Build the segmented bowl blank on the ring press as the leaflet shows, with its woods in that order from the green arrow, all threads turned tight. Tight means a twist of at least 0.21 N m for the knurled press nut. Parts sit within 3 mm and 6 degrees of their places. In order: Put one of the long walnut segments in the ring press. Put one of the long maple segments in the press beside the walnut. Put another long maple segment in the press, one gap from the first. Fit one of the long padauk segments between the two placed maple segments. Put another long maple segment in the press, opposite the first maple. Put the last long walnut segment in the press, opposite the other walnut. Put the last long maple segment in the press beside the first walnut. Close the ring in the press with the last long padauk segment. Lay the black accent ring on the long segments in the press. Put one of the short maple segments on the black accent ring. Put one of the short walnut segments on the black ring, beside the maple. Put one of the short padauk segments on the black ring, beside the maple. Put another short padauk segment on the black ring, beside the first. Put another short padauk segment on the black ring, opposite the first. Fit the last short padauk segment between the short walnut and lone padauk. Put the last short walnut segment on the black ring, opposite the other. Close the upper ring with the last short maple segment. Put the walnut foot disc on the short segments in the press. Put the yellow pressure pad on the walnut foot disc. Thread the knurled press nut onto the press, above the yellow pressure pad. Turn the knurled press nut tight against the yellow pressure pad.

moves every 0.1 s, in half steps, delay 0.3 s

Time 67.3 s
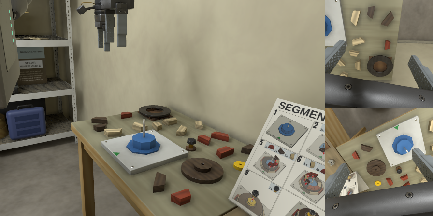C519 R470515422500600500460500592110e458415363 L443529516500600500460500592110e390451546

hold
B505500505
B518500518
L501502502 B533501534
B546502547
B551502552
R505502510 B550502550
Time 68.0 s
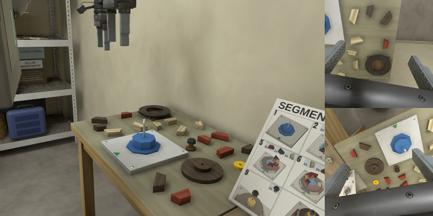C519 R472515426501600501457500591110e461415365 L442528519501600500458500591110e390451548

B542502543
L490494493 B528501529
R490496491
R493496488 L495494490
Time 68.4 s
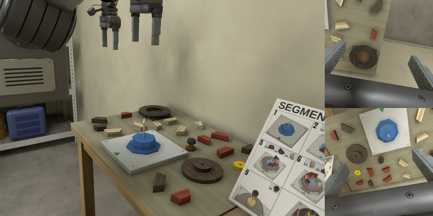C519 R489516452499600500445500583110e483415387 L445530539500600499445500583110e387451558

hold
hold
L503502503
hold
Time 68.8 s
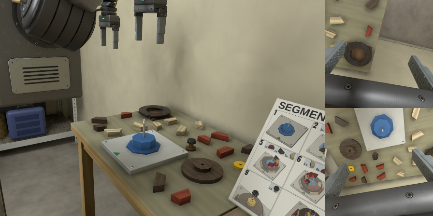C519 R490515456500600500442500581110e490415396 L443529542500600500442500581110e385451561

hold
hold
hold
hold
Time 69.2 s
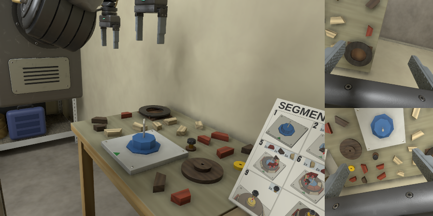C519 R490515457500600500442500582110e490415395 L444529542500600500442500582110e385451561

R511520514500518500460e531518515 L500528494501508498460e498500499
R521544529502540501460e564542536 L495558488499516496460e500510506
R535572544504564499460e579562557 L492586479499526496460e507532519
R545588553504580499460e567568568 L492604472500532494460
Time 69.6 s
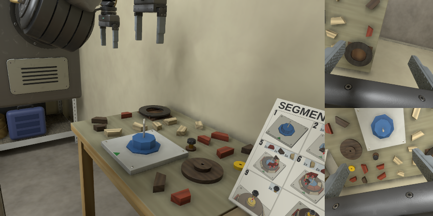C519 R490515456500600500443500582110e490415395 L443529541500600500442500582110e385451561

R547598558506590500460e555572575 L491614468500534492460
R549602561508594500472e551578574 L487616467500534492466e528582533
R548602562508596500500e548584569 L486614469501534490500e531586530
R549604561508596502500e545592566 L486614469503534490500e532586524
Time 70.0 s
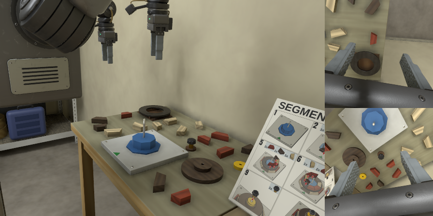C519 R497531465500600502487498599070e504426406 L442548537504600500459502591072e387456564

R548604562510596503500e554610556 L489614467503536490500e537588517
R551606561509596505500e554620550 L489616467502534492500
R551604561509596505500 L490616472502530492500
R551604561509596505500 L492612477502526494500
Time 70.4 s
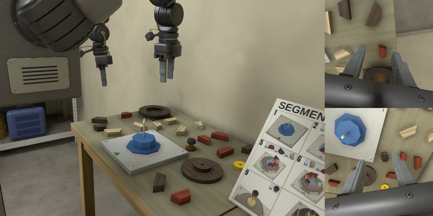C519 R507552478502600506553494585045e514443421 L439572530510600500483502599045e394473570

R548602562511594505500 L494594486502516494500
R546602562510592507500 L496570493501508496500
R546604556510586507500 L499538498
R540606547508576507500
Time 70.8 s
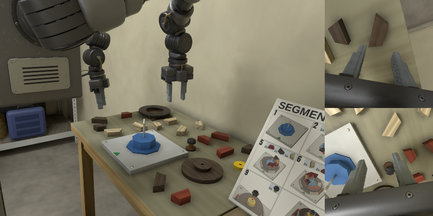C519 R517574491503599510595494531045e522467431 L437596525514599499504501600045e400494572

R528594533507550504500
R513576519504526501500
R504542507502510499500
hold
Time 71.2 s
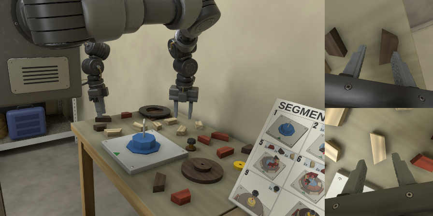C519 R526595501504599513597500474045e523491438 L437603524515599499506500600045e400503572

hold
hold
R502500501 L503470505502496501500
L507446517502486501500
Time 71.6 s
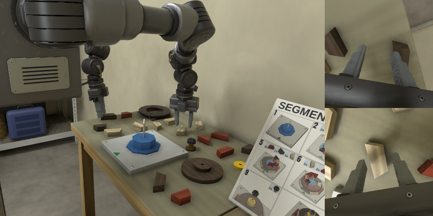C519 R527603503505599514595500467045e521501440 L437603524515599499506500600045e400503572

L520458546500462500500
L528492567500442500500
L523528557500452500500
L514548529500476500500
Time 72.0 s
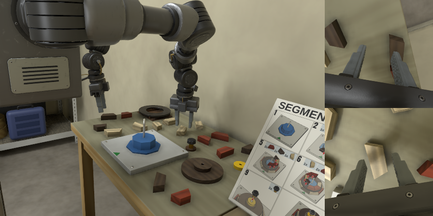C519 R527603503505599514595500468045e521501440 L438596527515599500498500600045e400499572

L503538509
L502514501502498501500
hold
L499500498500500500500
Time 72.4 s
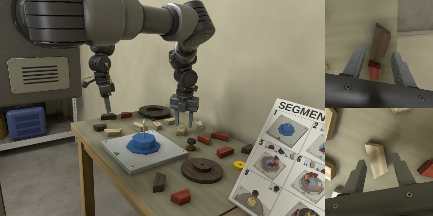C519 R527603503505599514595500468045e521501440 L442602536514599504471500596045e397500573

L498500499
hold
L500502500
L500516500
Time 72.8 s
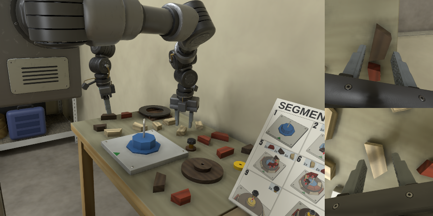C519 R527603503505599514595500468045e521501440 L442603536514599505470500595045e398501572

L500530500
L499532502
L499522502500500500460
L500510500501500498460
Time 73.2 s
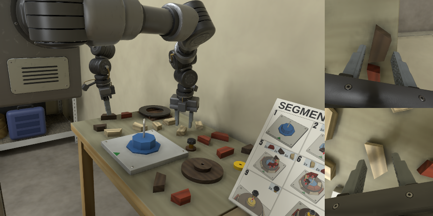C519 R527603503505599514595500468045e521501440 L442605536514599505470500596045e398502573

L501502498501500498460
hold
L500496500
L500478500
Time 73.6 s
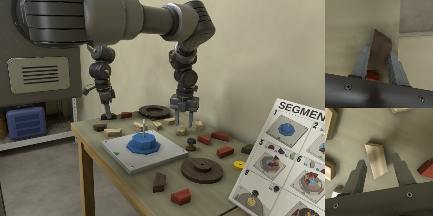C519 R527603503505599514595500468045e521501440 L442609537514599505470500596029e398506572

L501458498
L504442487499506502500e513454500
L512438468499514502500e533448493
L525450430499528502500
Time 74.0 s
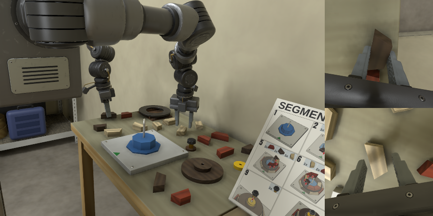C519 R527603503505599514595500468045e521501440 L442606537515599505470500596029e397505573

L537472396501542504500
L543488377501550504500
L544496373501552504500
L544500373499552502500e635504419
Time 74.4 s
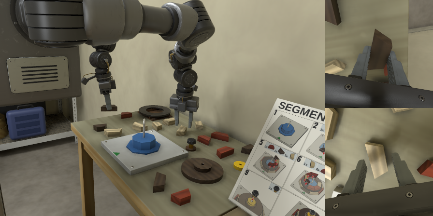C519 R527603503505599514595500468045e521501441 L445595527514599502484500599029e404496571

L543500371498554501500e625504410
L542500373498554499500e612506404
L542500375498552499500
R500498500 L545498371498552499500
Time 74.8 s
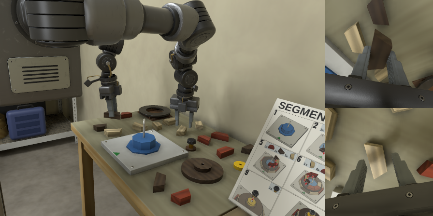C519 R527603503505599514595500468045e521501440 L455595501512599498522499598029e433497557

L544500373498552499500
L544500375497552497500
L541502379497550497500e555506400
L533508403499540498500
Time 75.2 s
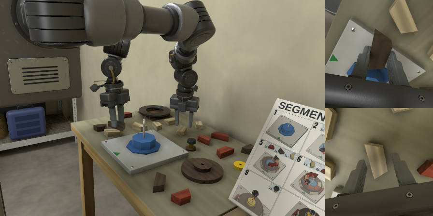C519 R527603503505599514595500468045e521501440 L464595474510599493557500582029e454498536

L525514430499528498500
L513512464499514498500
L503504489
L500500500
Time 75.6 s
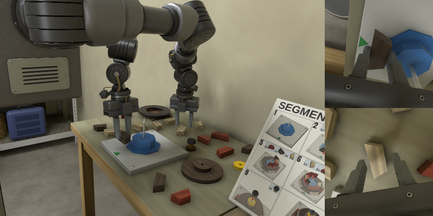C519 R527603503505599514595500468045e521501440 L471596452508599489580500560029e466500516

hold
L500502500
R495504496 L498520501
R490510497500502500500 L497536503498500499500
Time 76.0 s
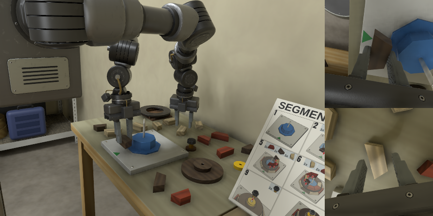C519 R527603503505599514595500468045e521501440 L473597449509599488582500557029e468502512

R492522498 L501536504
R496528501 L507526506
R500526500 L507516504
R500516500502500501460 L503508503500500500510
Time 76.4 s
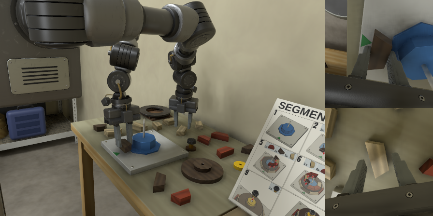C519 R526604502505599514594500467045e521502440 L472602449509599487582500557029e467505512

R501508498502500501460 L502502501500500500508
R501502498500500500460
R500500500500500500469
R502496501 L501494502
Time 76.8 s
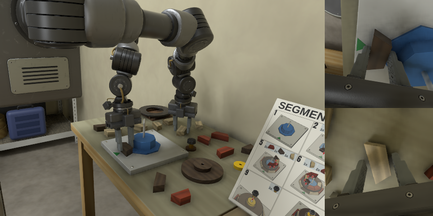C519 R526609503505599514594500467038e520506441 L473605450509599487582500557038e467509513

R500478500 L499466502
R501458498 L501440504
R497444491498492499500 L503442524500496500500
R493444473498482499500 L507462552502492501509
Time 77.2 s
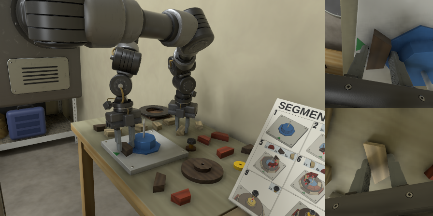C519 R526609502505599514594500467029e521506440 L473604450508599487582500557037e466509514

R488460436496466501500 L510482586500486500500e466472573
R481478403494452500500 L515492611500482500500
R477492382493444502500 L516498620500480500500
R473498375495440503500e551478419 L516498622500480500500
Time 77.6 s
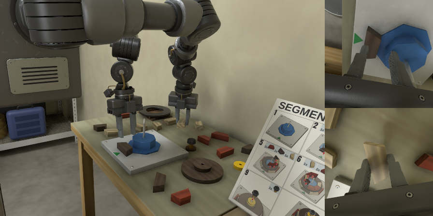C519 R525598499504599514597499475029e524497438 L474594457509599488580500560038e465500519

R467502373495438503500e551494413 L515500624500482500500
R462502376497436503500e548512410 L517502624500482500500
R456502380497430503500e539510418 L516514620500482500500
R446502386499426504500e530512428 L515526611502482501500
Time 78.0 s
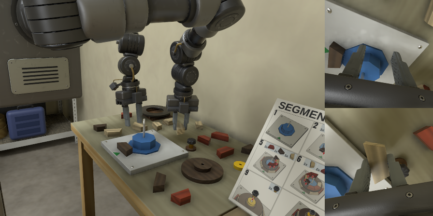C519 R521596478500599512600499509029e534489423 L477594479511599489572500569045e453497538

R425500402501418502500e523518444 L509542576502488501500
R407498420503412503500e512516474 L504546541500492500500
R397494446505412504500e495512515 L500532513
R396496471505420506500e484508545 L501512504
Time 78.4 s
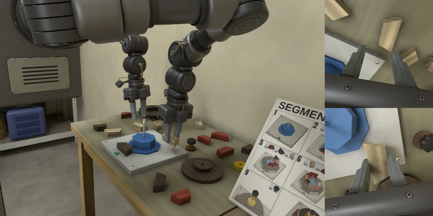C519 R510596451493599508579501561029e542490406 L481597506511599490561500579045e439498552

R416504487501438504500
R443512495499458502500
R471510498498478499500
R490504497
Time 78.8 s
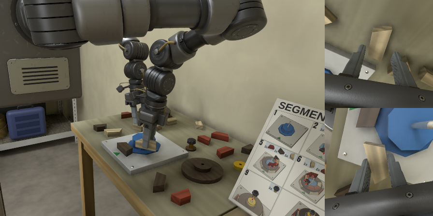C519 R490595441486599506531499595029e542493406 L481603509512599490560501580045e437503554

R499500498499500502500
hold
hold
R501520504501500498500 L494510498
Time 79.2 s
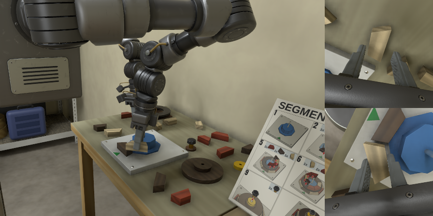C519 R484597440485599502517500598029e539495414 L481603509512599491560501580045e437502554

R502538507 L490520497502500499500
R504540507 L492526498
R503526509 L498526499
R502514507 L498520499
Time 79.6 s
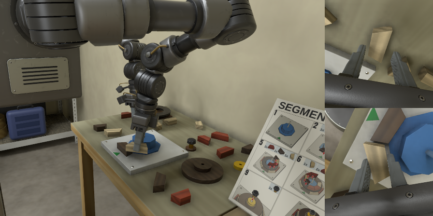C519 R484600441485599503518500598029e540496413 L480604509512599491560500580045e437503554

R499506504500502500510 L498512499500500500460
R499502502500502500508 L500504500500500500460
L500502500500500500460
L500500500500500500462
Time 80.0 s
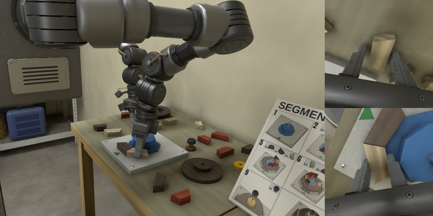C519 R485605442485599502518500598029e539502414 L480609508512599492560499580045e437507554

hold
hold
R500496500
R500468500
R504440501500502500500e498442499 L502496501
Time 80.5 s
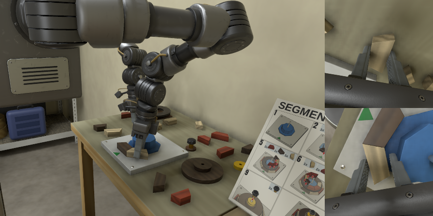C519 R485605443485599503518500598037e539502414 L480609508512599492560499580029e437507554

R520442504498516499500 L500480500
R541464510494536498508 L501458498e499466504
R571484515490560497500 L501442496500502500500e499452504
R594494520489580497500 L505438489500506500500
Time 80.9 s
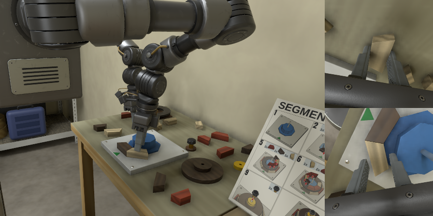C519 R485597443486599503520500598037e539496414 L480609508512599492560500580029e437507554

R610498523489594497500 L519444464501522502500
R616500524489600497500 L536452436501540502500
R618500523489600495500 L547470412503552503500e574470428
R616500522489600495500 L552488403501558502500e578482415
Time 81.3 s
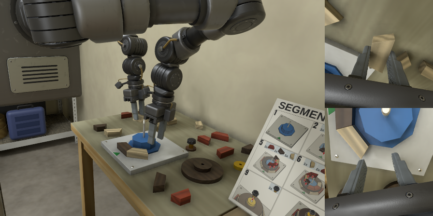C519 R498594446488599502555505583045e542490408 L480599508513599491561499579029e437499554

R614500524492598493500 L553496399502560501500
R613500526493598494500e499508504 L553498401500560500500
R615500526494600492500 L551500400498562499500
R613502526496600493500 L550502402498560499500
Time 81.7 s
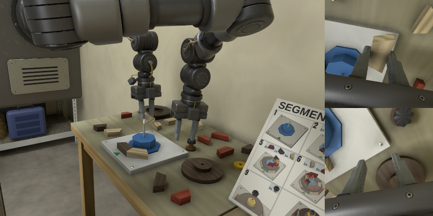C519 R525594451492600501598507516045e544491401 L490592489506599489587500549029e451493541

R608512524496594493500 L550506404498558499500
R598526523498584493500 L547512414496552499500e539502403
R566544516497560495500 L533522437496538499500e527510425
R534552510499532496500 L520530462499524498500
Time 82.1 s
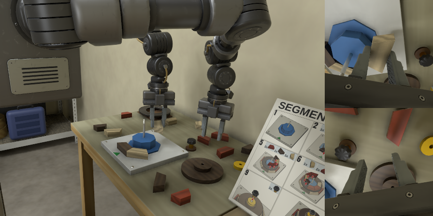C519 R549594456497600500585503447045e544494403 L501592468501599487600500507029e464493521

R511538505 L507522483
R503512505501502498500 L503506497
hold
L498500501500500500500
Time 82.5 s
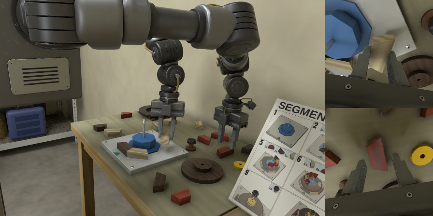C519 R562603459499600499559500420045e542503409 L507597456497599485598500482029e470496504

R498500499
hold
R496502499 L499510502
R492506500501500498500 L497528503499500502500
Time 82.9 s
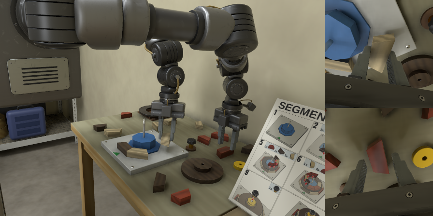C519 R562603459500600500559500419045e541504410 L507597456498599485598499482029e470496503

R492516500 L494536505e499538504
R494528500 L491532503e497540510
R498530501500498500500 L491520503e497530511
R498522501 L493510502e498512506
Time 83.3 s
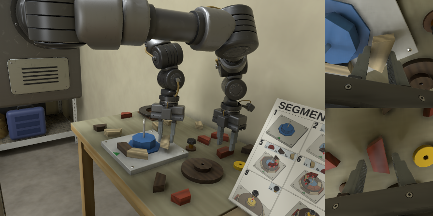C519 R561604459500600500559500419045e542504409 L507601457497599485598500482029e470498503

R500512500500500500460 L496504501500500500510
R501504498500500500460 L498502499500500500508
R501500498500500500460
R500498500500500500470
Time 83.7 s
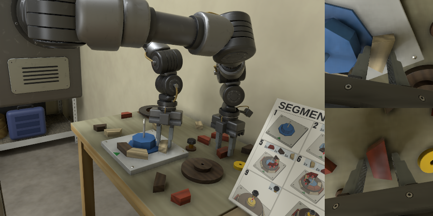C519 R560609459500600500560500420045e541508410 L506605457497599485598500482029e470504505

hold
hold
R498500499 L500482500
L500450500
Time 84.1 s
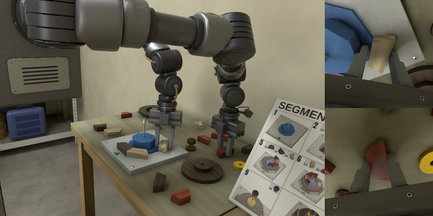C519 R560610459500600500560500420029e541508410 L506605457497599485598500482037e470504505

R500488500 L502438513501504498500
R500466500 L504452535501512498500
R496450499 L507476567503522497508
R490444499 L513490598506532495500
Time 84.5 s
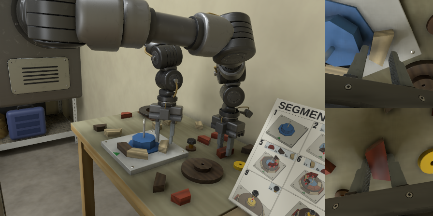C519 R560610459500600500560500420029e541508410 L506600457497599485598500482037e470501506

R466450494500500500500 L518496616506538495500
R432460484 L519498625506540495500
R405474476500502500500 L517500624506540493500
R393488472e508488473 L517498624508540494500
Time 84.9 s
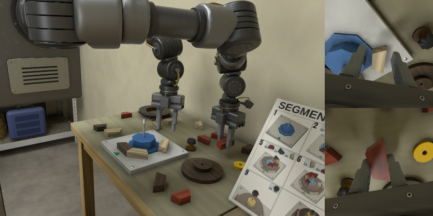C519 R559600459501600500560500420029e542502408 L508594473498599488593498465045e467494513

R392496472499502502500 L519500625507542496500e484498533
R393500472 L520500623507542496500e483520535
R393502474499502502500 L518508620507540496500e485532531
R391502474 L517520618507538498500e492540521
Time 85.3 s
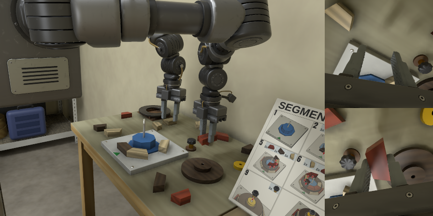C519 R539595454501600500559500419029e545498401 L512594499498600494579497439045e463490521

R393500472 L514534594507530498500e498550508
R393502474499502502500 L508548559504520499500e503556497
R407510476 L501546523502510499500
R429514481 L502526507
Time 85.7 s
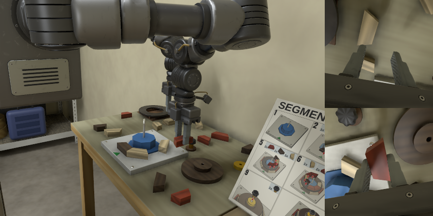C519 R518595448501600500558500419029e545499401 L515596524499600498559499419045e460496527

R459512490
R483508495
R494502498
hold
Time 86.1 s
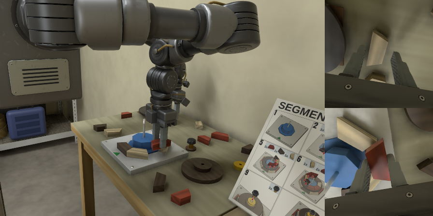C519 R500597444500600500557500418029e542502408 L516603529500600500554500416045e461504527

hold
R498518501 L494504498500498500500
R497536503 L490510499500496500500
R494536507 L490522499
R495526509500502500500 L496530499
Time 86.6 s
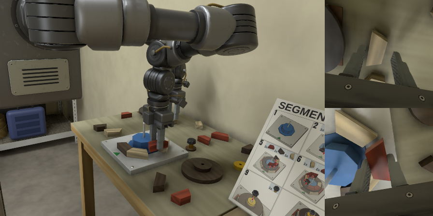C519 R499598444500600500557500418029e542503409 L516603529500600500554500416045e461504527

R496514507 L498526499e497528495
R497506503500500500510 L500516500501500498460e500522500
R498502501500500500508 L500508500500500500460e497512497
L498502499502500501460
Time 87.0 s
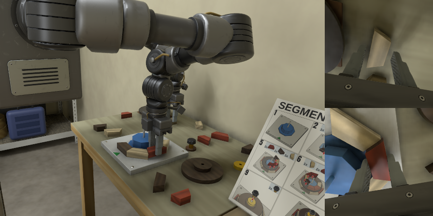C519 R498604445500600500557500418029e541509411 L515607528500600500555500417045e460507527

R499500502500500500500 L500500500502500501470
R500494500 L500496500
R500468500 L500478500
R501440496500498500500 L499456498
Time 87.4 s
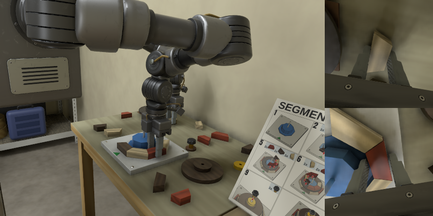C519 R498605445500600500557500418037e540510411 L515610528500600500555500417029e460510527

R503442476498484499500e508446488 L493440488498506499500
R507460448494466500508 L483434468500514500500
R514482410489440503500e519464451 L467450430500532500500
R521496381486422506500e523478432 L450472395500546500500
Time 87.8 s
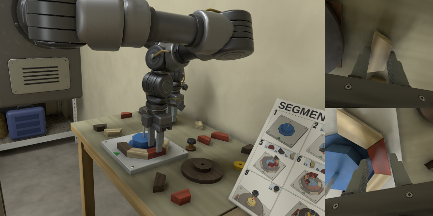C519 R498599445500600500557500418037e541505411 L515605528500600501555501417029e460507528

R521508366484414510500 L441488376499556502500
R519520372486416511500 L438496371499558502500
R514540412489442507500 L440502371499556502500
R508550452494468505500 L441504378499554502500
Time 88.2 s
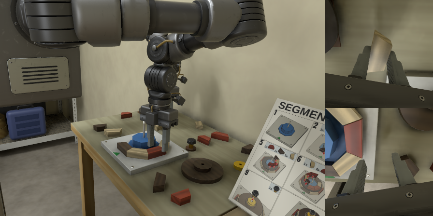C519 R500594432500600495579497439045e544497402 L510596519501600501541500409029e457496533

R503536484497486503500 L451510404498544501500
R501514496 L466516433498532501500
L482514463500518500500
hold
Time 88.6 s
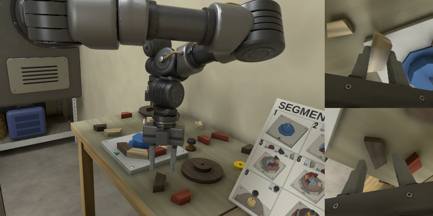C519 R504601410499599486599499486045e547504388 L496595489500600501497501400029e460494527

L498500499500500500500
hold
L500500500
hold
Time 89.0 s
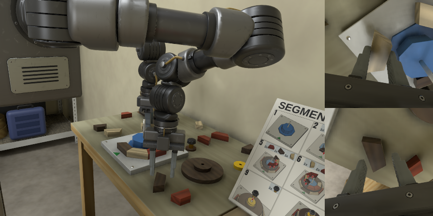C519 R504603409498599485599500489045e547506387 L491597480500600501482501402029e463495522

R496506501 L501510498
R492516500 L499530498498500499500
R492522500 L497538495
R496526501 L498532493
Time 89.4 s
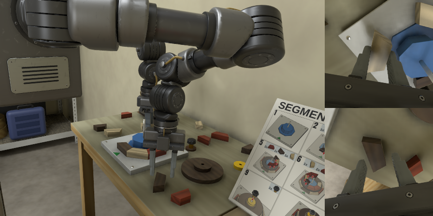C519 R504603409498599485599500489045e547506387 L491598480500600500482500402029e463495522

R498524499498502499500 L498520493
R499516498 L498510493
R498508499501500498460 L499504496500500500510
R500504500500500500460 L499502498500500500508
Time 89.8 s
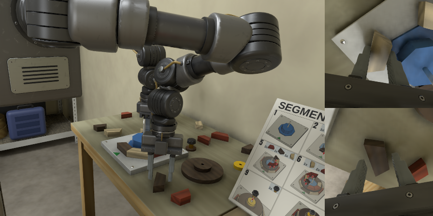C519 R503607409498599485599500489045e547510388 L491604479500600499482500402029e463501522

R500500500500500500461
hold
R500488500 L500482500
R500468500e503468505 L500450500e497454503
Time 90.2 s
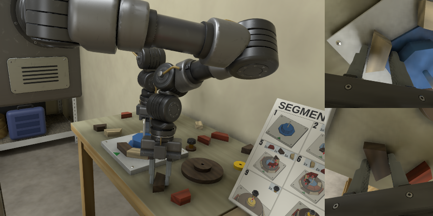C519 R502609409499599485599500488030e546512389 L491605478500600500482500402039e464502521

R499446504500502500500e505450506 L486436504500496500500e491444516
R500428508501508498500e505436506 L462450514500488500500
R500430529503532497500 L429472529500476500508
R501446561506566493500 L399488545500464500500
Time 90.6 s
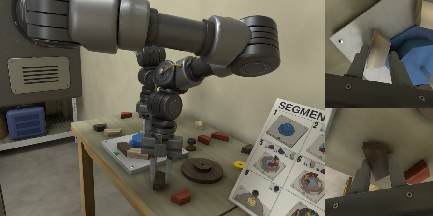C519 R503606409499599485599500488029e547509389 L491601478500600500482500402037e463498522

R499470585506590493500e494466536 L383504550499458502500
R500486596506602493500e491482543 L378518551499456502500
R502496597508604494500e489494543 L400534541499464502500
R501502594509606497500e492506535 L436550525499476502500
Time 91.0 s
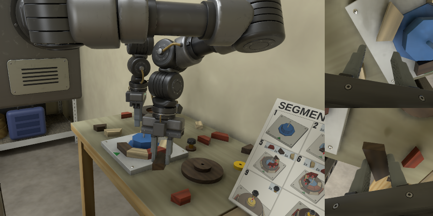C519 R503593415498599488594498465029e547498391 L478594483501600500498500400045e457493531

R504500593509604498500e489504536 L472546510
R504500591506604502500 L491524503502496501500
R503500595505604504500
R501500594507606506500 L500500500500500500500
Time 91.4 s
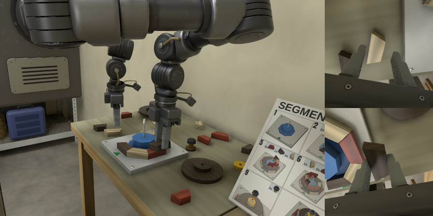C519 R503592435495600495545498411029e545496400 L458600491500600499523499403045e449499543

R501502594507604506500 L500500500
R502504592505602510500
R501516580503588509500e484528533
R502530557502564507500e488532526
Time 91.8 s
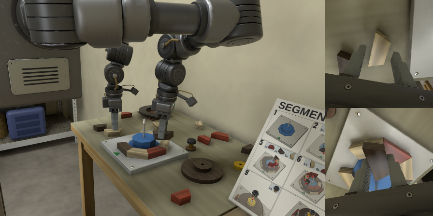C519 R504592454493600504472502404029e542498408 L457603492500600500525500403045e448502544

R501532532503536505500e490528518
R499520510501516502500e496522505
hold
hold
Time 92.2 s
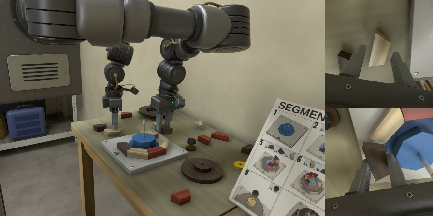C519 R504595471491599511422500438029e539504414 L457603492500600500525500403045e448502544

hold
hold
R499520498 L495504496
R497538495501500498500 L492510493
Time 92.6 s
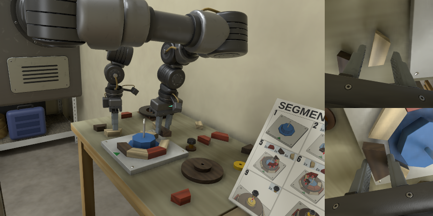C519 R504597472491599512417500444029e539507415 L457603492500600500525500403045e448502544

R494538492 L492522493
R493524494 L497528497
R493514496 L498526499
R495508496500500500510 L499518502500500500460
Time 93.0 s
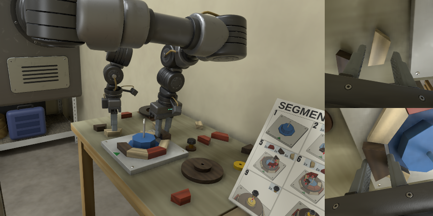C519 R504601472491599512418500443029e539510415 L456604491500600500525500403045e449503543

R499502498500500500508 L499508502500500500460
R499500498 L500502500500500500460
hold
L498498499500500500470
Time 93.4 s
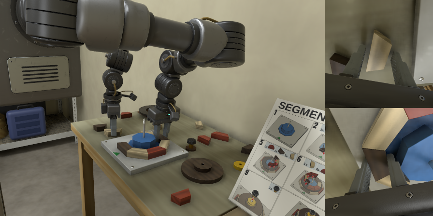C519 R503605471492599513418500443029e538512415 L455609491500600500525500403045e448508543

hold
R500496500 L500496500
R500468500 L500478500
R502440501500496500500 L501458498
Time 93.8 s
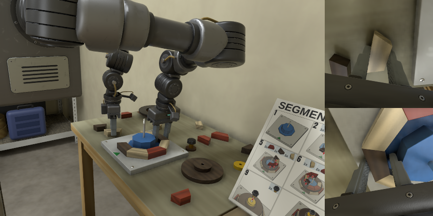C519 R502605470492599512418500443037e538512415 L455609491500600500525500403029e448508543

R513442506502476494500 L502444494502494501500
R528464511502452488508e500456508 L504444487502484501500
R545484516501428484500e495458515 L517454465500458500500e529454467
R559494520501410482500e493460515 L530468442500430500500
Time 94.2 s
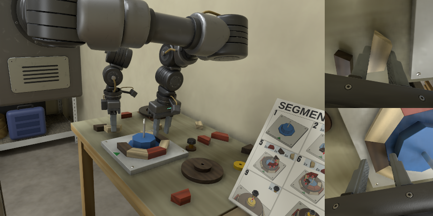C519 R503597471492599512419501441037e539508414 L455604491500600500525500403029e448505543

R564498523500402479500 L537482425500412500500
R565500521498398479500 L537494419500406500500
R563498521498398479500 L536500423500408500500
R562498523496398480500 L532504428500414500500
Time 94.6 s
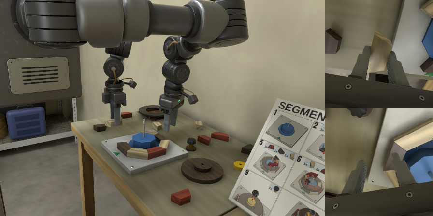C519 R513594474497599510462509408045e538500417 L459595483500600500558500418029e454496536

R562500523494398479500e481466528 L524512447500434500500
R562500523491398481500 L517516465498458499500
R562498523489396480500 L507512483498478499500
R560498524487398481500e482494526 L502504494
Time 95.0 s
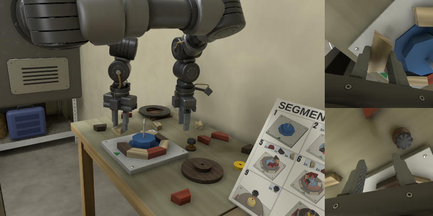C519 R526594479505600509534506406045e536494421 L467595467500600501595500468029e463498522

R562498523485398481500e488512519
R563500521484400483500e488516519
R565500521482398484500e488520519
R562498523480400484500e485524523
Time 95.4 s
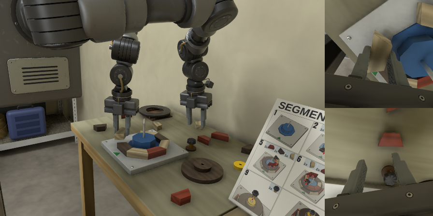C519 R537594483512599507584494446045e531489427 L468597464500600500598500482029e465501518

R560500522478400483500e482526526
R560502522475402484500e481532530
R563508521474402484500e476542532
R559520520473406486500e468554536
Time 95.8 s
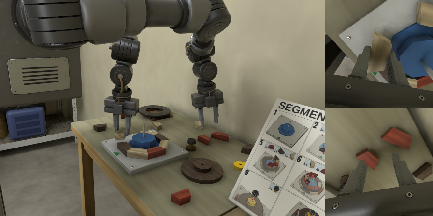C519 R552594488520598505595480524045e528494432 L468598464500600500598500482029e465501518

R543534515478428489500e466558531
R524548509488458492500e472556525
R509538505495482496500e479536515
R503514503499494498500
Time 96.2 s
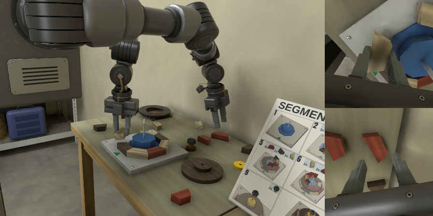C519 R564596492527596503556482581045e523502438 L468597464500600500598500482029e465501518

hold
R500500500
R500502500 L500502500500498500500
R497510497500502500500 L502520501
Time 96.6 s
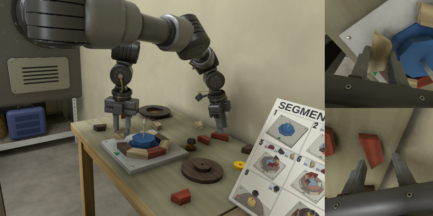C519 R566602493529596502544484588045e518510442 L468597464500600500598500482029e465501518

R493520496500504500500 L506536500
R492526498 L509538498
R496526501 L509526498501500498500
R500520500 L507514498
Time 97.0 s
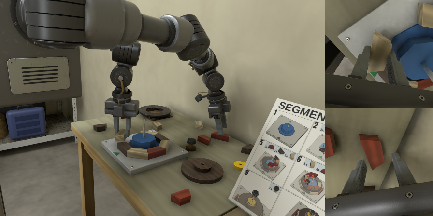C519 R566603493529596502545484588045e518510442 L468600464500600500598500482029e465502518

R499512498500500500460 L504506499502500501510
R500504500500500500460 L502502499500500500508
R500502500500500500460
hold
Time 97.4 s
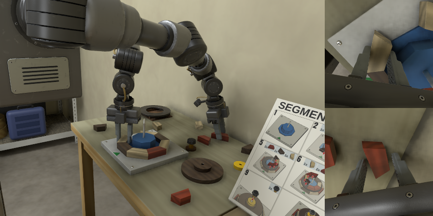C519 R565608493529596502546484587045e517515443 L470605463500600500598500482029e465507517

R500500500500500500469
hold
R500498500 L500494500
R500480500 L500466500e502468499
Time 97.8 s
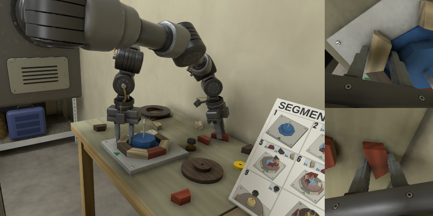C519 R565608493529596502546484587030e516515443 L470605463500600500598500482037e465508517

R499458502502502501500 L500440506502498501500
R490440497501508502500 L506440529502490501500
R471440493503518505500 L511460560500480500514
R433456488507542511500 L519480597498468499500
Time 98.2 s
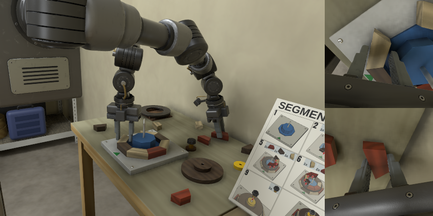C519 R565606493529596502546484587029e517514443 L470601464500600500598500483037e465505517

R396474484509566517500 L523494626498458499500
R375490479509580519500 L526500637500454500500
R368496475508586521500e517498484 L525500639500452500500e431486586
R366500472504588520500e504490493 L526498635500452500500
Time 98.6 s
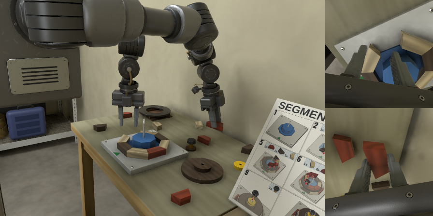C519 R556595491525597501564483575029e523502439 L473594478500600500600500500049e460497527

R364500472503590520500 L526498637502452501500
R364502474497588518500e495490509 L524500635500454500500
R362504473495590517500e490484512 L525502639500454500500
R364500474491590516500e489490516 L526508635500454500500
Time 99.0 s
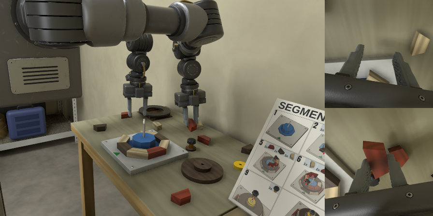C519 R532595487512599496595490531029e526500435 L478594503500600500595500530051e446495546

R364500474487590515500e487502517 L524518628502456499500
R370504474483584514500e483520516 L519538591502468499500
R378506474484578512500e488532511 L511550553502482501500
R403510481484562510500e487530515 L506536523500492500500
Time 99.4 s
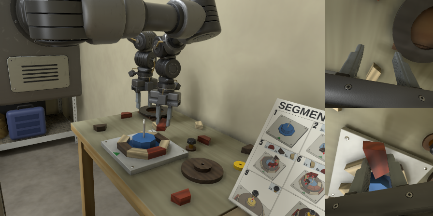C519 R501594481495599491592501461029e525498436 L484595535499600499578501563051e436495555

R431514486488544507500e486516512 L503516505
R463512491493522504500e490508512
R487506496498508501500
R498502499
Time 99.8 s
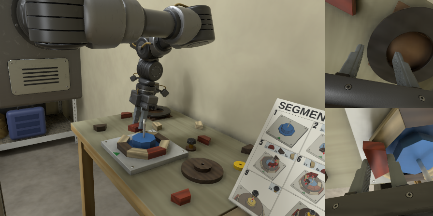C519 R481595477483598487565501424029e522503439 L486602546499600500570501572051e434502556

hold
hold
hold
R498496499495502496500 L494504500
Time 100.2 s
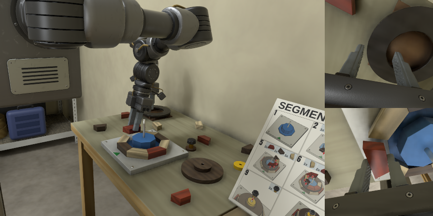C519 R476597476480597486557500418029e521504440 L486602546500600500570500572051e434502556

R498498499488504490500 L489510501
R501514498 L489514501501500498500
R502530499 L494512500
R504534493 L498510499
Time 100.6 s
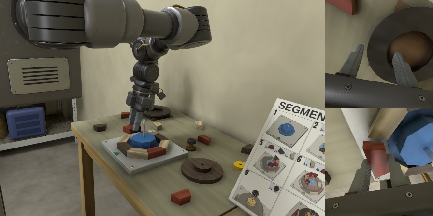C519 R476597476481597483556497417029e520504441 L485603546500600500570500572051e434502556

R507526490500500500500 L502508499
R505514491 L502508499
R503506497500500500510 L500506500500500500460
R501502498498500499508 L498502499500500500460
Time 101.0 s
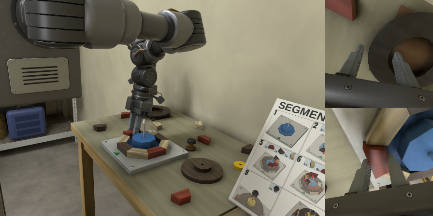C519 R477602475484597481555493417029e517506444 L484605546501600500570500572051e433504557

R501502498 L498500499500500500460
L501498498500500500460
R501500498 L501500498500500500464
hold
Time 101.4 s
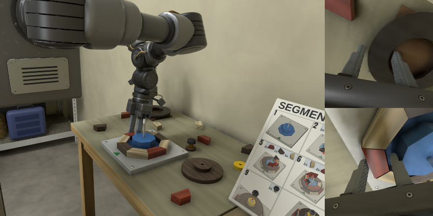C519 R477604475484597480555492417038e518508443 L484606546500600500570500572040e433505557

R500494500 L500496500
R500466500 L500478500
R504440501502498501500 L500456500
R525446516508490500500 L501438498502502499500
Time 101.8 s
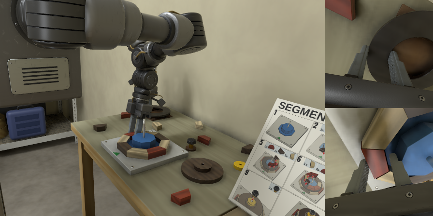C519 R477604475484597480555492417037e518508443 L484606546500600500570500572036e433505557

R549470531517480499506 L498428491504504499500
R582488554528470498500 L499412481504512499500e493436502
R605496569534460498500 L499406462504524499500e500426494
R617500577537456494500 L497418434504548501500
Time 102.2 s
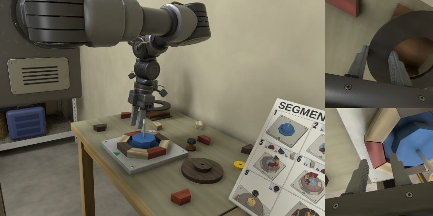C519 R480594477485597483559496420037e520501442 L484597546501600501570499571036e432500558

R619500577538454491500 L492440408501568504500
R621500578537454488500e513492483 L492460393498580506500
R619500577536454486500e512496487 L492472387496584505500
R620498580537454482500e507504492 L491478383496588505500
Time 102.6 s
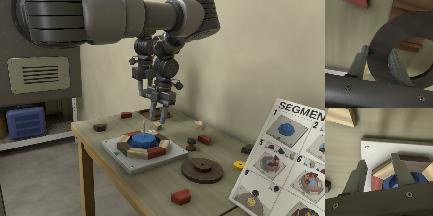C519 R502594491489599503580510440043e524497437 L484580536502600503586497552036e432486557

R622498580537454480500 L489478382494588505500
R617506577534458477500 L491478384495586503500
R606518571532462478500 L491478383494584498500e544474444
R574538551524472482500e486572512 L491480384495584496500e543474440
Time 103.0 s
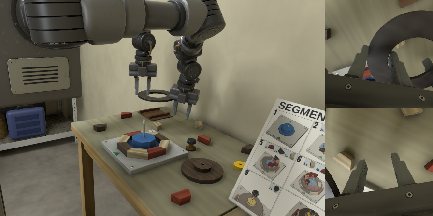C519 R526593508495597525596512473043e526496435 L482574512499600501600501492036e440479549

R543552530514484488500e482576511 L488486386495582494500e542478437
R517542511506494493500 L489516397498570493500e547510439
L492550414500552494500e549534440
L496582444501528498500
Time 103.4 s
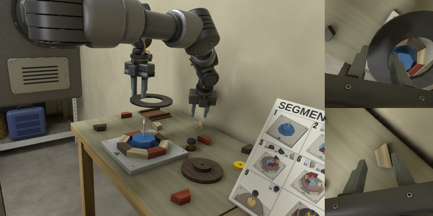C519 R544597519499591541600503497043e524506437 L480570491500600499582500443036e449474537

L499598475502508501500
L502590494501496502500
L499572502501492502500
L499540502
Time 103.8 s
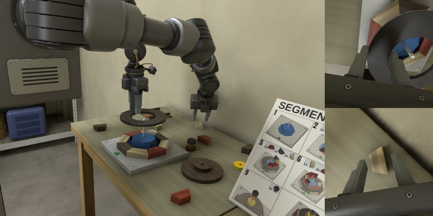C519 R547602521500590543600500500043e522512438 L479579473502600498554498416036e459480525

hold
L500498500501498498500
L500498500
hold
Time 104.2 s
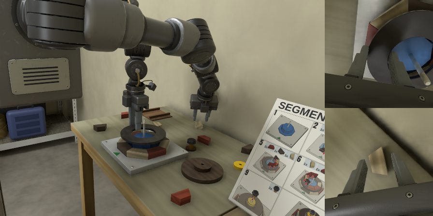C519 R547602521500590543600500500043e522512438 L479594473500600500556500417036e463493522

hold
hold
R496510499500498500500 L501498498508500507500
R494520500 L503500497517500511500
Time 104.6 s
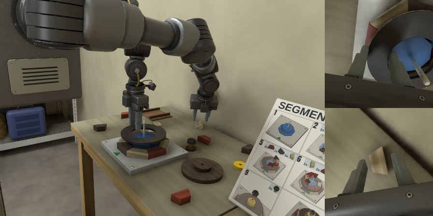C519 R547602521500590543600500500043e522512438 L479594473501600500557500418036e463493522

R494526498 L503506497514500510500
R499524498 L501512498
R500518500 L499514502
R497514503500500500460 L499512502501500498510
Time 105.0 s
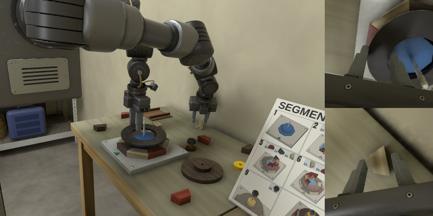C519 R546605521500590543600500501043e522514438 L479594472495600507557508418036e465492517

R499506502500500500460 L499506502501500498508
R501502498500500500460 L499502498500500500500
R501498498502500501470
R500496500 L501496498
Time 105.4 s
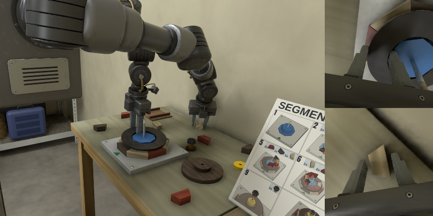C519 R546608521499590543600500501038e520517439 L479597473495600508557510418044e466494514

R499478502 L499476502
R500456500 L494460505
R499434498 L475468520498504499500
R495426490498502499500 L452488536496508499500e476482553
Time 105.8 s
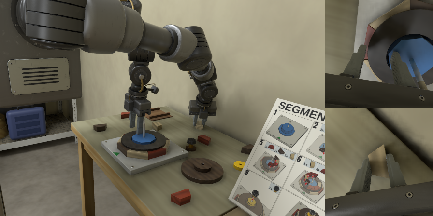C519 R546608521499590544600501501027e521518439 L479596472494600508557510418044e466494514

R477424466498508501500e546434451 L426504559494512498500e461494576
R458430439498514501500e560440424 L409506573495514496500e448502591
R443452412498520499500e564452413 L401508581495514496500e434508603
R434476399498524501500e551468419 L402506577492514498500e423508602
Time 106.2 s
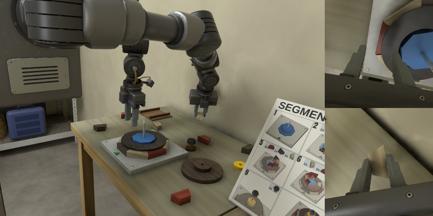C519 R545595519500590544600500499027e525507436 L473591477495600506554508416044e463489521

R428494393498524501500e538482430 L402518575492516498500e416520600
R430500393498524501500e528486442 L410532569494514498500
R429504395498526501500 L438548548496510499500
R430504393498526501500 L467552528
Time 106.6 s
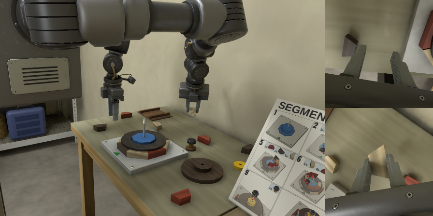C519 R533586501507590542599500484027e537497419 L453593494499600502545502411044e450490541

R432502392500526500500 L489534509
R433504390500526500500e500490500 L498512501
R430506391500526500500e490484520
R430506398500526500500
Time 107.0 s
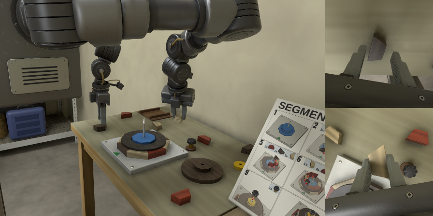C519 R520586482513591540595500469027e542495408 L442602503500600499539500408044e437500554

R444512416500522500500
R461516440500516500500
R479516466
hold
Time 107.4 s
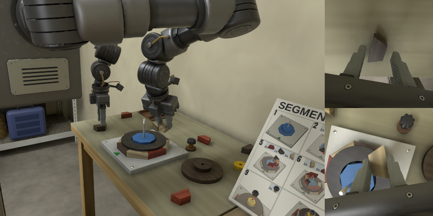C519 R505586458521590539587501451027e541493411 L441603503499600500539500408044e436501555

hold
hold
R496520501498500499500 L494504498501502498500
R495538503 L490512497501504498500
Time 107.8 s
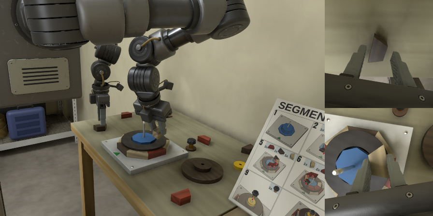C519 R501589452523590537584501446027e537494419 L441603503499600500539500408044e436501555

R493540504 L490522497
R492526506 L496530499e490540505
R493514504 L498526499e485542508
R495508503500502500510 L500518500500500500460e488532505
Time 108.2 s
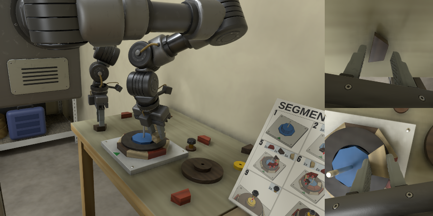C519 R500594453523590536584500446027e537498419 L440605502500600500538500407044e436503555

R498502501500502500508 L500508500500500500460e493516504
R498500499500500500500 L500502500500500500460
L500498500500500500462
R500500500
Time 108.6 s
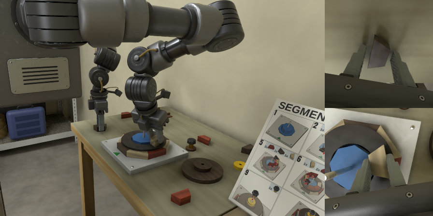C519 R499597453524590536584500446029e536502421 L440609502500600500538500407044e434510556

hold
R500496500 L500496500
R500476500 L500480500
R504458499500502500500 L500458500
R528462498498514506500 L500438500
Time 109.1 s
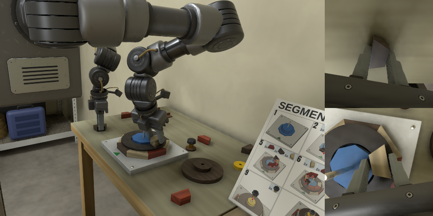C519 R499597454524590536584500446035e536502421 L440609502500600500538500407027e434511556

R558478494497530511508 L503426497500504500500
R597492491495546515500e543476404 L524414484500520500500
R624498489495560517500 L549412469500538500500
R637500489495566517500 L574438453501558502500e553434447
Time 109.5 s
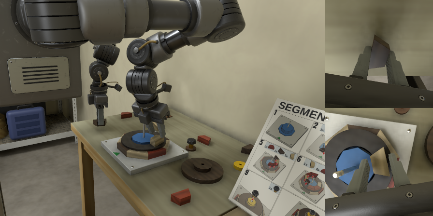C519 R501590454524591535582500443035e536495420 L440602503500600500538500407027e435504556

R639500489493570517500 L595468441500574500500e564462433
R636500491494568513500 L603492435500582500500e567486430
R638498491493570508500 L607498434500584500500e566496426
R638500491494572505500 L607500434500584500500e560498424
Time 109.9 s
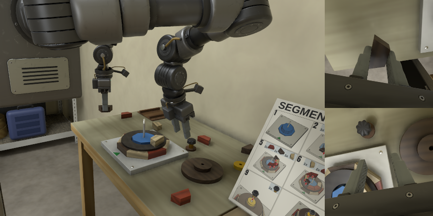C519 R525589452524595522553506415043e544491400 L449586497500600500513500401027e441488550

R638500491493572502500 L606500433498586499500e555496420
R635500488492570500500 L606500433499584498500
R634500492493568496500 L605500435499584498500
R611514492493558494500 L588504445499572498500
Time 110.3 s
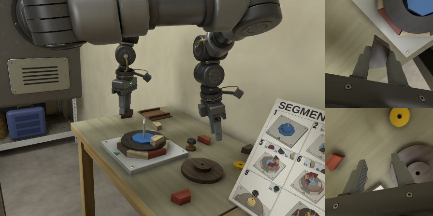C519 R553589450524597505505504400043e546491395 L471584483499600500456500410027e455486534

R592524494494548492500e476544574 L571504457501558498500
R576534496496540493500e468554580 L561508464501550498500
R552550499496528493500e462566570 L548520471500540500500
R529562500497514495500e466576557 L536532477500530500500
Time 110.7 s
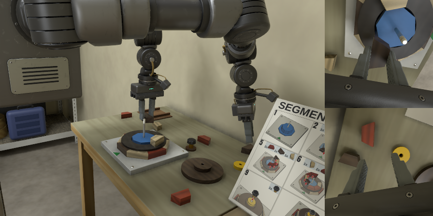C519 R580590448523597490458500409043e543496405 L491585470499600499414499449027e464485517

R510550501 L520528487499516498500
L509506498499506498500
R498504501 L498500499
hold
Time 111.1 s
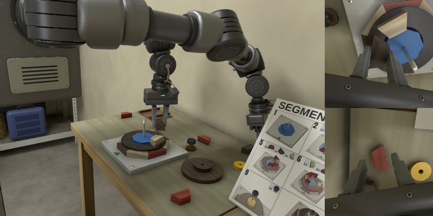C519 R591598447522596483440499420043e536509419 L501588464499600500403499474027e469488505

L498500499
hold
R502502501
R502502501500502500500 L500500500
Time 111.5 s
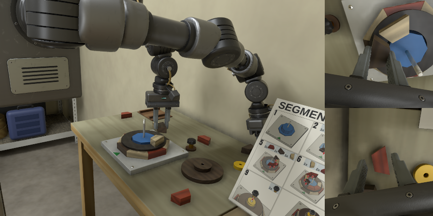C519 R592602447523596482440500420043e535512420 L503590463500600499402500479027e469488505

R500500500 L500500500
hold
hold
hold
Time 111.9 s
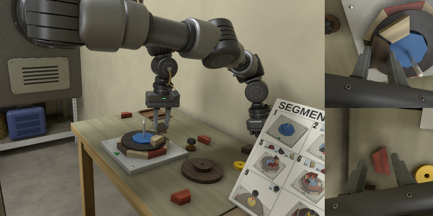C519 R592603447523596482440500420043e535512421 L503590463500600499402500479027e469488505

R496510501500502500500 L498520501502500501500
R493518502501506498500 L494536500502498501500
R493524502 L492538500
R498524501 L490526499
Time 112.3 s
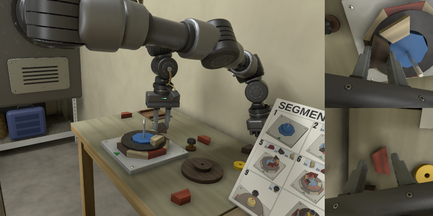C519 R592603447523596482439500421043e535512421 L503590463500600499402500479027e469489504

R498518499 L492514500
R498512499500500500460 L494506500500500500510
R500504500500500500460 L496502499500500500508
R500502500500500500460 L498502499
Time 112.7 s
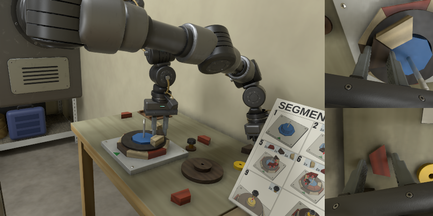C519 R591608447523596482437500422043e533516422 L501597463500600500402500478027e470494504

R500500500500500500471
R500500500 L500496500
L500476500
R500496500 L503458503
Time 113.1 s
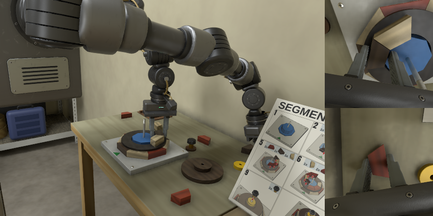C519 R591609447523596482437500422027e532518423 L501598463500600500402500478035e470494504

R500478500 L528458512495492496500
R500456500 L554474520488482490508
R498434499 L592486536479472485500
R488424498499498502500 L615494547474466482500
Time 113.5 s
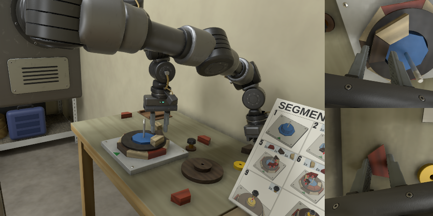C519 R591609447523596482437500422027e532518423 L501593463500600500402500478035e469491505

R459426498499490502500 L624498552470462483500
R429434500499482502500 L619500548469464485500
R401452497501474502500 L618512546469464485500
R382476496501470504500e518456447 L616530545469466486500
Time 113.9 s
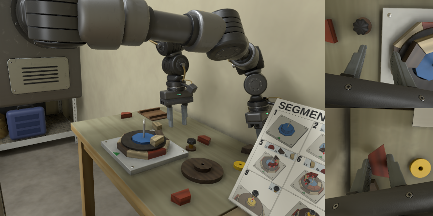C519 R590595447523596482438500421027e537507418 L521590471512598486409505458043e467493512

R368494496501466504500e508454465 L589554537476474491500
R367502498501466504500e503468484 L548568521487486494500
R366502495499468504500e498480499 L517554505
R365500497499468504500e493486517 L504524499
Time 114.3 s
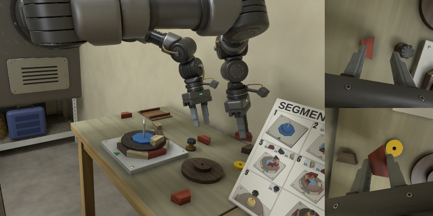C519 R568587447526596488454501411027e543494404 L545593481525592470423500436043e467505512

R363500497499466502500e481474542
R363502497499464502500e475478557 L498500499501500498500
R363502497498464499500e471490569
R365502497498466499500e454486591
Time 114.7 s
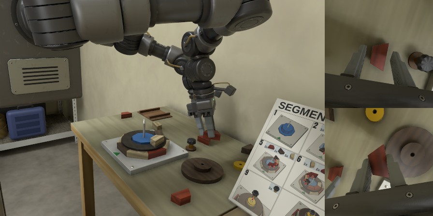C519 R541587446527596494477501403027e543488403 L549602483528590468425499434043e469516504

R367504498498468499500e436480610
R370504496498466499500e421490616 L500498500
R384508499499470498500e414496614
R413516499499478498500e417502594
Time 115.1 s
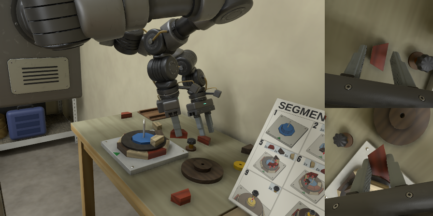C519 R514587446528596501502501400027e537484417 L548602483528590468425500434043e468516505

R449516497500488500500e445504557
R480508498
hold
hold
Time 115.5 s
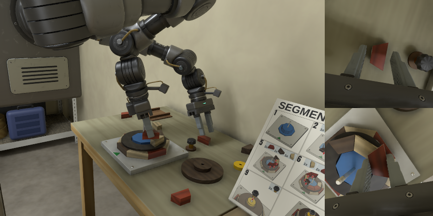C519 R494588446530595506519500402027e519483440 L548602483528590468425500434043e468516505

hold
hold
R498500501
R498498501
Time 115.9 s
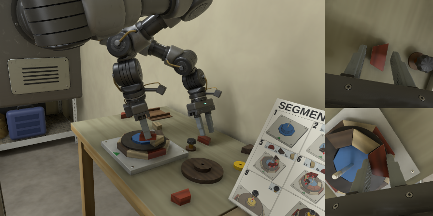C519 R492589445529596507521500402027e517483442 L549602482528590468425500434043e468516505

R498498499 L498500499
hold
L499498502
hold
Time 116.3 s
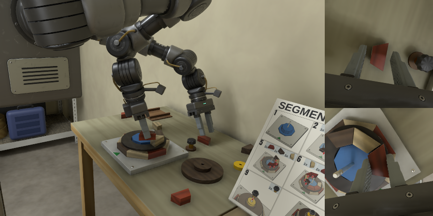C519 R491589446529596507521500402027e517483443 L548602483528590468425500434043e468516505

R500506500 L500502500
R499524502498498499500 L496512501498496499500
R498538506 L493520502
R497534510 L495526503500496500500
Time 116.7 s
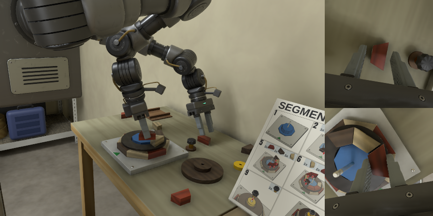C519 R491589445529596507521500402027e516483443 L548602483528590468425500434043e468516505

R499524510 L498524501
R498512506 L499518498
R499506504500500500510 L501510498501500498460
R499500504500500500508 L500504500501500498460
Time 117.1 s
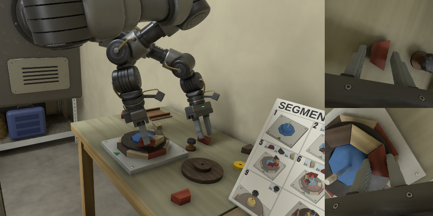C519 R491596447529596506522499402027e516489444 L547606483529590468427500432043e468518506

L499502502500500500460
R499500502 L499500502500500500471
hold
hold
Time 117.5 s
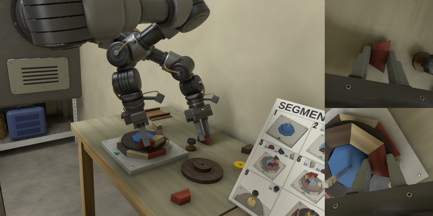C519 R491597447529596506522499402028e516491444 L547608483530590468427500432029e467520505

R500492500 L500494500
R500472500 L500474500
R502458492 L495454496
R514466469496496505500 L481440486502506499500
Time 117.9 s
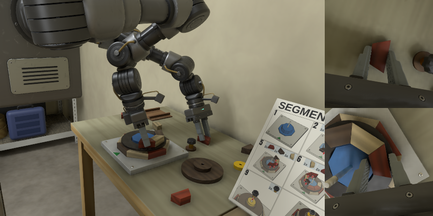C519 R491597447529596506522499402035e516491444 L547608483530590468427500432027e467520505

R528480442494492513508 L461440470506510495500
R547492412490488520500 L437446446506506493500e473458575
R557500392489484524500 L416460425506498493500e472478567
R560502382490482526500 L404468417506492495500
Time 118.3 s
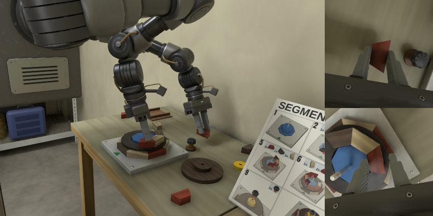C519 R492590445528596505523499403035e518485441 L546600482530590469426501433027e467513511

R559500380490482526500e585506271 L394476416503490497500
R558500382490482526500 L391480417502490499500
R557508388492482527500e524536267 L388486421502490501500
R553528393493484525500e502566285 L386488426501490502500
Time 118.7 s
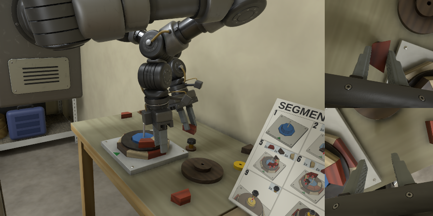C519 R504590422509600500535496406043e541485408 L528590467535590474427509432027e462507525

R548548404494486521500e486570339 L380492433498488506500
R530562440496490513500e485568416 L376494453493484508500
R514558475e492556471 L378498476489480509500
R503534497 L402510500489478507500
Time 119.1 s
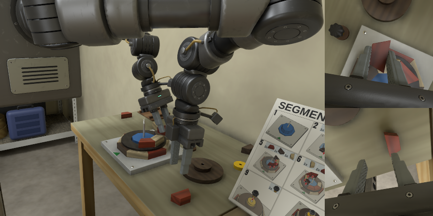C519 R516593399491599494546499411043e547492361 L504587451538590478433510427027e462505524

L433520509490480505500
R499500502500500500500 L467516505
L489506501
hold
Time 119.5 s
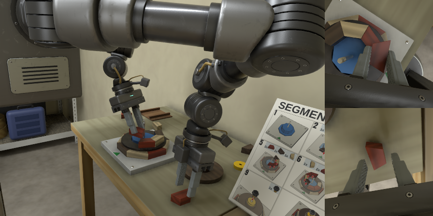C519 R519603393487599493549500413043e545503350 L482587447537590476443502418027e463506522

hold
hold
R493510502 L501522504
R491520502500498500500 L503540505
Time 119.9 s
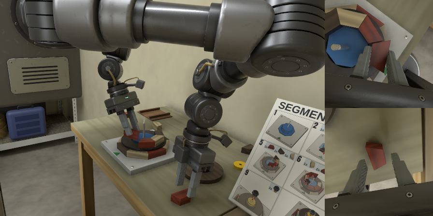C519 R519603393487599493549500413043e545503350 L480589447537590476446500416027e463508522

R492526500 L504540507
R498524501 L506526508
R498518499 L504516507
R498512499500500500460 L501508504500500500510
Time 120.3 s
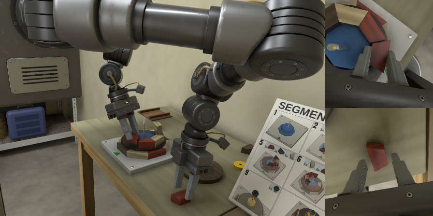C519 R517605393487599492550500413043e546504351 L480594448537590476446500416027e462513523

R500506500500500500460 L501504502502500501508
R499502502500500500460
hold
R500496500 L498496499
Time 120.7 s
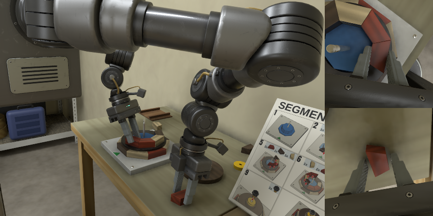C519 R517609393487599492550500413033e546507352 L481596449537590476446500416027e460516525

R500478500 L498476499
R499458502500502500500 L496458505500498500500
R494444519498508499500 L483464528500492506500
R490440541494514500500 L466484557500486515508
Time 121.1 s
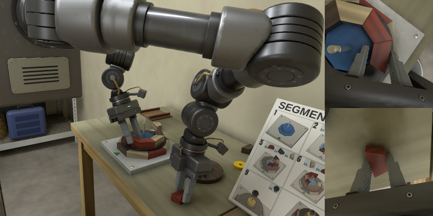C519 R517608394487599492550500413027e546507352 L481596449536590477446500416035e460516525

R489444578492518500500e517458595 L446500588499480523500e462474566
R490454610492520500500e515460625 L434510610500476529500e446478584
R490464631492520500500 L432516622501470532500e433482593
R491470633496516501500 L441520626503460532500
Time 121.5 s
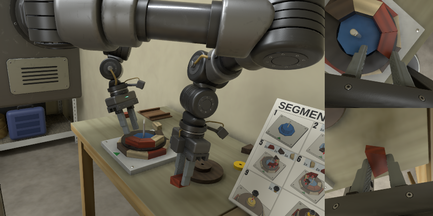C519 R516597399487599491544498410027e547501355 L477590456532592479452497412043e459509529

R490476631500510500500 L465520630504446528500
R488480630506506502500 L490520633503432524500
R479484632508502502500 L500518638504432520500
R468488628510500501500 L500514638506442516500
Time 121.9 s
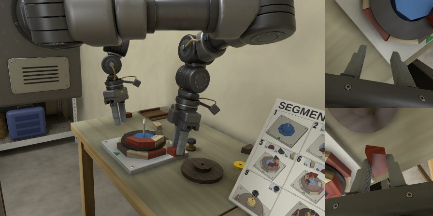C519 R514590425486598488532494405027e548494382 L464594482516598485476489403043e446505546

R445492621508502500500e466500600 L496510639507452512500e430482544
R426496609507506498500e459502603 L492508638507458511500
R409500594505510497500e451510600 L491508635508464509500
R401504581503512497500e446518597 L490512631506466508500
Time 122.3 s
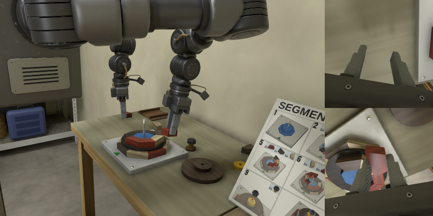C519 R509587452484599494530499405027e544494403 L464597510507600493522492403043e430504559

R414512564501512498500e448516583 L496524605504472507500
R436518546498508499500e458520563 L499532573505480506500
R468516522e480516532 L500524534
L503506509502498501500
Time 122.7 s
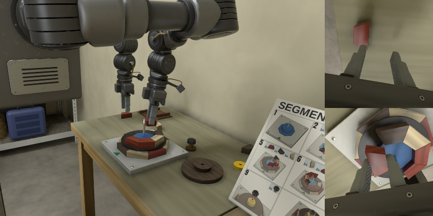C519 R490587471486599497524500403027e534495424 L462599538502600498547498412043e416502567

hold
hold
hold
hold
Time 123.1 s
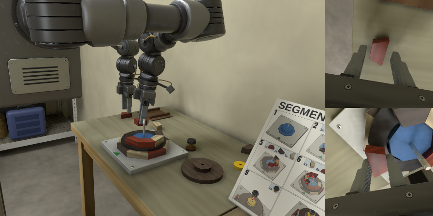C519 R484590476486599496521499402027e528498433 L462603544500600500553500415043e415504567

L501502498
hold
hold
hold
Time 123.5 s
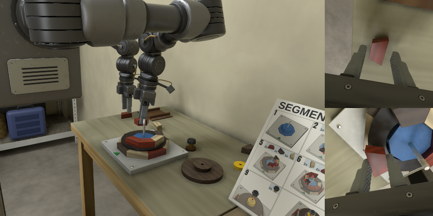C519 R484590476486599496521499402027e528498433 L462603544500600500553500415043e415504567

R500500500 L500500500
hold
R501510498 L498502499
R500528494502500501500 L492506498500498500500
R498538491 L490516499
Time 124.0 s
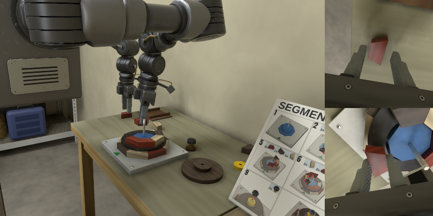C519 R484590475486599496521499402027e528498433 L462603544500600500552500415043e415504567

R499532489 L492526500
R500520492 L496528499
R502510494 L500520500
R501504496500500500510 L500510500500500500460
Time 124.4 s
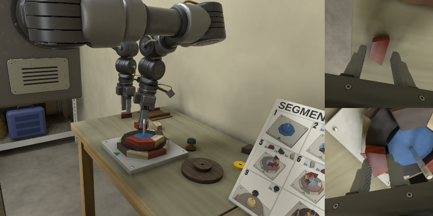C519 R484593475486599497521500402027e528502432 L461604544500600500553500415043e414505567

R501502496500502500508 L500504500500500500460
L501502498501500498460
R501502498500500500500 L501500498501500498471
R500500500 L500500500500500500500
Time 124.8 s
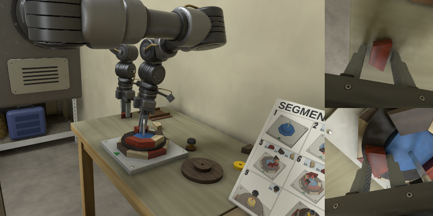C519 R484597473485599497521500402027e529504431 L460609544500600500553500415043e414508567

hold
R500486500 L500488500
R500464500 L500468500
R513456500500510500500 L501446498
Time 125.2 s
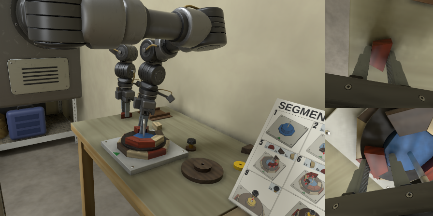C519 R485597473485599497521500402035e529504431 L460609544500600500553500415027e414508567

R537468496497528497500 L499430498500498500500
R571484494495552494508 L508422479500484500500
R600494492494574492500 L528422450499460502500
R622500491495590490500e533496447 L543440419499436502500e568450468
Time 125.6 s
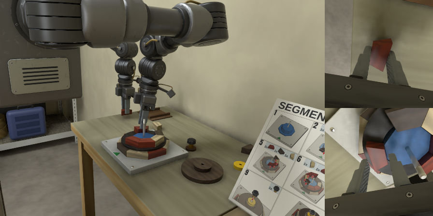C519 R485593473485599497521500402035e530500430 L460605544500600500553500415027e413504568

R633502490495598490500e528490450 L553468399499418502500e592466452
R635500488497600491500e524482455 L556490389499410502500e599488442
R634500490499602489500e521490456 L555500385500408500500e602494432
R634498492501602490500e518502460 L555500387500406500500e597494427
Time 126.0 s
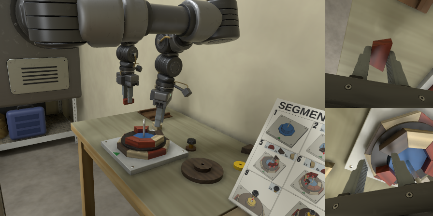C519 R504590472490599500470497405043e536499421 L465589535500600500573500432027e419495565

R630500491502600492500e514512467 L557500388500406500500e590510423
R633500490504600493500e514514475 L557500386498408499500e583502416
R634500490506602493500e508516481 L557500386498408499500e579498409
R632500491508600494500e502518492 L555498391500410500500e572488405
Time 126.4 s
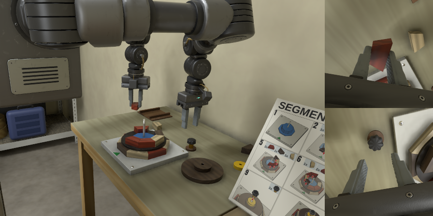C519 R532590470497600503414499450043e540497412 L477588512500600501600500491027e440492552

R634500492510602495500e499522504 L553502393500410500500e567498401
R628510492512596495500e492532519 L543506411501426498500e548510416
R619532492511592497500e478542539 L533514433501444498500
R591554496509570497500e472548552 L520514460500466500500
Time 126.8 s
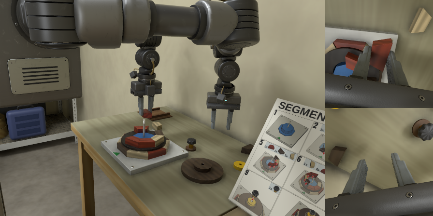C519 R560590468504600506402503520043e542501408 L489588488499600500584501554027e457492533

R552566501505538497500e469552549 L508508486498484499500
R520558504503514497500e478546531 L501502498
R503530505
hold
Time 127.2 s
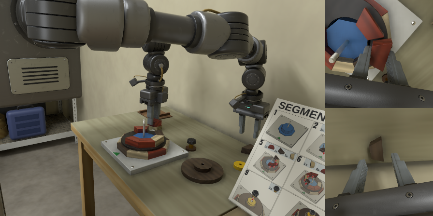C519 R584595465510599509433501574043e538508416 L496590473499600501556500583027e465495519

hold
R500500500500500500500
hold
hold
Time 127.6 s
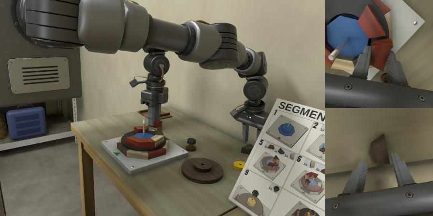C519 R586603466512599509438500578043e535514420 L496590473500600500554500584027e465496519

R495510503 L498520499
R493520504500502500500 L497538495502500501500
R493528502 L496538493
R498524501 L496526493
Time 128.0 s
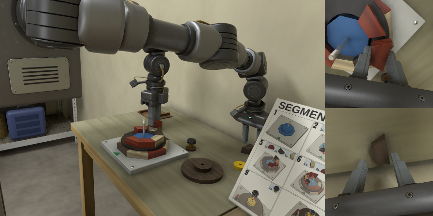C519 R587603466512599509438500578043e535514420 L496590473500600500554500584027e465496519

R498518501 L495514494
R498512501500500500460 L495506496500500500510
R500504500500500500460 L497502497500500500508
R500502500500500500460
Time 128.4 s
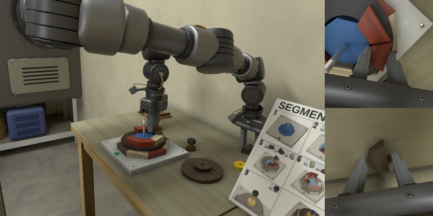C519 R586608466512599509439500579043e534518421 L496597472500600501554500584027e466501517

R502500501500500500471
R500496500 L500496500
R500478500 L499476502
R496458501 L499458504500502500500
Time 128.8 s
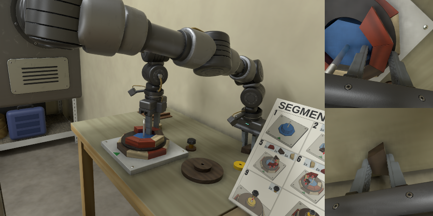C519 R585609466512599509439500579027e532519423 L495598471500600501554500584035e466502517

R483442501498494501500 L503458524500510500500
R459442498495488503500 L507474548500520500508
R435450487495482503500 L509488574500528500500
R418460473496476501500 L510496591500534500500
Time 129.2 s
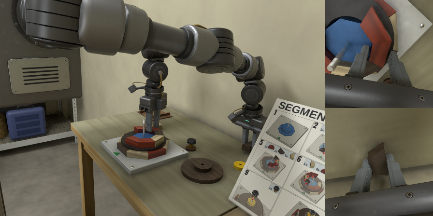C519 R585605467512599509439501579027e535516420 L495593472500600501554500584035e465499517

R403468461496472501500 L513498602500540500500e467476555
R392472451496468501500e526476420 L516500613500546500500e466476552
R382476448496464499500e520466435 L516514615500546500500e470492545
R378480449496462499500e513456450 L513538608500542500500e476512537
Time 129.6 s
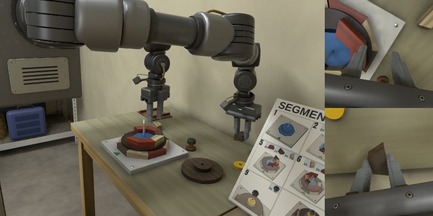C519 R574595464511599507430503571027e542507407 L497590485500600501569500573043e461494526

R375488450498462501500e506466464 L510560578500530500500
R375490450497460503500 L506564543501516498500
R373490458499458504500e499480496 L502550513501506498500
R372492468499460504500e497474516 L500524500
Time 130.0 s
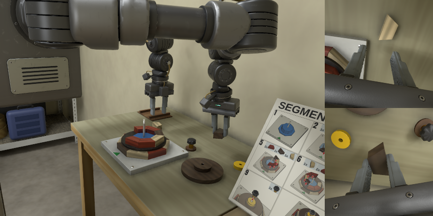C519 R551589454512599508415506552027e547500393 L500593508500600500588500548043e455493535

R366494481499462504500e491482543
R365496497501464504500e485496564 L498500499500500500500
R364500514501466504500e475506591 L500500500
R369502527502470507500e464510606
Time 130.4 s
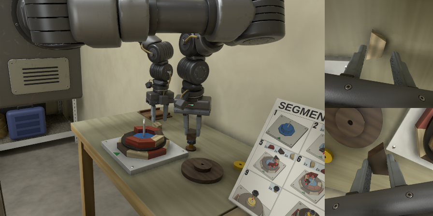C519 R525587446508599510403505525027e547495391 L501603514500600500591500541043e455499536

R373504535502472507500e453510615
R373504539503472505500e437492625
R388510540503474503500e432492615
R416516535501476502500
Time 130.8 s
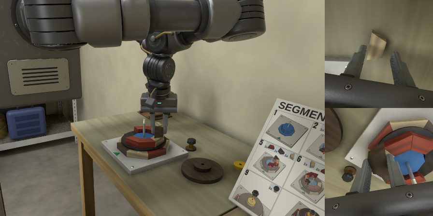C519 R498587448503599513400503502027e542495408 L501603514500600500591500541043e455500536

R450516527499482502500
R481508513499490502500
R498502501
hold
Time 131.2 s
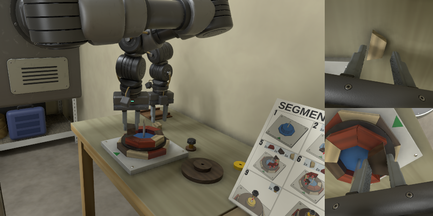C519 R475589456498599514401501483027e530495430 L500603514500600500591500541043e455500536

hold
hold
R502518501 L496510501
R504534499502500501500 L492520500
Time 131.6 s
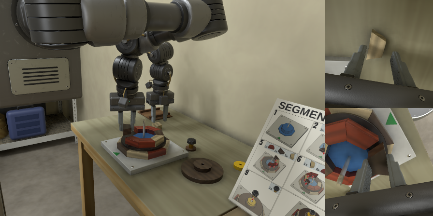C519 R473590457497599514402500479027e528497432 L501603514500600500591500541043e455499536

R508536500 L492526500
R510526501 L496524499
R508514502 L500518500
R504506499500500500510 L500512500500500500460
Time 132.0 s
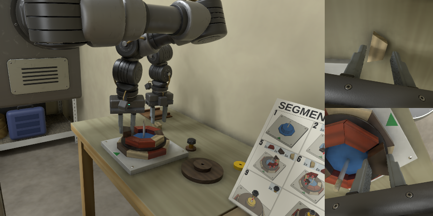C519 R473593457497599514402500479027e529500432 L500605514500600500591500541043e455501536

R502502499500500500508 L498506499500500500460
L498502499500500500460
R500500500 L500500500500500500463
hold
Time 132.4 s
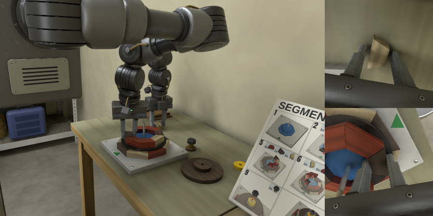C519 R475597458496599515402500479027e530504430 L500609514500600500591500541043e455504536

hold
R500496500 L500496500
R500476500 L500478500
R501458496500498500500 L500456500
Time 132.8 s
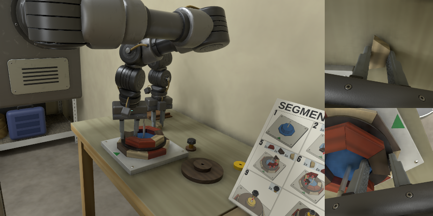C519 R475597458496599515402500479035e530504430 L499610514500600500591500541027e455504536

R510462482501488498500 L499438498
R524478461501472498500 L496428493500504500500e494444505
R548494437502450494500 L483424468500520500500e493434504
R571500423501432490500 L468426440500538500500e498434493
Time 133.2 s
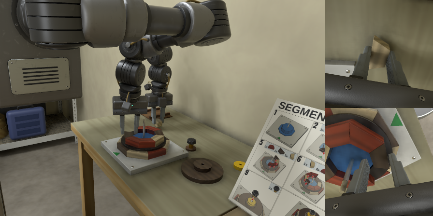C519 R475592457496599515403500477035e530500430 L500604514500600500591500541027e454501537

R589506424497424489500 L455452413500554500500e505452485
R602508437495422488538 L445476398499564502500e517470470
R612510454493424488500 L440496392499568502500e527486458
R620510469493428488500 L440500392499568502500e532490449
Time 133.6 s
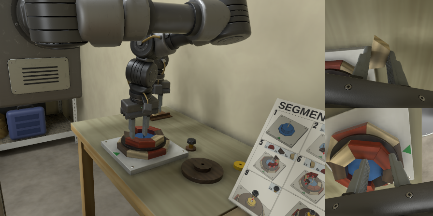C519 R486590444496599514418505442035e539498416 L495589506501600500597499524027e453489537

R625512475493428489500 L440504394500568500500e534492441
R620514475492430491500e509486436 L446504402500562500500
R616518474492434493500 L456510422499548502500
R611522479492442493500 L470514447499534502500
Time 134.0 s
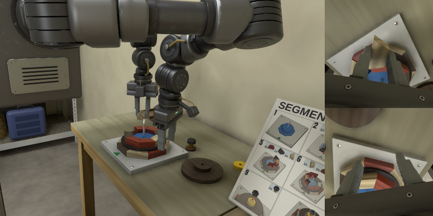C519 R507592436498600509454507412058e547497391 L485587486500600500598500481027e458484529

R579536482492468498500 L485512475
R545542490496492501500 L494504492498506499500
R518530497
R504510499
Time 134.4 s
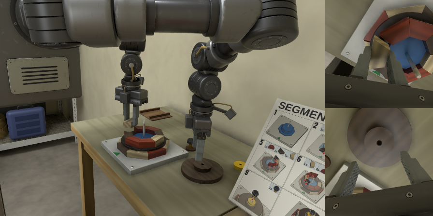C519 R533597430500600502501502400073e548496380 L475590469500600500584500446027e464485518

hold
L500500500
hold
hold
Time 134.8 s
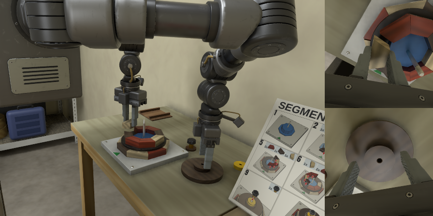C519 R537602430499600500502500400073e548500379 L475590469500600500584500446027e464485518

R495510503 L502520499
R491518503499500498500 L505538497502500501500
R491524502 L507540496
R496524501 L509528497
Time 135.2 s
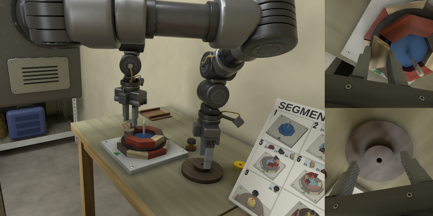C519 R537602429499600500501500400073e548500379 L475590469500600500584500446027e464485518

R500520500 L507514496
R500512500500502500460 L503506497500500500510
R500506500500502500460 L502502499500500500508
R500502500500500500460
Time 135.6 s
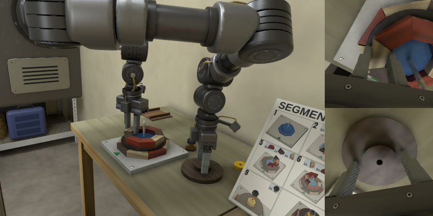C519 R536607430500600500501500400073e548503381 L477597468500600500584500446027e466491516

R500500500500498500460
R500496500500500500490 L500496500
R500478500500500500490 L500476500
R500456500500500500490 L495458503
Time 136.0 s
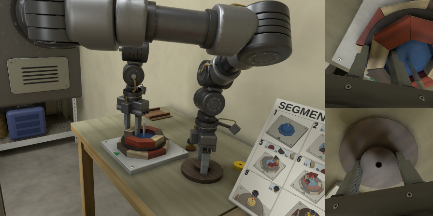C519 R536608430500600500501499400058e548504381 L477598467500600500584501446035e466492515

R498432501 L471458512497500503500
R498416501e499442489 L441472524493500508505
R497394503e495422488 L409484540490500514500
R489380509500502500500e492416491 L385492551489500516500
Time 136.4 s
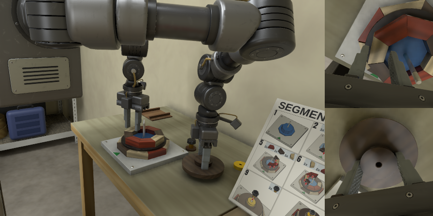C519 R536602430500600500501500400057e548501380 L476592468500600500584501446035e465489516

R463384525500504500500e487418515 L373494556489500517500
R436404539500506500500 L376494553488500519500
R411442555498510501500 L398498542489500516500
R394470568498512501500 L424498531492500512500e457502552
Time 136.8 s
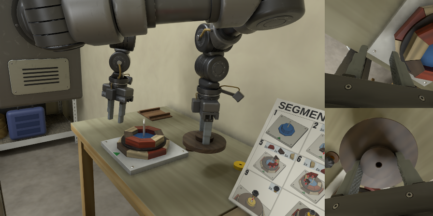C519 R534580431501600500500500400057e548487378 L457589476490599493584505446040e458486529

R388492573499512502500 L459500517496500507500e478498525
R386498572500512500500 Le491502510
R388504569500512500500
R393510566502512501500
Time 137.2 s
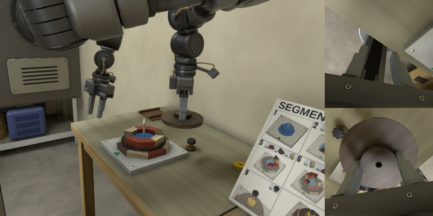C519 R515569443501600499493499400057e544477392 L438588484481597487583509445040e447488544

R416522552501510502500
R444532535499506502500
R474524517
hold
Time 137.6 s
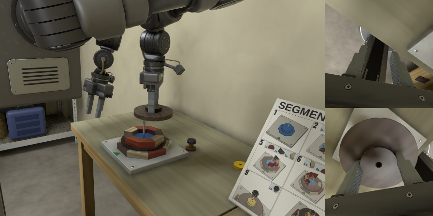C519 R493571457501600500484500401057e535477417 L437588484481597487583509445040e446488546

R501500498
hold
hold
hold
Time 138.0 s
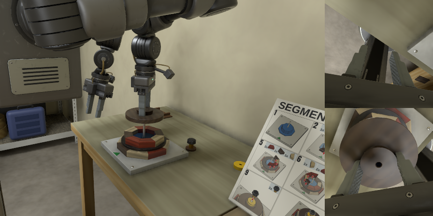C519 R488575461500600499482499402057e531482426 L437588485480597487583509445040e446488545

R500504500501500498500
R501510498
R499512498e499502504
R498514499
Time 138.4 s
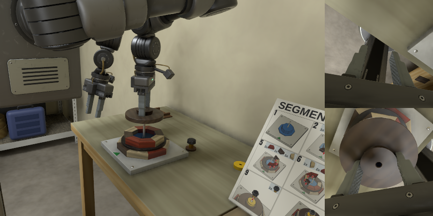C519 R488575461500600499482499402057e531482426 L437588485480597487583509445040e446488545

R500522500
R500534500
R500542500
R500546500502500499500
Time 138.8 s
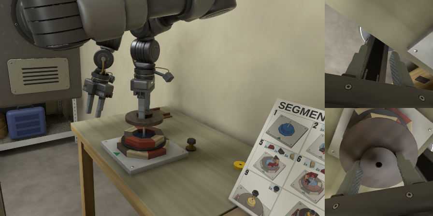C519 R487578460501600499482500402057e530483427 L437588484480597487583509445040e446488545

R501540498
R500530500
R500516500
R500508500500500500513
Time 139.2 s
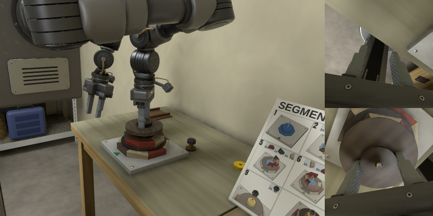C519 R488587460501600500482500402057e531490428 L437588484480597487583509445040e446488545

hold
R500502500
hold
R498496499 L499494502
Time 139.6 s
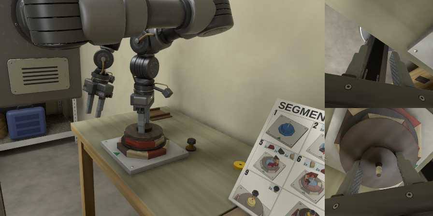C519 R488590460501600500482500402063e531494429 L437588484480597487583509445040e446488545

R498478499 L502466507501500498500
R502454499 L511438520503500497500
R514440496500492500500 L531434557507500490500
R532438491500480500489 L548450590511500484500e432432538
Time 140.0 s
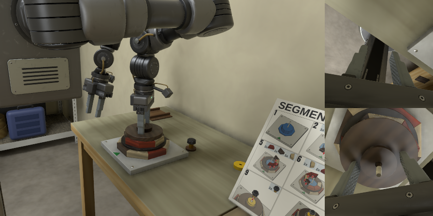C519 R488590460501600500482501402070e531494429 L437587485480597487583509445040e446488546

R570454483498458499500 L552472593511500483500e440454534
R606474473498436501500 L542488575510500486500
R627492465499424502500e545480399 L525498541
R630498462499422502500
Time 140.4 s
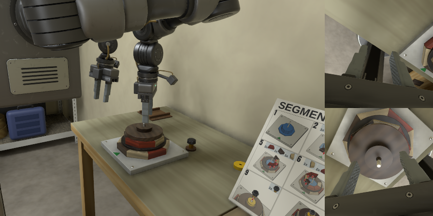C519 R492578459501600501492501400070e532485424 L444576498489599492584505446040e436474551

R630500464500420500500
R627500465500420500500 L498498499501500498500
R627500467500418500500 L498500501
R629500468501420498500e509488448
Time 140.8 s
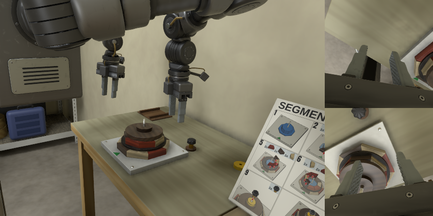C519 R518576452500600500544500410059e541480405 L449575505493600495584504446040e430472554

R632500464501418498500e504484459
R627504465502420501500e506506473
R618528469500426500500e510532482
R600560474501436498500e512558495
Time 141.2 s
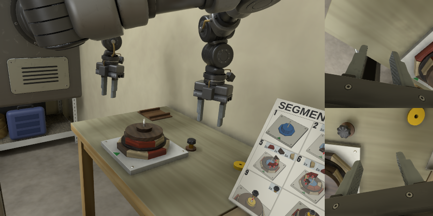C519 R545576445500600500585500448059e544479392 L449575505494600495584503446040e430472554

R566596482501458498500e510578509
R534616491501478498500
R511612499
R499588502
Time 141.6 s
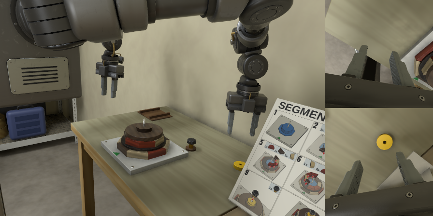C519 R567584439499600501600501495059e546484388 L448575505494600495584503446040e430472554

R495550503
R496520501
hold
hold
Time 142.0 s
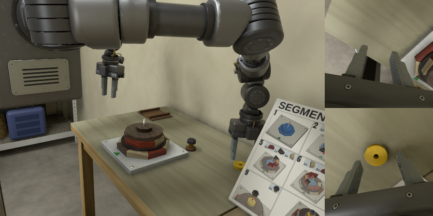C519 R570605438499600500600501500059e547500392 L449575505494600495584503446040e430472554

R496508499500498500500
R492516498
R492522498
R496520499498500499500
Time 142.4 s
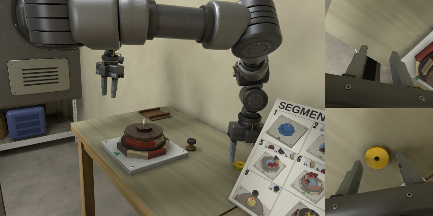C519 R570606438500600501600500500059e547501392 L448575505494600495584503446040e430472554

R500516500
R499510502500500500460
R498506501500500500460
R498502499500500500460
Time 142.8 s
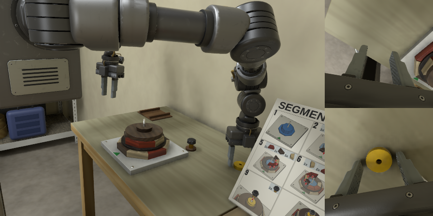C519 R569610438500600500600500501059e546504393 L449575505494600495584503446040e430472554

R500500500500500500460
R500498500500500500460
R500498500500500500490
R500496500500500500490
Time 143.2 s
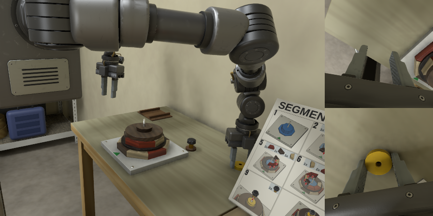C519 R569611438500600500600500501043e546505393 L448575505494600495584503446040e430472554

R500478500500500500490
R500456500
R500436500
R498422499
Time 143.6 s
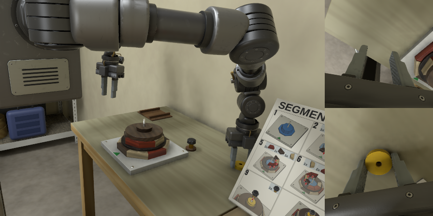C519 R569611438500600500600500501042e546505393 L449575505494600495584503446040e430472554

R493402502
R482388505
R454396513499502502500
R423416521499506502500
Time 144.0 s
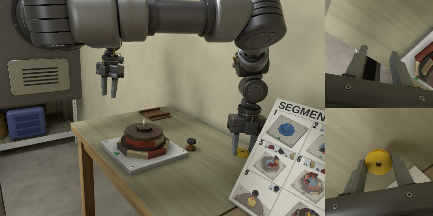C519 R569597438500600500600500501042e547497390 L449575505494600495584503446040e430472554

R398450528500508500500
R382478531500508500500e494478521
R375496534499508502500
R377498534499508502500
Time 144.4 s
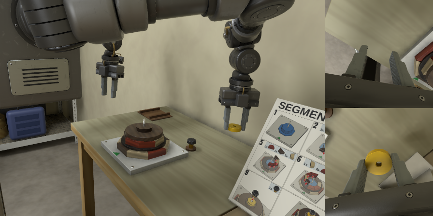C519 R558577441500600500600500498042e546483387 L448575505494600495584503446040e430472554

R375502534499508502500
R377500534499508502500
R375500534499508502500
R375500534499508502500
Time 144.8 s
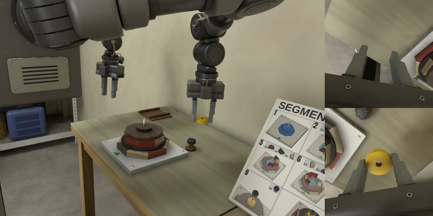C519 R532575448501600500600499493042e545480393 L449575505494600495584503446040e430472554

R377502534500508500500e462498591
R380504533500508500500e455500595
R403510525500506500500e457510581
R425514519499504502500e465514562
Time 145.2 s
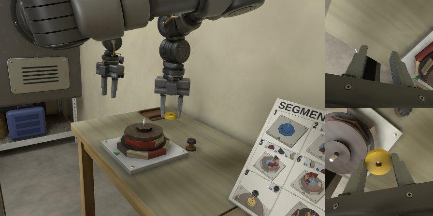C519 R507576455500600500599500487042e540481408 L449575505494600495584503446040e430472554

R462512509
R489504503
hold
hold
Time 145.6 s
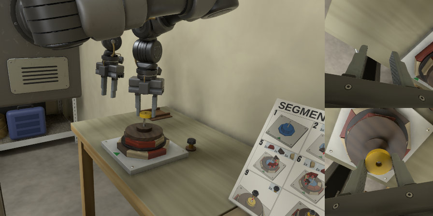C519 R488578460500600499599500483042e532483425 L448575505494600495584503446040e430472554

hold
hold
R500506500501502498500
R501512498
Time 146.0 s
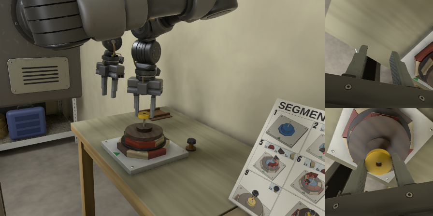C519 R488578460499600500599500483042e531483426 L449575505494600495584503446040e430472554

R499514498
R498514499
R500520500
R500526500
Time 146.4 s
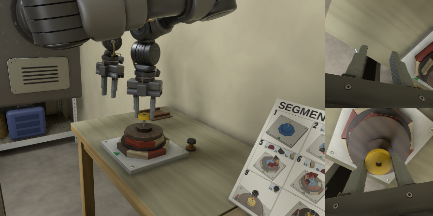C519 R488580460500600500598500482042e531484427 L448575505494600495584503446040e430472554

R500526500
R500520500
R500514500
R498508499500500500514
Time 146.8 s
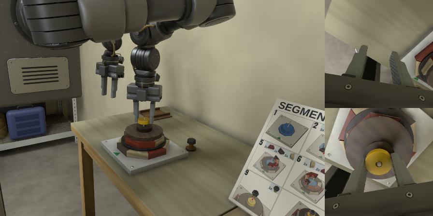C519 R488583460500600500598500482042e531488428 L448575505494600495584503446040e430472554

hold
R500500500
hold
R500496500
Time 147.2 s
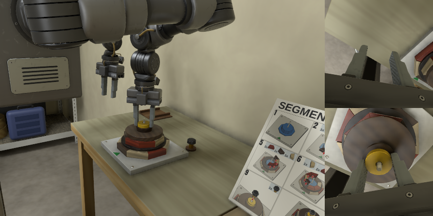C519 R488587460500600500598500482049e531490428 L448575505494600495584503446040e430472554

R500476500
R502456501500498500500
R516452503500488500500
R538460505500476500491
R572474511500456500500
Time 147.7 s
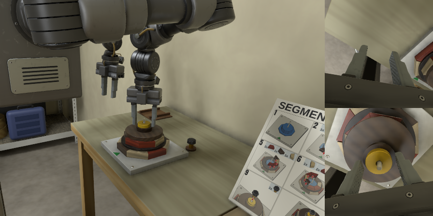C519 R488585460500600500598500482056e531489428 L449575505494600495584503446040e430472554

R602486516500438500500
R618496519500428500500e523484452
R623502520500426500500e515484463
R619514521500426500500
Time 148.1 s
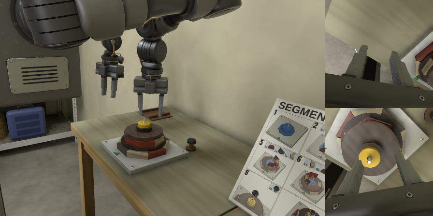C519 R495577462500600500600500500052e533482422 L448575505494600495584503446040e430472554

R609532520500430500500
R581568514502446501500
R552596507502466499500
R522596502501484498500
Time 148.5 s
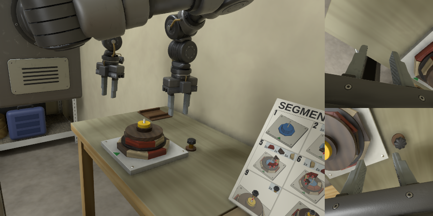C519 R520577466500600500587500549047e537480414 L449575505494600495584503446040e430472554

R506574502
R498542501
hold
hold
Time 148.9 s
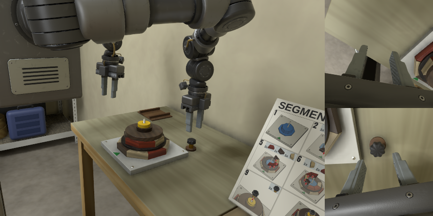C519 R533593468500600500571500571047e538491416 L449575505494600495584503446040e430472554

hold
hold
hold
R494504498500480500500
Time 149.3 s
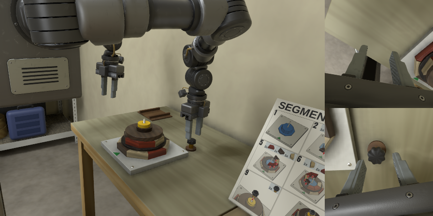C519 R532599468500600500570500571047e538495417 L448575505494600495584503446040e430472554

R492512498500462500500
R492522498500468500500
R496530499500486500500
R500526500
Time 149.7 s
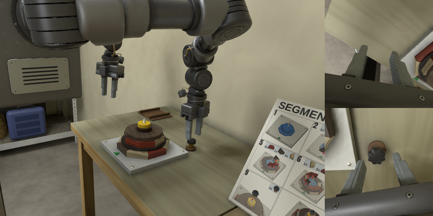C519 R532599468500600500567500574047e538494417 L449575505494600495584503446040e430472554

R502518501500498500460
R500508500500500500460
R498502499500500500460
R498498499500500500471
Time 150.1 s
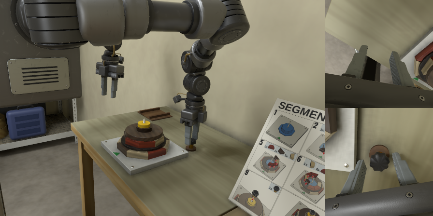C519 R531604468500600500555500583047e537497419 L448575505494600495584503446040e430472554

R500494500
R500474500
R500448500
R501428498
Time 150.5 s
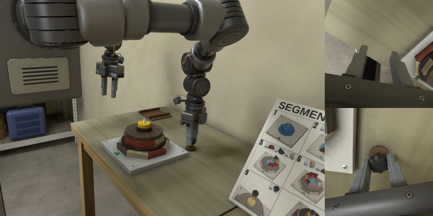C519 R531605468500600500555500584029e537498419 L448575505494600495584503446040e430472554

R498420499
R490402497500496500500
R476392497500488500500e490412484
R444404492500470500500
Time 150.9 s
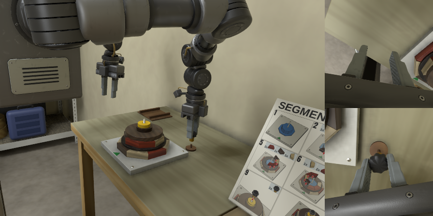C519 R531596468500600500555500584029e538492417 L449575505494600495584503446040e430472554

R410430486498454501500
R387462481498442501500
R379486478498436501500
R379500480499436502500
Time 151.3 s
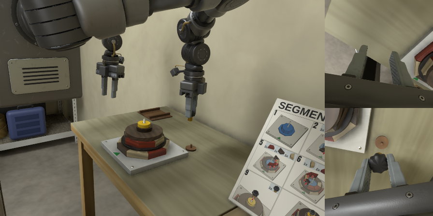C519 R526576467500600501546499589029e536475414 L449575505494600495584503446040e430472554

R385504480500440500500
R409512483500452500500
R433516488499466502500
R466512494499482502500
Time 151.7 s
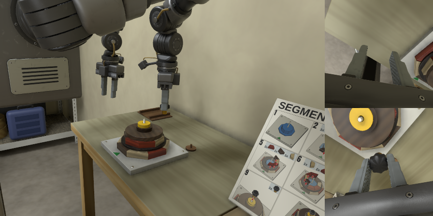C519 R502571463500600500504500600029e531469419 L448575505494600495584503446040e430472554

hold
hold
R500500500
hold
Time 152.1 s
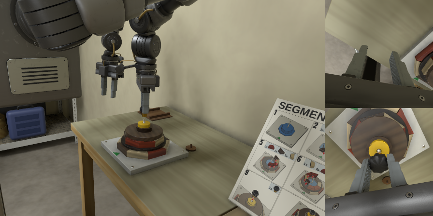C519 R488574460500600500479500598029e527470427 L448575505494600495584503446040e430472554

R499504502
R499510502
R502512501
R502512501
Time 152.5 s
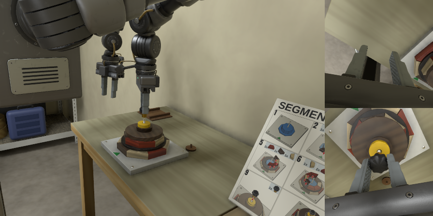C519 R488574460500600500478500598029e527470427 L449575505494600495584503446040e430472554

R500512500
R498512499
R498510499
R500508500500508500500e496500505
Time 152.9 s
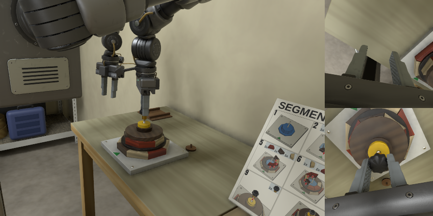C519 R488576460500600500478500598029e527472427 L449575505494600495584503446040e430472554

R500504500500548500500
R499502502500594500500
R499502502500620500500
R499502502500624500500
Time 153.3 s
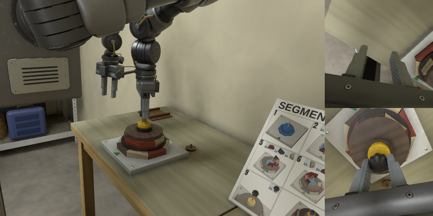C519 R488578460500600500480500598029e527474428 L449575505494600495584503446040e430472554

R499502502500624500500e502510501
R499502502500624500500
R499502502500622500500
R501502502500622500500
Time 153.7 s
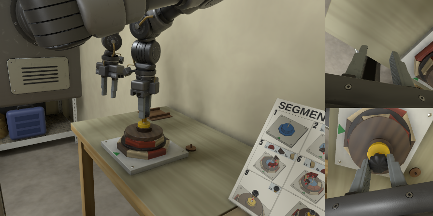C519 R488578460500600500552500586029e528476428 L449575505494600495584503446040e430472554

R501502502500624500500e505510497
R501502502500626500500
R501502502500624500500
R501502502500624500500e505508497
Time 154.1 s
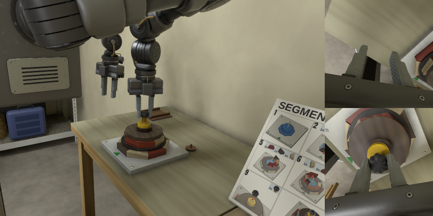C519 R488578460500600500599500515029e529478427 L448575505494600495584503446040e430472554

R502502501500622500500
R502502501500622500500
R502502501500626500500
R502502501500626500500e505510497
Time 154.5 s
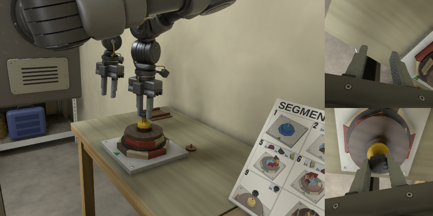C519 R488578460500600500574500433029e530480427 L448575505494600495584503446040e430472554

R502502501500626500500
R502502501500624500500
R502502501500624500500
R502502499500624500500e502508499
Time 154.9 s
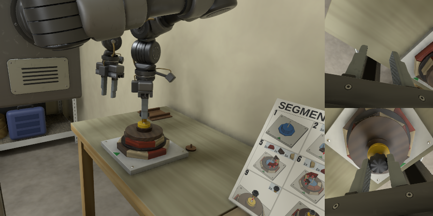C519 R488578460500600500496500400029e531482426 L448575505494600495584503446040e430472554

R501502498500624500500e498494501
R501504498500622500500e495482503
R501504498500610500500
R500504500500590500500
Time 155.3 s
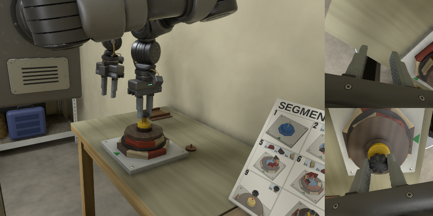C519 R488578460500600500421500439029e531484426 L448575505494600495584503446040e430472554

R500502500500554500500
R501502498500522500500
hold
hold
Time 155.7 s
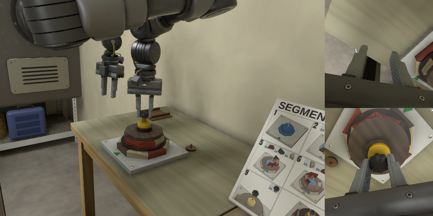C519 R488578460500600500401500511029e531483426 L448575505494600495584503446040e430472554

R501504498500500500516
hold
hold
hold
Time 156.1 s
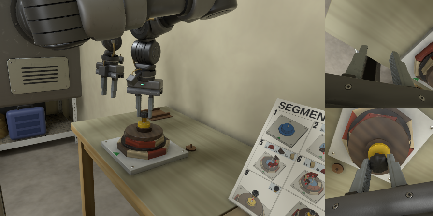C519 R488578460500600500402500521029e531483426 L448575505494600495584503446040e430472554

hold
hold
R500498500500490500500
R500498500500450500500e495490503
R500500500500408500500
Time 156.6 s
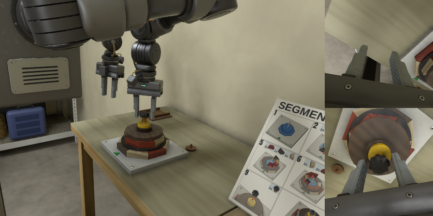C519 R488579460500600500402500521045e531484426 L449575505494600495584503446040e430472554

R500500500500384500500
R500500500500380500500e495488503
R500498500500378500500
R498500499500378500500
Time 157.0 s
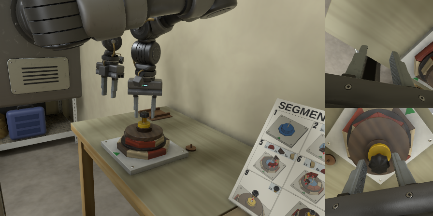C519 R488579460500600500401500488045e530482427 L448575505494600495584503446040e430472554

R500500500500378500500
R500500500500380500500e495488503
R500500500500382500500
R500500500500380500500
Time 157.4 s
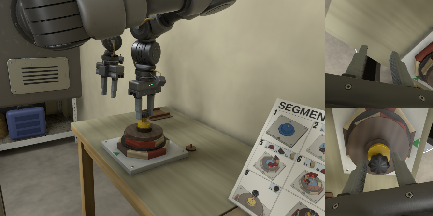C519 R488579460500600500445500417045e530480427 L448575505494600495584503446040e430472554

R500500500500378500500e495488503
R500500500500380500500
R500498500500380500500
R500498500500380500500e498488499
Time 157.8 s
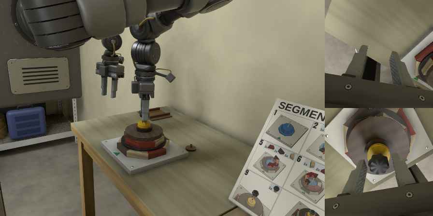C519 R488579460500600500528500404045e529478428 L448575505494600495584503446040e430472554

R501500498500380500500
R499500498500380500500e495488503
R498500499500378500500
R500500500500378500500
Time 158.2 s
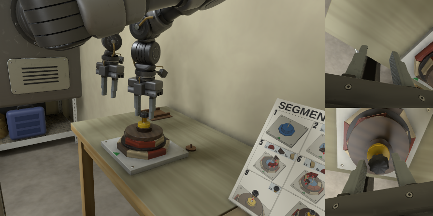C519 R488579460500600500591500459045e528476428 L448575505494600495584503446040e430472554

R500500500499380502500e496486499
R500500500499382502500
R500500500500380500500
R500500500500378500500
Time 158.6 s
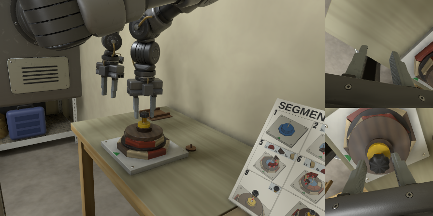C519 R488579460501600500590500543045e527474429 L448575505494600495584503446040e430472554

R500498500500378500500e493490504
R500500500500380500500
R500500500500394500500e493490504
R500500500500414500500
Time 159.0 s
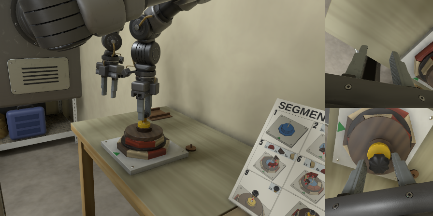C519 R488579460500600500527500596045e525472429 L448575505494600495584503446040e430472554

R500498500500448500500
R500500500500480500460
R501500498500496500460
R500500500500500500460
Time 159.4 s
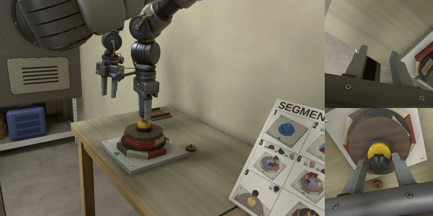C519 R488579460500600500453500588045e524470430 L448575505494600495584503446040e430472554

hold
hold
hold
R501500498500500500471
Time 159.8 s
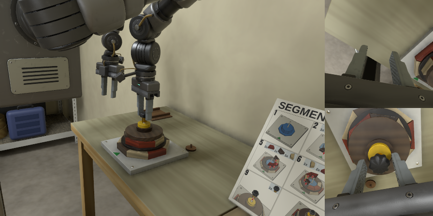C519 R488579460500600500445500584045e524470430 L448575505494600495584503446040e430472554

hold
R501500498500508500500
R500500500500548500500
R500500500500592500500e502504499
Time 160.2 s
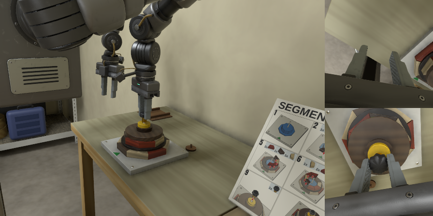C519 R488579460500600500445500584029e524470430 L448575505494600495584503446040e430472554

R500500500500616500500
R500500500500622500500
R500500500500622500500e507510496
R500500500500620500500
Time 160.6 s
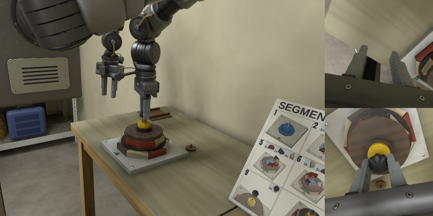C519 R488579460500600500475500597029e525471430 L448575505494600495584503446040e430472554

R500500500500622500500
R500500500500620500500e505508497
R500500500500622500500
R500500500500622500500
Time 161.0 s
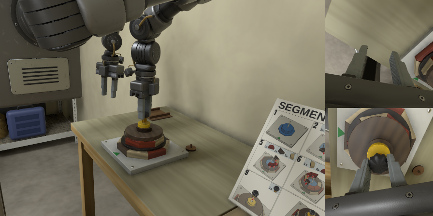C519 R488579460500600500558500582029e526473429 L448575505494600495584503446040e430472554

R500500500500620500500e505510497
R500500500500620500500
R500500500500620500500
R500500500500622500500e505506497
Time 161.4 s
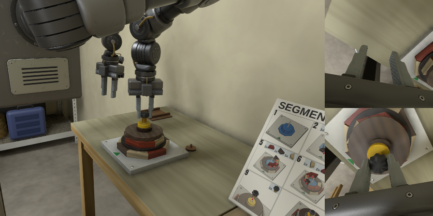C519 R488579460500600500600500509029e527475428 L448575505494600495584503446040e430472554

R500500500500622500500
R500500500500620500500
R500500500500620500500
R500500500500620500500e502508499
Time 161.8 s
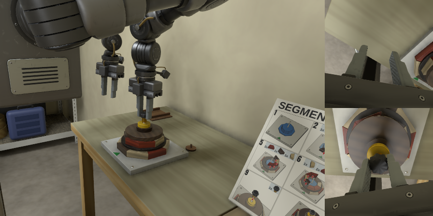C519 R488579460500600500571500430029e528477428 L448575505494600495584503446040e430472554

R500500500500620500500
R501500498500622500500
R501500498500620500500
R501500498500622500500e502504499
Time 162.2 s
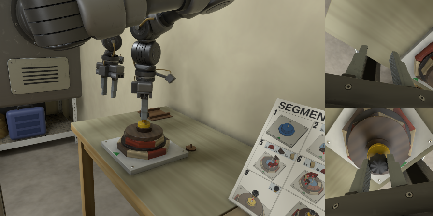C519 R488579460500600500493500400029e529479427 L449575505494600495584503446040e430472554

R501500498500622500500
R501500498498618499500
R501500498500608500500
R501500498500588500500
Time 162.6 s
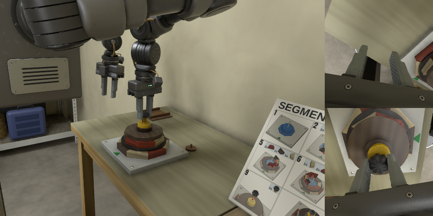C519 R488579460500600500420500440029e530481427 L448575505494600495584503446040e430472554

R501500498500552500500
hold
hold
R501500498500500500500
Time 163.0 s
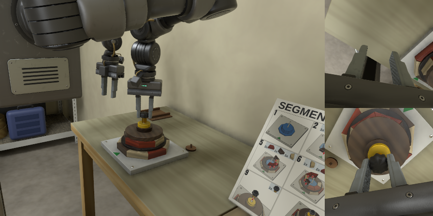C519 R488579460500600500401500512029e531483426 L448575505494600495584503446040e430472554

R501500498500500500516
hold
hold
hold
hold
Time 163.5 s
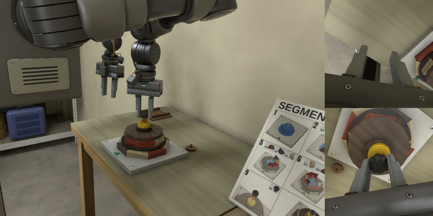C519 R488579460500600500402500521029e531484426 L448575505494600495584503446040e430472554

hold
R498500501500492500500
R498500501500452500500e497490503
R500500500500408500500
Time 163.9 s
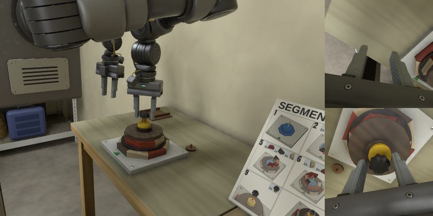C519 R488579460500600500402500521045e531484426 L449575505494600495584503446040e430472554

R500500500500384500500
R501500498500380500500e496488501
R500498500500378500500
R500498500500380500500
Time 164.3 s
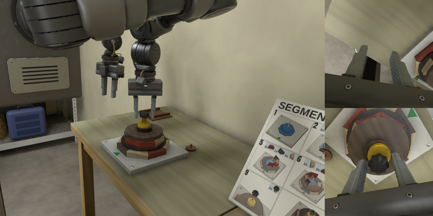C519 R488579460500600500401500488045e530483427 L449575505494600495584503446040e430472554

R500500500500378500500
R500500500500378500500e492488506
R500500500500378500500
R500500500500380500500
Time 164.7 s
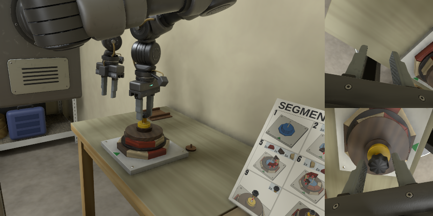C519 R488579460500600500444500417045e530481427 L448575505494600495584503446040e430472554

R500500500500380500500
R500500500500380500500e495486503
R500500500500380500500
R500500500500380500500
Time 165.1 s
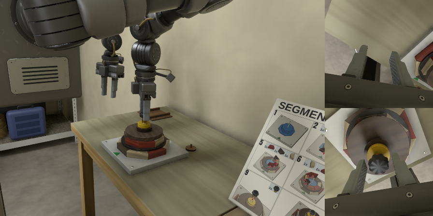C519 R488579460500600500538500407045e529479428 L448575505494600495584503446040e430472554

R500498500502380501500e496486499
R500498500502378501500
R501500498500378500500
R499500498500378500500
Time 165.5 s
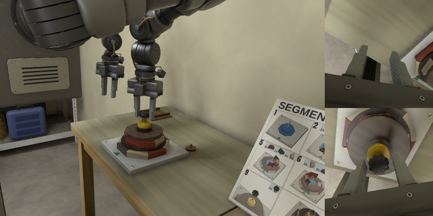C519 R488579460500600500595500468045e528477428 L448575505494600495584503446040e430472554

R500500500500380500500e493488504
R500500500500380500500
R500500500500378500500
R501500498500378500500e493488502
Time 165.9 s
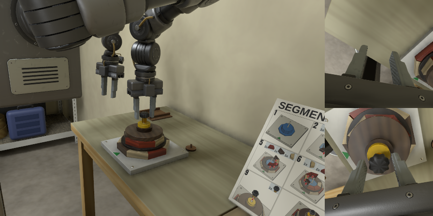C519 R488579460500600500586500552045e527475429 L448575505494600495584503446040e430472554

R500500500500380500500
R500498500500382500500
R500498500500394500500
R500500500500414500500
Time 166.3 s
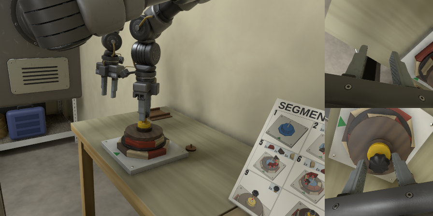C519 R488579460500600500515500599045e525472429 L448575505494600495584503446040e430472554

R498500499500448500500
R500500500500480500460
R500500500500496500460
R500500500500500500460
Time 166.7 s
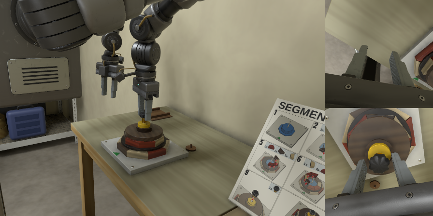C519 R488579460500600500453500588045e525471429 L448575505494600495584503446040e430472554

R500500500500502500468
R501500498500510500500e495494503
R501500498500548500500
R501500498500592500500
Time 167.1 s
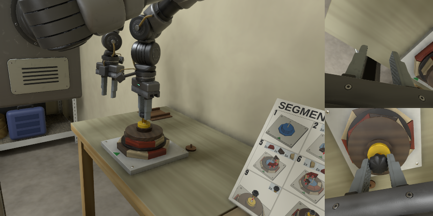C519 R488579460500600500445500584029e524470430 L448575505494600495584503446040e430472554

R500500500500616500500
R500500500500620500500
R500500500500622500500e504510499
R500500500500622500500
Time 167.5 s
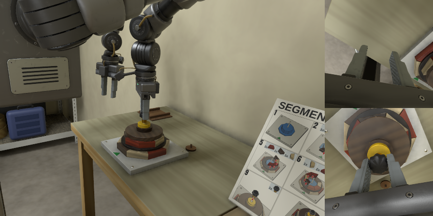C519 R488579460500600500486500599029e525471430 L448575505494600495584503446040e430472554

R500500500500620500500
R500500500500620500500e505508497
R500500500500622500500
R500500500500622500500
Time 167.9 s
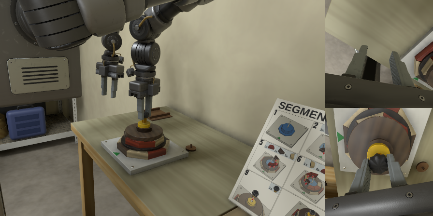C519 R488579460500600500566500575029e526473429 L448575505494600495584503446040e430472554

R500500500500620500500e505508497
R500500500500622500500
R500500500500622500500
R500500500500620500500e505510497
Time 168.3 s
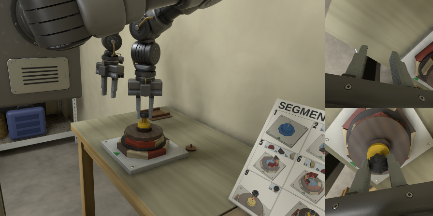C519 R488579460500600500600500510029e527475429 L448575505494600495584503446040e430472554

R500500500500622500500
R500500500500622500500
R500500500500622500500e502508499
R500500500500620500500
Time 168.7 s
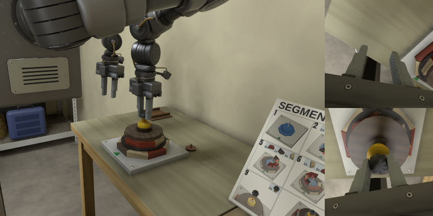C519 R488579460500600500564500423029e528477428 L449575505494600495584503446040e430472554

R500500500500618500500
R501500498500620500500
R501500498500622500500e500508500
R501500498500622500500
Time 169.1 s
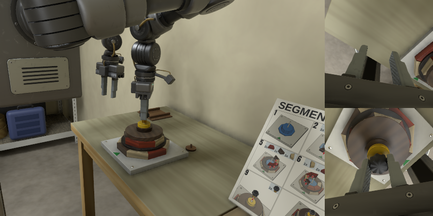C519 R488579460500600500482500402029e529479427 L448575505494600495584503446040e430472554

R501500498500620500500
R501500498500618500500
R501500498500608500500e500506500
R501500498500590500500
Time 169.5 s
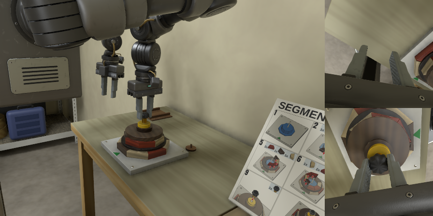C519 R488579460500600500414500449029e530481427 L448575505494600495584503446040e430472554

R501500498500552500500
R501500498500520500500
hold
hold
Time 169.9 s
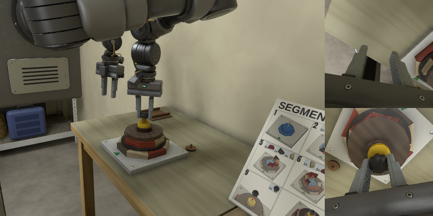C519 R488579460500600500401500512029e531483426 L448575505494600495584503446040e430472554

R501500498500498500516
hold
hold
hold
R498500499500500500500
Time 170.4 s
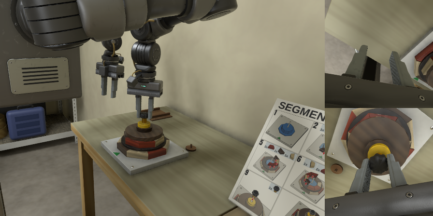C519 R488579460500600500402500521029e531484426 L448575505494600495584503446040e430472554

hold
R499500502500492500500
R500500500500452500500
R500500500500408500500
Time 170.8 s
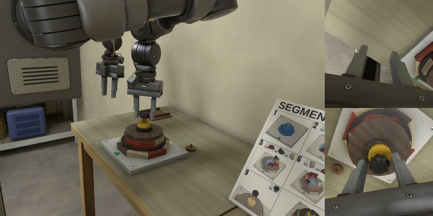C519 R488579460500600500402500521045e531484426 L449575505494600495584503446040e430472554

R500500500500384500500e492486506
R500500500500380500500
R500498500500380500500
R500500500500380500500
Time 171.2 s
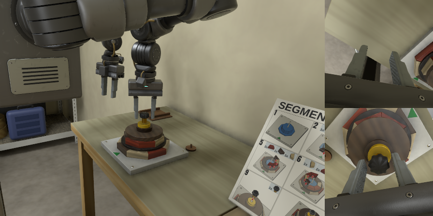C519 R488579460500600500401500488045e531483426 L448575505494600495584503446040e430472554

R500500500500378500500e495488503
R501500498500380500500
R500498500500380500500
R500498500500380500500e495488503
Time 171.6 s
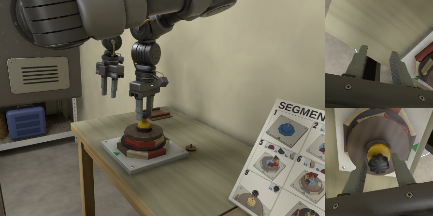C519 R488580460500600500454500411045e530481427 L448575505494600495584503446040e430472554

R500500500502380501500
R500500500502380501500
R500500500500380500500e494488505
R500500500500380500500
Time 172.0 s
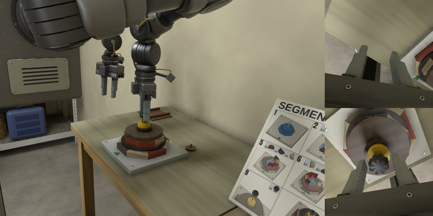C519 R488579460500600499538500408045e529479428 L448575505494600495584503446040e430472554

R500500500500380500500
R500500500500378500500e493490504
R500498500500380500500
R498498499500378500500
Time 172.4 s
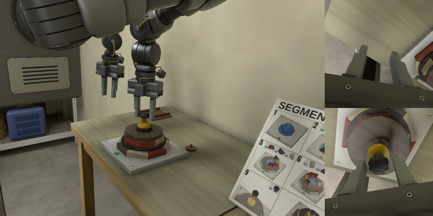C519 R488579460500600500591500458045e528477428 L449575505494600495584503446040e430472554

R499500498500380500500e495486503
R501500498500378500500
R500500500500378500500
R500500500499380502500e493492502
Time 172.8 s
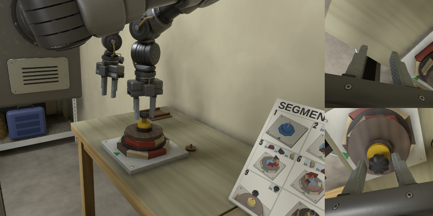C519 R488579460500600500585500552045e527475429 L448575505494600495584503446040e430472554

R500500500499380502500
R500500500500382500500
R500500500500394500500e493488504
R500500500500412500500
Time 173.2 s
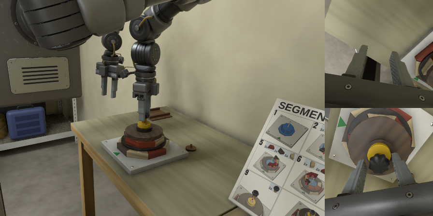C519 R488579460500600500516500599045e525472430 L448575505494600495584503446040e430472554

R500498500500448500500
R500500500500480500460
R500500500500496500460
R501500498500500500460
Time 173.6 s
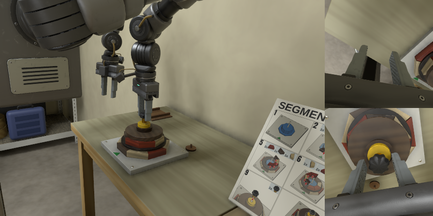C519 R488579460500600500448500586045e524470430 L448575505494600495584503446040e430472554

R501498498500502500461
hold
hold
R500500500500508500500
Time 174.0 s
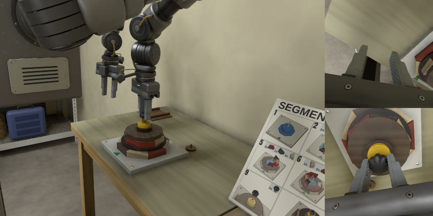C519 R488579460500600500445500583029e524470430 L449575505494600495584503446040e430472554

R500500500500548500500
R500500500500592500500
R500500500500616500500e507508496
R500500500500620500500
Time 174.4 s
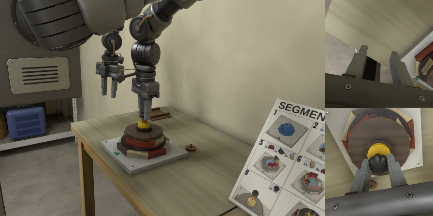C519 R488579460500600500450500586029e524470430 L448575505494600495584503446040e430472554

R500500500500620500500
R500500500500620500500e505508497
R500500500500622500500
R500500500500622500500
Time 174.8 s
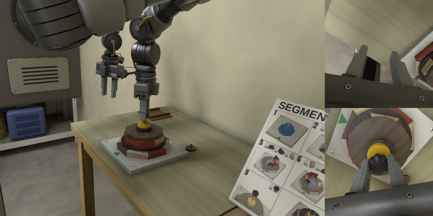C519 R488580460500600500518500598029e525472430 L448575505494600495584503446040e430472554

R500500500500622500500e505510497
R500500500500620500500
R500500500500620500500
R500500500500622500500
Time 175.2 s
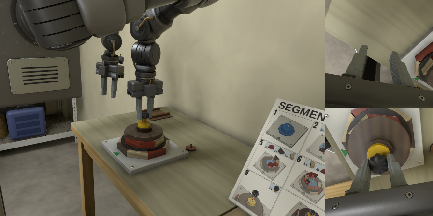C519 R488580460500600500591500541029e527475429 L448575505494600495584503446040e430472554

R500500500500622500500e502506499
R500500500500620500500
R500500500500622500500
R500500500500622500500
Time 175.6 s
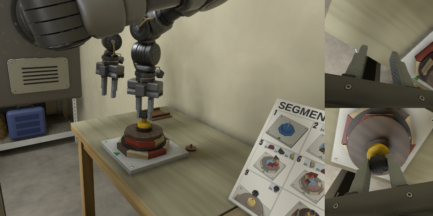C519 R488580460500600500590500457029e528477428 L448575505494600495584503446040e430472554

R500500500500622500500e502508499
R500500500500622500500
R500500500500620500500
R501500498500622500500
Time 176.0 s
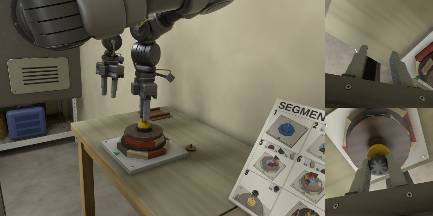C519 R488580460500600500525500403029e529479428 L448575505494600495584503446040e430472554

R501500498500620500500e502506499
R501500498500622500500
R501500498500622500500
R501500498500620500500
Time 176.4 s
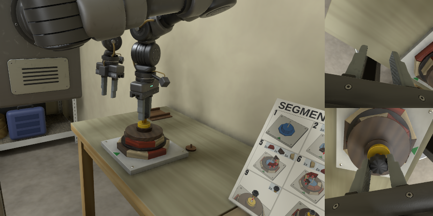C519 R488580460500600500443500418029e530481427 L448575505494600495584503446040e430472554

R501500498500606500500e502504499
R501500498500588500500
R501500498500552500500
hold
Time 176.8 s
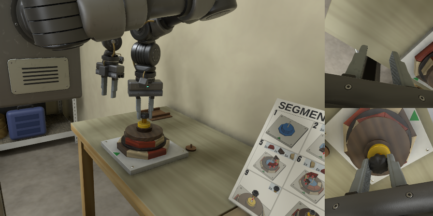C519 R488580460500600500402500479029e531484427 L448575505494600495584503446040e430472554

hold
R501500498500500500500
hold
R501500498500500500516
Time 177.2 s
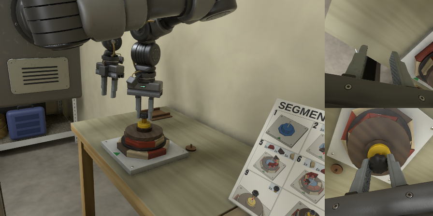C519 R488580460500600500402500521029e531484427 L448575505494600495584503446040e430472554

hold
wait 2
R498500499500490500500
R498500501500450500500
R499500502500408500500
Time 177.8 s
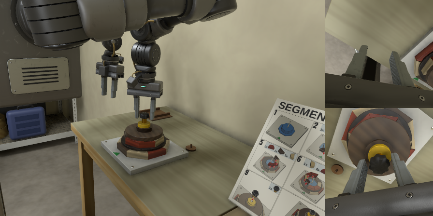C519 R488580460500600500402500521045e531484426 L448575505494600495584503446040e430472554

R500498500500386500500e495488503
R501498498500382500500
R500500500500378500500
R500500500500378500500e495488503
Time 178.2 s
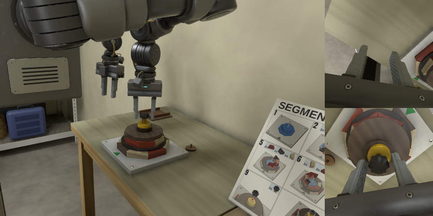C519 R488580460500600500401500488045e531484427 L448575505494600495584503446040e430472554

R500500500500380500500
R500500500500378500500
R500500500500378500500e495488503
R500498500500380500500
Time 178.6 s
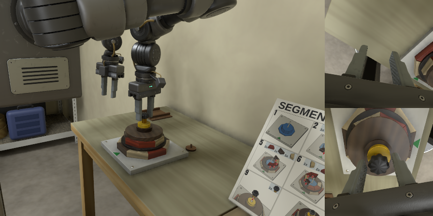C519 R488580460500600500444500417045e530481427 L449575505494600495584503446040e430472554

R500498500500380500500
R500500500500380500500
R500500500500380500500e495488503
R500500500500380500500
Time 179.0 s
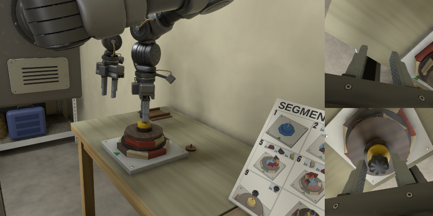C519 R488580460500600500528500404045e529479428 L449575505494600495584503446040e430472554

R500500500500380500500
R500500500502380501500e493484502
R500500500502380501500
R501498498500378500500
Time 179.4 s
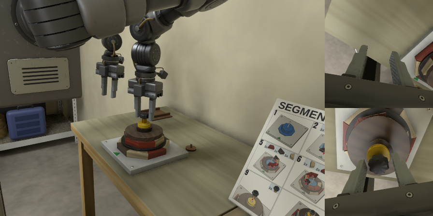C519 R488580460500600500591500458045e528477428 L449575505494600495584503446040e430472554

R498498499500380500500
R500500500500380500500
R500500500500378500500e493488504
R500500500500380500500
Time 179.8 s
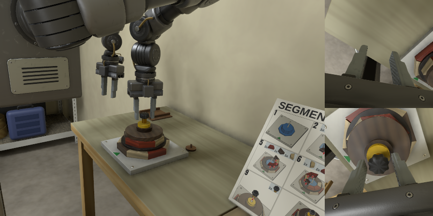C519 R488580460500600500590500543045e527474429 L448575505494600495584503446040e430472554

R498500499500380500500
R500500500500382500500
R501500498500394500500e493488502
R501500498500412500500
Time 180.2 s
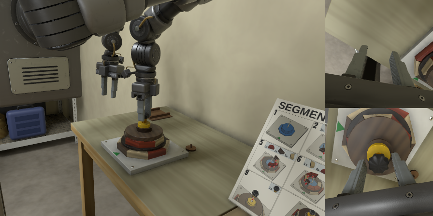C519 R488580460500600500526500596045e525472430 L449575505494600495584503446040e430472554

R500500500500448500500
R500498500498480499460
R500500500498498499460
R500500500500500500460
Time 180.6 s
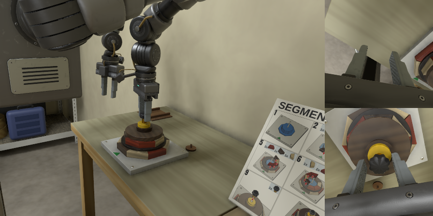C519 R488580460500600501453500588045e524471430 L449575505494600495584503446040e430472554

R500500500500500500464
hold
hold
R500500500500508500500
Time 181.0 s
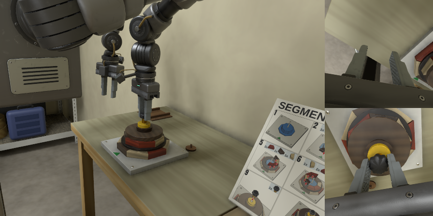C519 R488580460500600500445500584029e524470430 L448575505494600495584503446040e430472554

R500500500500548500500
R500500500500590500500
R500500500500610500500e505506497
R500500500500616500500
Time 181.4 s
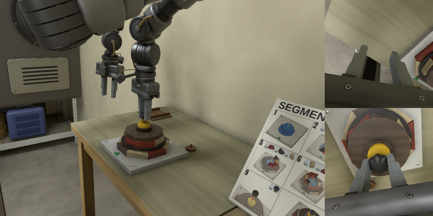C519 R488580460500600500447500585029e524471430 L448575505494600495584503446040e430472554

R500500500500616500500
R500500500500616500500
R500500500500614500500e505506497
R500500500500616500500
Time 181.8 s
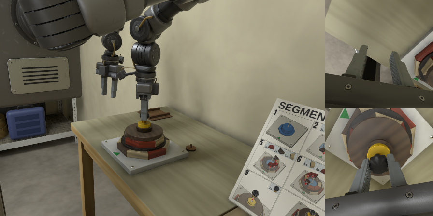C519 R488580460500600500515500599029e525472430 L448575505494600495584503446040e430472554

R500500500500618500500
R500500500500616500500
R500500500500616500500e502506499
R500500500500616500500
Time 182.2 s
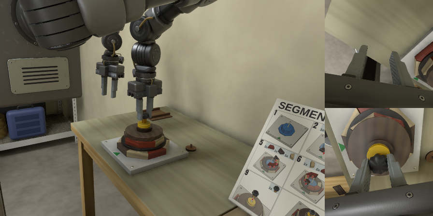C519 R488580460500600500583500556029e526474429 L448575505494600495584503446040e430472554

R500500500500616500500
R500500500500618500500
R501500498500616500500e502508499
R500500500500616500500
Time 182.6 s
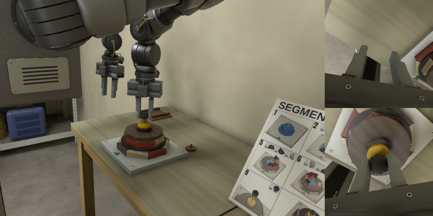C519 R488580460500600500599500487029e528476428 L449575505494600495584503446040e430472554

R500500500500616500500
R500500500500616500500
R500500500500618500500e499506502
R500500500500618500500
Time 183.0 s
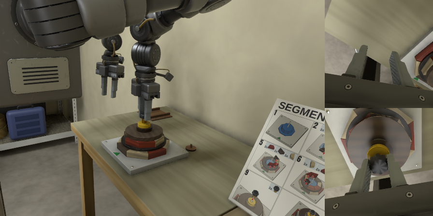C519 R488580460500600500548500412029e529479428 L448575505494600495584503446040e430472554

R500500500500616500500
R500500500500614500500
R500500500500602500500
R500500500500586500500e502504499
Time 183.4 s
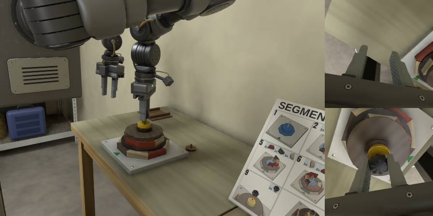C519 R488580460500600500467500406029e529481427 L449575505494600495584503446040e430472554

R500500500500554500500
hold
hold
hold
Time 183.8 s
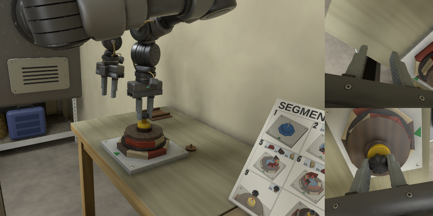C519 R488580460500600500413500450029e530483427 L449575505494600495584503446040e430472554

R500500500500502500522
hold
hold
hold
hold
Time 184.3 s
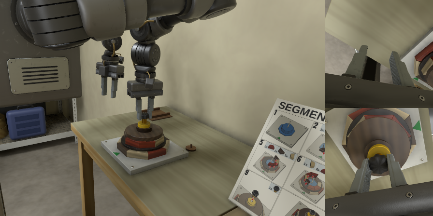C519 R488580460500600500409500458029e530483427 L448575505494600495584503446040e430472554

hold
R501480498
R501446496
R511418478500486500500
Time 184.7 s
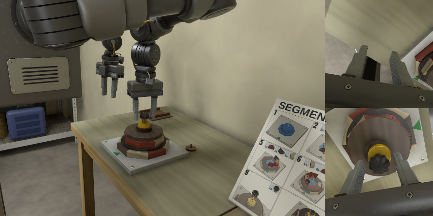C519 R488580460500600500409500458051e530483427 L449575505494600495584503446040e430472554

R524408447500464500500
R532420428500452500500e523428411
R531450430499454502500e523452417
R521478452498468501500
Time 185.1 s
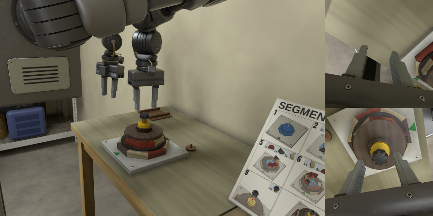C519 R489568457500600500412501453051e531475423 L448575505494600495584503446040e430472554

R510492480
hold
R499500502500500500500
hold
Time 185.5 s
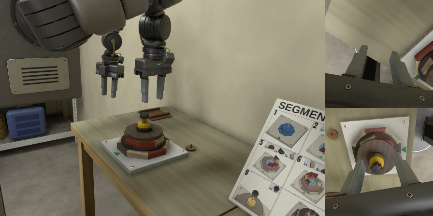C519 R495559445500600500428500430051e535465408 L449575505494600496584503446040e430472554

hold
hold
hold
hold
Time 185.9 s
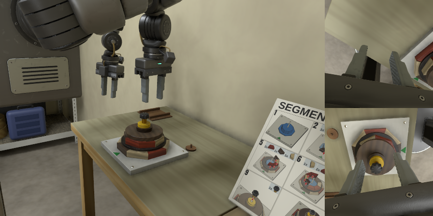C519 R495559445500600500429500430051e535465407 L448575505494600495584503446040e430472554

hold
hold
hold
R500500500
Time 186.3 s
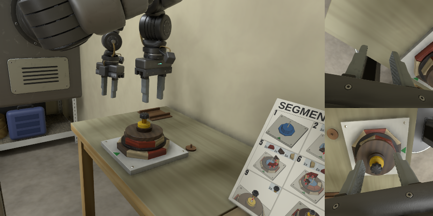C519 R495559445500600500429500430051e535465407 L448575505494600495584503446040e430472554

hold
hold
hold
hold
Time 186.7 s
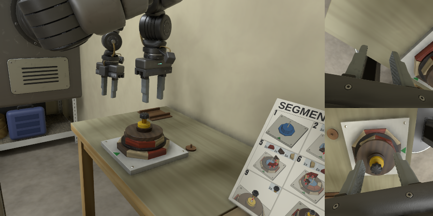C519 R495559445500600500429500430051e535465407 L449575505494600495584503446040e430472554

hold
hold
hold
hold
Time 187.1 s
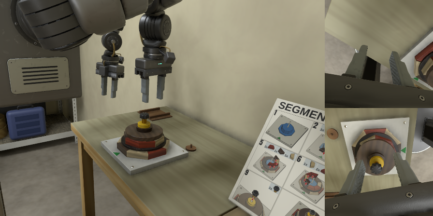C519 R495559445500600500429500430051e535465407 L448575505494600495584503446040e430472554

done
